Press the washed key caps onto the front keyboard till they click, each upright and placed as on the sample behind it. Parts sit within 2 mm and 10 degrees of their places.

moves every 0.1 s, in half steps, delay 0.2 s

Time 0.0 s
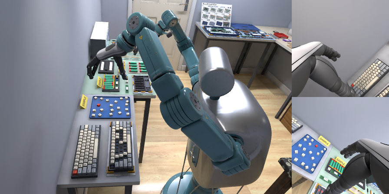C537 R512625510500600500400500500096t515488623i521606624m504606625e575625548 L476602408500600500600500500096t515512623i521394624m504394625e534589354

hold
Rm500498500
Ri498500500m500481499
Ri496500500m500456485
Ri495500500m501445462
Rm502459456
Ri498500500
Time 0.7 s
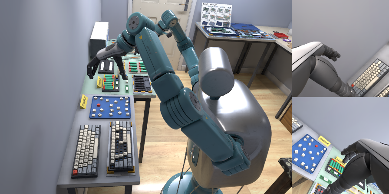C537 R512625510500600500400500500076t515488623i517605624m505553600e575625548 L476602408500600500600500500096t515512623i521394624m504394625e534589354

Rm501496487
Rm501499493
Ri499499500m500500495
R500498500t500506501i499494501
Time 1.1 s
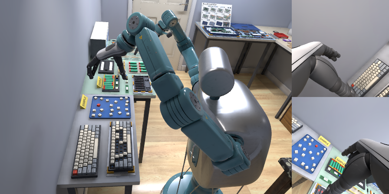C537 R512625510500600500400500500072t515488623i516605624m506544577e575625548 L476602408500600500600500500096t515512623i521394624m504394625e534589354

Rt500511501i500489501
R500498500t500512501i500486498
R500498500t500511499i500487493
Rt500511493i500487485
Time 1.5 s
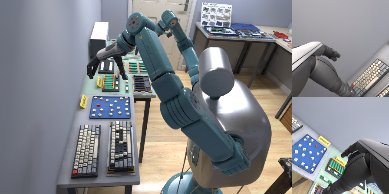C537 R512624510500600500400500500053t515499624i515590624m506544574e575624548 L476602408500600500600500500096t515512623i521394624m504394625e534589354

Rt500512486i501488485
Rt500511484i501490490
Rt501509488i502490496
R502494500t501511494i501490499 L502494500
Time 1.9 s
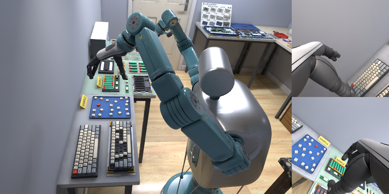C537 R512624510500600500400500500030t516514610i516575608m506544574e575624548 L476602408500600500600500500096t515512623i521394624m504394625e534589354

R502484500t501510498i500495500e492494498 L502484500e493498504
R502474499t501511499i500495500e492484498 L504472501e492494506
R502466500t500502500i500499500e499472498 L504462501500500502500e496484509
R504456501500500502500t500500499i501494498m500500498e499462498 L504456501e503476515
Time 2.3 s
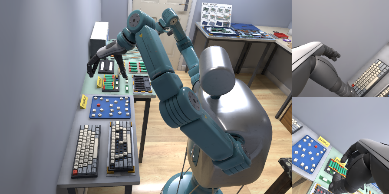C537 R513621510500600500400500500015t517525606i517568608m506544574e574622548 L477598408500600500600500500096t515512623i521394624m504394625e534588355

R502446500t500498500i500497500m501500500e495458495 L502448500e508468520
R500446500t500502500m500500501e493454494 L500446500e509464523
R500450500t501504501i500500501m500500501e497454493 L500450500e512464519
R500456500t500502500i500498500e499458496 L500456500e511464515
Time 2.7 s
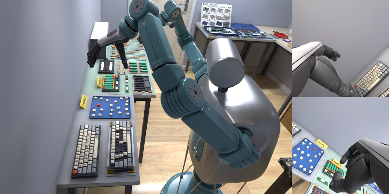C537 R513610510499600500400499500013t517526606i518564607m506543574e573614547 L477587408499600500600501500096t515512623i521394624m504394625e535582359

R500458500t501506498i502493497m500500498e501458496 L500458500e509464512
R500454500t501511495i502489494m500500497e499456496 L498454500e513462515
R500454500t500501501i499502501m500500501e499456494 L498454500e512460517
R500456500t500497502m500500502e501456496 L500456500e513460515
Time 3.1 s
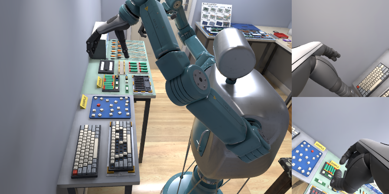C537 R513600510499600500400499500003t518533605i519558605m506543572e573604546 L477577408499600500600501500096t515512623i521394624m504394625e537573363

R498458500e499458496 L500458502e513462515
R498458500e499460496 L498458501e513462515
R498458500i500501500e499458496 L498456500e512460517
R500458500e501458496 L500458500e513460515
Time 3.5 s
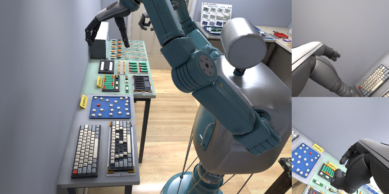C537 R513590510499600500400499500008t518530606i518564608m506543574e573595545 L477567408499600500600501500096t515512623i521394624m504394625e540565366

R500460500e497462495 L498460500e513462515
R498458500e495462495 L498460500e514460518
R498462500e495464495 L498462501e514460518
R498462500e495466495 L498464500e514462520
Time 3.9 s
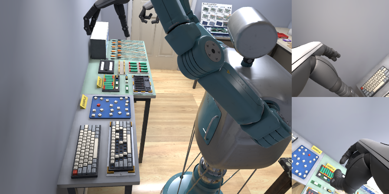C537 R513581510499600500400499500009t518530606i518564608m506543574e573587543 L477558408499600500600501500096t515512623i521394624m504394625e543556370

R498466500500500498500e493470494 L498466500500500500500e514464520
R498474501e495476495 L496474499e504472509
R498484500e499484498 L498484501500500500500e494484499
Re498496500 L498496500e491496496
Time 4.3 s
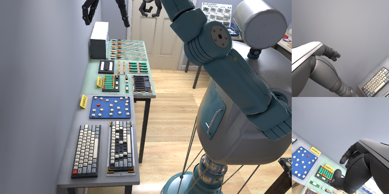C537 R512574510500600500400500500009t518530606i518564608m506543574e571580542 L477551408500600500600500500096t515512623i521394624m504394625e546549374

R498500500
hold
hold
hold
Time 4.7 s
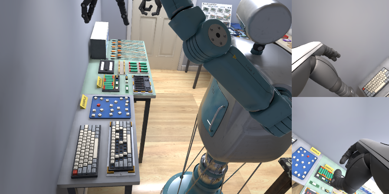C537 R512574510500600500400500500009t518530606i518564608m506543574e571580542 L476551408500600500600500500096t515512623i521394624m504394625e544549373

R502498500 B500499501
B501496509
B503491521
B504486534
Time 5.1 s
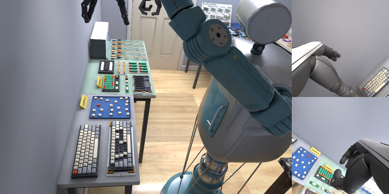C537 R510573509500600500400500498009t518530606i518564608m506543574e570580542 L476551406500600500600500502096t515512623i521394624m504394625e545549373

B506481546
B508477556
B509474564
L498500501 B510471569
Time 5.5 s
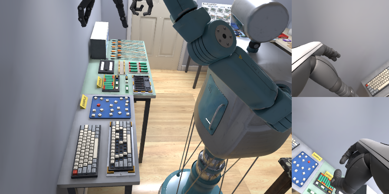C537 R497573502500600500401500486009t518530606i518564608m506543574e550580542 L476551396500600500599500514096t515512623i521394624m504394625e548549371

B510470573
B510470574
B510470572
B510472568
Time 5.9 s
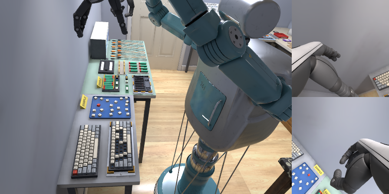C537 R475574486500600500407500464009t518530606i518564608m506543574e519580537 L478551378500600500593500536096t515512623i521394624m504394625e555548370

B509475562
B508478554
B506482544
B504487532
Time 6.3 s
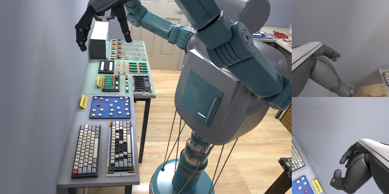C537 R459574467500600500416500445009t518530606i518564608m506543574e492580527 L484551362500600500584500555096t515512623i521394624m504394625e561548370

B502492520
hold
hold
hold
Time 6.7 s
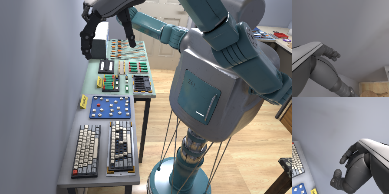C537 R455574462500600500419500441009t518530606i518564608m506543574e484580522 L486551358500600500581500559096t515512623i521394624m504394625e563548370

hold
hold
hold
R500500498
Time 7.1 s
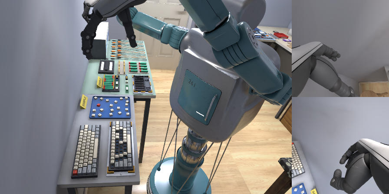C537 R456574462500600500419500441009t518530606i518564608m506543574e484580522 L486551358500600500581500559096t515512623i521394624m504394625e563548370

R499504494502496500500
R499508487501492502500e494506490
R498514481501488502500e491514488
R498518475501486502500e490520479
R497522469501482504500e488524479
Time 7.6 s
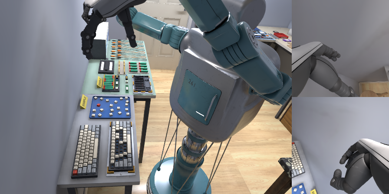C537 R455575459499600501422500437009t518530606i518564608m506543574e483581521 L486551358500600500581500559096t515512623i521394624m504394625e563548370

R498528465503480505500e486530472
R498532463501478504500e486534470
R497538460499476504500e487546468
R497544460499474504500e490554471
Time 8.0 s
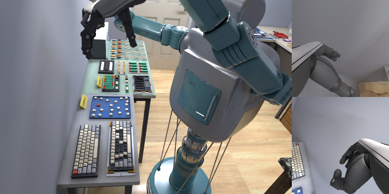C537 R455581452496600502432498427009t518530606i518564608m506543574e480588515 L487551358500600500581500559096t515512623i521394624m504394625e563548370

R497552460497474503500e493562468
R498556465495474503500e499570471
R497562469493476503500e504578472
R496566474491480502500e512584476
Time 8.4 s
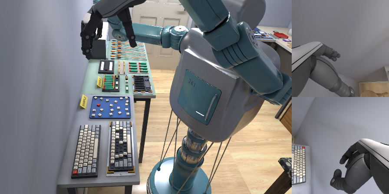C537 R454592444493600499448495415009t518530606i518564608m506543574e479601508 L487551358500600500581500559096t515512623i521394624m504394625e563548370

R494574482489482502500e520590478
R494580492490486500500e528592484
R493584503490490498500e540592489
R493590513490494498500e549592493
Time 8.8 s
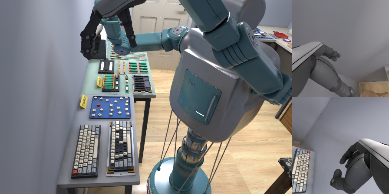C537 R453607439493599490460488409009t518530606i518564608m506543574e483620504 L486551358500600500581500559096t515512623i521394624m504394625e563548371

R492594525490500498500e557590501
R493600537495504497500e564584507
R497602549497508497500e571578510
R503602558499510496500e577570514
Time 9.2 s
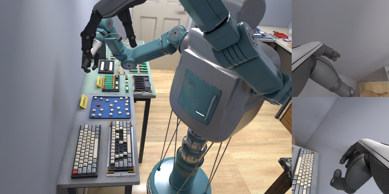C537 R451627444495598483461483410009t518530606i518564608m506543574e495639504 L486551358500600500581500559096t515512623i521394624m504394625e563548370

R507602567503512497500e580560519
R511598576507514497500e581550521
R518594580509516496500e581542521
R522586581510516494500e577534522
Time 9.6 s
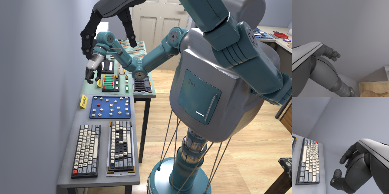C537 R453649459496599484452484414009t518530606i518564608m506543574e513653508 L486551358500600500581500559096t515512623i521394624m504394625e563548370

R526578582512514494500e571526521
R527568578513514497500e565518519
R529556570513512497500e559512518
R527546562511510496500e550508516
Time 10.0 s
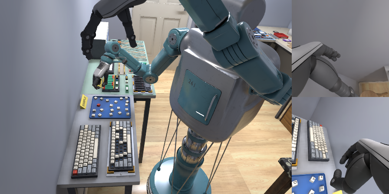C537 R457665474498600490444491418009t518530606i518564608m506543574e529659512 L486551358500600500581500559096t515512623i521394624m504394625e563548370

R523536551511508496500e538506513
R518526537509506498500
R511514523
R504506511502502499500
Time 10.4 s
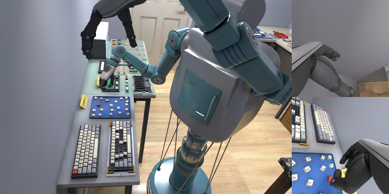C537 R463675488500600499438499422009t518530606i518564608m506543574e538660515 L486551358500600500581500559096t515512623i521394624m504394625e563548370

R501502504
R500500500
hold
hold
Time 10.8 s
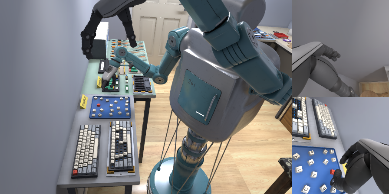C537 R464675490500600500437500423009t518530606i518564608m506543574e539660516 L486551358500600500581500559096t515512623i521394624m504394625e563548370

R502502500500496500500
R503506503500492500500
R508512510500484500500
R513520513500474500500
R516528518500466500500
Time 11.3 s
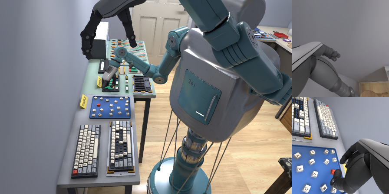C537 R465677490500600500442500419009t518530606i518564608m506543574e539660517 L486551358500600500581500559096t515512623i521394624m504394625e563548370

R520532521500460500500
R523534524500454500500
R525536524500450500500e498488524
R525538526500450500500e495486521
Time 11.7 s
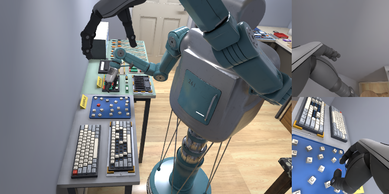C537 R468682494500600500464500407009t518530606i518564608m506543574e540657523 L486551358500600500581500559096t515512623i521394624m504394625e563548370

R525540524500450500500e493480529
R525538524500450500500e490470543
R525536524500452500500e489472540
R521532523500458500500
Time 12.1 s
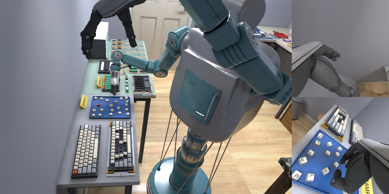C537 R474691499500600500500500400009t518530606i518564608m506543574e539653530 L486551358500600500581500559096t515512623i521394624m504394625e563548370

R516528518500464500500
R513520513500474500500e489480522
R510514511500482500500e491480522
R504508507500490500500e494488515
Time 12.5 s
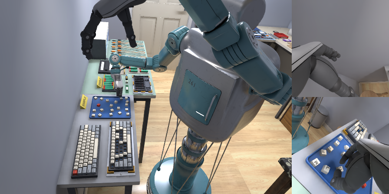C537 R478697504500600499530500405009t518530606i518564608m506543574e536649535 L486551358500600500581500559096t515512623i521394624m504394625e563548370

hold
hold
hold
R507516496502498500500
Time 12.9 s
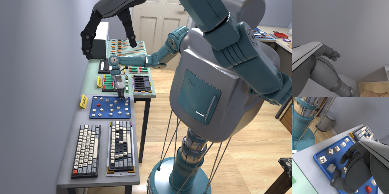C537 R479699505500600499536499407009t518530606i518564608m506543574e535647537 L486551358500600500581500559096t515512623i521394624m504394625e563548371

R512530494
R509530496
R502520499t500503500i500497500
R500510500t500505500i501495500
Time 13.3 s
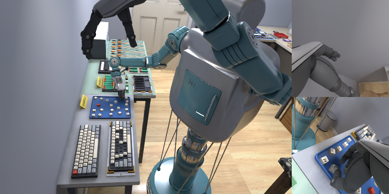C537 R480703504500600500537500407009t518530606i518564608m506543574e537648536 L487551358500600500581500559096t515512623i521394624m504394625e563548371

R500504500i501495500
Ri501495500
R500500500t500498499i500499499
Rt500500498i500497498m500500499
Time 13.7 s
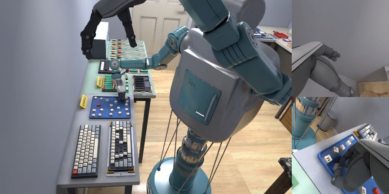C537 R480705504500600500537500407004t518533607i518560608m506543574e537648535 L487551358500600500581500559096t515512623i521394624m504394625e563548371

Rt500503497i500496497m500500497
Rt501505498i501494498
R500498500m500500497
R500490500i501494497m500500497
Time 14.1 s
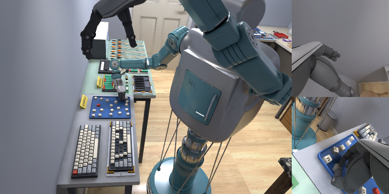C537 R480704504500600500537500407004t518533606i518559608m506543572e536648535 L487551358500600500581500559096t515512623i521394624m504394625e563548371

R500480498m500500497
R500468482500502500500t500505497m500500497
R503460462498504500500
R505462433498506500500m500500497
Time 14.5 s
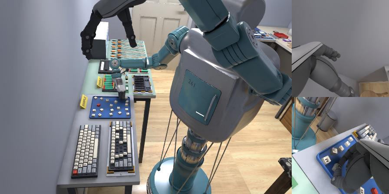C537 R480700503500600500536501407004t518532607i518559608m506544568e537648536 L487551358500600500581500559096t515512623i521394624m504394625e563548371

R508468412500508500500
R510482394500510500500m500500497
R511494381498512500500e496532448
R510500377498514500500e494534439
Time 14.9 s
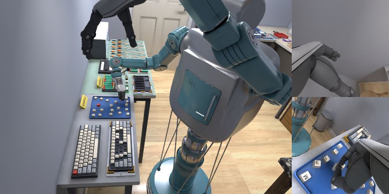C537 R482694485500600501531501405004t518533607i518559608m506544565e536651532 L487551358500600500581500559096t515512623i521394624m504394625e563548371

R510500377500514500500m500501498e490532436
R510500379500512500500e489530434
R510498379498512500500e490528428
R512500379498512500500
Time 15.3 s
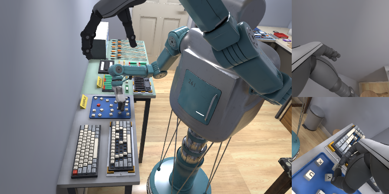C537 R484694462500600501522501402004t518533607i518559608m506544563e534658518 L487551358500600500581500559096t515512623i521394624m504394625e563548370

R511500381498512501500
R509502397500510502500
R506504419500508500500
R504508448498506500500
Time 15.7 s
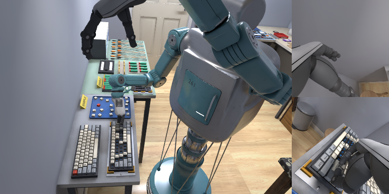C537 R487694434500600501513501401004t518533607i518559608m506545562e532662502 L487551358500600500581500559096t515512623i521394624m504394625e563548370

R503508468
R503506486
R501502496
hold
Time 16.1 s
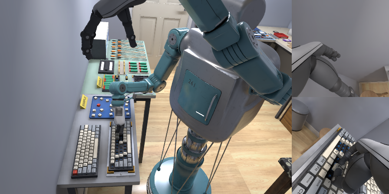C537 R487695426500600500510500401004t518533607i518559608m506545562e532663497 L487551358500600500581500559096t515512623i521394624m504394625e563548370

hold
R500510502500502500500
R500520502
R500520502500502500500t499506497e512504494
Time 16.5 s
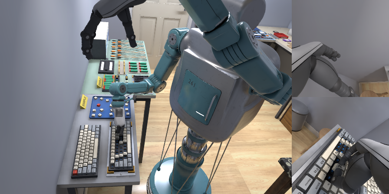C537 R487696426500600500510500400004t518533607i518559608m506545562e532663497 L487551358500600500581500559096t515512623i521394624m504394625e563548370

R500514500t499504497i501496498e510504494
Rt500501499i500499499
R500502500t501499500i500501500
R500502500t501498500i500502500
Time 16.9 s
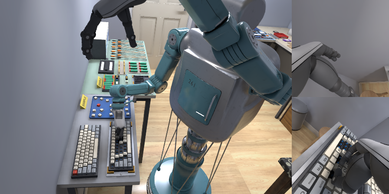C537 R487699426500600500509500400004t518533606i518559608m506545562e534664496 L487551358500600500581500559096t515512623i521394624m504394625e563548370

Rt501497501
Rt500499500i500503500m500499504
Rt499500500m500498507
R500494500m500498507
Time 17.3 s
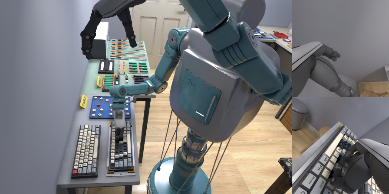C537 R487700426500600500509500400007t519531607i518562608m506544565e534664496 L487551358500600500581500559096t515512623i521394624m504394625e563548371

R500490500t499503500i500497500m500500508
R500492500t500505500i500495500
Rt500505500
Ri501495500
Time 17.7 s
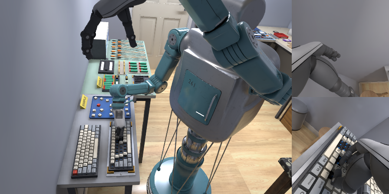C537 R487698426500600500509500400002t518534607i518559608m506543573e534664496 L487551358500600500581500559096t515512623i521394624m504394625e563548371

Ri501495500
Rt500501500i501495500
Rt500502500i500495500
Rt500503500i500497500
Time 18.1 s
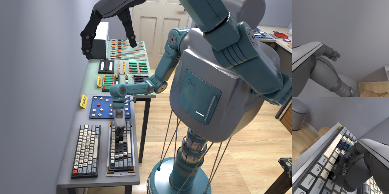C537 R487698426500600500509500400000t518537607i519553608m506543574e534664496 L487551358500600500581500559096t515512623i521394624m504394625e563548371

R500502500t500504500
R500508500t500505500
R500514500t500500499i500499499
R500516500t500502498i500497498m500500499
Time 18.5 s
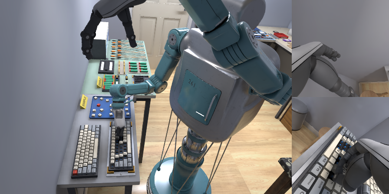C537 R487699426500600500509500400000t518540607i519552608m506543574e534664496 L487551358500600500581500559096t515512623i521394624m504394625e563548371

R502518500t501503498i501495498m500500497
R501516502t501506497i501494497
Ri501495498m500500497
Rm500500497
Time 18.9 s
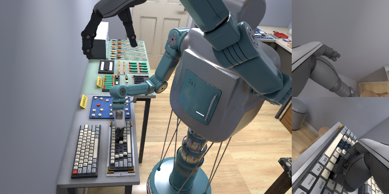C537 R487700426500600499509499400000t518540605i519550606m507543571e534664496 L487551358500600500581500559096t515512623i521394624m504394625e563548370

Rm500500497
R501512504
R501500504t500502500i500499500m499500500
R503484507t500495501i499507501m500500502
R501472521t500490501i498513501
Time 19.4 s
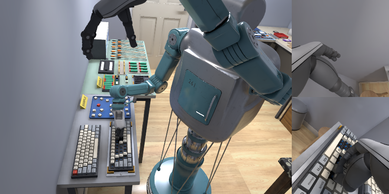C537 R487700426500600499509499400000t518540605i520551606m507543568e534664496 L487551358500600500581500559096t515512623i521394624m504394625e563548370

R501468541500502500500t500490502i498512501m500500502
R499480567500504500500m500500502
R499494592500506500500t500498500m500500502e527492562
R499500613500506500500m500500502e536488574
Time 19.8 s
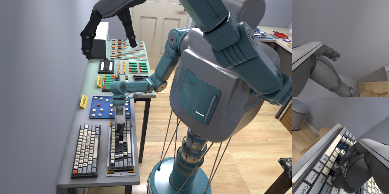C537 R487694434500600500507500400008t518530607i518563608m506543571e535663503 L487551358500600500581500559096t515512623i521394624m504394625e563548371

R500500625500506500500m500500502e539480581
R501500630500506500500m500500502e539474579
R499502629502506500500e539472571
R499502627502506499500e537470562
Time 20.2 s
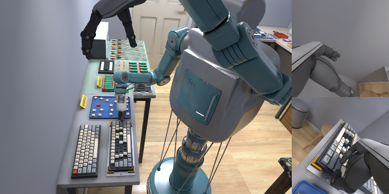C537 R487694460500600499502499400009t518530606i518564608m506543573e543659520 L487551358500600500581500559096t515512623i521394624m504394625e563548370

R499504627502506499500e536470556
R499510627500506500500e534470549
R500516625500506500500e530472540
R499516609
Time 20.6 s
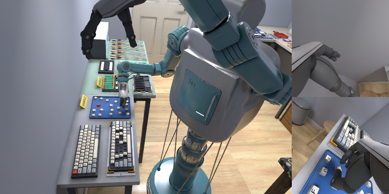C537 R487695484500600500498500400009t518530606i518564608m506543574e551653532 L487551358500600500581500559096t515512623i521394624m504394625e563548370

R499514584502504500500
R499512555
R501508533
R500504516
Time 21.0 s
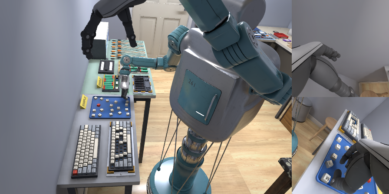C537 R487698506500600499495499400009t518530606i518564608m506543574e555649537 L487551358500600500581500559096t515512623i521394624m504394625e563548370

hold
hold
hold
R503516495
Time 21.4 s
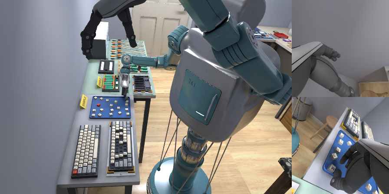C537 R487698509500600500495500400009t518530606i518564608m506543574e555648538 L487551358500600500581500559096t515512623i521394624m504394625e563548370

R507532489
R504532493500498500500
R501522496t500503500i500497500
R500512500t500505500i501495500
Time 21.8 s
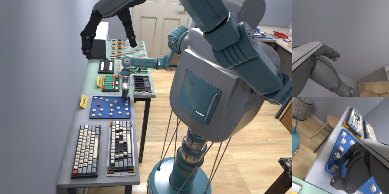C537 R488703507500600500496500400009t518530606i518564608m506543574e555649536 L487551358500600500581500559096t515512623i521394624m504394625e563548370

Ri501495500
Ri501495500
Rt500498500i500499499
Rt500500499i500497498m500500499
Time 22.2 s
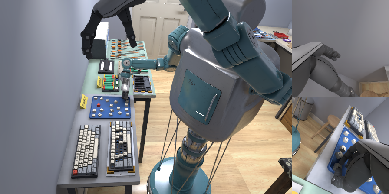C537 R488704507500600500496500400003t518534607i518560609m506543574e555650536 L487551358500600500581500559096t515512623i521394624m504394625e563548370

Rt500503498i500495497m500500497
R500500500t501504498
R500498500t501505498i501494498m500500497
R500490500m500500497
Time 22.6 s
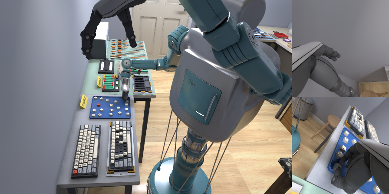C537 R488705507500600500496500400004t518533606i518560608m507543571e555650536 L487551358500600500581500559096t515512623i521394624m504394625e563548370

R500480498t500506497i501494497m500500497
R499468485500492500500i501494497m500500497
R499460467500480500500
R499460444500464500500m500500497
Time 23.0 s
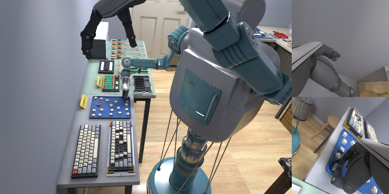C537 R488699505500600500500500400004t518533606i518559608m507543568e554649537 L487551358500600500581500559096t515512623i521394624m504394625e563548370

R499468426500452498500
R500484410500442498500m500500497e424506484
R501494400498436500500
R499498397498434500500
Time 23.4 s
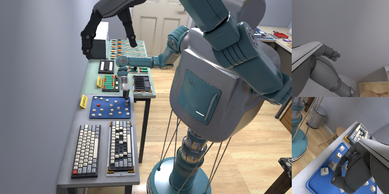C537 R488694491500600501531501405004t518533606i518559608m507543565e542648536 L487551358500600500581500559096t515512623i521394624m504394625e563548370

R499500397500436500500m500501499e401500457
R499500397500436500500e399492450
R501500398498434500500e399488438
R501500398498434500500e405488421
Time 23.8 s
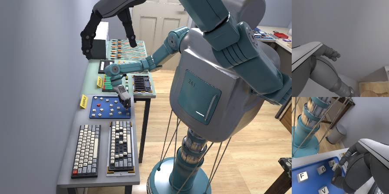C537 R488694466500600501576501436004t518533606i518559608m507544563e521649527 L486551358500600500581500559096t515512623i521394624m504394625e563548370

R501500398498434500500e411484407
R501500398498434500500e418476395
R501500400500438500500e430470387
R501502414500446500500e446468397
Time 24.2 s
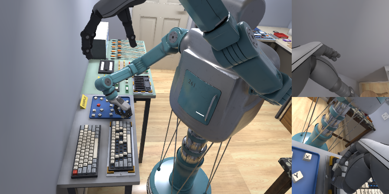C537 R488694447500600500597500474004t518533606i518559608m507544563e502645507 L486551358500600500581500559096t515512623i521394624m504394625e563548371

R501504433500456500500e462472415
R500506455500470502500e481482442
R500506473500484502500
R501504488498494500500
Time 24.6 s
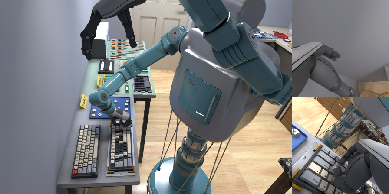C537 R488695431500600501600500508004t518533606i518559608m507544563e493639488 L486551358500600500581500559096t515512623i521394624m504394625e563548370

R501502496498498500500
hold
hold
R500510500500502500500
R500520498
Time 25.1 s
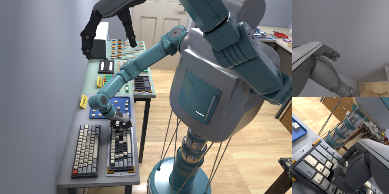C537 R488696430500600500600500510004t518533606i518559608m507544563e493639486 L486551358500600500581500559096t515512623i521394624m504394625e563548370

R500520498500502500500
R500512498t500505498i501495498m500501500
R500506500t500502499i500498499m500501500
Rt500499500i500501500m500499500
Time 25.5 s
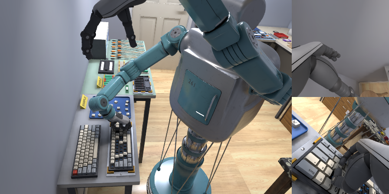C537 R488699430500600500600500509004t518533606i518559608m507544563e494640486 L486551358500600500581500559096t515512623i521394624m504394625e563548370

Rt500498500i500502500m500499500
R500502500t500498500
Rt500499500i500502500
hold
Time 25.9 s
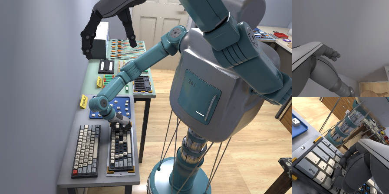C537 R488699430500600500600500509005t518531606i518560608m507544563e494640486 L487551358500600500581500559096t515512623i521394624m504394625e563548370

R501496502i499502501
R501492502t500503500i500498501m500500511
Rt499505500i500495500
Ri501494500
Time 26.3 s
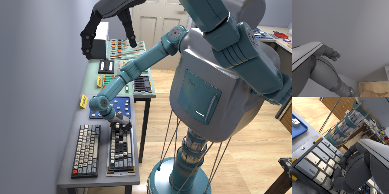C537 R488699430500600500600500509006t518531607i518561608m507543565e494640486 L487551358500600500581500559096t515512623i521394624m504394625e563548370

Rt500504500i501494500
Ri501495500
Ri500495500
Rt500502499i500497499
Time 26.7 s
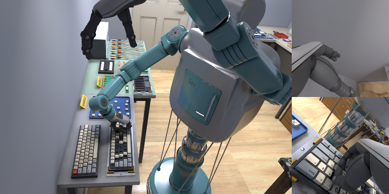C537 R488698430500600500600500509000t518536607i519554608m507544574e494640486 L487551358500600500581500559096t515512623i521394624m504394625e563548370

Rt500503499
Rt500504500
R500506500t500504500
R500514500t500504500
R500516500t500501499i501497499m500500499
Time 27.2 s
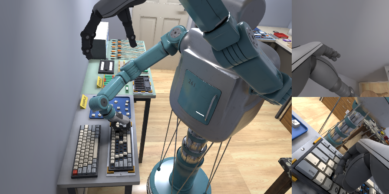C537 R488698430500600500600500509000t518539606i519552608m507544574e494640486 L487551358500600500581500559096t515512623i521394624m504394625e563548370

R498518501t500503498i501495498m500500497
R498518501t501505497i501494497
Rm500500497
Rm500500497
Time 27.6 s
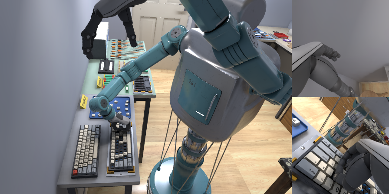C537 R488700430500600499600500509000t518540605i520551606m507544572e494640485 L487551358500600500581500559096t515512623i521394624m504394625e563548370

Rm500500497
Rm500500497
Rm500500497
Rm500500497
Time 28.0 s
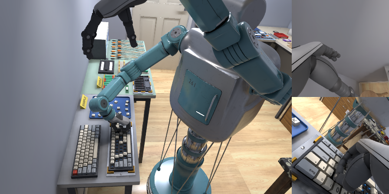C537 R488700430500600500600500509000t518541605i519551606m507544568e494640485 L487551358500600500581500559096t515512623i521394624m504394625e563548370

R497512503t501504499i501495499
R497500503t500501500i500499500m500500501
R497484505t500494501i499507501m499499505
R492472517500502500500t500490501i498512501m499499508
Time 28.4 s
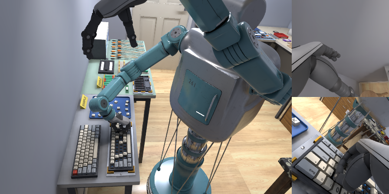C537 R488699430500600500600500509000t518540606i519551607m507544566e494640486 L487551358500600500581500559096t515512623i521394624m504394625e563548370

R486468532500506500500t500490502i498511501e485480538
R479482555500512500500t500494501i499507501m500500504e482474559
R470494575500514500500
R465500590500516498500
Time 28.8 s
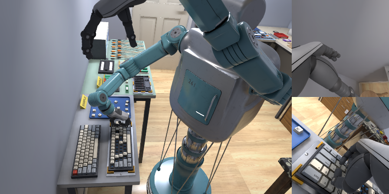C537 R484694439499600500600501503008t518530607i518563608m506543574e492637494 L487551358500600500581500559096t515512623i521394624m504394625e563548370

R461500598500518498500
R460502602500520500500
R460504604500520500500
R460510604500520500500
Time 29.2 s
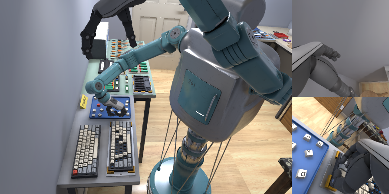C537 R477694457500600500600500491009t518530607i518564608m506543574e492632511 L487551358500600500581500559096t515512623i521394624m504394625e563548370

R460514600500518500500
R466514585502516500500
R472512565502512500500
R481510545500508500500
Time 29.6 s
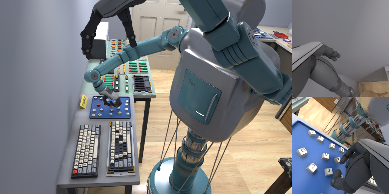C537 R469697478500600500597500477009t518530607i518564608m506543574e494627522 L487551358500600500581500559096t515512623i521394624m504394625e563548370

R490508526500504500500
R495506513
hold
R500500500
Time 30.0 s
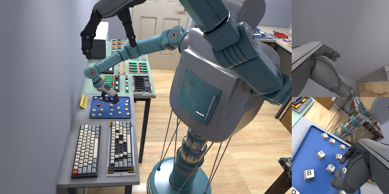C537 R466698485500600500596500473009t518530607i518564608m506543574e495627524 L487551358500600500581500559096t515512623i521394624m504394625e563548370

hold
R500502500
R506516501
R512530503
R510530502
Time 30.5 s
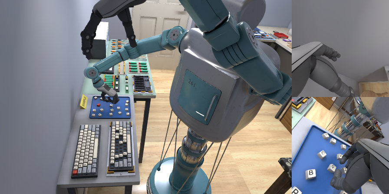C537 R467701485500600500596500473009t518530607i518564608m506543574e495627524 L487551358500600500581500559096t515512623i521394624m504394625e563548370

R504522501t500503500i500497500
R500512500t500505500i501495500
Ri501495500
Ri501495500
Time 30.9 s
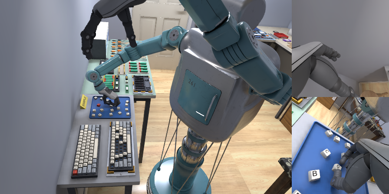C537 R468705485500600500596500473005t518532607i518562608m506543574e496629523 L486551358500600500581500559096t515512623i521394624m504394625e563548370

Rt500498499i500499499
Rt500501498i500497498m500500499
Rt500504497i500495497m500500497
hold
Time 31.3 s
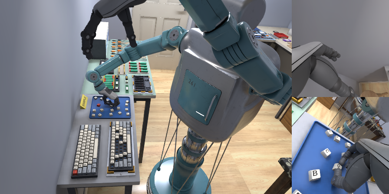C537 R468704485500600500596500473004t518532607i518559608m506543574e496629523 L487551358500600500581500559096t515512623i521394624m504394625e563548370

R500498500t501506497i501494497m500500497
R500490500m500500497
R500480498500502500500m500500497
R503468488500512500500m500500497
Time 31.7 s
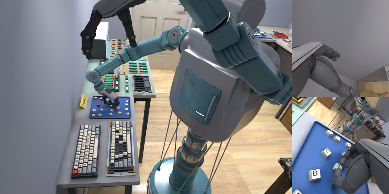C537 R468703485500600500596500473004t518533606i518559608m506543569e496629524 L486551358500600500581500559096t515512623i521394624m504394625e563548370

R506460475500522500500
R510460457500536500500t500506497m500500497e501482521
R516468442500548500500e505486522
R518482430498558500500m500500497e510494519
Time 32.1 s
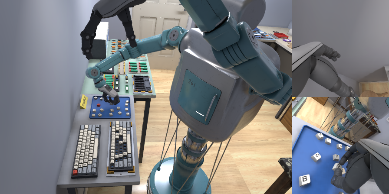C537 R469695478500600501589501454004t518533606i518559608m506543566e496625528 L487551358500600500581500559096t515512623i521394624m504394625e563548370

R519494420498566500500
R519500418498568500500
R521502419498568500500m500501499
R521502419500568500500
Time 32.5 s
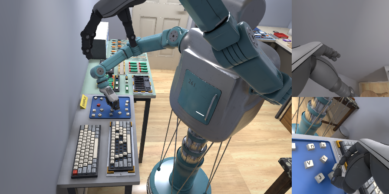C537 R473694462500600500558501419004t518533606i518559608m506543564e499625531 L487551358500600500581500559096t515512623i521394624m504394625e563548370

R519502418500568500500
R521500417498568500500
R521500417498568500500
R521500417498568500500
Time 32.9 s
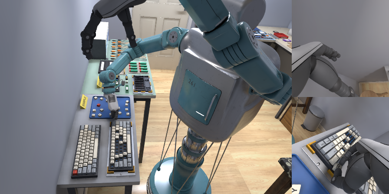C537 R478694444500600501512501401004t518533606i518559608m506544563e501628531 L487551358500600500581500559096t515512623i521394624m504394625e563548370

R521500417500568500500
R521500417500568502500
R519500418500570502500
R519500418500570502500
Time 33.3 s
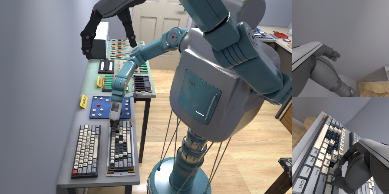C537 R482694429500600501469501405004t518533606i518559608m506544563e506641521 L486551358500600500581500559096t515512623i521394624m504394625e563548370

R517500418500570502500
R519502418500570500500
R519500418500570500500
R521502419502568500500e545524369
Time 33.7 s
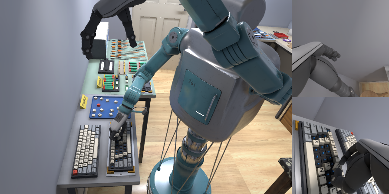C537 R486694411501600499426500433004t518533606i518559608m506544563e517657499 L487551358500600500581500559096t515512623i521394624m504394625e563548370

R520502421502566500500e529504373
R518502432501556502500e526494389
R515504446501544502500e527490412
R511508463500530500500
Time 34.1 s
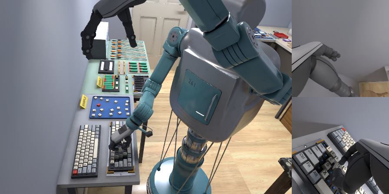C537 R490694395500600500403500474004t518533606i518559608m506544563e526660473 L486551358500600500581500559096t515512623i521394624m504394625e563548370

R507508479500518500500
R502506492500508500500
hold
hold
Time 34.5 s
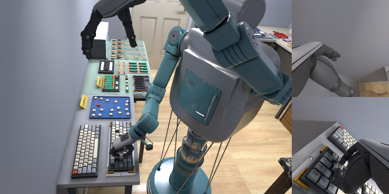C537 R492695389500600500400500490004t518533606i518559608m506544563e529658464 L487551358500600500581500559096t515512623i521394624m504394625e563548370

hold
R500510500500502500500
R498520500500504500500e491498502
R498520500e485496503
R498512501t499504498i501495498m500501500e487496503
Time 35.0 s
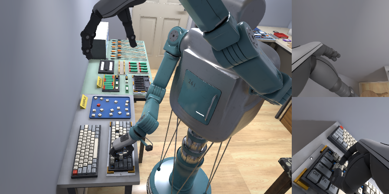C537 R492697389500600500400500491004t518533606i518559608m506544563e528658464 L487551358500600500581500559096t515512623i521394624m504394625e563548370

R500506502t500501499i501498499m500501500e493498503
R500502500t500499500i500501500m500499500
Rt500498500m500499500
Ri499502500
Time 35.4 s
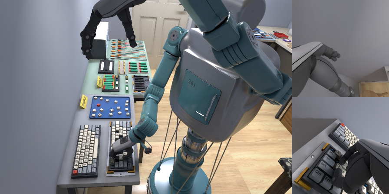C537 R491699389500600500400500492005t518533606i519560608m506545563e527658464 L487551358500600500581500559096t515512623i521394624m504394625e563548370

Rt500499500i499503500m500500504
Rm500500506
R500496500i500501500m500501507
R500492498t500503500i501497500m500500508
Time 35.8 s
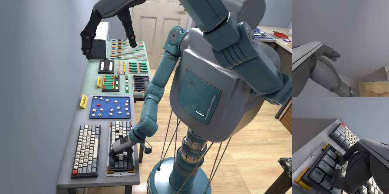C537 R491699389500600500400500492007t518531606i518562608m506544567e527658464 L487551358500600500581500559096t515512623i521394624m504394625e563548370

Rt500505500i501495500
R500498500i501495500
Ri500495500
Ri500495500
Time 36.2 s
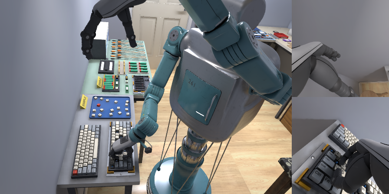C537 R491698389500600500400500492002t518534606i519559608m506544574e526657464 L487551358500600500581500559096t515512623i521394624m504394625e563548370

Rt499501500i500495500
Rt500502500i501495500
Rt500503500
Rt500503500i500498499
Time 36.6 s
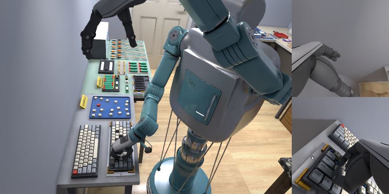C537 R491698389500600500400500492000t518537607i519553608m506544574e526657464 L487551358500600500581500559096t515512623i521394624m504394625e563548370

R500506500t500504500
R500514500t500505500
R500516500t500501499i500498499
R502518500t501502498i501496498m500500498
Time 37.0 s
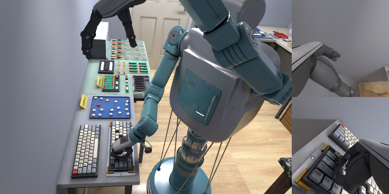C537 R491699389500600500400500492000t518540606i519552608m506544574e527657464 L487551358500600500581500559096t515512623i521394624m504394625e563548370

Rt501503497i501494497m500500497
R504516501t501505498m500500497
Rm500500497
Rm500500497
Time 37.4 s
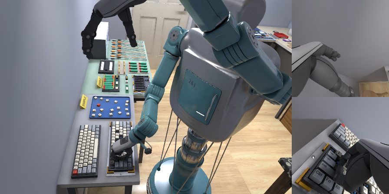C537 R491700389499600499400499492000t518540605i520550606m506544572e527658464 L487551359500600500581500559096t515512623i521394624m504394625e563548370

Rm500500497
hold
Rm500500497
R501512502
R501500502t501501500i500499500m499500500
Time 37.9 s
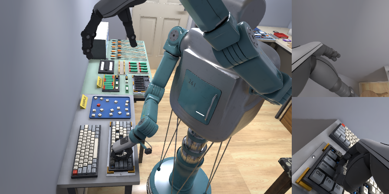C537 R491700389499600499400499492000t517540605i520550606m507544567e527658464 L487551359500600500581500559096t515512623i521394624m504394625e563548370

R501484504t500495501i499508501m500499504
R498472518500506500500t500491501i498513501m500498505
R492468535500514500500t500491501m500498504
R486480560500524500500i499507501m500500502
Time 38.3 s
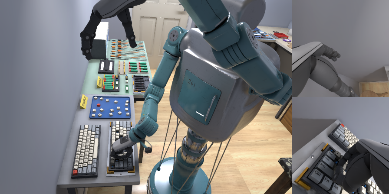C537 R491697390500600500400500493000t518536606i519557607m506543570e527658465 L486551358500600500581500559096t515512623i521394624m504394625e563548370

R481494584500532500500m500501502
R476500601502540500500e501514556
R476500612502544500500m500501502e501512560
R473500615500544500500
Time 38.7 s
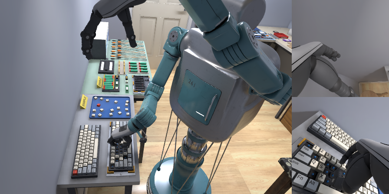C537 R487694407500600500401500516008t518530606i518564608m506543573e527661474 L487551358500600500581500559096t515512623i521394624m504394625e563548370

R473502615500544498500
R473502615502544499500
R473500615502546500500
R473500615502546500500e527508543
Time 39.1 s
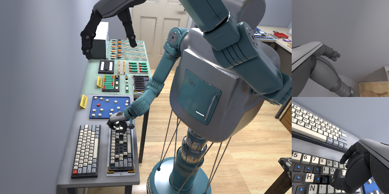C537 R482694432500600499412501547009t518530606i518564608m506543574e529663487 L487551358500600500581500559096t515512623i521394624m504394625e563548370

R475504615502544500500e533508536
R476510613502544500500e539508527
R474516611502544500500e531504526
R478516595502538500500
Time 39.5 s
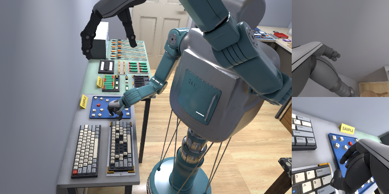C537 R476695457500600499432501573009t518530606i518564608m506543574e536664496 L487551358500600500581500559096t515512623i521394624m504394625e563548371

R483514574502528500500
R488512551500518500500
R493508531500512500500
hold
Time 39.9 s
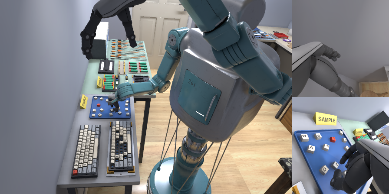C537 R472698474500600499451501587009t518530606i518564608m506543574e538664500 L486551358500600500581500559096t515512623i521394624m504394625e563548370

hold
R500500500
hold
R500504500
R496518501
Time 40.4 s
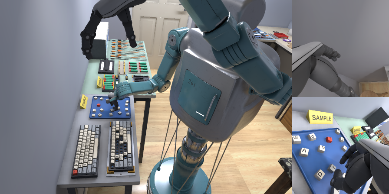C537 R472698475500600500452500588009t518530606i518564608m506543574e538664500 L487551358500600500581500559096t515512623i521394624m504394625e563548370

R491530504500498500500
R493530504
R498522501t500503500i500497500
Rt500505500i501495500
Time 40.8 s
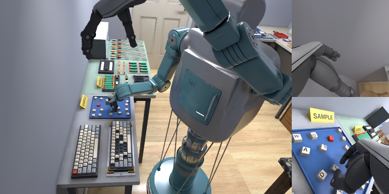C537 R471703476500600500451500587009t518530606i518564608m506543574e539664500 L486551358500600500581500559096t515512623i521394624m504394625e563548370

Ri501495500
R500500500i501495500
Rt500498499i500499499
Rt500500498i500497498m500500499
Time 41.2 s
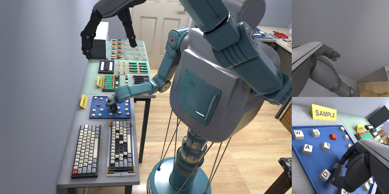C537 R471704476500600500451500587003t518533607i518560609m506543574e539664500 L487551358500600500581500559096t515512623i521394624m504394625e563548370

Rt500503497i500496497m500500497
Rt501505498i501496498
Rt501506498i501494498m500500497
R500490500m500500497
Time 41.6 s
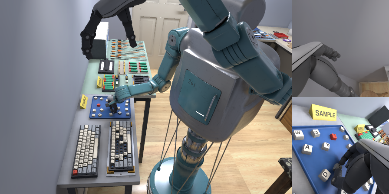C537 R471705476500600500451500587004t518533606i518559608m507543572e539664500 L486551358500600500581500559096t515512623i521394624m504394625e563548370

R500480498500498500500m500500497
R502468492500490500500t500506497i501494497m500500497
R504460484500480500500
R508460473500464500500m500500497e509500506
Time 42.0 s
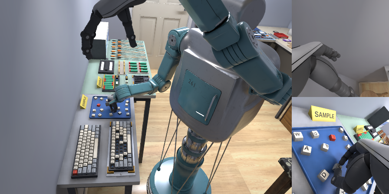C537 R471702476500600500450500587004t518533607i518559608m507544569e539664501 L486551358500600500581500559096t515512623i521394624m504394625e563548370

R511468463500452500500
R512482456500442500500m500500497
R513496452500436500500
R516500450500434500500
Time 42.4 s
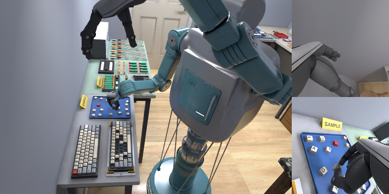C537 R473694468500600500423500564004t518533607i518559608m507544565e540664504 L487551358500600500581500559096t515512623i521394624m504394625e563548370

R516500450500434500500m500501499
R516500450498434500500e483482545
R516502450498434500500e475480546
R514500450498434500500
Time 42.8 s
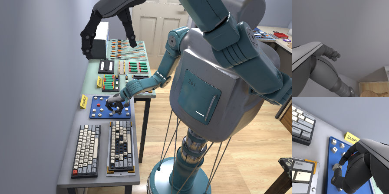C537 R476694457500600501402500520004t518533607i518559608m507544563e539661513 L487551358500600500581500559096t515512623i521394624m504394625e563548370

R514500450498434500500
R514500450498434500500
R516500450500432500500
R514500450500434500500
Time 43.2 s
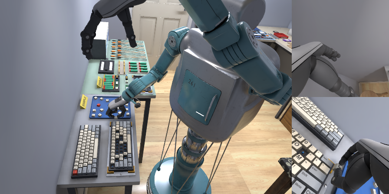C537 R480694446500600500404500471004t518533607i518559608m507545563e532657520 L487551358500600500581500559096t515512623i521394624m504394625e563548371

R514500450498434500500
R514498450498434500500
R514498450498434500500
R512500449499434498500
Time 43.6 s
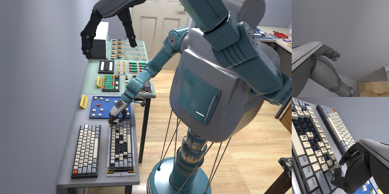C537 R483694437500600500426500433004t518533607i518559608m507545563e522652522 L487551358500600500581500559096t515512623i521394624m504394625e563548371

R512500449500434498500
R512500449500434500500
R514500450498434500500
R512502458498444500500
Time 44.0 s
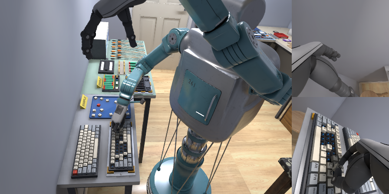C537 R486694426500600501467501406004t518533607i518559608m507545563e509647518 L486551358500600500581500559096t515512623i521394624m504394625e563548371

R508504467498456500500
R505506479500470500500
R503506486500482500500
R504506493
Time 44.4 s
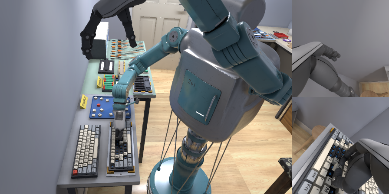C537 R488695417500600500506500400004t518533607i518559608m507545563e503644510 L486551358500600500581500559096t515512623i521394624m504394625e563548371

R500502498
hold
hold
R500510500
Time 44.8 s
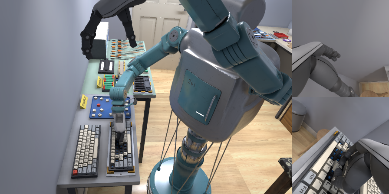C537 R488696416500600500510500400004t518533607i518559608m507545563e502645509 L487551358500600500581500559096t515512623i521394624m504394625e563548371

R500518500500502500500
R500518500
R500512500t500505498i501495498
Rt500502499i500498499
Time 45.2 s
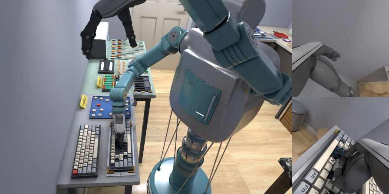C537 R488699416500600500509500400004t518533607i518559608m507545563e503645509 L487551358500600500581500559096t515512623i521394624m504394625e563548371

R500504500t500499500i500501500
Rt500498500i500502500
Rt500498500i500503500
hold
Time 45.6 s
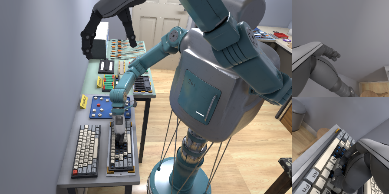C537 R488699416500600500509500400006t518531607i518559608m507545563e503646509 L487551358500600500581500559096t515512623i521394624m504394625e563548371

hold
R500496500t500501500
R500492500t500503500i500498501m500499511
Rt499506499i500495500
hold
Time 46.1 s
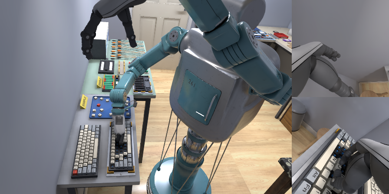C537 R488699416500600500509500400007t518531607i518562608m507544564e503645509 L487551358500600500581500559096t515512623i521394624m504394625e563548371

Ri501494500
Rt500502500i500495500
Ri501495500
Rt500502500
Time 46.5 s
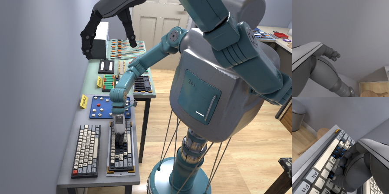C537 R488698416500600500509500400000t517537606i519554608m507543574e503645509 L487551358500600500581500559096t515512623i521394624m504394625e563548371

Rt500502500
Rt500504500
R500506498
R500514500t501504500
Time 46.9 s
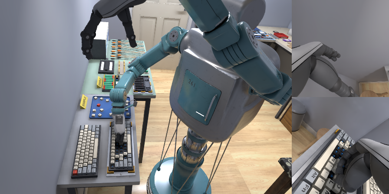C537 R488698416500600500509500400000t517539606i519552608m507543574e503645509 L487551358500600500581500559096t515512623i521394624m504394625e563548371

R502516500t501501499i500497498m500500499
R501518504t500502498i500496498m500500497
R501518504t501504497i501494497
Rm500500497
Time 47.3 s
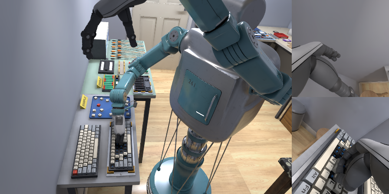C537 R488700416500600499508499400000t517540606i519551607m507544573e504646509 L487551358500600500581500559096t515512623i521394624m504394625e563548371

Rm500500497
Rm500500497
R501512504
R503500505t501501500i500499500m499500500
R502484509502502499500t500495501i499507501m500500504
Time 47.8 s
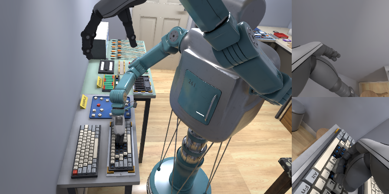C537 R488700416500600499508499400000t518540605i520551606m507544569e504646508 L487551358500600500581500559096t515512623i521394624m504394625e563548370

R502472517500510500500t500490501i498513501m500500506
R501468531500520500500t500491502i498512501
R504482554500534500500
R504494573500546500500t500498500
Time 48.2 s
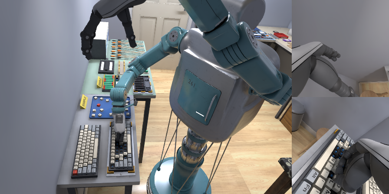C537 R489696419500600500503500400003t518534606i519560607m507543573e504644513 L486551358500600500581500559096t515512623i521394624m504394625e563548371

R506500588500556500500t500499499
R506500598500562500500
R506500600500566500500
R506500600500566500500
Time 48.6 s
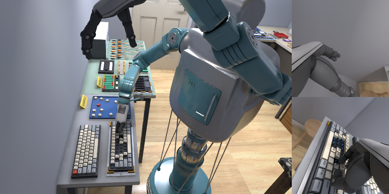C537 R490694438500600500462500407009t518530606i518564608m506544574e514641531 L486551358500600500581500559096t515512623i521394624m504394625e563548371

R506502600502566499500
R506506600502566499500e593492548
R506512600500566500500
R506518600502566500500
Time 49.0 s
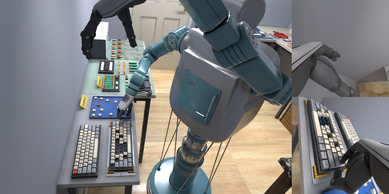C537 R491694459500600499423500436009t518530606i518564608m506544574e531637545 L486551358500600500581500559096t515512623i521394624m504394625e563548370

R506518588502556500500
R505516567502544500500
R504514546502530499500
R502510527502518499500
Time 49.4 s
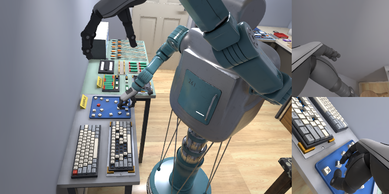C537 R492697476500600499405499468009t518530606i518564608m506544574e550637548 L487551358500600500581500559096t515512623i521394624m504394625e563548370

R501506513500508500500
R501502504500504500500
hold
hold
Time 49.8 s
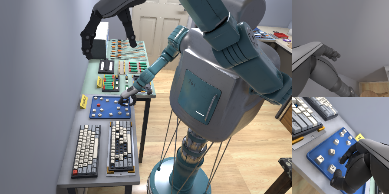C537 R492698481500600500402500480009t518530606i518564608m506544574e554637548 L487551358500600500581500559096t515512623i521394624m504394625e563548370

hold
hold
R495516495500494500500
R490532491500492500500
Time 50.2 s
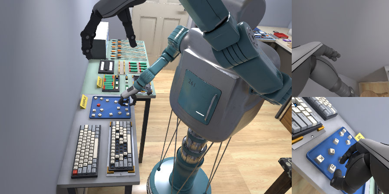C537 R492699481500600500402500480009t518530606i518564608m506544574e554637548 L487551358500600500581500559096t515512623i521394624m504394625e563548370

R493532494500494500500
R499522498t500502500i500497500
R500510500t500505500i501495500
R500504500i501495500
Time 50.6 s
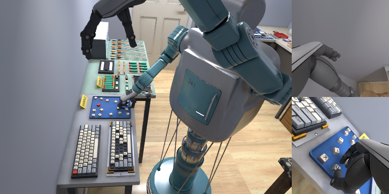C537 R491704480500600500403500476008t518530606i518564608m506544574e553639547 L486551358500600500581500559096t515512623i521394624m504394625e563548370

Ri501495500
Rt500498500i500499499
Rt500500499i500497498m500500499
Rt501503498i501495497m500500497
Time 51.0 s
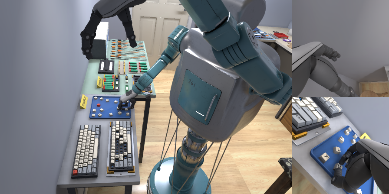C537 R491705480500600500403500476004t518532606i518560608m506544574e553639546 L487551358500600500581500559096t515512623i521394624m504394625e563548370

Rt501505498
R500498500m500500497
R500490500t500506497i500494497m500500497
R501480496m500500497e490494506
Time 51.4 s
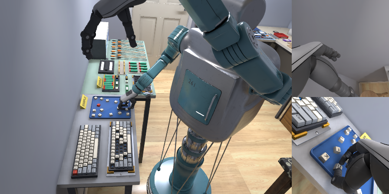C537 R491704480500600500403500476004t518533606i519559608m507544571e553639546 L487551358500600500581500559096t515512623i521394624m504394625e563548370

R498468481m500500497
R494460464500502500500
R492460437500504500500m500500497
R492470412500506500500
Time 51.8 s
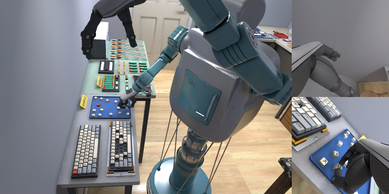C537 R490697475500600500403500477004t518533606i518559608m507544567e550641546 L487551358500600500581500559096t515512623i521394624m504394625e563548371

R488482394500508500500i501494498m500500497
R488494384500508500500
R487498378500506500500
R487500378500506500500m500501498
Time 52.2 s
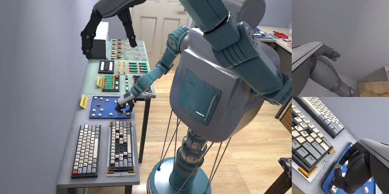C537 R488694455500600500402500482004t518533606i518559608m507544564e544656525 L486551358500600500581500559096t515512623i521394624m504394625e563548371

R487500380500508500500e470532374
R488500384500508500500e468518382
R489502399498506500500e460504409
R492504420498504500500e453494438
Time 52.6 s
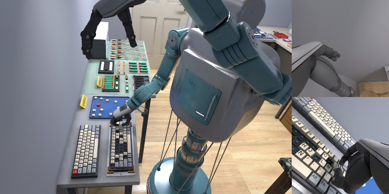C537 R485694426500600501401500488004t518533606i518560609m507545563e537664498 L487551358500600500581500559096t515512623i521394624m504394625e563548370

R493506449e463492463
R497508470500502500500e478494480
R499506485e490496491
hold
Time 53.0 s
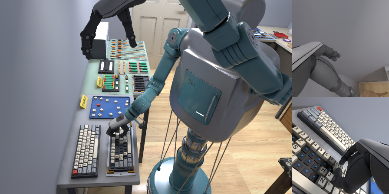C537 R484695416500600501400500490004t518533606i518560609m507545563e529663488 L486551358500600500581500559096t515512623i521394624m504394625e563548370

hold
hold
R502510500498502500500
R502518500500504500500
R502518500
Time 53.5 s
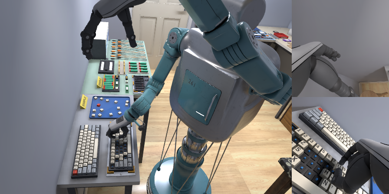C537 R484696416500600500400500491004t518533606i518560609m507545563e529663487 L486551358500600500581500559096t515512623i521394624m504394625e563548370

R500512500t500504498i501495497
R500508500t500501499i500498499
Rt500499500i500501500
Rt500498500i500502500
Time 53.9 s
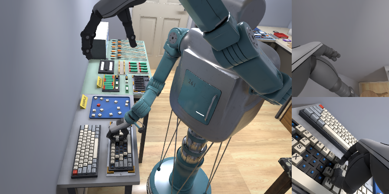C537 R484699416500600500400500492004t518533606i518559608m507545563e530663487 L487551358500600500581500559096t515512623i521394624m504394625e563548370

Rt500497501i500503501
Rt500499500i500502501
Ri499502501
R498498501i499502501
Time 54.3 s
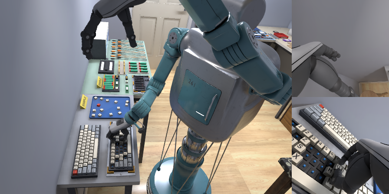C537 R484699416500600500400500492007t518531607i518561608m507545563e530663487 L487551358500600500581500559096t515512623i521394624m504394625e563548370

R498494501t500503500i500497500m500499512
Rt500505500i501495500
R500496500i501494499
Rt500504500i501494500
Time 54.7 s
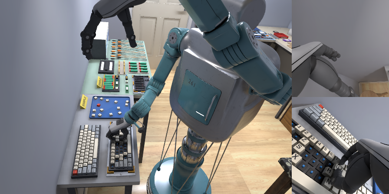C537 R484698416500600500400500492003t518533607i518559608m507543571e530663487 L486551358500600500581500559096t515512623i521394624m504394625e563548370

Ri501495500
Ri501496500
Rt500502500
Rt500503500
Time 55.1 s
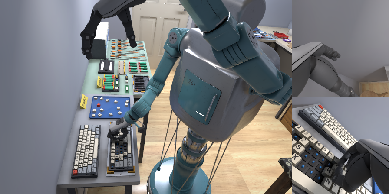C537 R484698416500600500400500492000t518537607i520552608m507544574e530663487 L487551358500600500581500559096t515512623i521394624m504394625e563548370

R500502500t500504500
R500508500t500505500
R500514500t500501499i500498499
R502516500t500501498i500497498m500500497
R502520500t500503498i500495498
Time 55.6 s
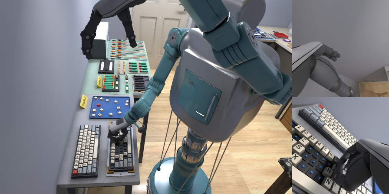C537 R484699416500600500400500492000t518541607i520552608m507544574e530663487 L487551358500600500581500559096t515512623i521394624m504394625e563548370

Rt501505497i501494497m500500497
R503516503500500498500m500500497
Rt501505498m500500497
Rm500500497
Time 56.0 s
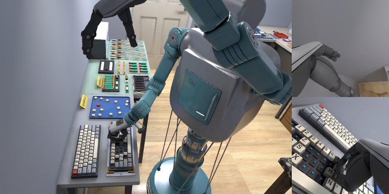C537 R484700416499600499400499492000t518540605i520551606m507544571e531663487 L487551359500600500581500559096t515512623i521394624m504394625e563548370

R504512501m500500498
R504500501t500501500i499499500m499500500
R503484503t500495501i498507501m500500504
R494472517502504500500t500490501i498513501m500500506
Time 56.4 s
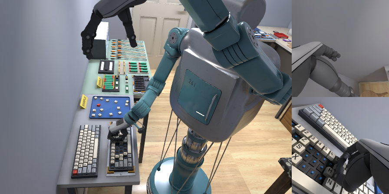C537 R484699416500600500400500492000t518540605i520551607m506544568e531663487 L486551358500600500581500559096t515512623i521394624m504394625e563548370

R484468535500512500500t500491502i498512501m500500505
R472480559500520500500e493498531
R463494582500526500500t500498500e494496546
R455500598500532500500e498496553
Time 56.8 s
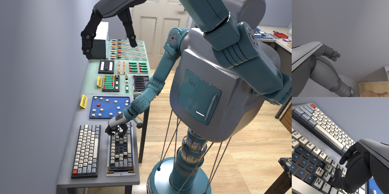C537 R480694425500600500400500503008t517531607i518564608m506544574e530663491 L487551358500600500581500559096t515512623i521394624m504394625e563548370

R450500608500536500500e502494554
R450502611502536500500t500499500e500492551
R449504613502536500500e501490549
R447510613502538500500e502490544
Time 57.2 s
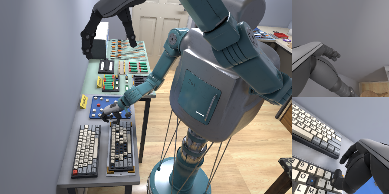C537 R471694445500600500403500525009t517530606i518564608m506544574e529662503 L487551358500600500581500559096t515512623i521394624m504394625e563548370

R448514607500536500500e502490537
R456514592500530500500e499492531
R467514572502524500500e499492522
R478510550502516500500
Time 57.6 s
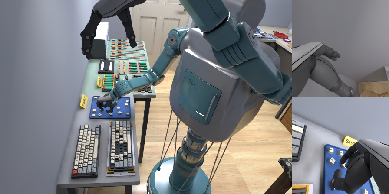C537 R460697468500600499413501549009t517530606i518564608m506544574e530660511 L487551358500600500581500559096t515512623i521394624m504394625e563548370

R487508530500510500500
R495504513
hold
R500500500
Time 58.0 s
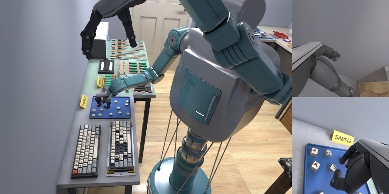C537 R457698476500600500417500556009t517530606i518564608m506544574e530659513 L486551358500600500581500559096t515512623i521394624m504394625e563548370

hold
R498502500
R494516499
R490530500
R492530498
R496522499t500503500i500497500
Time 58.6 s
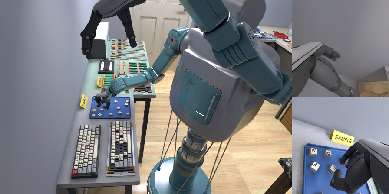C537 R455702476500600500417500556009t517530606i518564608m506544574e529659512 L487551358500600500581500559096t515512623i521394624m504394625e563548370

R500512500t500505500i500495500
hold
Ri501495500
Rt500498499i500499499
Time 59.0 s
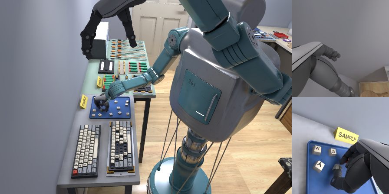C537 R455705476500600500417500556004t517533607i518561608m506544574e530659512 L487551358500600500581500559096t515512623i521394624m504394625e563548370

Rt501500498i501497498m500500499
Rt501503497i501496497m500500497
Rt501505498i501496498
R500498500m500500497
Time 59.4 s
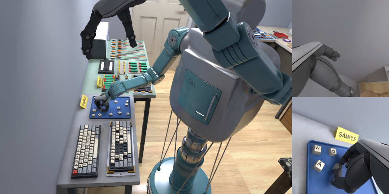C537 R455705476500600500417500556005t518532606i518559607m506544573e530659512 L486551358500600500581500559096t515512623i521394624m504394625e563548370

R500490500t500505498i501494498m500500497
R500480498500498500500m500500497
R504468493500490500500m500500497
R508458485500480500500
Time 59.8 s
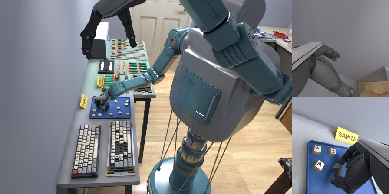C537 R455703475500600500417500556004t518533606i519559608m506544569e530659512 L486551358500600500581500559096t515512623i521394624m504394625e563548370

R514460475500464500500t500506497m500500497
R520470466500450500500
R524484456500440500500m500500497e496480544
R527494453500436500500e491476547
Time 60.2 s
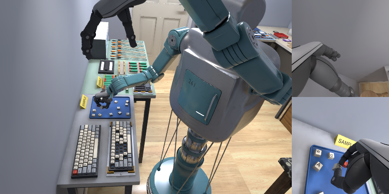C537 R457695471500600500408500538004t518533607i519559608m506544566e529657517 L487551358500600500581500559096t515512623i521394624m504394625e563548370

R529500453500434500500e488472544
R527500453498432500500m500501498
R528500451498432500500
R528500451498432500500
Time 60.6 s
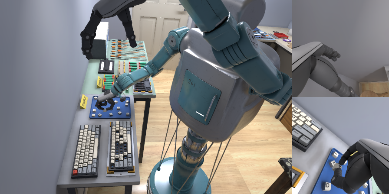C537 R464694460500600500401500485004t518533607i519559608m506544563e527651527 L487551358500600500581500559096t515512623i521394624m504394625e563548370

R528500451500434500500
R527500453500434500500
R527500453499432498500
R525500453499432498500
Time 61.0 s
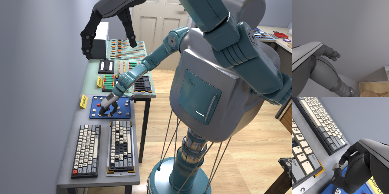C537 R470694450499600501421500439004t518533607i519559608m506545562e520645531 L487551358500600500581500559096t515512623i521394624m504394625e563548370

R526500451498432500500
R525500453498432500500
R525498453498432500500
R525498453500436500500
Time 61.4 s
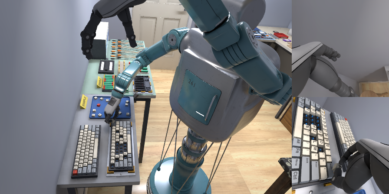C537 R476694439500600500461500408004t518533607i519559608m506545562e509639529 L487551358500600500581500559096t515512623i521394624m504394625e563548370

R522502458500444500500
R518506467500454500500
R513508478500470500500
R507508487498482500500
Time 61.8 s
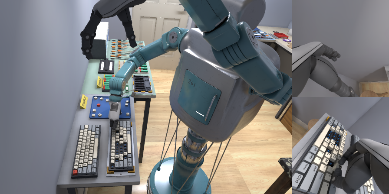C537 R481695431499600500501500400004t518533607i519559608m506545562e502638522 L486551358500600500581500559096t515512623i521394624m504394625e563548370

R503504495
R500502498500498498500
hold
R500500500500500500500
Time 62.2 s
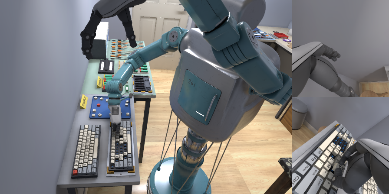C537 R482696429500600500510500400004t518533607i519559608m506545562e501639519 L486551358500600500581500559096t515512623i521394624m504394625e563548370

hold
R500510502
R500518500500502500500
R500518500
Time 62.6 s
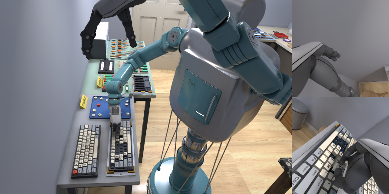C537 R482696429500600500510500400004t518533607i519559608m506545562e502639519 L487551358500600500581500559096t515512623i521394624m504394625e563548370

R498512500500502500500t500504498i501495498
R500506500t500501499i500498499
R500504500t500499500i500501500
R500502500t500498500i500502500
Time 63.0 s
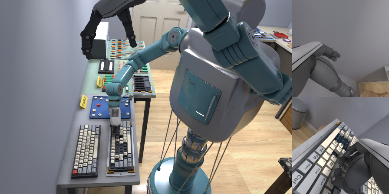C537 R482699429500600500508500400004t518533607i519559608m506545562e502640519 L487551358500600500581500559096t515512623i521394624m504394625e563548370

Rt500498500
Rt500499500i500502500
Ri499502501
R500496500i499502501
R500494500t499503500i499498500m500499512
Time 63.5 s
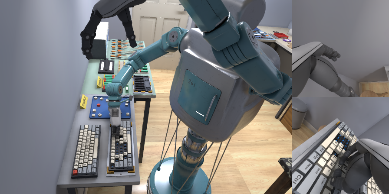C537 R482699429500600500508500400007t518531606i519561608m506545562e502640519 L487551358500600500581500559096t515512623i521394624m504394625e563548370

R500494498t499505500i500495500
Ri500494500
Rt500504500i501495500
Ri501494500
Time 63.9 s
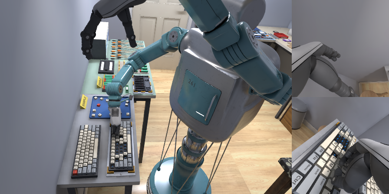C537 R482698429500600500508500400000t517535607i518557608m506544574e502640519 L487551358500600500581500559096t515512623i521394624m504394625e563548370

hold
Rt500502500
Rt500503500i500498499
Rt500504499
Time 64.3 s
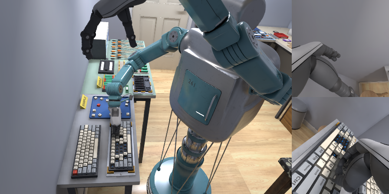C537 R482698429500600500508500400000t518537607i519552608m506544574e502640519 L487551358500600500581500559096t515512623i521394624m504394625e563548370

R500508500t500505499
R500514502t500501499i500498499
R500516502t501501499i501497499m500500498
R501518504t501503498i501496498m500500497
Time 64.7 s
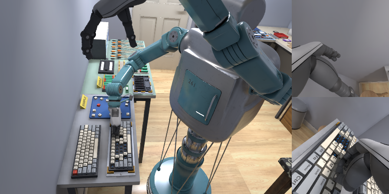C537 R482699429500600499508499400000t517540606i519551608m506544574e502640518 L487551358500600500581500559096t515512623i521394624m504394625e563548370

R501518504t501505497i501494497m500500497
Rm500500497
Rt501505498i501495498m500500497
Rm500500497
R501512506
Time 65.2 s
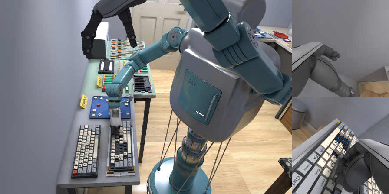C537 R482700428500600499508499400000t518540605i520550606m507544570e503640518 L487551358500600500581500559096t515512623i521394624m504394625e563548370

R503500505t500502500i500499500m500499500
R501484506t500495501i499507501m500500504
R491472514502506500500t500491501i498513501m500500506
R480468526500512500500t500491502i498512501
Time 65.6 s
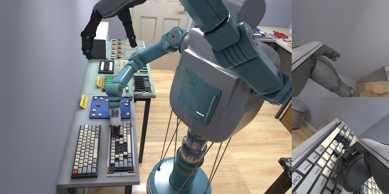C537 R482699429500600500508500400000t518539606i520552607m507543569e502640519 L486551358500600500581500559096t515512623i521394624m504394625e563548370

R465480545500520500500
R451494562500528500500t500497500i499503500
R440502574500536500500
R434504581500538500500
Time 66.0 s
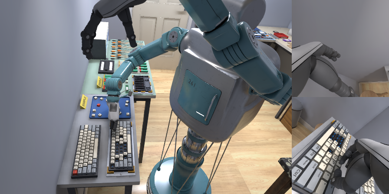C537 R475694438500600500494500400008t518530607i518564608m507544574e502634527 L487551358500600500581500559096t515512623i521394624m504394625e563548370

R431510585500540500500
R433514583500538500500
R444516571500532500500
R456514556502526500500
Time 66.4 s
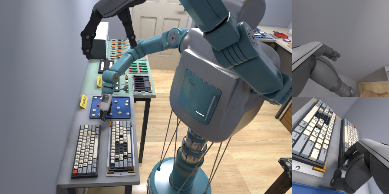C537 R461696456501600500466500406009t518530606i518564607m507544574e505627536 L487551358500600500581500559096t515512623i521394624m504394625e563548370

R469510538501518502500
R480508522500510502500
R491504510500506500500
hold
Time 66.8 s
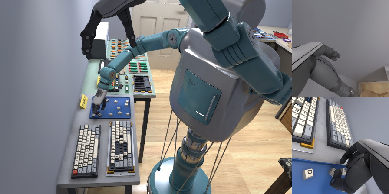C537 R454698464500600500453500412009t518530606i518564607m507544574e506624539 L487551358500600500581500559096t515512623i521394624m504394625e563548370

hold
hold
R502518492500498500500
R503532486
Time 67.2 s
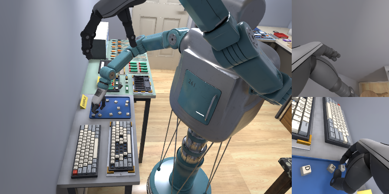C537 R453698465500600500452500412009t518530606i518564607m507544574e506624539 L487551358500600500581500559096t515512623i521394624m504394625e563548370

R502532490
R500522498t500503500i500498500
Rt500505500i500495500
R500502500
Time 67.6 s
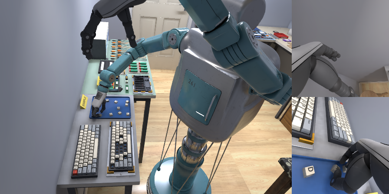C537 R454704463500600500452500412009t518530606i518564607m507544574e506629536 L486551358500600500581500559096t515512623i521394624m504394625e563548370

Ri501495500
Rt500499500i500499500
R500502500t500499499i500498499
R500502500t500502498i500497498m500500497
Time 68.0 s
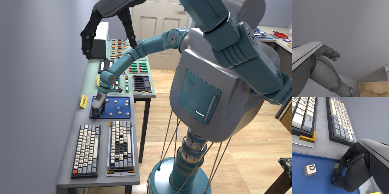C537 R454704463500600500452500412004t518533607i518560608m507544574e506629536 L487551358500600500581500559096t515512623i521394624m504394625e563548370

Rt500504497i501495497
R500498500i501496498m500500497
R500490500t500505498i501494498m500500497
R500480498500498500500m500500497
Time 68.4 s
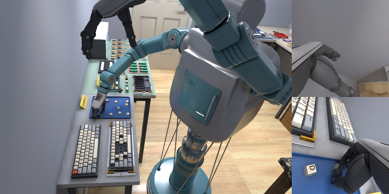C537 R454705463500600500452500412004t518533606i518560608m507544571e506629536 L487551358500600500581500559096t515512623i521394624m504394625e563548370

R506468483500496500500m500500497
R515458462500492500500i501494497m500500497
R528460435500486500500
R539470412500480500500m500500497
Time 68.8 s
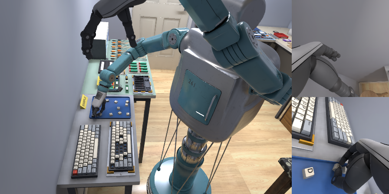C537 R455699461500600500454500411004t518533607i518559608m507544568e505627536 L487551358500600500581500559096t515512623i521394624m504394625e563548370

R545484395500476500500
R549494384500474500500
R550498380500474500500m500501498
R550500380500474500500
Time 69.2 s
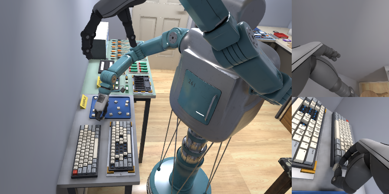C537 R464694438500600500471500404004t518533607i518559608m507544564e502636525 L487551358500600500581500559096t515512623i521394624m504394625e563548370

R550500380500474500500
R553500379500474500500
R553500379498474500500
R549500384498474500500
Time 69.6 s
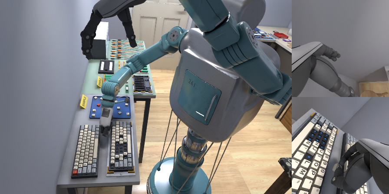C537 R474694415500600501487500401004t518533607i518559608m507545563e500644503 L487551358500600500581500559096t515512623i521394624m504394625e563548370

R541502401500478500500
R535504422500482500500
R524508448500488500500
R513508470498494500500
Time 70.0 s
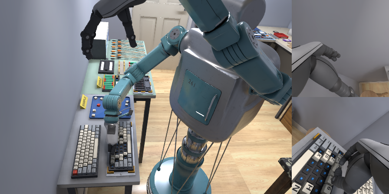C537 R484694392500600501505501400004t518533607i518559608m507545563e500646483 L487551358500600500581500559096t515512623i521394624m504394625e563548370

R505504487498498501500
hold
R500500500500500500500
hold
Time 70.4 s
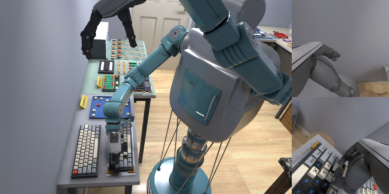C537 R487695386500600500510500400004t518533607i518559608m507545563e501646479 L486551358500600500581500559096t515512623i521394624m504394625e563548370

R500502500
R500510500
R500518500500502500500
R500518500
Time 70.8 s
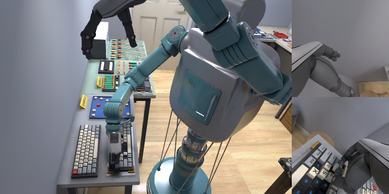C537 R487696386500600500510500400004t518533607i518559608m507545563e501646479 L486551358500600500581500559096t515512623i521394624m504394625e563548370

R500512500500502500500t501504498i501496498
R500506500t500501499i500498499
R500504500t500499500i500501500
Rt500498500i500502500
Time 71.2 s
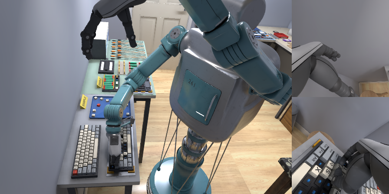C537 R487699386500600500508500400004t518533607i518559608m507545563e502647479 L487551358500600500581500559096t515512623i521394624m504394625e563548370

Rt500497500
Rt500499500
R500500500i500502501
R500496500i499502501
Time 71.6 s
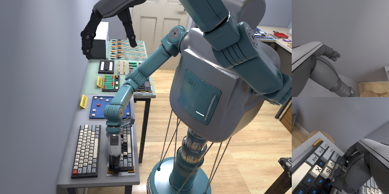C537 R487699386500600500508500400007t518531606i518560607m507545563e502647479 L487551358500600500581500559096t515512623i521394624m504394625e563548370

R500494500t500503500i500498501m500499511
R500494500t499505500i500495500
Rt500505500i501494500
Rt500504500i501494500
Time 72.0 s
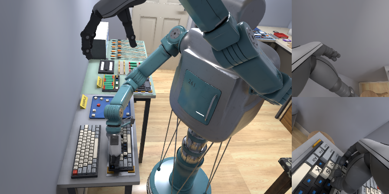C537 R487699386500600500508500400005t518532607i518560609m507543568e501647479 L486551358500600500581500559096t515512623i521394624m504394625e563548370

Ri501494500
Ri501495499
Rt500502500i500497499
Rt500503500
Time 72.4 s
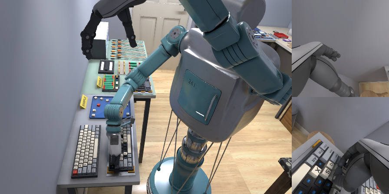C537 R487698386500600500508500400000t518537607i519553609m507544574e501647479 L487551358500600500581500559096t515512623i521394624m504394625e563548370

Rt500504500
R500506500t500505500
R500514500t500501499i500498499
R500516500t500502498m500500498
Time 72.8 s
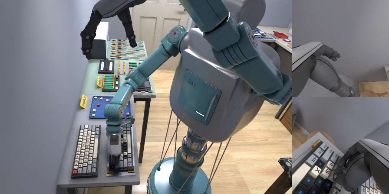C537 R487699386500600500508500400000t518540607i519552608m507544574e501647479 L487551358500600500581500559096t515512623i521394624m504394625e563548370

R501520502t501503497i501495497m500500497
Rt501505497i501494497m500500497
R501516504i501495498m500500497
Rm500500497
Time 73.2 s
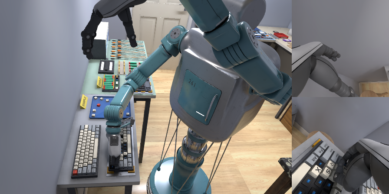C537 R487700386500600499508499400000t518540605i520550606m507544570e502647478 L487551358500600500581500559096t515512623i521394624m504394625e563548370

Rm500500497
R501514504
R503500505t500502499i500500499m499500500
R502486509t500495501i499508501m499499504
R497472520500508500500t500491501i498513501m500500502
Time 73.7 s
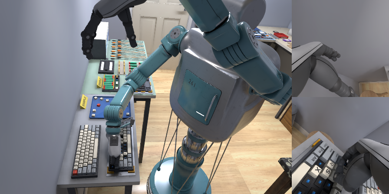C537 R487700386500600500508500400000t518540605i520551606m507544568e502647479 L487551358500600500581500559096t515512623i521394624m504394625e563548370

R493468539500518500500t500491502i498512501m500500502
R486480569500530500500t500494502m500500502
R481494592500540500500t500497500m500500502
R478500612500548500500m500500502
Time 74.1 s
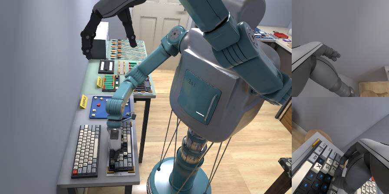C537 R484694397500600500491500400008t518531607i518564607m506543571e501647488 L487551358500600500581500559096t515512623i521394624m504394625e563548370

R476500622500554500500m500500502
R475500628500556500500m500500502
R475502628500556498500
R475502628500556498500
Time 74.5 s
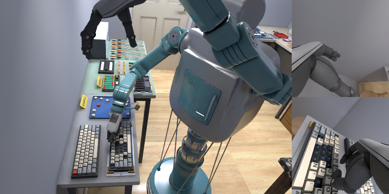C537 R480694420500600499458499409009t518530606i518565608m506543573e508647513 L487551358500600500581500559096t515512623i521394624m504394625e563548370

R475504628502556500500
R475510628502556500500
R473516623502556500500
R478518606502548500500
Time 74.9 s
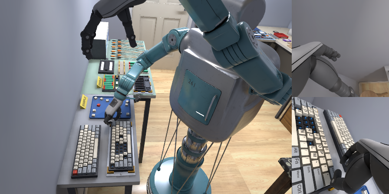C537 R474695448500600499425500434009t518530606i518565608m506543574e517642533 L487551358500600500581500559096t515512623i521394624m504394625e563548370

R483516584500538500500
R489512557500526498500
R492510535502516499500
R496506516
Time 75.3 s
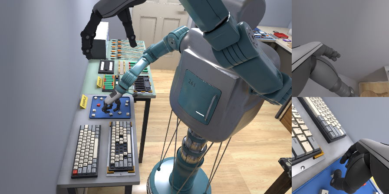C537 R470698466500600499409500458009t518530606i518565608m506543574e525638542 L487551358500600500581500559096t515512623i521394624m504394625e563548370

hold
hold
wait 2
R497518495
R494532490
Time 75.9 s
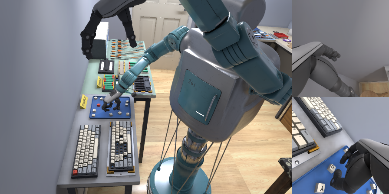C537 R470698468500600500408500461009t518530606i518565608m506543574e526638542 L487551358500600500581500559096t515512623i521394624m504394625e563548370

R496530491
R497520495t500503500i500497500
R500512500t500505500i501495500
hold
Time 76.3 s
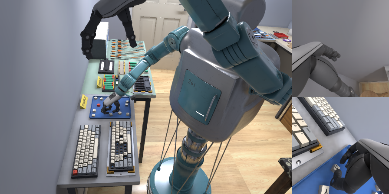C537 R469704467500600500408500461009t518530606i518564608m506543574e527641539 L486551358500600500581500559096t515512623i521394624m504394625e563548370

Ri501495500
Rt500499500i499500500
Rt500499499i500498499
Rt500502498i500496498m500500497
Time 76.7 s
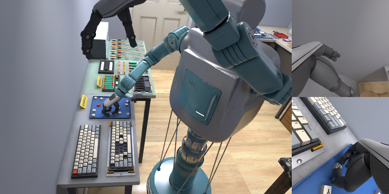C537 R469704467500600500408500461003t518534607i518560608m506543574e527641539 L487551358500600500581500559096t515512623i521394624m504394625e563548370

Rt500505497i501494497
Rm500500497
R500490500i501494498m500500497
R501480496t501505498m500500497
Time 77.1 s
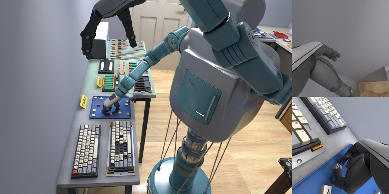C537 R469705467500600500408500461004t518533606i518560608m506544571e527641539 L487551358500600500581500559096t515512623i521394624m504394625e563548370

R506468481500502500500m500500497
R513460460500506500500i501494497m500500497
R520460431500508500500
R528468408500512500500m500500497
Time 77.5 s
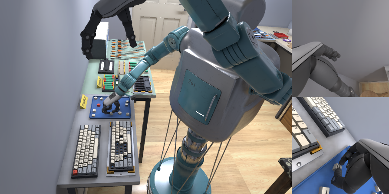C537 R470698463500600500407500463004t518533606i518559608m506544567e526643537 L487551358500600500581500559096t515512623i521394624m504394625e563548370

R534484389500514500500
R539494376500516500500
R540498370500516500500m500501498
R540498370500516500500
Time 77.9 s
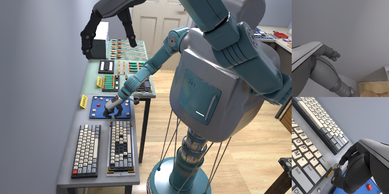C537 R478694440500600500404500472004t518533607i518559608m506544565e526657515 L486551358500600500581500559096t515512623i521394624m504394625e563548370

R540500372500516500500e509522364
R539500376500516500500e492504377
R533502393500514502500e491494397
R525506418500510502500
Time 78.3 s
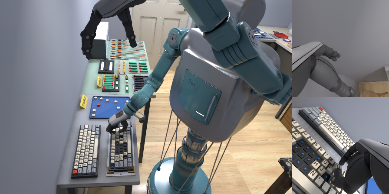C537 R485694416500600500401501483004t518533607i518559608m506545563e527662486 L487551358500600500581500559096t515512623i521394624m504394625e563548370

R519508445498506500500
R512508466498504500500
hold
R501502496
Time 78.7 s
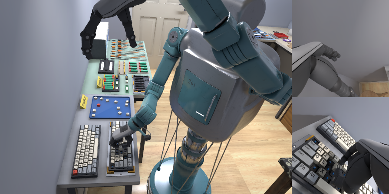C537 R491695399500600500400500490004t518533607i518559608m506545563e529661473 L487551358500600500581500559096t515512623i521394624m504394625e563548370

hold
hold
R500510502500502500500
R500520502
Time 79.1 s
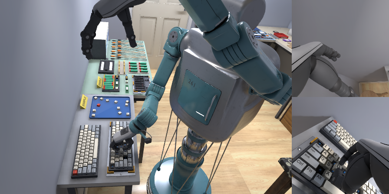C537 R491696398500600500400500490004t518533607i518559608m506545563e529661472 L487551358500600500581500559096t515512623i521394624m504394625e563548370

R501518502500502500500
R502512500t500504498i501496498
Rt500501499i500498499
R500504500t500499500i500501500
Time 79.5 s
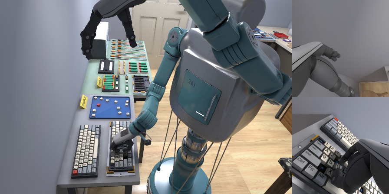C537 R491699399500600500400500492004t518533607i518559608m506545563e530661473 L487551358500600500581500559096t515512623i521394624m504394625e563548370

Rt500498500
Rt500497500i500502500
Rt500498500
hold
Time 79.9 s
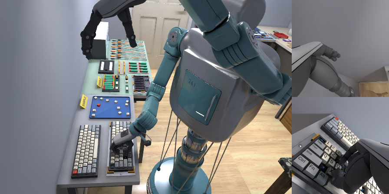C537 R491699399500600500400500492006t518531606i518560608m506545563e530661473 L487551358500600500581500559096t515512623i521394624m504394625e563548370

R498496500
R499492498t499503500i500497500m500499511
R500492498t499505500i500495500
Ri501495500
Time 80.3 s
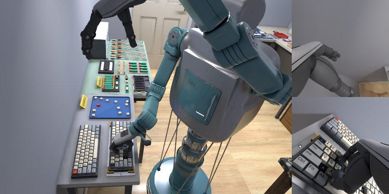C537 R491699399500600500400500492007t518531606i518561608m507544565e530661472 L487551358500600500581500559096t515512623i521394624m504394625e563548370

Rt500504500i501494500
Ri501494500
Rt500502500i500495499
Rt500502500
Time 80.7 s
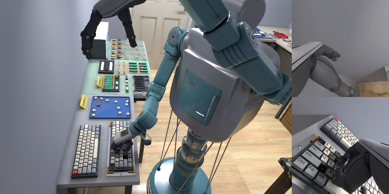C537 R491698398500600500400500492000t517536606i519553608m507544574e530661472 L487551358500600500581500559096t515512623i521394624m504394625e563548370

Rt500503500
R500502500t500504500
R500508500t500505500
R500514500t500500499
R500514500t501502498i501497498m500500499
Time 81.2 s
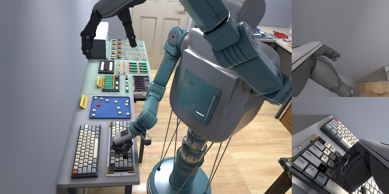C537 R491699398500600500400500492000t517540607i519552608m507544574e530661472 L487551358500600500581500559096t515512623i521394624m504394625e563548370

R501518502t501503498i501495498m500500497
Rt501505498i501494498
Rm500500497
Rm500500497
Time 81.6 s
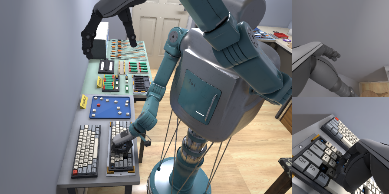C537 R491700398499600499400499492000t517540605i520551606m507544572e530661472 L487551359500600500581500559096t515512623i521394624m504394625e563548370

Rm500500497
Ri501495498
R503500503t501502499i500500499m499500500
R503484505502500499500t501495501i499508501m500499503
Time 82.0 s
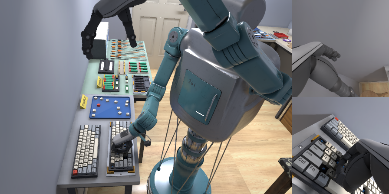C537 R491700398499600499400499492000t517540605i520550606m507544568e530661472 L487551358500600500581500559096t515512623i521394624m504394625e563548370

R494472517502504499500t500491501i498513501m500498504
R483468537500508500500t500491502i498512501m500499504e484500523
R471480565500512500500
R457494589500516500500t500497500
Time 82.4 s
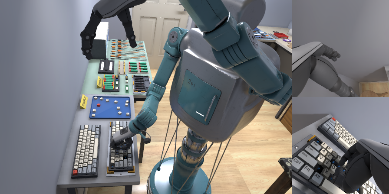C537 R489695402500600500400500495004t518533606i518562607m506542572e529661475 L487551358500600500581500559096t515512623i521394624m504394625e563548370

R448500607500520500500m500501501
R446500617500524500500m500501501
R445500621502524500500m500501501e491494582
R445502623502524500500e489488582
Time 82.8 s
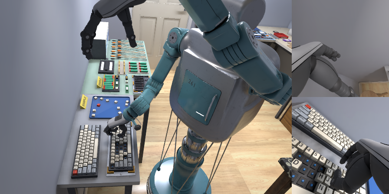C537 R478694427500600499401500511009t518530606i518565608m506543574e527662490 L487551358500600500581500559096t515512623i521394624m504394625e563548371

R443500622500524500500e494486579
R443500620500524500500e497484573
R445500621502524500500e498480569
R445502623502524500500e499476566
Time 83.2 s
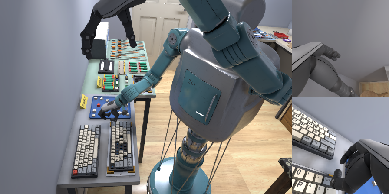C537 R465694454500600499404500529009t518530606i518565608m506543574e526659507 L487551358500600500581500559096t515512623i521394624m504394625e563548371

R445502621500524500500e501476560
R445504621500524500500e500476553
R443508620502524500500e499476547
R446514619502524500500e497478538
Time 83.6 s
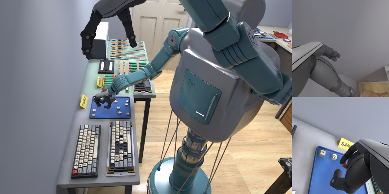C537 R453695480500600500411500545009t518530606i518565608m506543574e526654521 L487551358500600500581500559096t515512623i521394624m504394625e563548370

R454516602500520500500e498482528
R463512580500516500500e497486520
R475510554501510502500
R486508532501506502500
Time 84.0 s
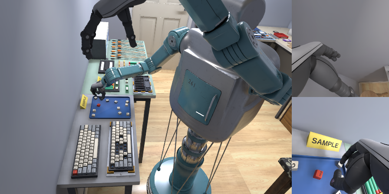C537 R444697500500600500418501557009t518530606i518565608m506543574e525650527 L486551358500600500581500559096t515512623i521394624m504394625e563548370

R495504513
R497500503500502500500
hold
hold
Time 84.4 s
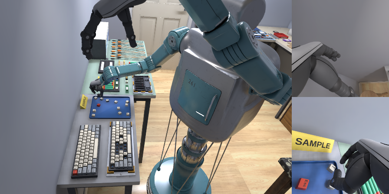C537 R443698503500600500419500559009t518530606i518565608m506543574e525650528 L487551358500600500581500559096t515512623i521394624m504394625e563548370

R494518499
R488532497500498500500
R490532498
R496522499t500503500i500497500
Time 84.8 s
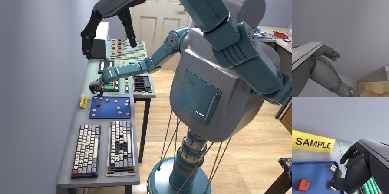C537 R441703503500600500419500558009t518530606i518565608m506543574e525650527 L486551358500600500581500559096t515512623i521394624m504394625e563548370

Rt500505500i501495500
R500502500
Ri501495500
Rt500499500i500499500
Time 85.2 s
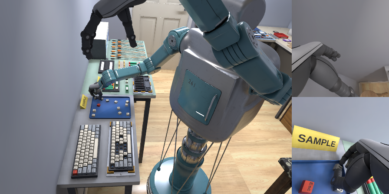C537 R441704502500600500419500558003t518534607i518561608m506543574e525651526 L487551358500600500581500559096t515512623i521394624m504394625e563548370

Rt500499499i500498499
Rt500502498i500496498m500500497
Rt501503497i501495497
Rm500500497
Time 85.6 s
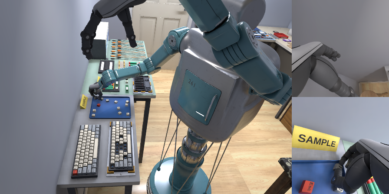C537 R441705502500600500419500558004t518533606i518560608m506543573e525651526 L486551358500600500581500559096t515512623i521394624m504394625e563548370

R500490500t500505498i501494498m500500497
R500480498500498500500m500500497
R507466487500490500500m500500497
R514458468500480500500i501494497m500500497
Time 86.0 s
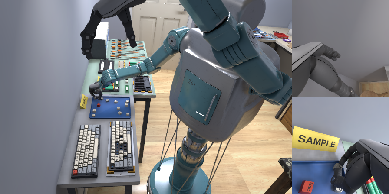C537 R441702502500600500418500557004t518533606i518559608m506543569e524651526 L486551358500600500581500559096t515512623i521394624m504394625e563548370

R523462446500464500500
R533470428500450500500m500500497e502484525
R541482413500440500500e500482525
R545494404500434500500e496486516
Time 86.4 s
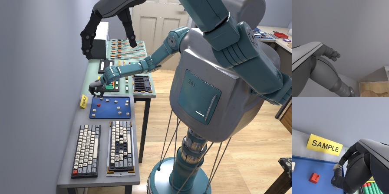C537 R446695492500600500407500536004t518533606i518559608m506544566e525648530 L487551358500600500581500559096t515512623i521394624m504394625e563548371

R544500399500432500500m500501498e492488508
R544502397499432498500e483488504
R544500397499432498500
R546500400498430500500
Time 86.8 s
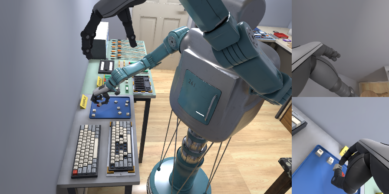C537 R455694470500600501401500487004t518533606i518559608m506544563e523645533 L487551358500600500581500559096t515512623i521394624m504394625e563548370

R544500399498430500500
R544500397498432500500
R544500397498432500500
R544500399498430500500
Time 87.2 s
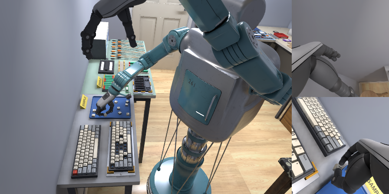C537 R467694446500600501424500435004t518533606i518559608m506545563e517644529 L487551358500600500581500559096t515512623i521394624m504394625e563548370

R542500399498430500500
R542500397498432500500
R542498397500432500500
R543498401500434500500
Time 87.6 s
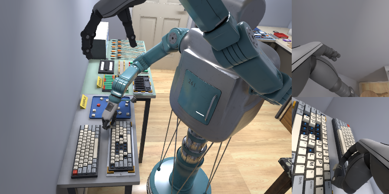C537 R476694424500600500465500406004t518533606i518559608m506545563e507645518 L486551358500600500581500559096t515512623i521394624m504394625e563548370

R536502416498442500500
R528504433498454500500
R519506455500470500500
R512508474500482500500
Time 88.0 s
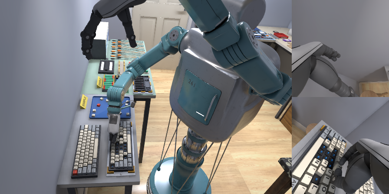C537 R483695409500600500501500400004t518533607i518559608m506545563e501645502 L486551358500600500581500559096t515512623i521394624m504394625e563548370

R507506489
R501502496498498500500
R498500500
R500500500500500500500
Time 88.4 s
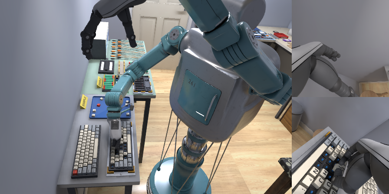C537 R485696405500600500510500400004t518533607i518559608m506545563e500645498 L487551358500600500581500559096t515512623i521394624m504394625e563548370

R500502500
R500510500500502500500
R500520500
R502520500500502500500
R500512500t500504498i501495497
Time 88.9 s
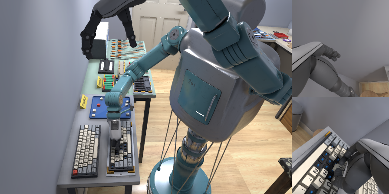C537 R485697405500600500509500400004t518533607i518559608m506545563e501646497 L487551358500600500581500559096t515512623i521394624m504394625e563548370

R500506500t500501499i500498499
R500504500t500499500i500501500
Rt500498500i500502500
Rt500497501i500503501
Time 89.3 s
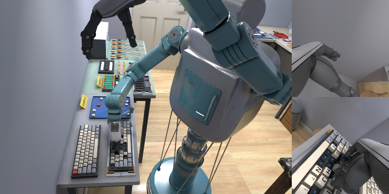C537 R485699405500600500508500400004t518533606i518559608m506545563e501647497 L487551358500600500581500559096t515512623i521394624m504394625e563548370

Rt500499500i499503500m500499502
Rm500499506
R500494500i500501500
R500490500t500503500i501497500m500500509
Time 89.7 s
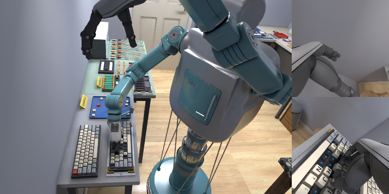C537 R485700405500600500508500400007t518531607i518562608m506544564e501647497 L487551358500600500581500559096t515512623i521394624m504394625e563548370

R498490500t500505500i501495500
Ri501495500
Ri500495500
Rt500502500i500495500
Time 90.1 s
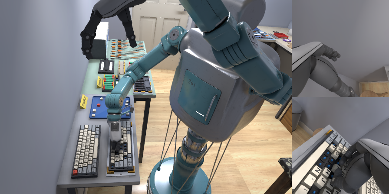C537 R485698405500600500508500400002t518534606i519559608m506543573e501646497 L487551358500600500581500559096t515512623i521394624m504394625e563548370

Ri500495500
Rt500502500i501495500
Rt500503500
R500502500t500504500i500498499
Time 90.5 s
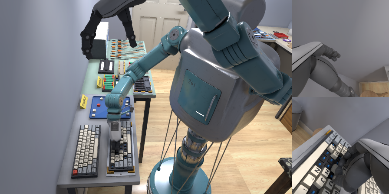C537 R485698405500600500508500400000t518537606i519553608m506543574e501646497 L487551358500600500581500559096t515512623i521394624m504394625e563548370

R500508500t500504500
R500514500t500502499
R500516500i500497498m500500499
R501520502t501503498i501495498m500500497
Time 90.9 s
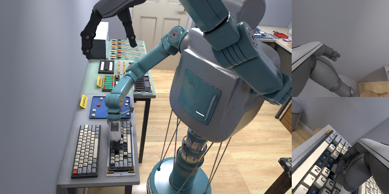C537 R485699405500600500508500400000t518540607i519551608m506543574e501646497 L487551358500600500581500559096t515512623i521394624m504394625e563548370

Rt501505497i501494497
Rm500500497
Rm500500497
Rm500500497
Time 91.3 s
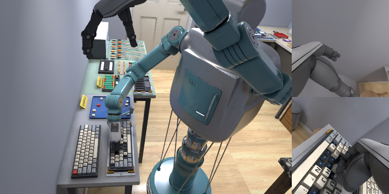C537 R485700405500600499508499400000t518540605i520550606m507544571e501647497 L487551358500600500581500559096t515512623i521394624m504394625e563548370

R501512504
R501500504t500502500i500500499m499500500
R502486509t500495501i499508501m500500502
R502472519500492500500t500491501i498513501m500500502
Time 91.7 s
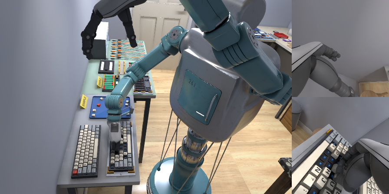C537 R485700405500600500508500400000t518540605i519550606m506544568e501647497 L487551358500600500581500559096t515512623i521394624m504394625e563548370

R502468535500480500500t500491502i498512501m500500502
R503480558500468500500t500494501i499507501m500500502
R504492579500456500500m500500502
R506500598500448498500m500500502
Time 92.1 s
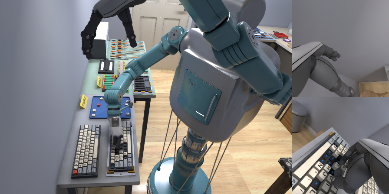C537 R485694413500600500522500402008t518531607i518564607m506544571e499643504 L487551358500600500581500559096t515512623i521394624m504394625e563548370

R508502609500442498500m500500502
R507502612502440500500m500500502
R507500612502438500500
R507500612500438498500
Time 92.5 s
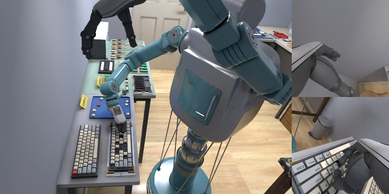C537 R486694435499600500559500419009t518530607i518564608m506543573e497635517 L487551358500600500581500559096t515512623i521394624m504394625e563548370

R507502612500440498500
R506502614502440499500
R506504614502438500500
R507510612502438500500
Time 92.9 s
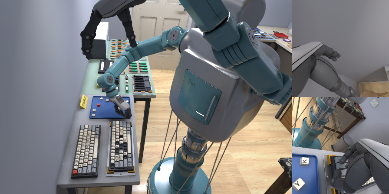C537 R488694462500600499591500458009t518530607i518564608m506543574e497628527 L487551358500600500581500559096t515512623i521394624m504394625e563548370

R507516610502440499500
R505516594502450499500
R505514575502460500500
R503510550500472500500
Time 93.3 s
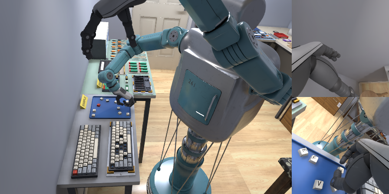C537 R489697483500600500600500497009t518530607i518564608m506543574e499621533 L487551358500600500581500559096t515512623i521394624m504394625e563548370

R501508529500484500500
R501506513
R499502504502498500500
hold
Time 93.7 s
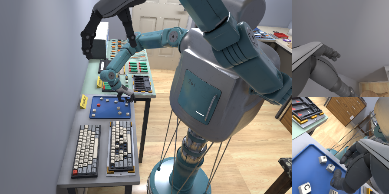C537 R490698489500600499600500508009t518530607i518564608m506543574e499619536 L487551358500600500581500559096t515512623i521394624m504394625e563548370

R500500500
R502504500
R505516503
R507530506
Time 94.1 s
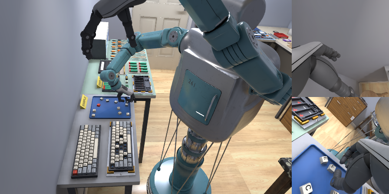C537 R490699489500600500600500508009t518530607i518564608m506543574e499620535 L487551358500600500581500559096t515512623i521394624m504394625e563548370

R505530505
R501522502t500503500i500497500
Rt500505500i501495500
R500504500i501495500
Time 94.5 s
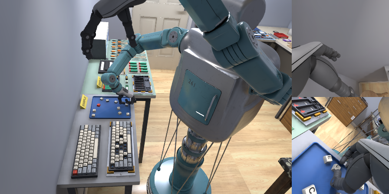C537 R491704490500600500600500508008t518530607i518564608m506543574e500622535 L486551358500600500581500559096t515512623i521394624m504394625e563548370

Ri501495500
Rt500498499i500499499
Rt500500498i500497498m500500499
Rt500503497i500496497m500500497
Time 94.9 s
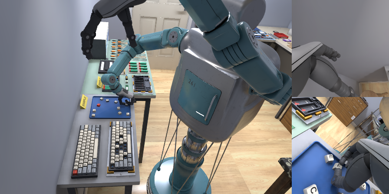C537 R491705490500600500600500508004t518533607i518560608m506543574e500622535 L487551358500600500581500559096t515512623i521394624m504394625e563548370

Rt501505498i501495498
R500498500m500500497
R500490500t500505498i501494498m500500497
R500480498500502500500t500506497m500500497
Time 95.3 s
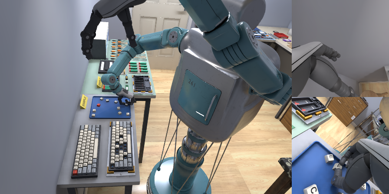C537 R491704490500600500600500508004t518532607i519559608m507544571e500622535 L487551358500600500581500559096t515512623i521394624m504394625e563548370

R500466490500510500500i501494497m500500497
R499458479500522500500
R500462463500538500500m500500497
R499470451500550500500
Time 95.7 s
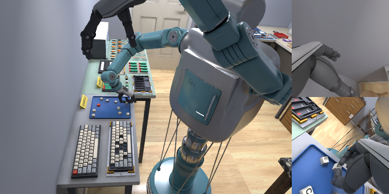C537 R491698488500600500600500500004t518532607i518559608m507544567e500619536 L487551358500600500581500559096t515512623i521394624m504394625e563548370

R499484442498560500500m500500497
R498494436498568500500
R501500433500570500500
R499500432500570500500m500501499
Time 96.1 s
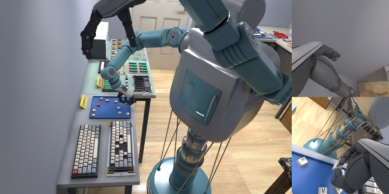C537 R490694474500600500588501452004t518533607i519559608m507544564e500618538 L487551358500600500581500559096t515512623i521394624m504394625e563548370

R499500432498570500500
R499500432498570500500
R501500433500570500500
R501502433500570500500
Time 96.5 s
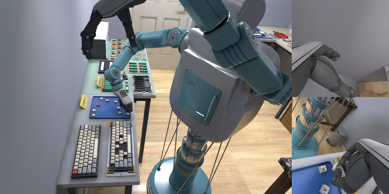C537 R490694461500600501558500418004t518533607i519559608m507545563e502619538 L487551358500600500581500559096t515512623i521394624m504394625e563548370

R499500432500570502500
R501500433498570501500
R501500433498570500500
R501500433498570500500
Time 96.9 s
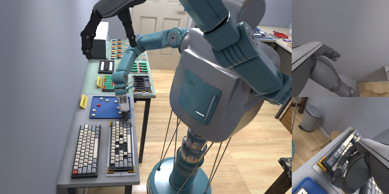C537 R491694445500600501504501400004t518533607i519559608m507545563e503624536 L486551358500600500581500559096t515512623i521394624m504394625e563548370

R499500432500570500500
R497500432500572500500
R497500434500572502500
R497500434501572502500
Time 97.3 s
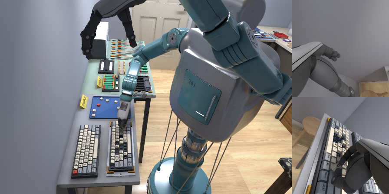C537 R490694430501600500453500412004t518533607i519559608m507545563e511642526 L487551358500600500581500559096t515512623i521394624m504394625e563548370

R499500434502572500500
R499500432502572500500
R499502432502570500500
R501502434502568500500e537526375
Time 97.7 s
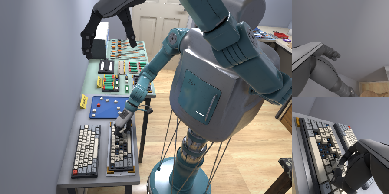C537 R490694418501600500419500442004t518533607i519559608m507545563e523659503 L487551358500600500581500559096t515512623i521394624m504394625e563548370

R503504443502558500500e511506398
R500506455501546502500e502496422
R499508471500532502500e504496448
R500508482500518500500
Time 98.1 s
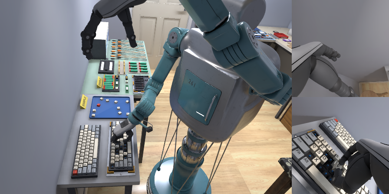C537 R490695405500600500401500485004t518533607i519559608m507545563e527662481 L486551358500600500581500559096t515512623i521394624m504394625e563548370

R502506492500508500500
hold
hold
hold
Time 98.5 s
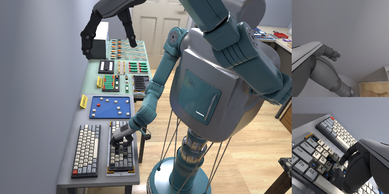C537 R490696403500600500400500490004t518533607i519559608m507545563e528662477 L487551358500600500581500559096t515512623i521394624m504394625e563548370

R500510502500502500500
R501520502
R501520502500502500500
R500514502t500505498i501495498
Rt500502499i500498499
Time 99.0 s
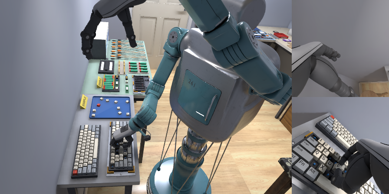C537 R490699404500600500400500492004t518533607i519559608m507545563e529662477 L487551358500600500581500559096t515512623i521394624m504394625e563548370

R500504500t500499500i500501500
R500502500t500498500i500502500
Rt500497501
Rt500499500i499503500m500499502
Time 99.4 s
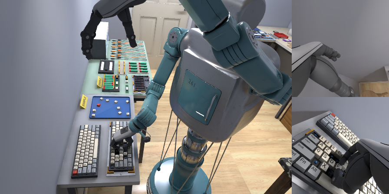C537 R490700404500600500400500492005t518532607i518559608m507545563e530662477 L487551358500600500581500559096t515512623i521394624m504394625e563548370

R500498500m500499504
R500494500t500501499m500500506
R499490498m500500506
R499492498m500500505
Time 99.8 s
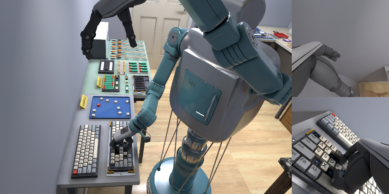C537 R490699404500600500400500492007t518531607i518563608m507544568e529662477 L487551358500600500581500559096t515512623i521394624m504394625e563548370

Rm500500504
hold
Rt500503500i501497500m500500502
Rt500505500i501495500
Ri501495500
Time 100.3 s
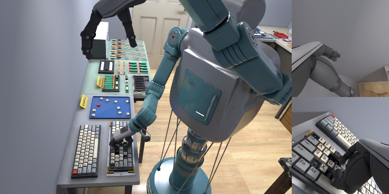C537 R490698403500600500400500492006t518531606i518562608m507544573e529662477 L487551358500600500581500559096t515512623i521394624m504394625e563548370

Ri500495500
Ri500495500
Rt500501500i501495500
Rt500502500i501495500
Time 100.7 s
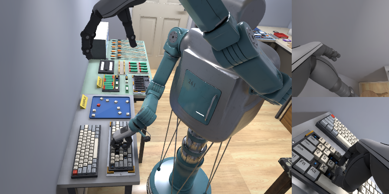C537 R490698403500600500400500492000t518536606i519555608m507543574e529662477 L487551358500600500581500559096t515512623i521394624m504394625e563548370

Rt500503500
Rt500503500
R500506500t500504500
R500514500t500505499i500499499
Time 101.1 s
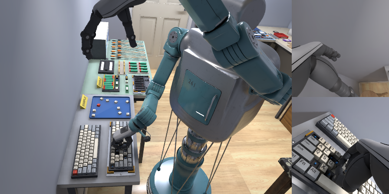C537 R490698403500600500400500492000t518539607i519551609m507544574e529662477 L487551358500600500581500559096t515512623i521394624m504394625e563548370

R502516500t500501499i500498499
R503518503t500502498i500496498m500500499
R503518503t501504497i501494497m500500497
R503516503
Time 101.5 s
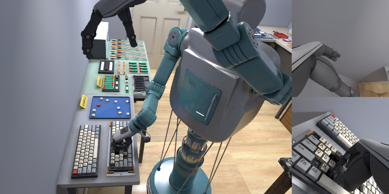C537 R490700403499600499400499492000t517540605i519551607m507544573e530662477 L487551358500600500581500559096t515512623i521394624m504394625e563548370

Rt501505498m500500497
Rm500500497
R503512503
R503500503t501501499i500499499m499500500
R503484505502500499500t500495501i499507501m500500502
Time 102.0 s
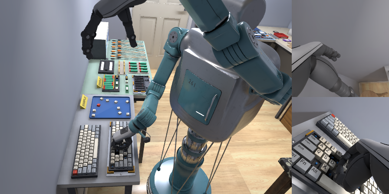C537 R490700403499600499400499492000t518540605i520551606m507544569e530662477 L487551358500600500581500559096t515512623i521394624m504394625e563548370

R496472518502502499500t500491501i498513501m500501504
R484468533500504500500t500491502i498512501
R470482559500508500500m500500502
R461494581500510500500t500497500m500500502e485500564
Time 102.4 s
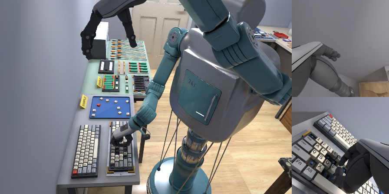C537 R488694408500600500400500494007t518531607i518563607m507544572e529662479 L487551358500600500581500559096t515512623i521394624m504394625e563548370

R453500598500512500500e484496578
R448500607500514500500m500499501e486492585
R448500611500514500500
R445500613502514500500
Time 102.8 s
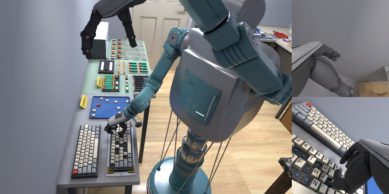C537 R479694427500600499400500502009t518530606i518564608m507544574e526661495 L486551358500600500581500559096t515512623i521394624m504394625e563548370

R445500613502514500500
R446500611500514500500
R446502611500514500500e496470577
R446504611500514500500e495466575
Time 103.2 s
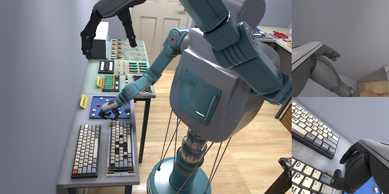C537 R467694451500600500401500512009t518530606i518564608m507543574e525657513 L487551358500600500581500559096t515512623i521394624m504394625e563548370

R448508611502514500500
R448514609502514500500
R456516594500512500500
R464514574500508500500
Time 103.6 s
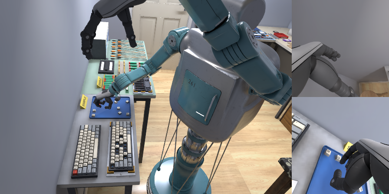C537 R456696475500600500403500522009t518530606i518564608m507543574e525650527 L486551358500600500581500559096t515512623i521394624m504394625e563548371

R477510548502506500500
R485506529
R495504513500502500500
R499502504
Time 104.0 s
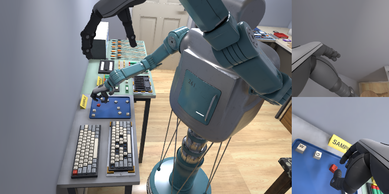C537 R450698486500600500404500527009t518530606i518564608m507543574e526647532 L486551358500600500581500559096t515512623i521394624m504394625e563548371

hold
hold
R495516497500498500500
R489532495
R491532496
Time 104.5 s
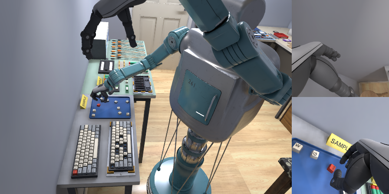C537 R449700487501600500404501527009t518530606i518564608m507543574e526648532 L487551358500600500581500559096t515512623i521394624m504394625e563548371

R497522497t500503500i500497500
R500510500t500505500i501495500
hold
Ri501495500
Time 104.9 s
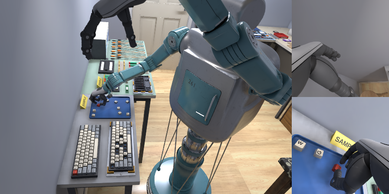C537 R448705486500600500404500527006t518532606i518562608m507543574e526649530 L487551358500600500581500559096t515512623i521394624m504394625e563548371

Rt500498500i500499500
Rt500500498i500497498m500500499
Rt500503498i500496497m500500497
Rt501506497i501494497
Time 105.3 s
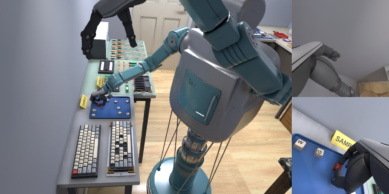C537 R448705486500600500404500527004t518532607i518560608m507543574e526649530 L487551358500600500581500559096t515512623i521394624m504394625e563548371

R500498500m500500497
R500490500m500500497e494492507
R501480496500498500500m500500497
R506468481500490500500m500500497
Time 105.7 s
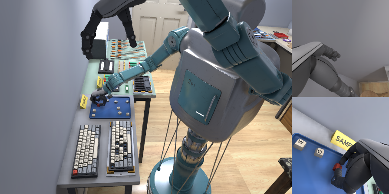C537 R448704486500600500404501527004t518533606i518559608m507543570e526648530 L487551358500600500581500559096t515512623i521394624m504394625e563548371

R511460461500480500500
R520460433500466500500m500500497
R527468410500452500500
R536482391500442500500t499505497m500500497
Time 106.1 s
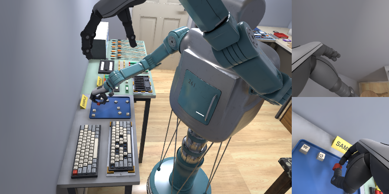C537 R451696478500600500401500512004t519533606i518559608m507543567e523647531 L487551358500600500581500559096t515512623i521394624m504394625e563548370

R538494380500438500500
R540500374498436500500
R540500374498434500500m500501499
R540500374498434500500
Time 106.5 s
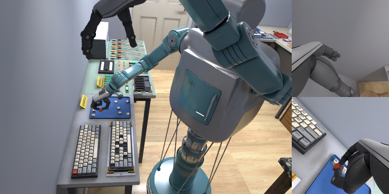C537 R459694453500600501405500468004t518533606i518560608m507543564e518648525 L487551358500600500581500559096t515512623i521394624m504394625e563548371

R540500374498436500500
R540500374498436500500
R540500374498434500500
R540500374498434500500
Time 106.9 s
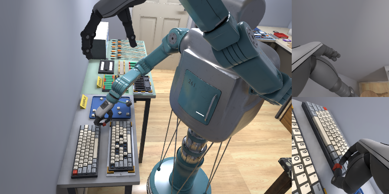C537 R466694429500600500427500432004t518533606i518560608m507544563e510650512 L487551358500600500581500559096t515512623i521394624m504394625e563548371

R540500374500434500500
R540500374500434500500
R537500375498438500500
R533502395498446500500
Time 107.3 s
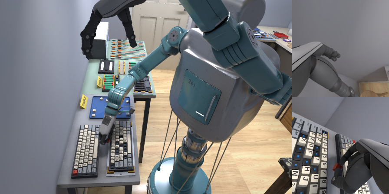C537 R476694399500600501474501403004t518533606i518560608m507544563e502648491 L486551358500600500581500559096t515512623i521394624m504394625e563548371

R525504418498458500500
R517506444498472500500
R512508468498482500500
R506506485500492500500
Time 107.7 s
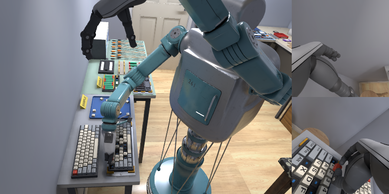C537 R482695381500600500506500400004t518533606i518560608m507544563e500644472 L487551358500600500581500559096t515512623i521394624m504394625e563548371

R501502496500498500500
hold
hold
R500510500500502500500
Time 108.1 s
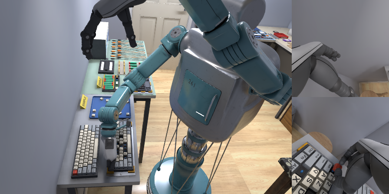C537 R483696379500600500510500400004t518533606i518560608m507544563e500643470 L487551358500600500581500559096t515512623i521394624m504394625e563548371

R500518500
R500518500500502500500
R500512500t500504498i501495498m500501500
Rt500501499i500498499m500501500
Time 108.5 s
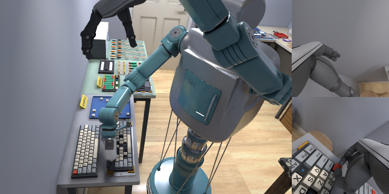C537 R483698379500600500509500400004t518533606i518560608m507544563e501644470 L487551358500600500581500559096t515512623i521394624m504394625e563548370

R500504500t500499500i500501500m500499500
Rt500498500i500502500m500499500
Rt500497501i500502500
Rt500498500
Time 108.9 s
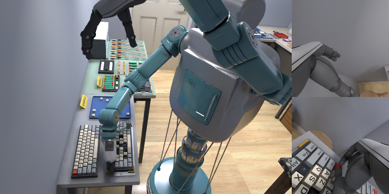C537 R483699379500600500508500400005t518532606i518560608m507544563e501644470 L487551358500600500581500559096t515512623i521394624m504394625e563548370

hold
R500496500
R500492500t500503500i500497500m499500511
Rt500505501i501495500
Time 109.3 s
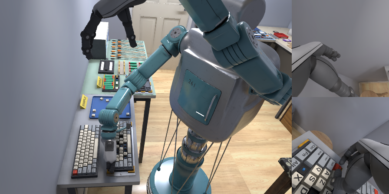C537 R483699379500600500508500400007t518530606i518562608m507544563e501644470 L486551358500600500581500559096t515512623i521394624m504394625e563548370

Rt500504500i501495500
Rt500503500i501495500
Rt500502500i500495500
Rt500502500i500495500
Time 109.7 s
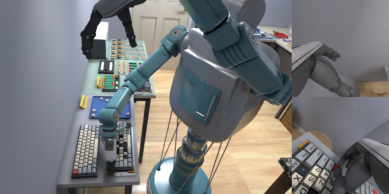C537 R483698379500600500508500400000t518535606i519556608m506544574e501644470 L487551358500600500581500559096t515512623i521394624m504394625e563548370

Rt500502500i500496499
Rt500503500
Rt500503500
R500506500t500504500i500499500
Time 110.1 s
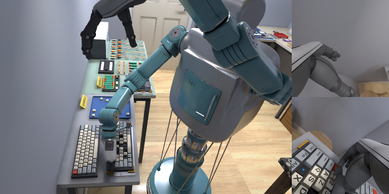C537 R483698379500600500508500400000t518537607i519552608m506544574e501644470 L487551358500600500581500559096t515512623i521394624m504394625e563548370

R500512500t500505500
R501516502t500501499i500498499
R501520502t500503498i501496498m500500498
Rt501505497i501494497m500500497
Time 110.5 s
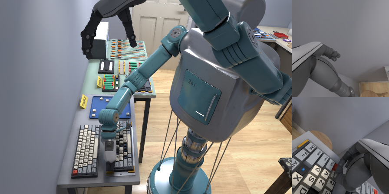C537 R482699379500600499508499400000t518540606i519552607m506544574e501644470 L487551359500600500581500559096t515512623i521394624m504394625e563548371

Rm500500497
Rm500500497
Rm500500497
R501512504t501505498
R503500505t500501499i500499499m501500500
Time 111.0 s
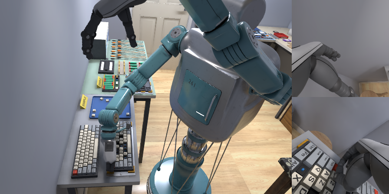C537 R482700378500600499508499400000t518540605i519551606m506544569e502644469 L487551358500600500581500559096t515512623i521394624m504394625e563548370

R502486509502502500500t500495501i499507501m500499503
R503472521500510500500t500490501i498513501m500499504
R506468538500518500500m500499504
R510480564500530500500m500500502
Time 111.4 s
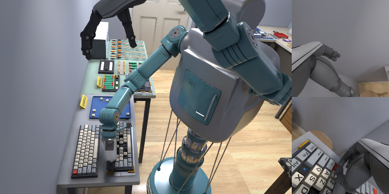C537 R483697381500600500505500400000t518536606i519557607m506543571e501645473 L486551358500600500581500559096t515512623i521394624m504394625e563548371

R512494589500544500500m500501502
R514500608500554498500t500499500
R518500619500558498500
R519500621500560500500
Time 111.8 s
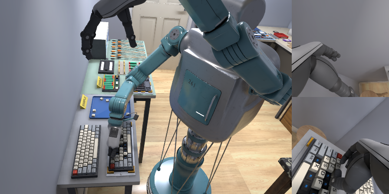C537 R486694402500600500470500405008t518530606i518564608m506544574e504650493 L486551358500600500581500559096t515512623i521394624m504394625e563548371

R517502623500560500500
R517502623502562499500
R517502623502562499500
R517502623502562500500
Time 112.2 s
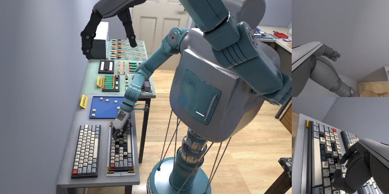C537 R489694428500600500431500427009t518530606i518564608m506544574e517652516 L487551358500600500581500559096t515512623i521394624m504394625e563548370

R517504623502560500500
R517512623500562500500e569474574
R515518621500560498500
R513518604502552499500
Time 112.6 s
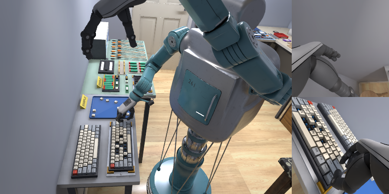C537 R492695451500600499409499460009t518530606i518564608m506544574e532648534 L487551358500600500581500559096t515512623i521394624m504394625e563548370

R512516583502540499500
R510514556502528500500
R504510534502518500500
R503506515
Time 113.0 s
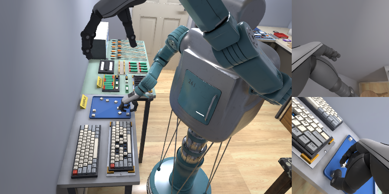C537 R494698469500600499401500489009t518530606i518564608m506544574e543643542 L487551358500600500581500559096t515512623i521394624m504394625e563548370

R501504504
hold
hold
R495516497
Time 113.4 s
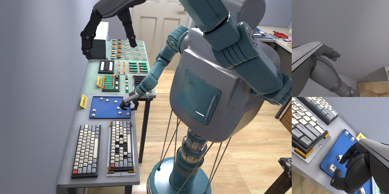C537 R495698471500600500400500493009t518530606i518564608m506544574e544643543 L487551358500600500581500559096t515512623i521394624m504394625e563548370

R489532493
R492530492
R499522496t500503500i500497500
Rt500505500i501495500
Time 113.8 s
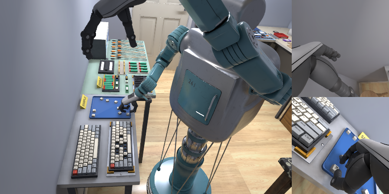C537 R493704470500600500400500493009t518530606i518564608m506544574e544645541 L486551358500600500581500559096t515512623i521394624m504394625e563548370

hold
Ri501495500
Rt500498499i500499499
R500502502t500500498i500497498m500500499
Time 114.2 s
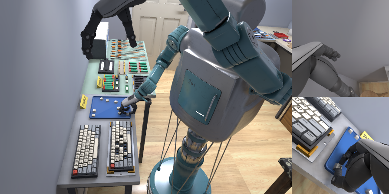C537 R493704470500600500400500493004t517533607i518560609m506544574e545646540 L487551358500600500581500559096t515512623i521394624m504394625e563548370

Rt501503497i501496497m500500497
Rt501505498i501496498
R500498500t501506498i501495498m500500497
R500490500m500500497
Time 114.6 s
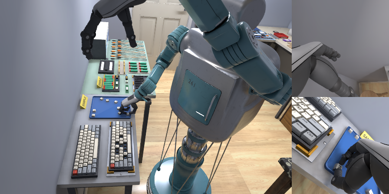C537 R493705470500600500400500493004t518533606i519560608m506544572e545646540 L487551358500600500581500559096t515512623i521394624m504394625e563548370

R500480498500498500500i500494498m500500497
R498468489500490500500m500500497e478490507
R497460479500482500500e465486508
R496462466500468500500t500506497i501494497m500500497
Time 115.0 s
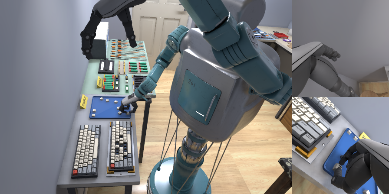C537 R493701469500600500401500490004t518533607i518559608m507544568e543644541 L487551358500600500581500559096t515512623i521394624m504394625e563548370

R494468454500456500500
R493482443500446500500m500500497
R492494437500442500500
R493500435500440498500
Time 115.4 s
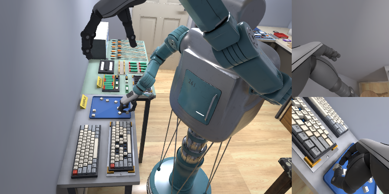C537 R492694460499600500408500460004t518533607i518559608m507544565e532641541 L487551358500600500581500559096t515512623i521394624m504394625e563548370

R493500433499438498500m500501498
R493500435498438500500
R493500435498438500500
R493500435498438500500
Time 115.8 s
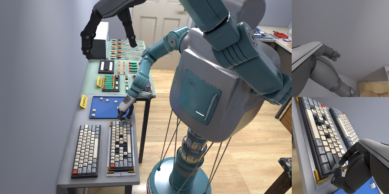C537 R491694444500600501440500420004t518533607i518559608m507545563e518639536 L486551358500600500581500559096t515512623i521394624m504394625e563548370

R493500435498438500500
R493500435498440500500
R493500435500442500500
R492502445500448500500
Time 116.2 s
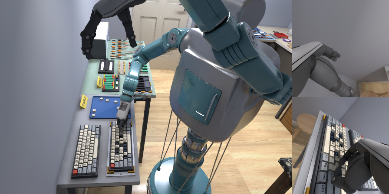C537 R489694430500600500481500402004t518533607i518559608m507545562e506638526 L486551358500600500581500559096t515512623i521394624m504394625e563548370

R496504456498458500500
R497506470498472500500
R498508483500484500500
R500506492500492500500
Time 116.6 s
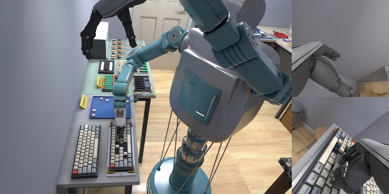C537 R488695422500600500508500400004t518533607i518559608m507545562e499638516 L486551358500600500581500559096t515512623i521394624m504394625e563548370

hold
hold
hold
R500510500500502500500
R500518500500504500500
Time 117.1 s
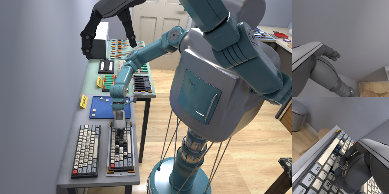C537 R488696421500600500510500400004t518533607i518559608m507545562e498638514 L487551358500600500581500559096t515512623i521394624m504394625e563548370

R500518500
R500512500t500505498i501496498
Rt500502499i500498499
R502504500t500499500i500501500
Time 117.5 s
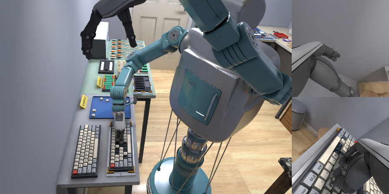C537 R488699421500600500508500400004t518533607i518559608m507545562e499639514 L487551358500600500581500559096t515512623i521394624m504394625e563548370

Rt500498500i500502500
Rt500497500
Rt500498500
R500500500i499502500
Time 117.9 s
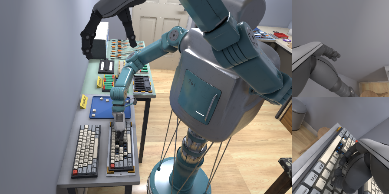C537 R488699421500600500508500400006t518531607i518560608m507545562e500640514 L487551358500600500581500559096t515512623i521394624m504394625e563548370

R500496500i499502501
R498494500t500503500i500498501m500499512
R498494500t500505500i501495500
Ri501494500
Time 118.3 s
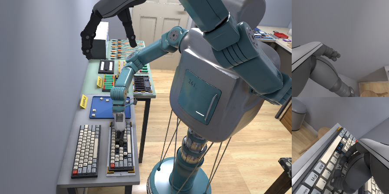C537 R488699421500600500508500400008t518530607i518562608m507545563e499639514 L487551358500600500581500559096t515512623i521394624m504394625e563548370

Rt500504500i501494500
Ri501495500
Ri500495499
Rt500502499i500497499
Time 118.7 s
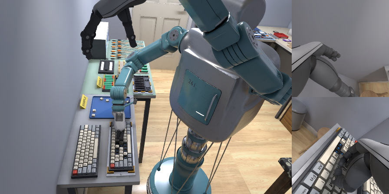C537 R488698421500600500508500400000t518536607i519554609m507544574e499639514 L487551358500600500581500559096t515512623i521394624m504394625e563548370

Rt500503500
Rt500504500
R500508500t500504500
R500514500t500505500
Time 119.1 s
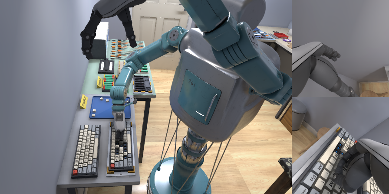C537 R488698421500600500508500400000t518538606i519551608m507544574e499639514 L487551358500600500581500559096t515512623i521394624m504394625e563548370

R500516500t500501499i501498499m500500499
R501518502t500503498i501496498m500500497
R501518504t501504497i501494497
Rm500500497
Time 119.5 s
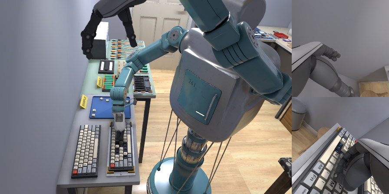C537 R488700421500600499508499400000t518540606i520551607m507544573e500640514 L487551359500600500581500559096t515512623i521394624m504394625e563548370

Rm500500497
Rm500500497
R501512504
R501500504t500501500i500499500m499500500
R502484509502498499500t500495501i499508501m500499503
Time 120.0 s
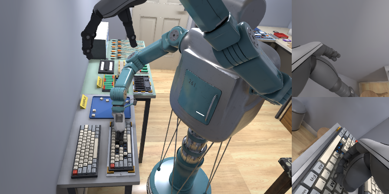C537 R488700421500600499508499400000t518540605i520551606m507544569e500640513 L487551358500600500581500559096t515512623i521394624m504394625e563548370

R497472520500494500500t500491501i498513501m500499504
R492468535500486500500t500491502i498512501m500499504
R486480560500478500500m500500502
R481494584500468500500t500497500m500501502
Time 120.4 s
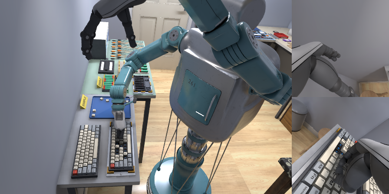C537 R487695425500600500513500401005t518532606i518562607m507543572e498636517 L487551358500600500581500559096t515512623i521394624m504394625e563548370

R476500601500462500500
R475500609500458500500
R476500613500456500500
R475502615500456500500
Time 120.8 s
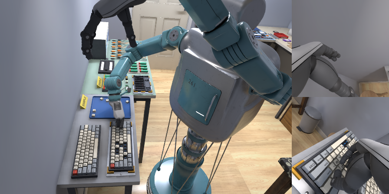C537 R483694446500600500539500408009t518530606i518564608m507544574e498626529 L487551358500600500581500559096t515512623i521394624m504394625e563548370

R473502615502456500500
R474504613502456500500
R474510613500456500500
R476516612500456500500
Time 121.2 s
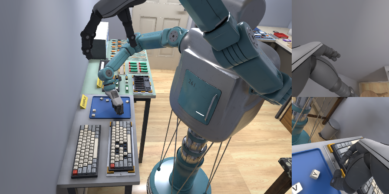C537 R478694467499600500563500422009t518530606i518564608m507544574e499618536 L487551358500600500581500559096t515512623i521394624m504394625e563548370

R480516596502462500500
R485514574502470500500
R489510549502480500500
R493508529502488500500
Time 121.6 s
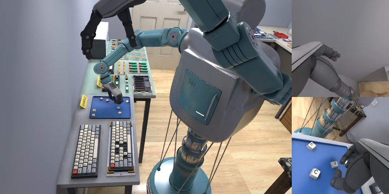C537 R473697491500600499584500446009t518530606i518564608m507544574e499616538 L486551358500600500581500559096t515512623i521394624m504394625e563548370

R497506514
hold
R500500500
hold
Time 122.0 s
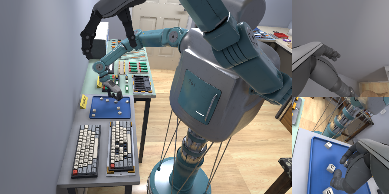C537 R472698495500600500587500450009t518530606i518564608m507544574e499616537 L487551358500600500581500559096t515512623i521394624m504394625e563548370

R502502500
R506516501
R510530502
R508530500
R504522499500498500500t500503500i500497500
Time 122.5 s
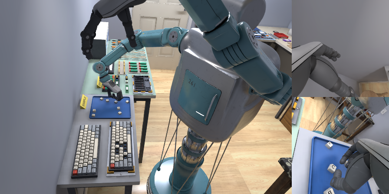C537 R473702495500600500587500450009t518530606i518564608m507544574e500618537 L487551358500600500581500559096t515512623i521394624m504394625e563548370

R502512500t500505500i501495500
Ri501495500
Ri501495500
Rt500498500i500499500
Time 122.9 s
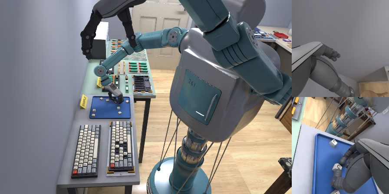C537 R473705495500600500587500451004t518533606i518561608m507544574e500620536 L487551358500600500581500559096t515512623i521394624m504394625e563548370

Rt500500498i500497498m500500499
Rt500503498i500496497m500500497
Rt501506498i501494497
R500498500m500500497
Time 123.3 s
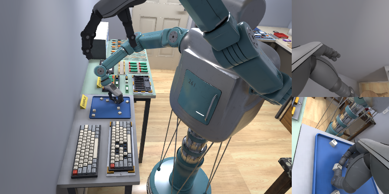C537 R473705495500600500587500451004t518532606i518559608m507544573e500620536 L486551358500600500581500559096t515512623i521394624m504394625e563548370

R500490500m500500497
R500480498500502500500t500506497m500500497
R503468488500510500500m500500497
R506460473500522500500
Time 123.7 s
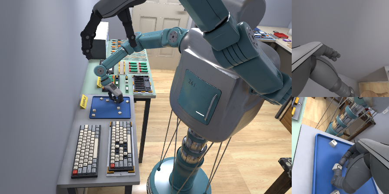C537 R473703495500600500587500451004t518532607i518559608m507544570e500618537 L486551358500600500581500559096t515512623i521394624m504394625e563548370

R511462453500536500500m500500497
R514468438500548500500
R518482424499560498500m500500497
R517494416498566500500
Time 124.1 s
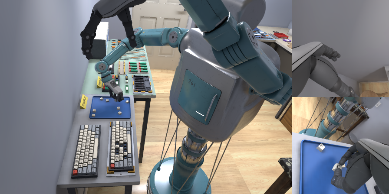C537 R476695486499600501572501431004t518532607i518559608m507544566e501612541 L487551358500600500581500559096t515512623i521394624m504394625e563548370

R518502412500568500500
R520502414500568500500m500501498
R519500420498562501500e497502497
R517500428498556501500
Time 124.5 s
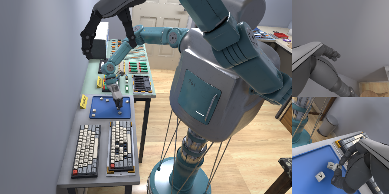C537 R479694470500600501536501407004t518532607i518559608m507544564e502612542 L487551358500600500581500559096t515512623i521394624m504394625e563548370

R516500430498552500500
R519500428498554500500
R519500428500556500500e518570477
R518498422500560500500e531596464
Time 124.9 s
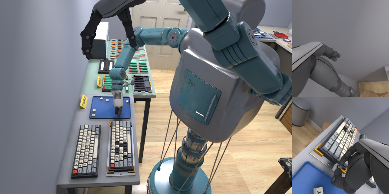C537 R484694452500600501491501400005t518532607i518559608m507545562e501617539 L486551358500600500581500559096t515512623i521394624m504394625e563548371

R517500418500566502500
R516500413500570502500
R516500411500570502500
R518500412500570502500
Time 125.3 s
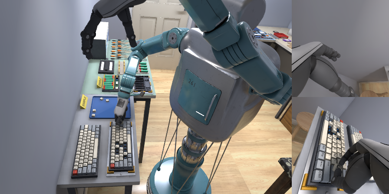C537 R487694437500600500452501412005t518532607i518559608m507545562e509640527 L487551358500600500581500559096t515512623i521394624m504394625e563548370

R518500412500570500500
R518500412502568500500
R520500412502566500500e548544353
R520502424501558502500e540522374
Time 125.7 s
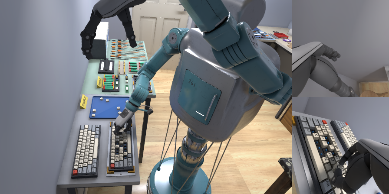C537 R491694416501600500412501453005t518532607i518559608m507545562e522659500 L487551358500600500581500559096t515512623i521394624m504394625e563548370

R516504440501546502500
R511506460500532502500
R506508475500518500500
R503506488500508500500
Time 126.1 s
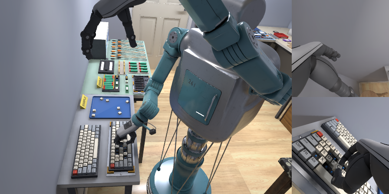C537 R495695403500600500401500487005t518532607i518559608m507545562e529662478 L487551358500600500581500559096t515512623i521394624m504394625e563548370

hold
R500502500
hold
hold
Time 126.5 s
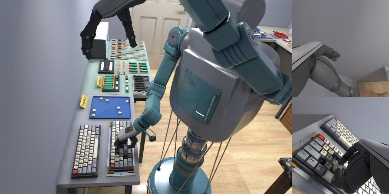C537 R495696401500600500400500490005t518532607i518559608m507545562e530662475 L487551358500600500581500559096t515512623i521394624m504394625e563548370

R500508500500502500500
R500518500500504500500
R502518500
R500514502t500505497i501496499
Rt500502499i500498500
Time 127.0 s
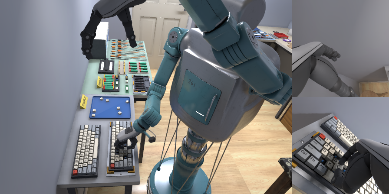C537 R495698401500600500400500492005t518532607i518559608m507545562e531662475 L487551358500600500581500559096t515512623i521394624m504394625e563548370

R500504500t500499500i500500499
R500502500t500498500i500501499
Rt500497501i500502500
Rt500498500
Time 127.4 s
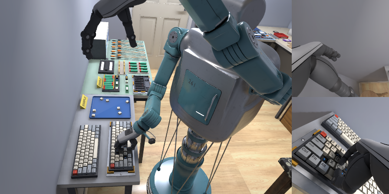C537 R495699401500600500400500492005t518532607i518559608m507545562e531662476 L487551358500600500581500559096t515512623i521394624m504394625e563548370

hold
R500498500t500499500
R500494500t500502500i500498500m500499511
R498494500t500505500i500495500m499499512
R498496500
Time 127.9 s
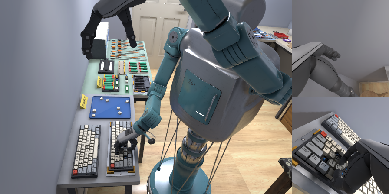C537 R495699401500600500400500492008t518530607i518561608m507545563e531662476 L487551358500600500581500559096t515512623i521394624m504394625e563548370

R500498500t500504500i501495500
Rt500503500i501495500m500500501
Ri501495500
Rt500503500
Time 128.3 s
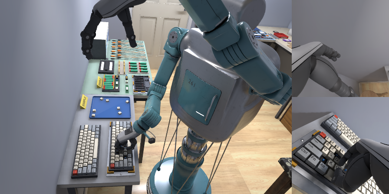C537 R495698401500600500400500492000t518536607i519554608m506544574e531662475 L487551358500600500581500559096t515512623i521394624m504394625e563548370

Rt500503500
Rt500504500
R500506500t500505499
R500514500t500501499i500498499
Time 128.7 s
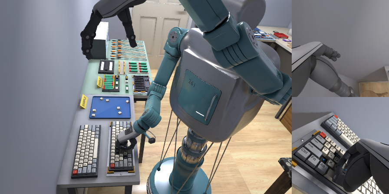C537 R495698401500600500400500492000t518539607i520552608m506544574e531662475 L487551358500600500581500559096t515512623i521394624m504394625e563548370

R500516500t500502498i500497498m500500498
R501518502t500503498i500495498m500500497
R503518503t501506497i501494497m500500497
Rm500500497
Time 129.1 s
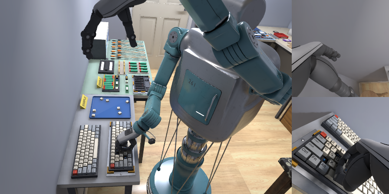C537 R495700401499600499400499492000t517540606i519551607m506544573e532662476 L487551358500600500581500559096t515512623i521394624m504394625e563548370

Rt501505498m500500497
Rm500500497
R503514503
R503502503t500502499i500499499
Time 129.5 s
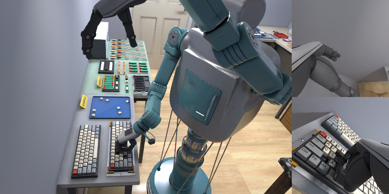C537 R495700401499600499400499492000t518540605i520550606m506544569e532662476 L487551358500600500581500559096t515512623i521394624m504394625e563548370

R503486503t500495502i499507501m500500502
R493474513t500490502i498513501
R479468528t500491501i498512501m500500502
R462478551500502500500t500494500m500500502e474498539
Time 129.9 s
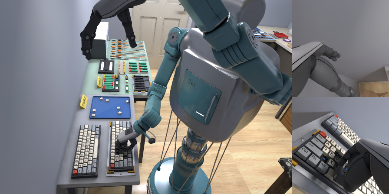C537 R495697402500600500400500492000t517536607i519557607m506544570e531662476 L487551358500600500581500559096t515512623i521394624m504394625e563548370

R445492569500504500500m500500502e470496557
R433500583500504500500m500500502e471494571
R427502592500504500500m500500502e474490578
R424500597502504500500m500500502e474486578
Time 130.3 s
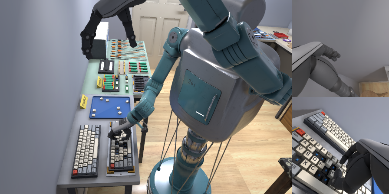C537 R482694419500600499400500494009t517530607i518564608m506544572e526662488 L486551358500600500581500559096t515512623i521394624m504394625e563548370

R424500597502506500500m500500502e476480579
R424500597500506500500
R424502597
R424510597500504500500
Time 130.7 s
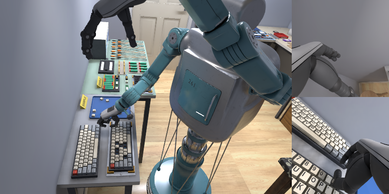C537 R467694437500600500400500498009t517530607i518564608m506543574e520658505 L486551358500600500581500559096t515512623i521394624m504394625e563548370

R425514593500506500500
R436516582
R450514566500504500500
R465510545e490482524
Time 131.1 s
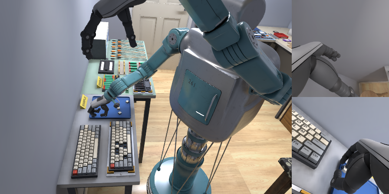C537 R451697458500600500400500501009t517530607i518564608m506543574e518652518 L486551358500600500581500559096t515512623i521394624m504394625e563548370

R480508526
R489504512
hold
hold
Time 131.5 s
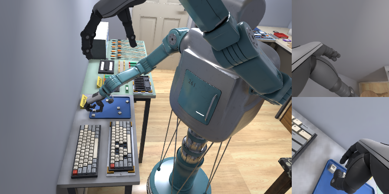C537 R446698463500600500400500502009t517530607i518564608m506543574e516649521 L486551358500600500581500559096t515512623i521394624m504394625e563548370

hold
R497516495502498500500
R494532492500496500500
R493532494
R498522500t500503500i500497500
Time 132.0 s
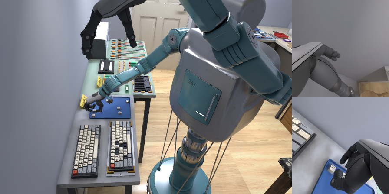C537 R446702463500600500400500500009t517530607i518564608m506543574e516650520 L487551358500600500581500559096t515512623i521394624m504394625e563548370

R500510500t500505500i500495500
Ri501495500
R500502500i501495500
Rt500498500i500499500
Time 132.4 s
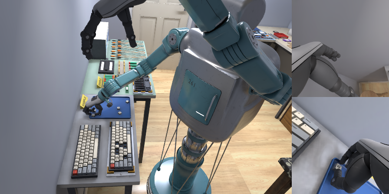C537 R445704462500600500400500500004t517533607i518561608m506543574e517650519 L487551358500600500581500559096t515512623i521394624m504394625e563548370

Rt500499498i500498498m500500499
Rt501502497i501496497m500500497
Rt501504497i501495497
R500498500m500500497
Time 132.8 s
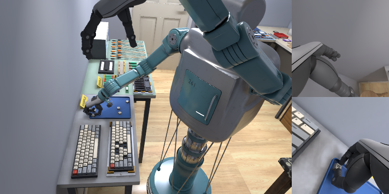C537 R445705463500600500400500500004t517532606i518559607m506543574e517651519 L486551358500600500581500559096t515512623i521394624m504394625e563548370

R500490500t500505498i501494498m500500497
R502480499m500500497
R509468486m500500497
R521458470502498500500m500500497
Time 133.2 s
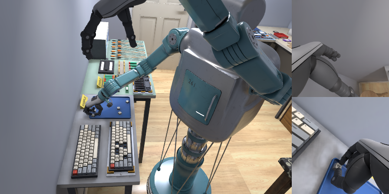C537 R445703462500600500400500500004t518533606i519559608m506544570e517650520 L486551358500600500581500559096t515512623i521394624m504394625e563548370

R536460449
R549470431500498500500m500500497
R558484417500496500500
R564494408500496500500e508526440
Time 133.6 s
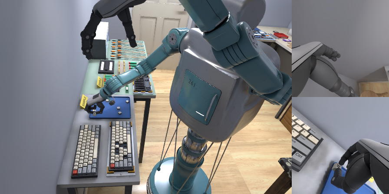C537 R451695454500600500400500499004t518533606i519559608m506544566e517652515 L487551358500600500581500559096t515512623i521394624m504394625e563548370

R567498405500496500500m500501498e509524434
R567500405500496500500e514524429
R567500405e517522426
R569500407500496498500
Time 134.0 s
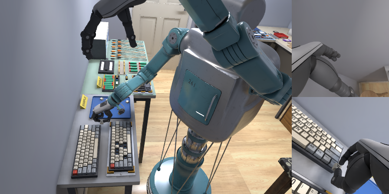C537 R465694435500600500400500496004t518533607i519559608m506544564e519658501 L486551358500600500581500559096t515512623i521394624m504394625e563548370

R567500407
R567500405500496500500
R567500405500496500500
R566500409498496500500
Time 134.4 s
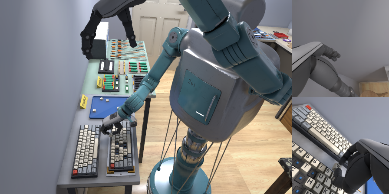C537 R480694415500600501400500494004t518533607i519559608m506545563e524661483 L486551358500600500581500559096t515512623i521394624m504394625e563548371

R557502423498496500500e521494437
R545506439e513492452
R528508459500498500500e512494466
R518508475
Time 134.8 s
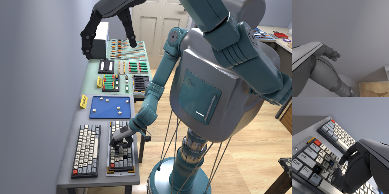C537 R494694395500600500400500491004t518533607i519559608m506545563e529660469 L487551358500600500581500559096t515512623i521394624m504394625e563548370

R509506490
hold
hold
hold
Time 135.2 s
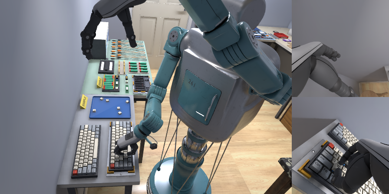C537 R496696392500600500400500491004t518533607i519559608m506545563e530660466 L487551358500600500581500559096t515512623i521394624m504394625e563548370

R500508502
R499518504500502500500
R499518504
R500512502t499504498i500496498
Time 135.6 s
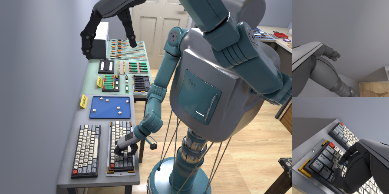C537 R496698392500600500400500491004t518533607i519559608m506545563e531660467 L487551358500600500581500559096t515512623i521394624m504394625e563548370

R500508500t500501499i500499499
Rt500499500i500501500
Rt500498500
Rt500497501i500502501
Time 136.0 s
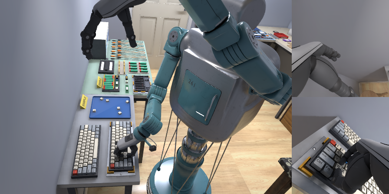C537 R496699392500600500400500491004t518533606i518559608m506545563e531660467 L487551358500600500581500559096t515512623i521394624m504394625e563548370

Rt500499500i500502500
hold
R500496498i500502500
R499492498t500503500i500498501m500499511
R499494498t500505500i500495500
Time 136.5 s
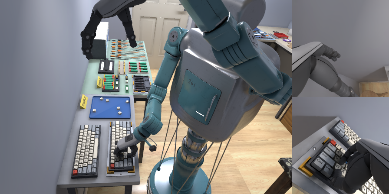C537 R496699392500600500400500491007t518531606i519561608m506545563e531660467 L487551358500600500581500559096t515512623i521394624m504394625e563548370

Ri500495500
Rt499504500i500495500
Ri501495500
Rt500502500i501495500
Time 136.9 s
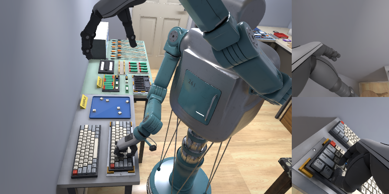C537 R496698392500600500400500491000t518536607i519556608m506543574e531660467 L487551358500600500581500559096t515512623i521394624m504394625e563548370

Rt500502500
Rt500503500
Rt500504500
R500506500t500505500
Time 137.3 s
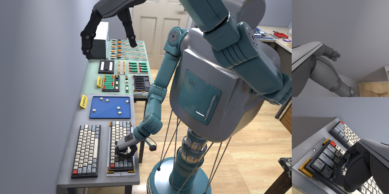C537 R496698392500600500400500491000t517538607i519552608m506544574e531660466 L487551358500600500581500559096t515512623i521394624m504394625e563548370

R500514500t500501499i500498499
R502516500t500502498i500496498m500500498
R504520501t501503497i501495497m500500497
Rt501505497i501494497m500500497
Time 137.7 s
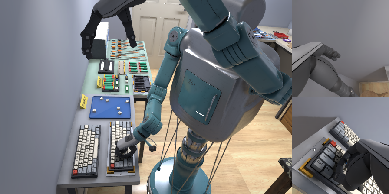C537 R496699392500600500400500491000t517540606i519551607m506544573e531660467 L487551358500600500581500559096t515512623i521394624m504394625e563548370

Rm500500497
Rm500500497
Rm500500497
R503512503
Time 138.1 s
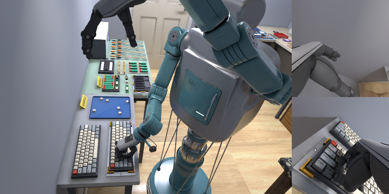C537 R496700392499600499400499492000t517540605i519551606m507544569e531660467 L487551359500600500581500559096t515512623i521394624m504394625e563548370

R503500503t501501499i500499499m499500500
R503484505502498499500t501495501i499507501m500500502
R492472517500492500500t500490501i498513501m500501504
R478468534500482500500t500491502m500501504
R462482559500468500500m500500502e455502580
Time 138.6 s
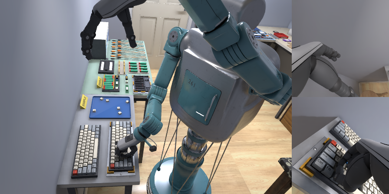C537 R496697392500600500400500490000t518538606i519554607m506544569e530660468 L487551358500600500581500559096t515512623i521394624m504394625e563548370

R447494578500456500500t500497500m500500502
R437500594500446500500
R433502604500440498500m500500502
R430500609500440498500
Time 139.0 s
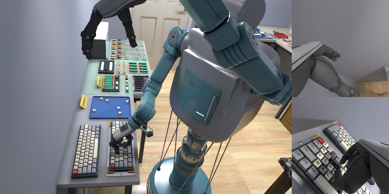C537 R485694409500600500409500459009t517530606i518564608m506544573e520659491 L486551358500600500581500559096t515512623i521394624m504394625e563548370

R428500608500440500500m500499501e436416641
R430500609500438500500
R430500609500440498500
R434500600499446498500
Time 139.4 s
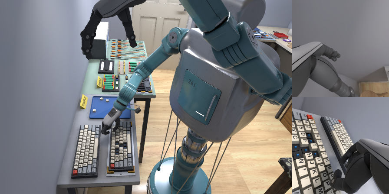C537 R470694432499600501436500423009t517529606i518564608m506543574e507643520 L486551358500600500581500559096t515512623i521394624m504394625e563548370

R436500592498450500500
R440506589500452500500
R441510585500452500500
R444512581500452498500
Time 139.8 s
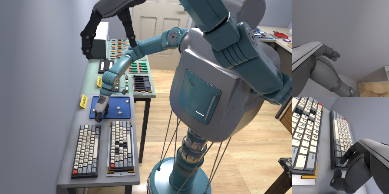C537 R458694450500600500466500406009t517529606i518564608m507543574e500624532 L487551358500600500581500559096t515512623i521394624m504394625e563548370

R450512573498456500500
R458512564498460500500
R471510547500470500500
R481508528502482500500
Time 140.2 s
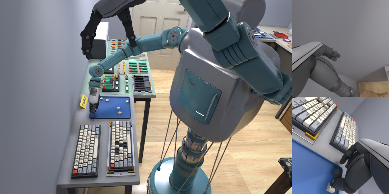C537 R445697469500600499502499400009t517529606i518564608m507543574e497625529 L486551358500600500581500559096t515512623i521394624m504394625e563548370

R491506514502492500500
hold
hold
hold
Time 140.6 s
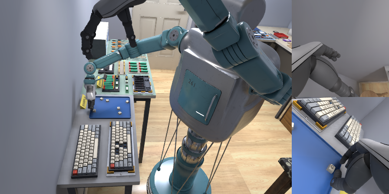C537 R443698473500600500510500401009t517529606i518564608m507543574e496626526 L486551358500600500581500559096t515512623i521394624m504394625e563548370

R505516495
R510530492
R508532494
R502522499t500503500i500497500
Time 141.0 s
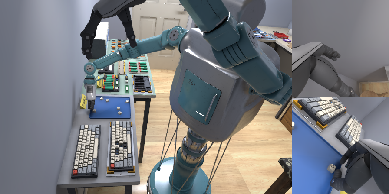C537 R443701472500600500510500401009t517529606i518564608m507543574e496628525 L487551358500600500581500559096t515512623i521394624m504394625e563548370

R500510498t500505500i500495500
R500504500
Rt500503500i500495500
R500500500t500498500i500499500
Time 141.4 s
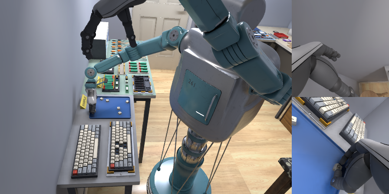C537 R444705471500600500510500401004t517533606i518561608m507543574e497630524 L486551358500600500581500559096t515512623i521394624m504394625e563548370

Rt500500498i500497498m500500499
Rt501503497i501496497m500500497
Rt501506497i501494497
R500498500m500500497
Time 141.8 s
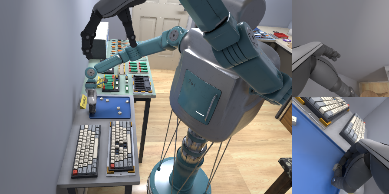C537 R444705472500600500510500401004t518532606i518559607m507543573e497630524 L486551358500600500581500559096t515512623i521394624m504394625e563548370

R500490500t500505498m500500497
R500480498500502500500m500500497
R507466487500510500500m500500497
R518458475500520500500
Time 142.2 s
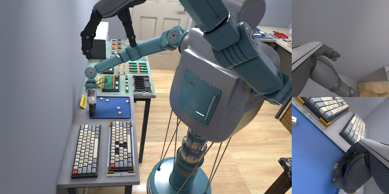C537 R444703471500600500510500400004t518533607i518559608m507543569e497629525 L486551358500600500581500559096t515512623i521394624m504394625e563548370

R533462456500532500500m500500497
R545470441500542500500
R551484432500548500500m500500497
R554494428498550500500
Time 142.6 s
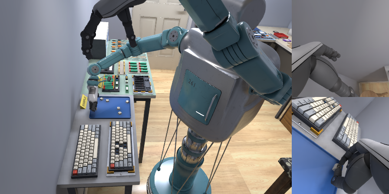C537 R449695465500600501492501400004t518532607i518559608m507543566e499623533 L487551358500600500581500559096t515512623i521394624m504394625e563548370

R555500424498550500500e514532493
R555500424499552498500m500501499e523560479
R553500424498556500500
R553500420500558502500
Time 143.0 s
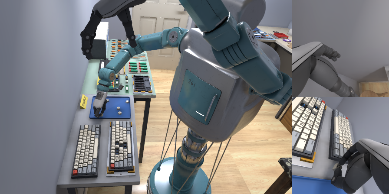C537 R462694447501600501453501412004t518532607i518559608m507544564e502628532 L486551358500600500581500559096t515512623i521394624m504394625e563548370

R556500417500560502500
R557498415500562502500
R559498415500562500500
R559498415500562500500
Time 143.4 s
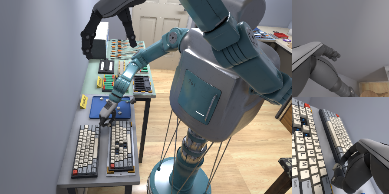C537 R475694429500600500420500441004t518532607i518559608m507544563e511649516 L486551358500600500581500559096t515512623i521394624m504394625e563548370

R555500420502558500500e548550372
R548504433501548502500e542530391
R536506449501536502500e534516417
R524508467500522500500
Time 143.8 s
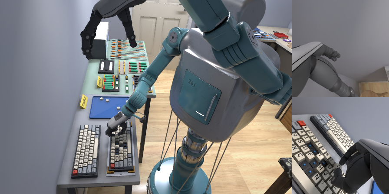C537 R486694413500600500402500479004t518532607i518559608m507544563e522660490 L487551358500600500581500559096t515512623i521394624m504394625e563548370

R512506482500512500500
R506504493
hold
R500502500500500500500
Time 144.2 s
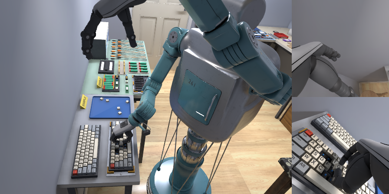C537 R490695408500600500400500490004t518532607i518559608m507544563e525661482 L487551358500600500581500559096t515512623i521394624m504394625e563548370

hold
R500504500
R500512502500502500500
R500518502
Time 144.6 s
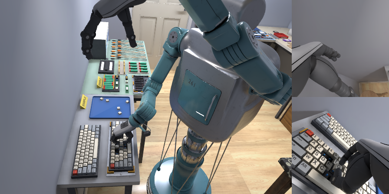C537 R490696408500600500400500490004t518532607i518559608m507544563e525661482 L487551358500600500581500559096t515512623i521394624m504394625e563548370

R500516500
R500510500t500503498i501497499
R500506500t500501500i500499500
Rt500499500i500501500
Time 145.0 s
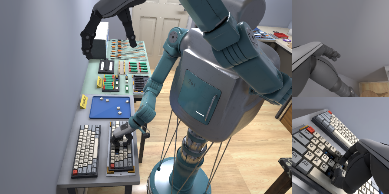C537 R490699408500600500400500491004t518533607i518559608m507544563e526662482 L487551358500600500581500559096t515512623i521394624m504394625e563548370

Rt500498500i500502500
hold
hold
hold
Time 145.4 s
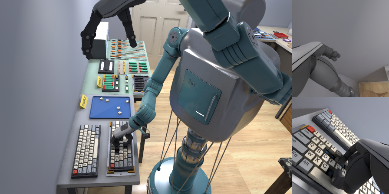C537 R490699408500600500400500491007t518531607i519560608m507544563e526662482 L487551358500600500581500559096t515512623i521394624m504394625e563548370

R498496500i499501500
R498492500t500505500i500496501m500499511
Ri500495500
Ri501495500
Rt500503500i501495500
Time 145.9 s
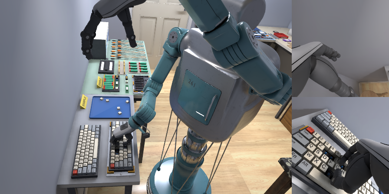C537 R490698408500600500400500491002t518534607i518558608m507543571e526662482 L486551358500600500581500559096t515512623i521394624m504394625e563548370

Ri501495500
Rt499502500i500496500
Rt499503499
Rt500504500
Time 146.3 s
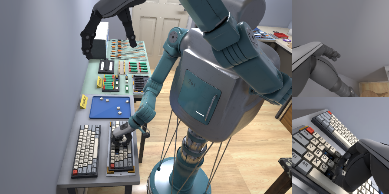C537 R490698408500600500400500491000t518537607i519552608m507543574e526662482 L487551358500600500581500559096t515512623i521394624m504394625e563548370

R500502500t500504500
R500508500t500505500
R502514500t500502498i500497498m499500500
R502518500t501502498i501496498m500500498
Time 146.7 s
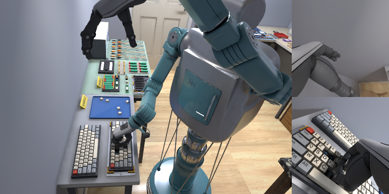C537 R490699408500600500400500491000t517540607i519552608m507543574e526662482 L487551358500600500581500559096t515512623i521394624m504394625e563548370

R502520500t501503497i501494497m500500497
Rt501505497m500500497
R504516501m500500497
Ri501495498m500500497
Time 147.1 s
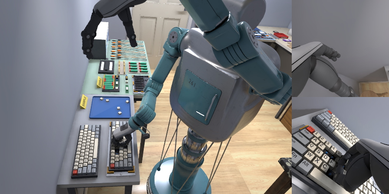C537 R489700408499600499400499492000t517540605i519551606m507543570e527662482 L487551359500600500581500559096t515512623i521394624m504394625e563548370

Rm500500497
R504510501t501505499i501496499
R504494501t501500500i500502500m500500501
R503480507502502499500t500493501i498509501m500500505
R495470523500508500500t500489502i498513501m500500506
R485472546500518500500t500491501m500500502
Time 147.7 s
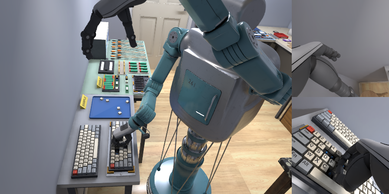C537 R490699408500600500400500491000t518540606i520552607m507543569e527662482 L486551358500600500581500559096t515512623i521394624m504394625e563548370

R477484571500528500500m500500502e497500538
R471496592500534500500
R464500609502540500500
R465502617502544500500
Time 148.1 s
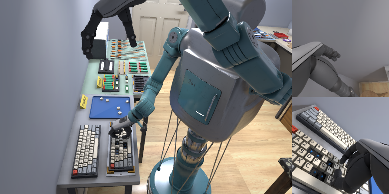C537 R485694423500600499401500510008t518530606i518564608m507543574e527662490 L486551358500600500581500559096t515512623i521394624m504394625e563548370

R464502619500544500500e508496561
R462500619500544500500e506492561
R462500620502544499500e508490555
R462500619502546500500e511490550
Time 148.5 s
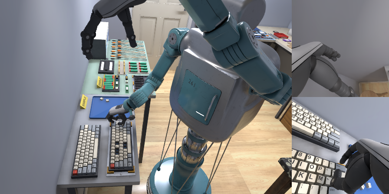C537 R477694448500600499409500542009t518530606i518564608m507543574e529661504 L487551358500600500581500559096t515512623i521394624m504394625e563548370

R464502619502546500500e510490545
R464504619502544500500e508488543
R462512619502544500500
R464516613502542500500
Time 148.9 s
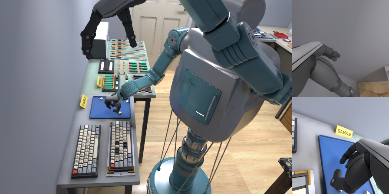C537 R469694474500600500428500570009t518530606i518564608m507543574e531659514 L487551358500600500581500559096t515512623i521394624m504394625e563548370

R472514594500534500500
R480512569500526500500
R485510546502518500500
R492506525502510500500
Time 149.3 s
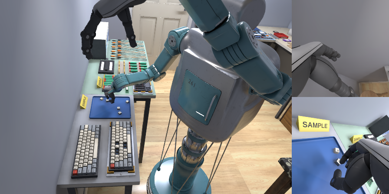C537 R463697493500600499447501585009t518530606i518564608m507543574e533657519 L486551358500600500581500559096t515512623i521394624m504394625e563548370

R496502509
R500502502
hold
hold
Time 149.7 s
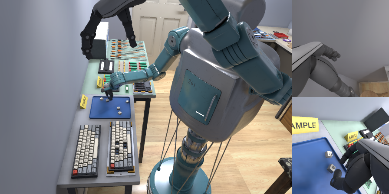C537 R462698498500600500453500588009t518530606i518564608m507543574e532657519 L487551358500600500581500559096t515512623i521394624m504394625e563548370

R494516501
R489530504500502500500e494500499
R493530503
R498522501t500503500i500497500
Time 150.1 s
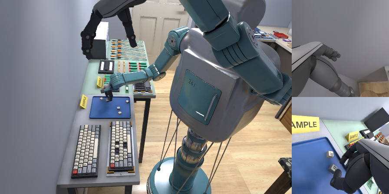C537 R460702498500600500453500588009t518530606i518564608m507543574e532657519 L487551358500600500581500559096t515512623i521394624m504394625e563548370

R500512500t500505500i500495500
hold
Ri501495500
Rt500498499i500499499
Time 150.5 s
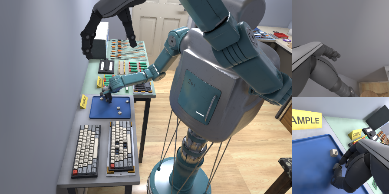C537 R460704498500600500453500588003t518534607i518561608m507543574e532658518 L487551358500600500581500559096t515512623i521394624m504394625e563548371

Rt500500498i501497498m500500499
Rt500503497i501495497m500500497
Rt501505498
R500498500i501494498m500500497
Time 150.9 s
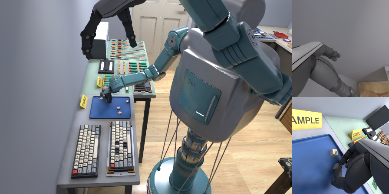C537 R460705498500600500453500588004t518532606i519560608m507543573e532658518 L486551358500600500581500559096t515512623i521394624m504394625e563548371

R500490500t500506498m500500497
R500480498500498500500m500500497
R505468489500490500500t500506497m500500497
R509460478500480500500
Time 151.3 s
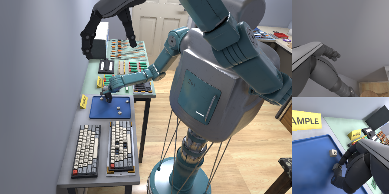C537 R461702498500600500452500588004t518533607i519559608m507543569e532657519 L486551358500600500581500559096t515512623i521394624m504394625e563548371

R515460460500464500500m500500497
R520468447500450500500
R523484436500442500500m500500497e501484529
R527496428500436500500
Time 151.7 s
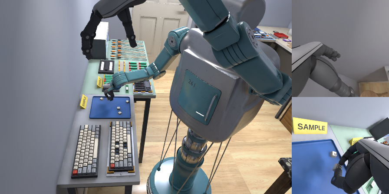C537 R464694488500600500428500570004t518533607i519559608m507543566e533656523 L487551358500600500581500559096t515512623i521394624m504394625e563548371

R528500424500434500500
R528500424499432498500m500501499
R528500424499432498500
R529500427498434500500e481480520
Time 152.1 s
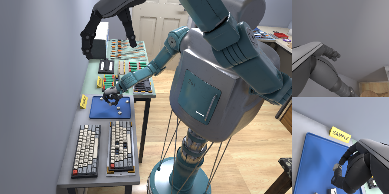C537 R470694472500600501404500527004t518533607i519559608m507544564e532652528 L487551358500600500581500559096t515512623i521394624m504394625e563548370

R529500427498434500500e474480516
R527500426498432500500e471482510
R526500424498432500500e467484503
R528500424498434500500e462484495
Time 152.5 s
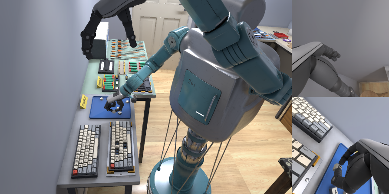C537 R476694458500600501401500484004t518533606i519559608m507544563e527649531 L487551358500600500581500559096t515512623i521394624m504394625e563548371

R528500424498434500500
R526500424498432500500
R525498426498432500500
R525498426500434500500
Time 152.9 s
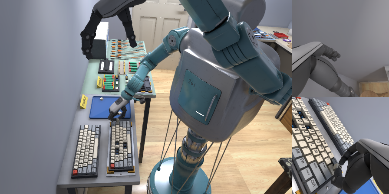C537 R482694442500600500421500438004t518533606i519559608m507544563e519646528 L487551358500600500581500559096t515512623i521394624m504394625e563548370

R525500426500434500500
R526500424498432500500
R526498424498432500500
R525498426499436498500
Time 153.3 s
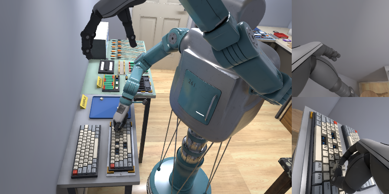C537 R488694426499600501461500408004t518533606i519559608m507544563e509645520 L487551358500600500581500559096t515512623i521394624m504394625e563548370

R521502435499444498500
R516504450498456500500
R512506468500470500500
R508508481500482500500
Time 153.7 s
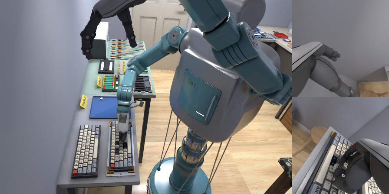C537 R493695412500600500504500400004t518533606i519559608m507544563e501644507 L486551358500600500581500559096t515512623i521394624m504394625e563548370

R504506491
R501502496500498500500
hold
hold
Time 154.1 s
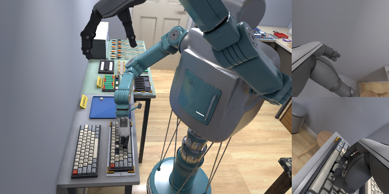C537 R494696410500600500510500400004t518533606i519559608m507544563e500644504 L487551358500600500581500559096t515512623i521394624m504394625e563548370

R498510501
R498518501500502500500
R498518500
R499512498t501504498i501495497m500501499
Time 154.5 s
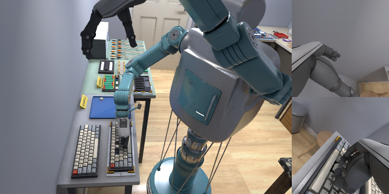C537 R494698410500600500509500400004t518533606i519559608m507544563e500644504 L486551358500600500581500559096t515512623i521394624m504394625e563548370

R500506500t500501499i500498499m500500499
Rt500499500i500501500m500499500
Rt500498500i500502500m500499501
Rt500497501i500503500
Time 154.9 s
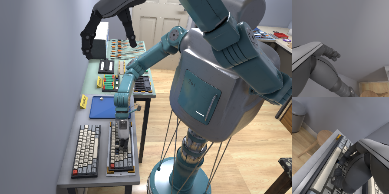C537 R494699410500600500509500400004t518533606i519559608m507544563e501645504 L487551358500600500581500559096t515512623i521394624m504394625e563548370

Rt499499500i499503500m500500505
Rm500500506
R500496500m500500506
R500494500t500503500i500496500m499500507
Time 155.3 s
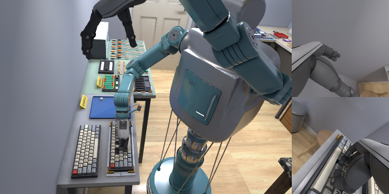C537 R494699410500600500509500400007t518531607i518563608m507544568e501645504 L487551358500600500581500559096t515512623i521394624m504394625e563548370

R500494498t500505500i501494500
hold
Rt500503500i501494500m500500501
R500500500i500494500
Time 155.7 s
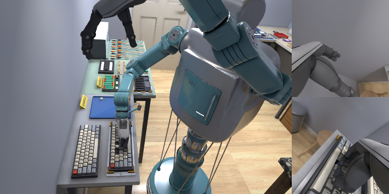C537 R494698410500600500509500400000t518535607i519557608m506543574e501645504 L487551358500600500581500559096t515512623i521394624m504394625e563548370

Rt500501500i500494499
Rt500502500
Rt500503500
Rt500504500
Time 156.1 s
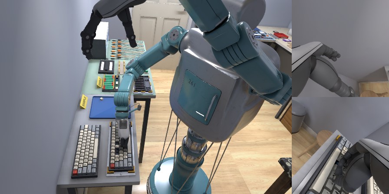C537 R494698410500600500509500400000t518537607i519552608m506543574e501645504 L487551358500600500581500559096t515512623i521394624m504394625e563548370

R500506500t500505500i500499500
R500514500t500502500
R500516500t501502498i501497498m500500499
R501520504t501503497i501495497m500500497
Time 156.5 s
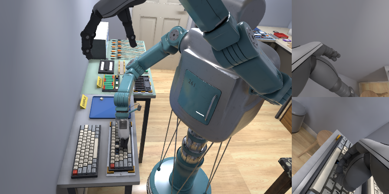C537 R494699409500600500509500400000t517540607i519552608m506543574e501645504 L487551358500600500581500559096t515512623i521394624m504394625e563548370

Rt501505497i501494497
Rm500500497
Rm500500497
Rm500500497
R501512506
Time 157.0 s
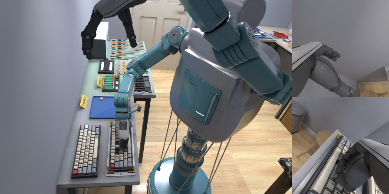C537 R494700409500600499509499400000t518540605i519551606m506543570e501645504 L487551358500600500581500559096t515512623i521394624m504394625e563548370

R501500506t500502499i500499500m501500500
R500484508t500495501i499507501m500500502
R494472519500496500500t500490501i498513501
R484468533500488502500t500491502m499500502
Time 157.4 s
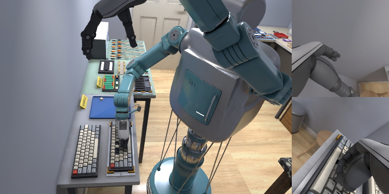C537 R494699410500600500509500400000t518540605i519551607m507543568e501645504 L487551358500600500581500559096t515512623i521394624m504394625e563548370

R473480555499480504500t500493502m500500502
R462494575499474504500t500497500m500500502
R454500592500468502500t500499499m500500502
R450500601499466504500m500500502
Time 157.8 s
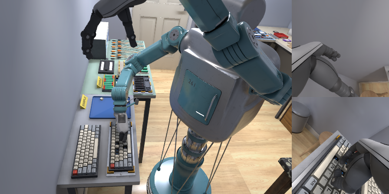C537 R489694419498600499520500402008t518530607i518564608m506543571e497637514 L487551358500600500581500559096t515512623i521394624m504394625e563548370

R449500605499464504500m500500502
R448502607499464504500
R448502607497464503500
R449500605497462503500
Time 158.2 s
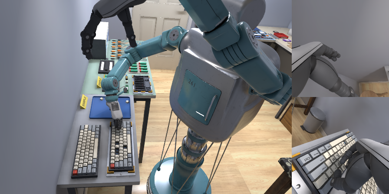C537 R479694441496600498544500410009t518530606i518564608m506543573e496628525 L487551358500600500581500559096t515512623i521394624m504394625e563548370

R449500605499462504500
R447500605499464504500
R449502605497464503500
R449502605497462505500
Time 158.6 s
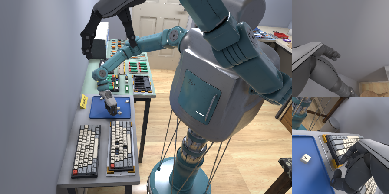C537 R467694463494600494566500425009t518530606i518564608m506543574e497622530 L487551358500600500581500559096t515512623i521394624m504394625e563548370

R449510605497462503500
R447516603499464504500
R455518588499470504500
R466514568500476502500
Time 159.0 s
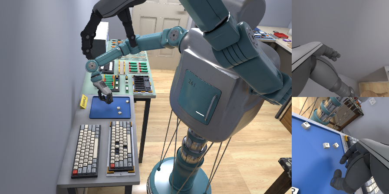C537 R455696489494599489585499448009t518530606i518564608m506543574e495622528 L487551358500600500581500559096t515512623i521394624m504394625e563548370

R477512546500482502500
R485510527501488502500
R493506513
hold
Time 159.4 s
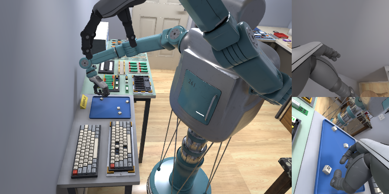C537 R449698500495599486592499460009t518530606i518564608m506543574e491623521 L486551358500600500581500559096t515512623i521394624m504394625e563548370

hold
hold
R504516499500498500500
R509532498
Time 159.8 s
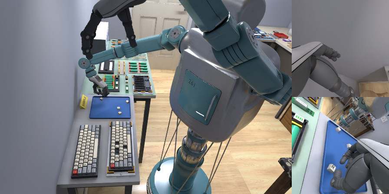C537 R449698500494599487592500460009t518530606i518564608m506543574e491623520 L487551358500600500581500559096t515512623i521394624m504394625e563548370

R507532496500498500500
R502522499t500503500i500497500
R500512498t500505500i501495500
hold
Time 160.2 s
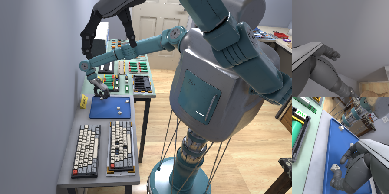C537 R450704500495599487592500462008t518530606i518564608m506543574e491626517 L486551358500600500581500559096t515512623i521394624m504394625e563548370

Ri501495500
Rt500498500i500499500
Rt500500498i500497498m500500499
Rt501503497i501496497m500500497
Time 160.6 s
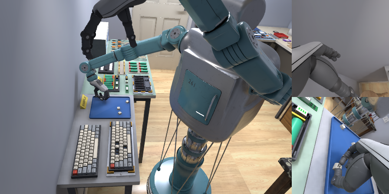C537 R450704500495599487592500462003t517533607i518560609m506543574e491626517 L487551358500600500581500559096t515512623i521394624m504394625e563548370

Rt501504498
R500498500i500496499m500500497
R500490500i500495498m500500497
R500480498500502500500t500505498i501494498m500500497
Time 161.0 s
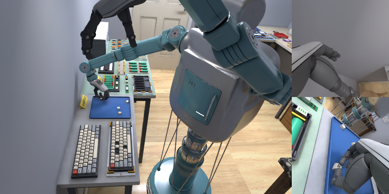C537 R450704500495599487592500462003t518533606i519559608m506543571e491626517 L487551358500600500581500559096t515512623i521394624m504394625e563548370

R503468488500510500500i501493497m500500497
R508460475500520500500
R516462457500534500500t500506497m500500497e521472558
R522470439500546500500
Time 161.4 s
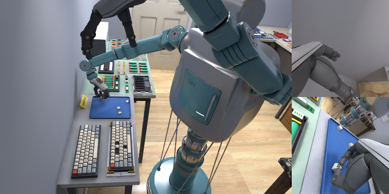C537 R451699498494599488590500457003t518533607i518559608m506543567e493624524 L486551358500600500581500559096t515512623i521394624m504394625e563548370

R527482426498556500500
R529492418498562500500m500501498
R530498417498566500500
R530502415498566500500
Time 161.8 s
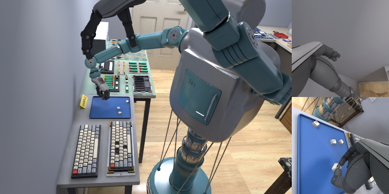C537 R455694485489599491570501428003t518533607i518558608m506543565e498618535 L487551358500600500581500559096t515512623i521394624m504394625e563548370

R530502415498566500500
R530500417498566500500
R528500424498560501500
R525500430498552501500
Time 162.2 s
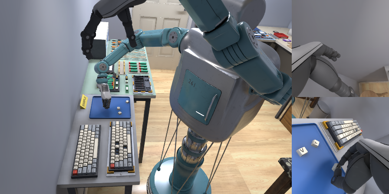C537 R462694467487599498528501404004t518533607i518558608m506544563e501616539 L487551358500600500581500559096t515512623i521394624m504394625e563548370

R525500430498550500500
R525500428498552500500
R525500428498556500500
R526500424500560502500
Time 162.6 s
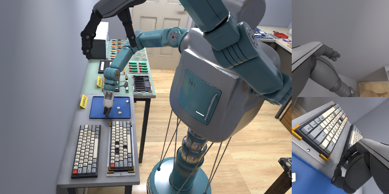C537 R468694452487599502489501401004t518533607i518558608m506544563e501622536 L486551358500600500581500559096t515512623i521394624m504394625e563548370

R525500420500564502500
R525498418500566502500
R526498416500568502500
R528500416500566500500
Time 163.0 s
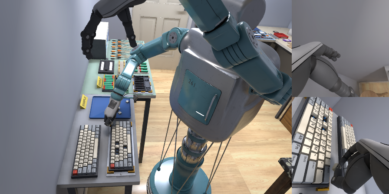C537 R474694433489599508442500418004t518533607i518558608m506544563e508643521 L487551358500600500581500559096t515512623i521394624m504394625e563548370

R530502417502566500500
R528500416502566500500
R528500416502562500500
R525502428501554502500
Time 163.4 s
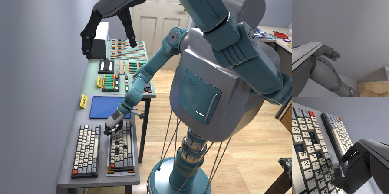C537 R480694415495599512410501456004t518533607i518558608m506544563e518658492 L487551358500600500581500559096t515512623i521394624m504394625e563548370

R521504445501542502500
R514508464500528500500
R507508477500516500500
R502506490
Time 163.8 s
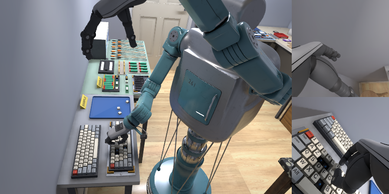C537 R485695403499599514401500487004t518533607i518558608m506544563e524659471 L487551358500600500581500559096t515512623i521394624m504394625e563548370

hold
R500500500500500500500
R500500500
R500502500
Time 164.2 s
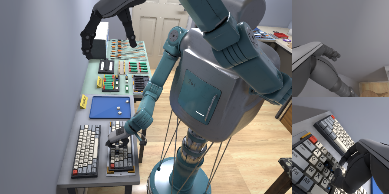C537 R486695402499599514400500490004t518533607i518558608m506544563e525659469 L486551358500600500581500559096t515512623i521394624m504394625e563548370

R500510500500502500500
R500518502t499506496m500501499
R500518502
R500512500t499505497i501495498
R500506500t500502499i500498499m500499500
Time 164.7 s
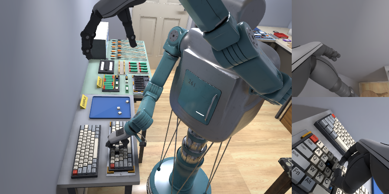C537 R486698402499599514400500491004t518533607i518559608m506545563e526659469 L487551358500600500581500559096t515512623i521394624m504394625e563548370

R500504500t501499500i500500499m500499501
Rt501498500i500501500
Rt501497500i500503500
Rt500498500
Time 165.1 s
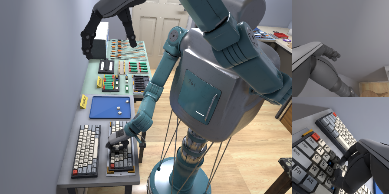C537 R485699402499599514400500491004t518532607i518558607m506544563e526659469 L487551358500600500581500559096t515512623i521394624m504394625e563548370

R500500500t500500501
R500496500498502500500t500501500i499502501
R500492500496502499500i499502501
R500492500490500500500m500499503
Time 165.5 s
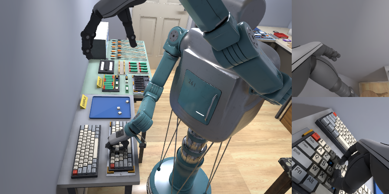C537 R486699402499599514400500491007t518531607i518561608m506544563e526659469 L487551358500600500581500559096t515512623i521394624m504394625e563548370

R500496502484500500500i500501500m500500506
R500502502482500498500m500500506
R500502502486500499500m500500506
R500502500492500500500t499500500m500500505
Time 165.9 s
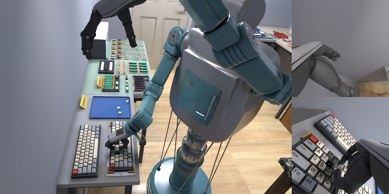C537 R486698402500600504400500492007t518531607i518563608m506544569e527660473 L487551358500600500581500559096t515512623i521394624m504394625e563548370

Rm500499503
Rm500500502
Rt500503500i500497500
Rt500505500i500494500
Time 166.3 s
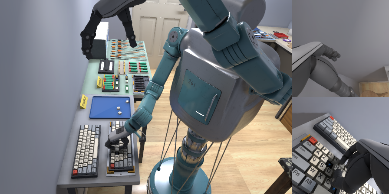C537 R486698402500600500400500492007t517531607i518563608m506543573e527661475 L487551358500600500581500559096t515512623i521394624m504394625e563548370

hold
Ri501494500
Ri501494500
Rt500501499i501494499
Rt500502499
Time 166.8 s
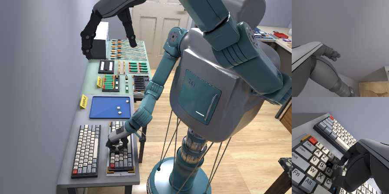C537 R486698402500600500400500492000t517536607i519556609m506543574e527661475 L487551358500600500581500559096t515512623i521394624m504394625e563548370

Rt500503500
Rt500503500
R500506500t500504500
R500514500t500504500
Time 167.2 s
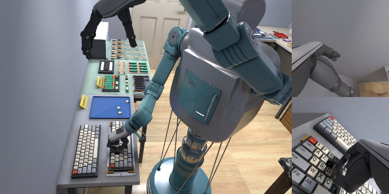C537 R486698402500600500400500492000t517538606i519552608m506543574e527661475 L487551358500600500581500559096t515512623i521394624m504394625e563548370

R502516500t500501499i500499499
R503518503t501502499i501497499m500500499
Rt501503498i501495498m500500497
R503516503t501504498i501494498
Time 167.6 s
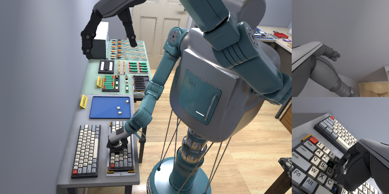C537 R485699401499600499400499492000t517541605i519552607m506543574e528661475 L487551358500600500581500559096t515512623i521394624m504394625e563548370

Rm500500497
Rm500500497
Rm500500497
R503514503m500500497
R503502503t501502499i500498499m500500499e493498503
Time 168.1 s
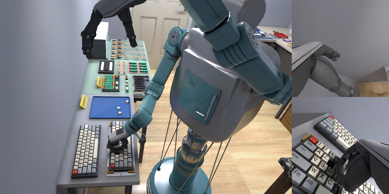C537 R485700401499600499400499492000t517540605i520551606m507543569e528661475 L487551358500600500581500559096t515512623i521394624m504394625e563548370

R503486503t500496501i499506501m500500503
R500474516500504498500t500491501i498512501m500500506
R498468536500512500500t500491502i498512501m500500506
R499478566502522500500t500493502
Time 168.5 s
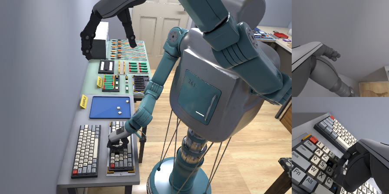C537 R486697403500600500400500493000t518537606i519556607m507543570e527661476 L486551358500600500581500559096t515512623i521394624m504394625e563548370

R498492590500532500500t500497500
R497500610500540500500
R496500624502544500500e523510571
R496500631502546500500e522504573
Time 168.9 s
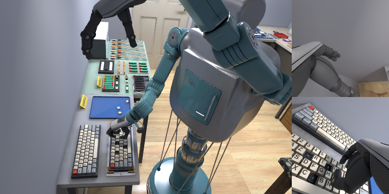C537 R485694421500600499401500515008t517530606i518564608m507543574e531663486 L486551358500600500581500559096t515512623i521394624m504394625e563548370

R496502631500546500500e528500572
R496510631500546498500e533498569
R497516629502546499500e536494568
R499516613502540500500e532492557
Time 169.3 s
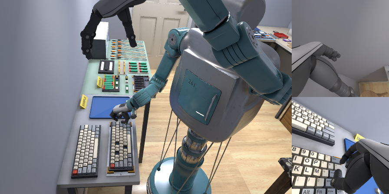C537 R484695449500600499412501547008t517530606i518564608m507543574e537664502 L487551358500600500581500559096t515512623i521394624m504394625e563548370

R497514592502532500500
R498512563502524500500
R499508539502514500500
R500504518502506500500
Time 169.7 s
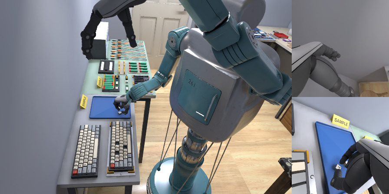C537 R484698470500600500427500568008t517530606i518564608m507543574e543662512 L487551358500600500581500559096t515512623i521394624m504394625e563548370

hold
hold
hold
hold
R494518501500502500500
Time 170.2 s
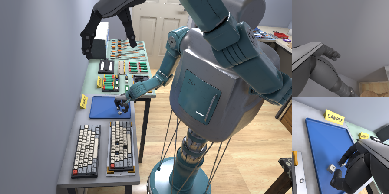C537 R484698471500600500428500569008t517530606i518564608m507543574e544662513 L487551358500600500581500559096t515512623i521394624m504394625e563548370

R487532501
R491530502
R498522501t500502500i500497500
R500512500t500505500i500495500
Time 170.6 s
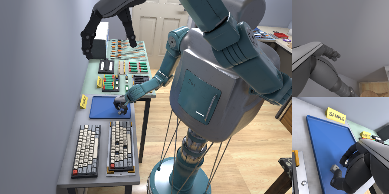C537 R482704472500600500428500570008t517530606i518564608m507543574e544662513 L486551358500600500581500559096t515512623i521394624m504394625e563548370

hold
Ri501495500
Rt500498499i500499499
Rt501501498i501497498m500500499
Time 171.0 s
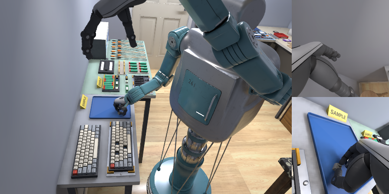C537 R482704472500600500428500570004t517533607i518560609m507543574e544662513 L487551358500600500581500559096t515512623i521394624m504394625e563548370

Rt501504497i501496497m500500497
Ri501496498
R500498500t500505498i501494498m500500497
R500490500t500505498m500500497
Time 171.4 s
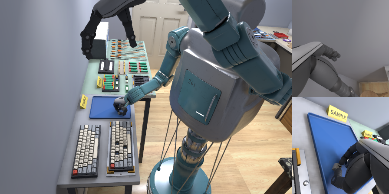C537 R482705472500600500428500570004t518533606i519560608m507543571e544662513 L487551358500600500581500559096t515512623i521394624m504394625e563548370

R500480498m500500497
R500468492500490500500m500500497
R500460484500480500500e480492514
R501462469500466500500t500506497m500500497
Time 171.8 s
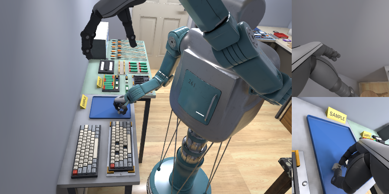C537 R482700471500600500427500568004t518533606i519559608m507544568e543662513 L487551358500600500581500559096t515512623i521394624m504394625e563548370

R501470459500452498500
R502482449500442498500m500500497
R502494445498438500500
R503500443498436500500e467482527
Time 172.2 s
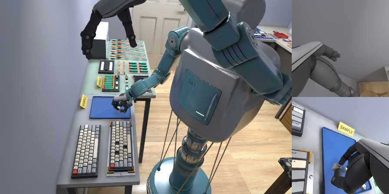C537 R482694463500600501408500540004t518533606i519559608m507544565e538660517 L487551358500600500581500559096t515512623i521394624m504394625e563548370

R503500443500434500500m500501499
R501500443500434500500
R501500443498434500500
R501500443498434500500
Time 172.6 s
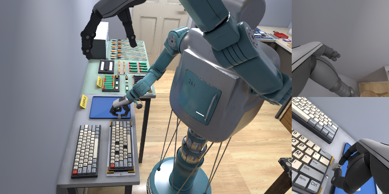C537 R483694449500600501401500487004t518533606i519559608m507544563e530656521 L486551358500600500581500559096t515512623i521394624m504394625e563548370

R501500443498434500500
R501500443498434500500
R501500443498434500500
R501500443498436500500
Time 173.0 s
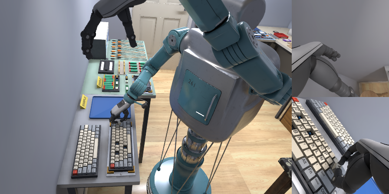C537 R483694436499600501419500441004t518533606i519559608m507544563e521651522 L487551358500600500581500559096t515512623i521394624m504394625e563548370

R501500443499436498500
R501500443499434498500
R499500442498434500500
R501498441498434500500
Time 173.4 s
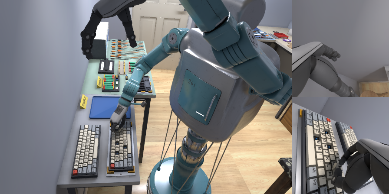C537 R484694424500600500456500410004t518533606i519559608m507544563e509646518 L486551358500600500581500559096t515512623i521394624m504394625e563548370

R501498443500436500500
R501502451500446500500
R500506463498456500500
R502508476498470500500
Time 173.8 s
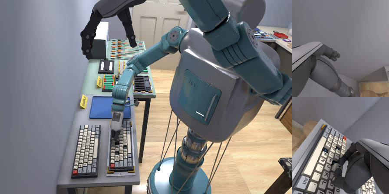C537 R484694413500600500498500400004t518533606i519559608m507544563e500642508 L486551358500600500581500559096t515512623i521394624m504394625e563548370

R499506485500482500500
R500504492
hold
hold
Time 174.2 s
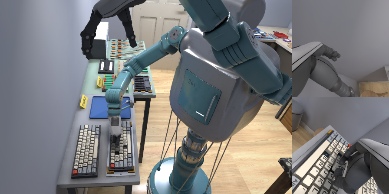C537 R484696410500600500510500400004t518533606i519559608m507544563e497642503 L486551358500600500581500559096t515512623i521394624m504394625e563548370

hold
R498510500
R496520499500502500500
R498518500
R500512500t500504498i500495497
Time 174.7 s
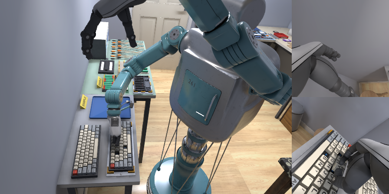C537 R484697410500600500509500400004t518533606i519559608m507544563e498643502 L487551358500600500581500559096t515512623i521394624m504394625e563548370

Rt500501499i500498499
R500504500t500499500i500501500
Rt500498500i500502500
hold
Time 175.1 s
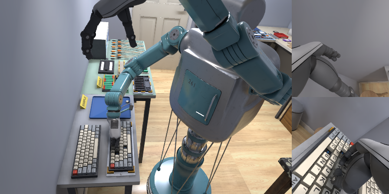C537 R484699410500600500509500400004t518533607i518559608m507544563e498643502 L487551358500600500581500559096t515512623i521394624m504394625e563548370

hold
Ri500502501
R502496500i500502501
R504494501t500503500i500498501m500499511
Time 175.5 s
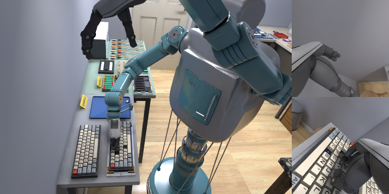C537 R484699410500600500509500400007t518531607i518560608m507544563e498643502 L487551358500600500581500559096t515512623i521394624m504394625e563548370

R502494500t499505500i500495500
Ri500494500
Rt500504500i501494500
Ri501494499
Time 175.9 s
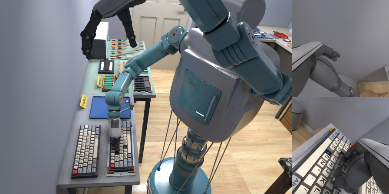C537 R484698410500600500509500400000t517535607i518556609m507543574e498643502 L487551358500600500581500559096t515512623i521394624m504394625e563548370

hold
Rt500502499
Rt500503500
R500502500t500504500
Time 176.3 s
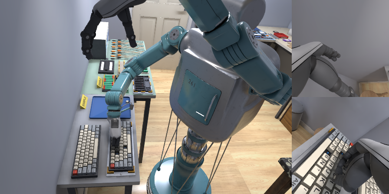C537 R484698410500600500509500400000t518538606i519552608m507543574e498643502 L487551358500600500581500559096t515512623i521394624m504394625e563548370

R500508500t500504500
R500514500t500500499
R502516500t500502498i500497498m500500498
R501518502t501503498i501495498m500500497
R501518502t501506498i501494498m500500497
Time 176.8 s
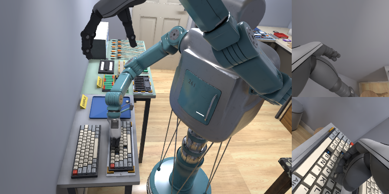C537 R484699410500600500509500400000t518540606i519552607m507543574e499643502 L487551358500600500581500559096t515512623i521394624m504394625e563548370

R501516504m500500497
Rm500500497
Rm500500497
R501514504t501505498i501496498
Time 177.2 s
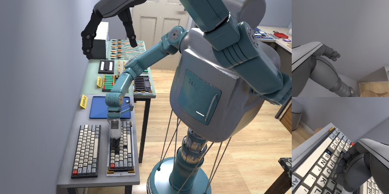C537 R484700409500600499508499400000t518540605i519550606m507544570e499643502 L487551358500600500581500559096t515512623i521394624m504394625e563548370

R501500504t500502499i500500499m499500500
R500486508502502500500t500495501i499508501m500499503
R500472518500510500500t500491501i498513501m500500503
R498468534500520500500t500491502
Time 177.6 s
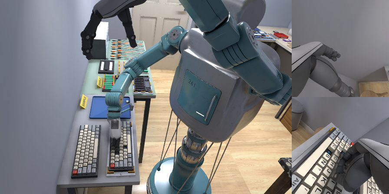C537 R484699410500600500508500400000t518539605i519553607m506543569e498643503 L486551358500600500581500559096t515512623i521394624m504394625e563548370

R496480561500534500500t500493502m500500502
R495494583500548500500t500497500m500500502
R493500601500558500500i500501500m500500503
R493500609500564500500
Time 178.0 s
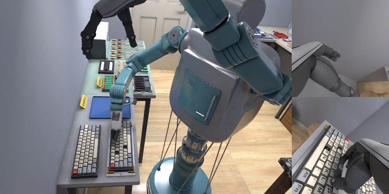C537 R483694425500600500478500402008t517530607i518564608m507543572e502640516 L486551358500600500581500559096t515512623i521394624m504394625e563548370

R494500614500566500500
R494500614500566500500
R494502614500568498500
R494504614500568498500
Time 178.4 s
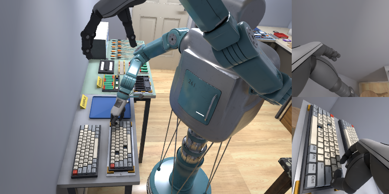C537 R482694447500600500440500420009t517530606i518564608m507543574e512634537 L487551358500600500581500559096t515512623i521394624m504394625e563548370

R494512614502568500500
R493518611502566500500
R494518597502556500500
R496516579502546499500
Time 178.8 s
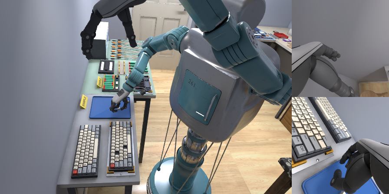C537 R480696470500600499409500458009t517530606i518564608m507543574e524628549 L487551358500600500581500559096t515512623i521394624m504394625e563548370

R498514553502532499500
R499510533502518500500
R499506514500508500500
R499504504500504500500
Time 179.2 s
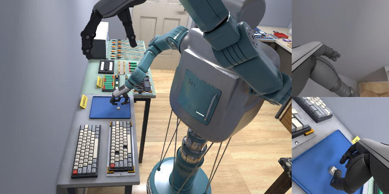C537 R480698483500600500402500481009t517530606i518564608m507543574e532628552 L487551358500600500581500559096t515512623i521394624m504394625e563548370

Re496498501
hold
R500500500
R500502500
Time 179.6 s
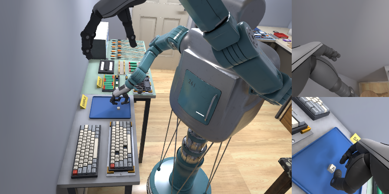C537 R480698483500600500401500483009t517530606i518564608m507543574e532627552 L486551358500600500581500559096t515512623i521394624m504394625e563548370

R495516495500498500500
R492530490
R494530492
R499522498t500503500i500498500
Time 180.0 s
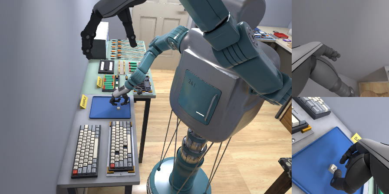C537 R479702482500600500402500482009t517530606i518564608m507543574e532630550 L487551358500600500581500559096t515512623i521394624m504394625e563548371

Rt500505500i500495500
R500504500
Ri500495500
R500500500t500499500i500499500
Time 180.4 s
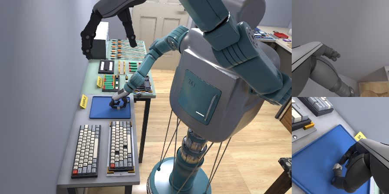C537 R478705482500600500402500482004t517533607i518561608m507543574e533632549 L487551358500600500581500559096t515512623i521394624m504394625e563548371

Rt500500499i500498499m500500499
Rt501502497i501496497m500500497
Rt501504497i501495497
R500498500m500500497
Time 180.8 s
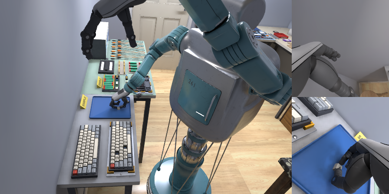C537 R478705482500600500402500482004t518533606i518560608m507543573e533632549 L487551358500600500581500559096t515512623i521394624m504394625e563548371

R500492500t500505498i501494498m500500497
R500482500500498500500m500500497
R502468492500490500500i501496499m500500497
R504460482500480500500t500502500m500500497
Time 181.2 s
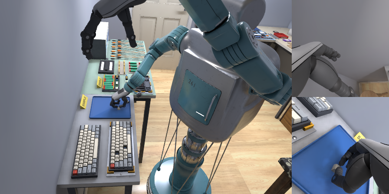C537 R478702482500600500402500481000t518537604i519555605m507543569e532631550 L486551358500600500581500559096t515512623i521394624m504394625e563548370

R505460468500464500500t500500503i500499503m499500506
R510470457500452500500t499501503i499498503
R507484469500466500500t499502502
Rt499504500i500498500
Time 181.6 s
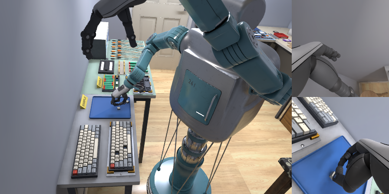C537 R480694475499600500411500455000t518538606i519553608m506543573e524622552 L486551358500600500581500559096t515512623i521394624m504394625e563548370

Rt500501499
Rt501502499i501496498
R498510516500516500500t500500499i500499498
R498522536500536500500t500495501i499505499
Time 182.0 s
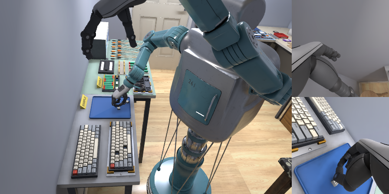C537 R480694474500600500412500453000t518540606i519552608m506543573e523621552 L487551358500600500581500559096t515512623i521394624m504394625e563548370

R498524545500542500500t500491500i499511500
R497514538500536500500t500491500i498511500
R499506522500522500500t500494500i499508500
R500502508
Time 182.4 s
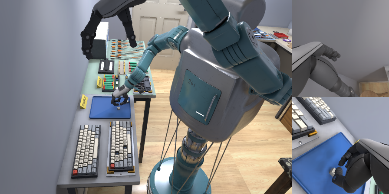C537 R480698483500600500402500480006t517531606i518562608m506543574e532627552 L487551358500600500581500559096t515512623i521394624m504394625e563548371

Rt500499500
R500500500
hold
R497512495
R494528490
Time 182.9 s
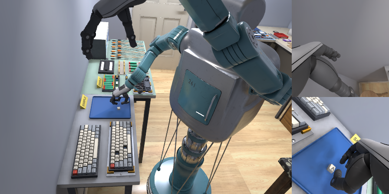C537 R480698483500600500402500481009t517530606i518564607m506543574e533628552 L487551358500600500581500559096t515512623i521394624m504394625e563548371

R494530490
R497524495t500501500i500499500
R500514500t500505500i500495500
R500506500
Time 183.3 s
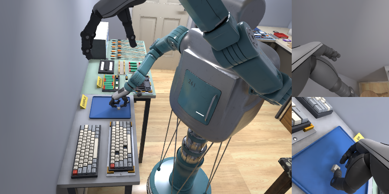C537 R479704482500600500402500481008t517530606i518564607m506543574e534632549 L486551358500600500581500559096t515512623i521394624m504394625e563548370

Ri500495500
R500500500i500495500
Rt500499499i500498499
Rt501501498i501497498m500500498
Rt501504497i501495497m501500497
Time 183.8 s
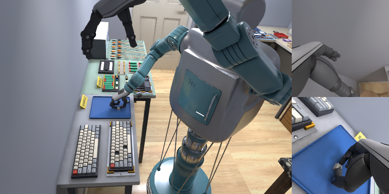C537 R479704482500600500402500481003t517533607i518560608m506543574e534633549 L487551358500600500581500559096t515512623i521394624m504394625e563548370

Ri501496498m501500497
R500492500t500506498i501494498m500500497
R500484500m500500497e486484507
R501470494500492500500m500500497e477472511
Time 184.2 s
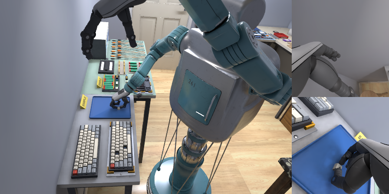C537 R479704482500600500402500481003t518533606i518560608m507543570e534632549 L487551358500600500581500559096t515512623i521394624m504394625e563548370

R501460486500482500500i501494497m500500497
R504460472500468500500
R509466459500454498500m500500497
R512478449500444498500
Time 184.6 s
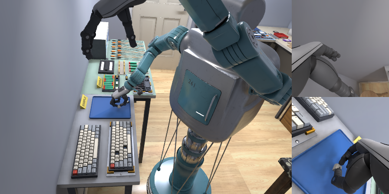C537 R479698480500600500404500472003t518533607i519559608m506543567e528625552 L487551358500600500581500559096t515512623i521394624m504394625e563548371

R511492443500436500500
R512500441500432500500m500501498
R512500441500432500500
R512500441498432500500
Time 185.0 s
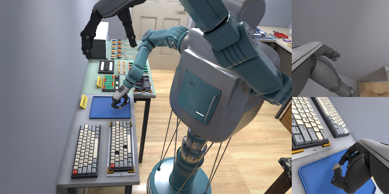C537 R482694467500600501429500430004t518533607i519559608m507544564e515618550 L487551358500600500581500559096t515512623i521394624m504394625e563548371

R512500441498432500500
R512500439500432500500
R512500439500432500500
R512500439498432500500
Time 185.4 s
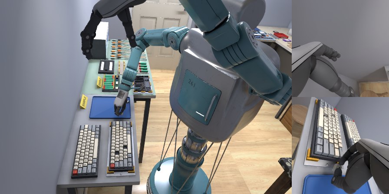C537 R485694454500600501472501404004t518533607i519559608m506544563e505618542 L487551358500600500581500559096t515512623i521394624m504394625e563548371

R512500439499430498500
R514498438500430500500
R514498438500430500500
R514498440500430500500
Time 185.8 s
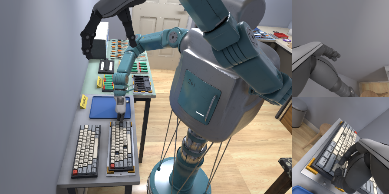C537 R487694443500600500516500401004t518533607i519559608m506544563e499626530 L487551358500600500581500559096t515512623i521394624m504394625e563548371

R512498439498432500500
R512500439498432500500
R514500440500432500500
R514500440500432502500
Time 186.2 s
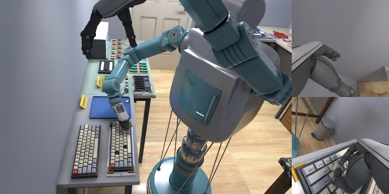C537 R490694430500600500562500422004t518533607i519559608m506544563e493634510 L486551358500600500581500559096t515512623i521394624m504394625e563548371

R512500441500432502500
R512500441502432500500
R512500441502432500500
R510502447500440502500
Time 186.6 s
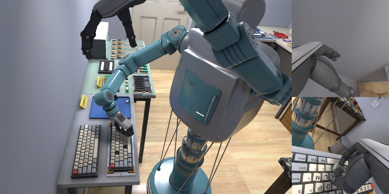C537 R493694415500600500595500468004t518533607i519559608m506544563e490635485 L486551358500600500581500559096t515512623i521394624m504394625e563548371

R510504457500452502500
R507506471500466500500
R504508482500478500500
R502508492500490502500
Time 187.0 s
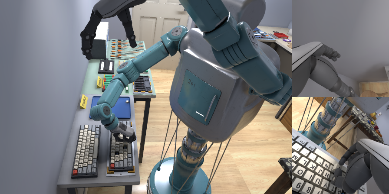C537 R495694406500600500600500503004t518533607i519559608m506544563e493633465 L487551358500600500581500559096t515512623i521394624m504394625e563548371

hold
R500500500500500500500
R500500500
hold
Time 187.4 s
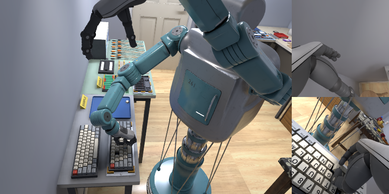C537 R496696405500600500600500510004t518533607i519559608m506544563e494632463 L487551358500600500581500559096t515512623i521394624m504394625e563548371

hold
R500506498
R500516498500502500500
R500520498
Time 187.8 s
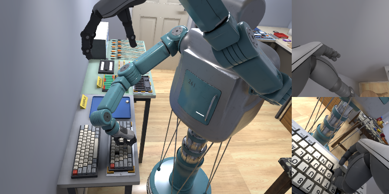C537 R496696405500600500600500509004t518533607i519559608m506544563e494632462 L487551358500600500581500559096t515512623i521394624m504394625e563548371

R500514500i501495497m500501500
R500508500t500503499i500498499
Rt500499500i500501500m500499500
R500502500m500499500
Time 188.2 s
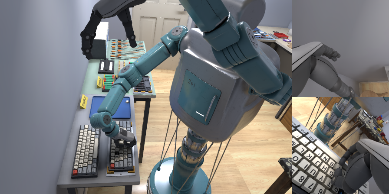C537 R496699404500600500600500509004t518533607i518559608m506545563e495633461 L487551358500600500581500559096t515512623i521394624m504394625e563548371

Rt500498500i500502500
Rt500499500i500502500
hold
R500498500i499502501
R500494500t500501500i499500501m500499505
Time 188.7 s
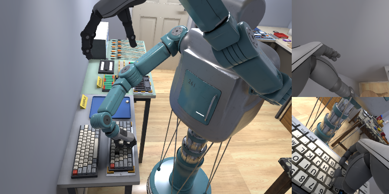C537 R496699404500600500600500509006t518531607i519561608m506544563e495633461 L487551358500600500581500559096t515512623i521394624m504394625e563548371

R500492500t500505500i500495500m500499511
hold
Rt500504500i501494500
Rt500502500i501495500
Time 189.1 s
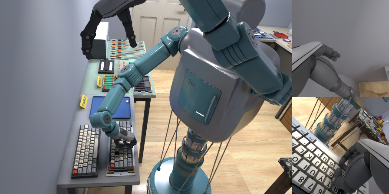C537 R496698404500600500600500509000t518535607i518557608m507543573e495633462 L487551358500600500581500559096t515512623i521394624m504394625e563548371

Ri501495500
Rt500502499i500496499
Rt500503499
Rt500504500
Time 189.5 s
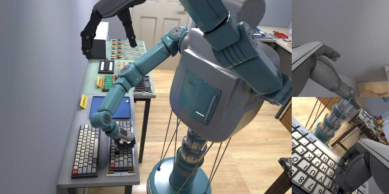C537 R496698405500600500600500509000t518537607i519552608m507543574e495633462 L487551358500600500581500559096t515512623i521394624m504394625e563548371

R500506500t500504500
R500512500t500504500
R500516500t500501499i500497499
R498518501t501502498i501496498m500501498
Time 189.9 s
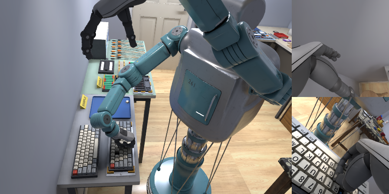C537 R496699404500600500600500509000t518540607i519552608m507543574e495633461 L487551358500600500581500559096t515512623i521394624m504394625e563548371

R498518501t501504497i501494497m500500497
Rm500500497
Rm500500497
Rm500500497
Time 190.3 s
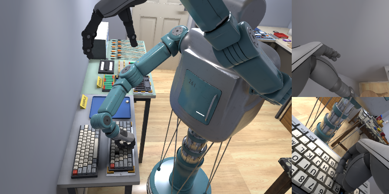C537 R496700404501600500600499509000t518540605i519551606m507544569e495633461 L487551359500600500581500559096t515512623i521394624m504394625e563548371

hold
R496504501t500503499i500497499
R496488501t500496502i499505501m500500502
R497476514500498500500t500491502i499511501
R499468533500492500500t500490501i499512501
R499476559500486500500i499508501m499500502
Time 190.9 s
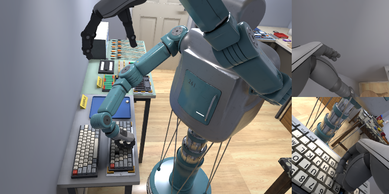C537 R495698405500600500600500509000t518539606i519553607m507543569e494633463 L486551358500600500581500559096t515512623i521394624m504394625e563548371

R498490582500480500500m499500504e477498575
R497498602500474500500
R496500616500472500500
R496500622500470498500
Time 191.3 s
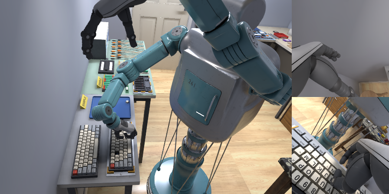C537 R495694422499600500597501523008t518530606i518564608m506543574e489633478 L486551358500600500581500559096t515512623i521394624m504394625e563548371

R496500622500470498500
R496502622502470499500
R496502624502468499500
R494502624500468500500
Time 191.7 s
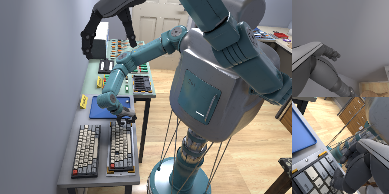C537 R494694448500600499590501544009t518530606i518564608m506543574e488630500 L486551358500600500581500559096t515512623i521394624m504394625e563548371

R494502622500470500500
R496506622502470500500
R497514620502470499500
R496516606500474498500
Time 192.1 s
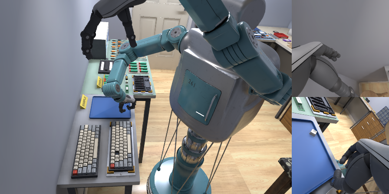C537 R493694472500600499579501562009t518530606i518564608m506543574e490623520 L487551358500600500581500559096t515512623i521394624m504394625e563548371

R496514587500478500500
R498510561502484500500
R499508539502490500500
R500504518
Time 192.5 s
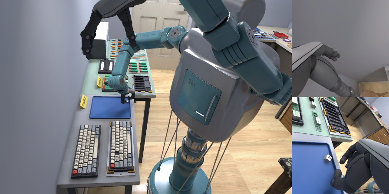C537 R492698494500600500565500576009t518530606i518564608m506543574e494616531 L487551358500600500581500559096t515512623i521394624m504394625e563548371

R501502506
hold
hold
R499516506500496500500
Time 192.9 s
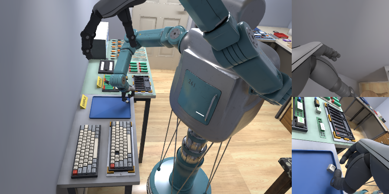C537 R492698497500600500564500577009t518530606i518564608m506543574e495615533 L487551358500600500581500559096t515512623i521394624m504394625e563548371

R499532512500492500500
R500532508
R500520502t500503500i500497500
R498510500t500505500i500495500
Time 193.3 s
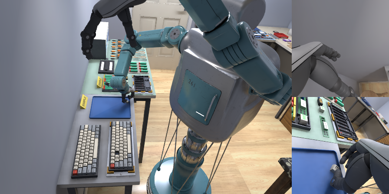C537 R492703498500600500561500579009t518530606i518564608m506543574e495617532 L486551358500600500581500559096t515512623i521394624m504394625e563548371

R500504500
Ri501495500
Rt500498499i500499499
Rt500500498i500497498m500500499
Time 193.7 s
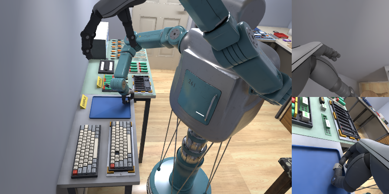C537 R492704498500600500561500579003t518533607i518560608m506543574e495618532 L487551358500600500581500559096t515512623i521394624m504394625e563548371

Rt501503497i501496497m501500497
Rt501505498i501495498
R500498500t500506498m500500497
R500490500i501494498m500500497
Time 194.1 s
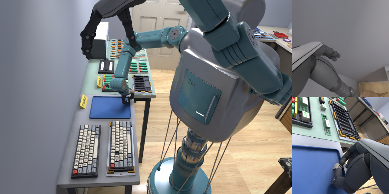C537 R492704498500600500561500579004t518533606i518559608m507543571e495618532 L487551358500600500581500559096t515512623i521394624m504394625e563548371

R500480498m500500497
R499468485500508500500m500500497
R497460470500520500500
R495460450500534500500m500500497
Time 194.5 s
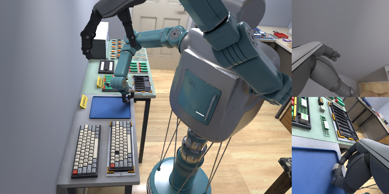C537 R492700497500600500563500578004t518533607i519559608m507543568e495616532 L487551358500600500581500559096t515512623i521394624m504394625e563548371

R495468431500546500500e482506471
R495484417500556500500m500500497
R495496406500562498500
R494500404500564498500
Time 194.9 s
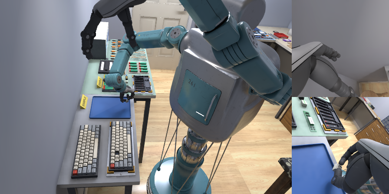C537 R491694481500600500587500549004t518533607i519559608m507543564e492618527 L487551358500600500581500559096t515512623i521394624m504394625e563548371

R494500404500564500500t501506497m500501499
R494500404500564502500
R495500405498564501500
R495500406498564500500
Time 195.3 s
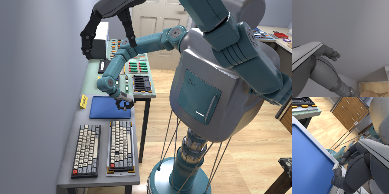C537 R489694460500600501600500503004t518533607i519559608m506544563e490624517 L487551358500600500581500559096t515512623i521394624m504394625e563548371

R493500406498566500500
R493500406500564500500
R495500405500564502500e498514473
R495502405500564502500
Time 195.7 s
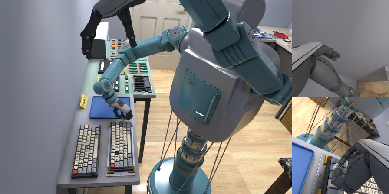C537 R488694442501600500592500462004t518533607i519559608m506544563e490629511 L486551358500600500581500559096t515512623i521394624m504394625e563548371

R493500406498564501500
R493500406498564501500
R495500406500564500500
R495500405500564500500
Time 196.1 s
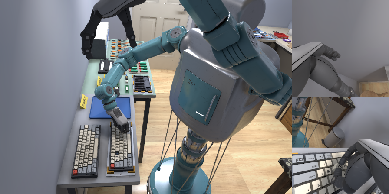C537 R487694421500600500564500423004t518533607i519559608m506544563e490632504 L486551358500600500581500559096t515512623i521394624m504394625e563548371

R495500406500564502500
R496504421500554502500
R496506437500542502500
R497508458499528504500
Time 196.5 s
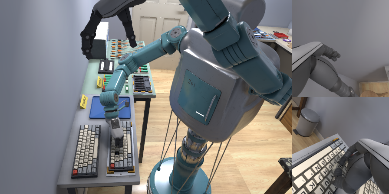C537 R486694402501600501525500403004t518533607i519559608m506544563e491636494 L487551358500600500581500559096t515512623i521394624m504394625e563548371

R498508475498518501500
hold
R500502498500502502500
hold
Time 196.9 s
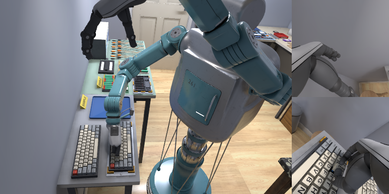C537 R486695396501600500510500400004t518533607i519559608m506544563e493639490 L487551358500600500581500559096t515512623i521394624m504394625e563548371

hold
R500510500500502500500
R498520500
R500518500
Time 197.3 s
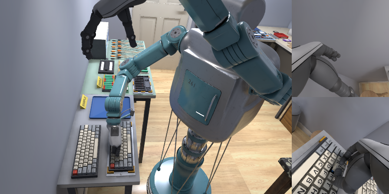C537 R486696396500600500509500400004t518533607i519559608m506544563e493639489 L487551358500600500581500559096t515512623i521394624m504394625e563548371

R500512500t500505498i500495498
Rt500502499i500498499
R500504500t500499500i500501500
Rt500498500i500502500
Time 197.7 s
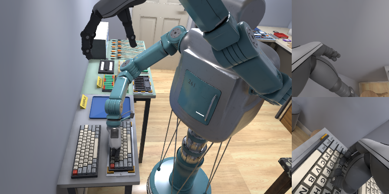C537 R486699396500600500509500400004t518533607i518559608m506544563e494640489 L487551358500600500581500559096t515512623i521394624m504394625e563548371

Rt500498500i500503500
Rt500499500
hold
R500496500
R500492500t500503500i500498501m500499511
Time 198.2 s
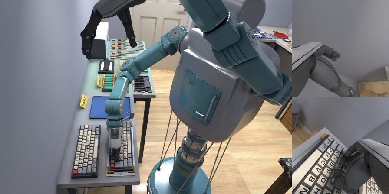C537 R486699396500600500509500400007t518531607i518561608m506544563e494640489 L487551358500600500581500559096t515512623i521394624m504394625e563548371

Rt499505500i500495500
Ri500495500
Rt500504500i501494500
Ri501495500
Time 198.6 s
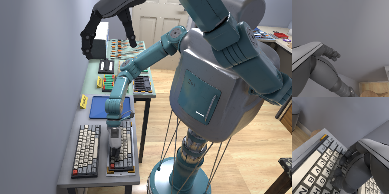C537 R486698396500600500509500400001t517535607i518558608m507543573e494640489 L487551358500600500581500559096t515512623i521394624m504394625e563548371

Ri501494500
Rt500502499i500496499
Rt500503499
Rt500504500
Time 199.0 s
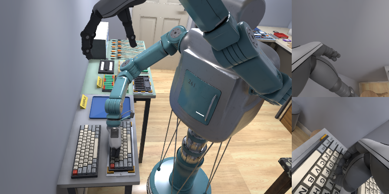C537 R486698396500600500509500400000t518537607i519552608m507543574e494640489 L487551358500600500581500559096t515512623i521394624m504394625e563548371

R500506500t500504500
R500514500t500504500
R500516502t500501499i500497499m500500499
R501518502t500502498i500496498m500500497
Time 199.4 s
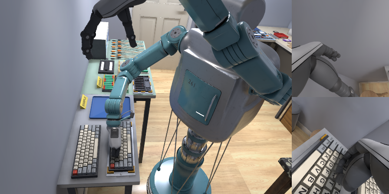C537 R486699396500600500509500400000t518540607i519552608m507543574e494640489 L487551358500600500581500559096t515512623i521394624m504394625e563548371

R501518502t501504497i501495497
Rt501505497i501495497m500500497
Ri501495498m500500497
Rm500500497
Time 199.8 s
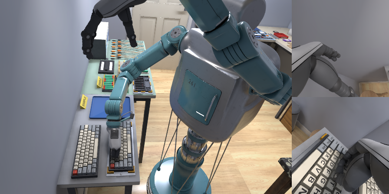C537 R486700395500600499509499400000t518540605i520550606m507543571e494640489 L487551358500600500581500559096t515512623i521394624m504394625e563548371

R501512506t501505499i501496499
R501500506t500499501i500503501m499500500
R500482508t499487502i498516502m500500504
R495458519t497479502i496524501m500500506
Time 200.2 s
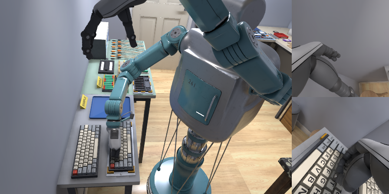C537 R485699395500600500509500400000t518540605i520551607m506543568e494640489 L487551358500600500581500559096t515512623i521394624m504394625e563548371

R488438534t498480501
R478432559t498488500i498513499
R469432581e480450579
R465440599t500498500i500502500
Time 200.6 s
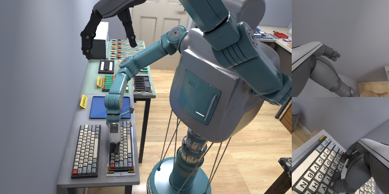C537 R483688403499600500509500400025t516519607i516575608m506543574e491635497 L487551358500600500581500559096t515512623i521394624m504394625e563548371

R463450606
R468470595
R473482574
R483488547
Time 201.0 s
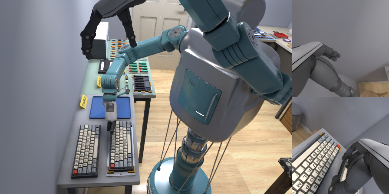C537 R475677424499600500509500400028t516517607i516577607m506543574e489624517 L487551358500600500581500559096t515512623i521394624m504394625e563548370

R489488528
R495492513
hold
hold
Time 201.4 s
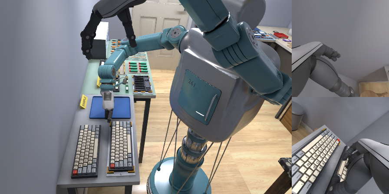C537 R473675432500600500509500400028t516517607i516577608m506543574e490620523 L487551358500600500581500559096t515512623i521394624m504394625e563548370

hold
hold
hold
hold
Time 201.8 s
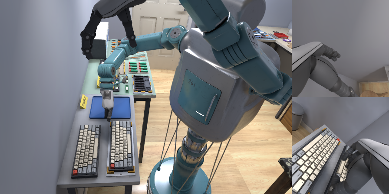C537 R473675432500600500509500400028t516517607i516577608m506543574e490620523 L487551358500600500581500559096t515512623i521394624m504394625e563548370

hold
hold
hold
hold
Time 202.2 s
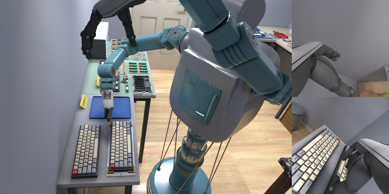C537 R473675432500600500509500400028t516517607i516577608m506543574e490620523 L487551358500600500581500559096t515512623i521394624m504394625e563548370

done
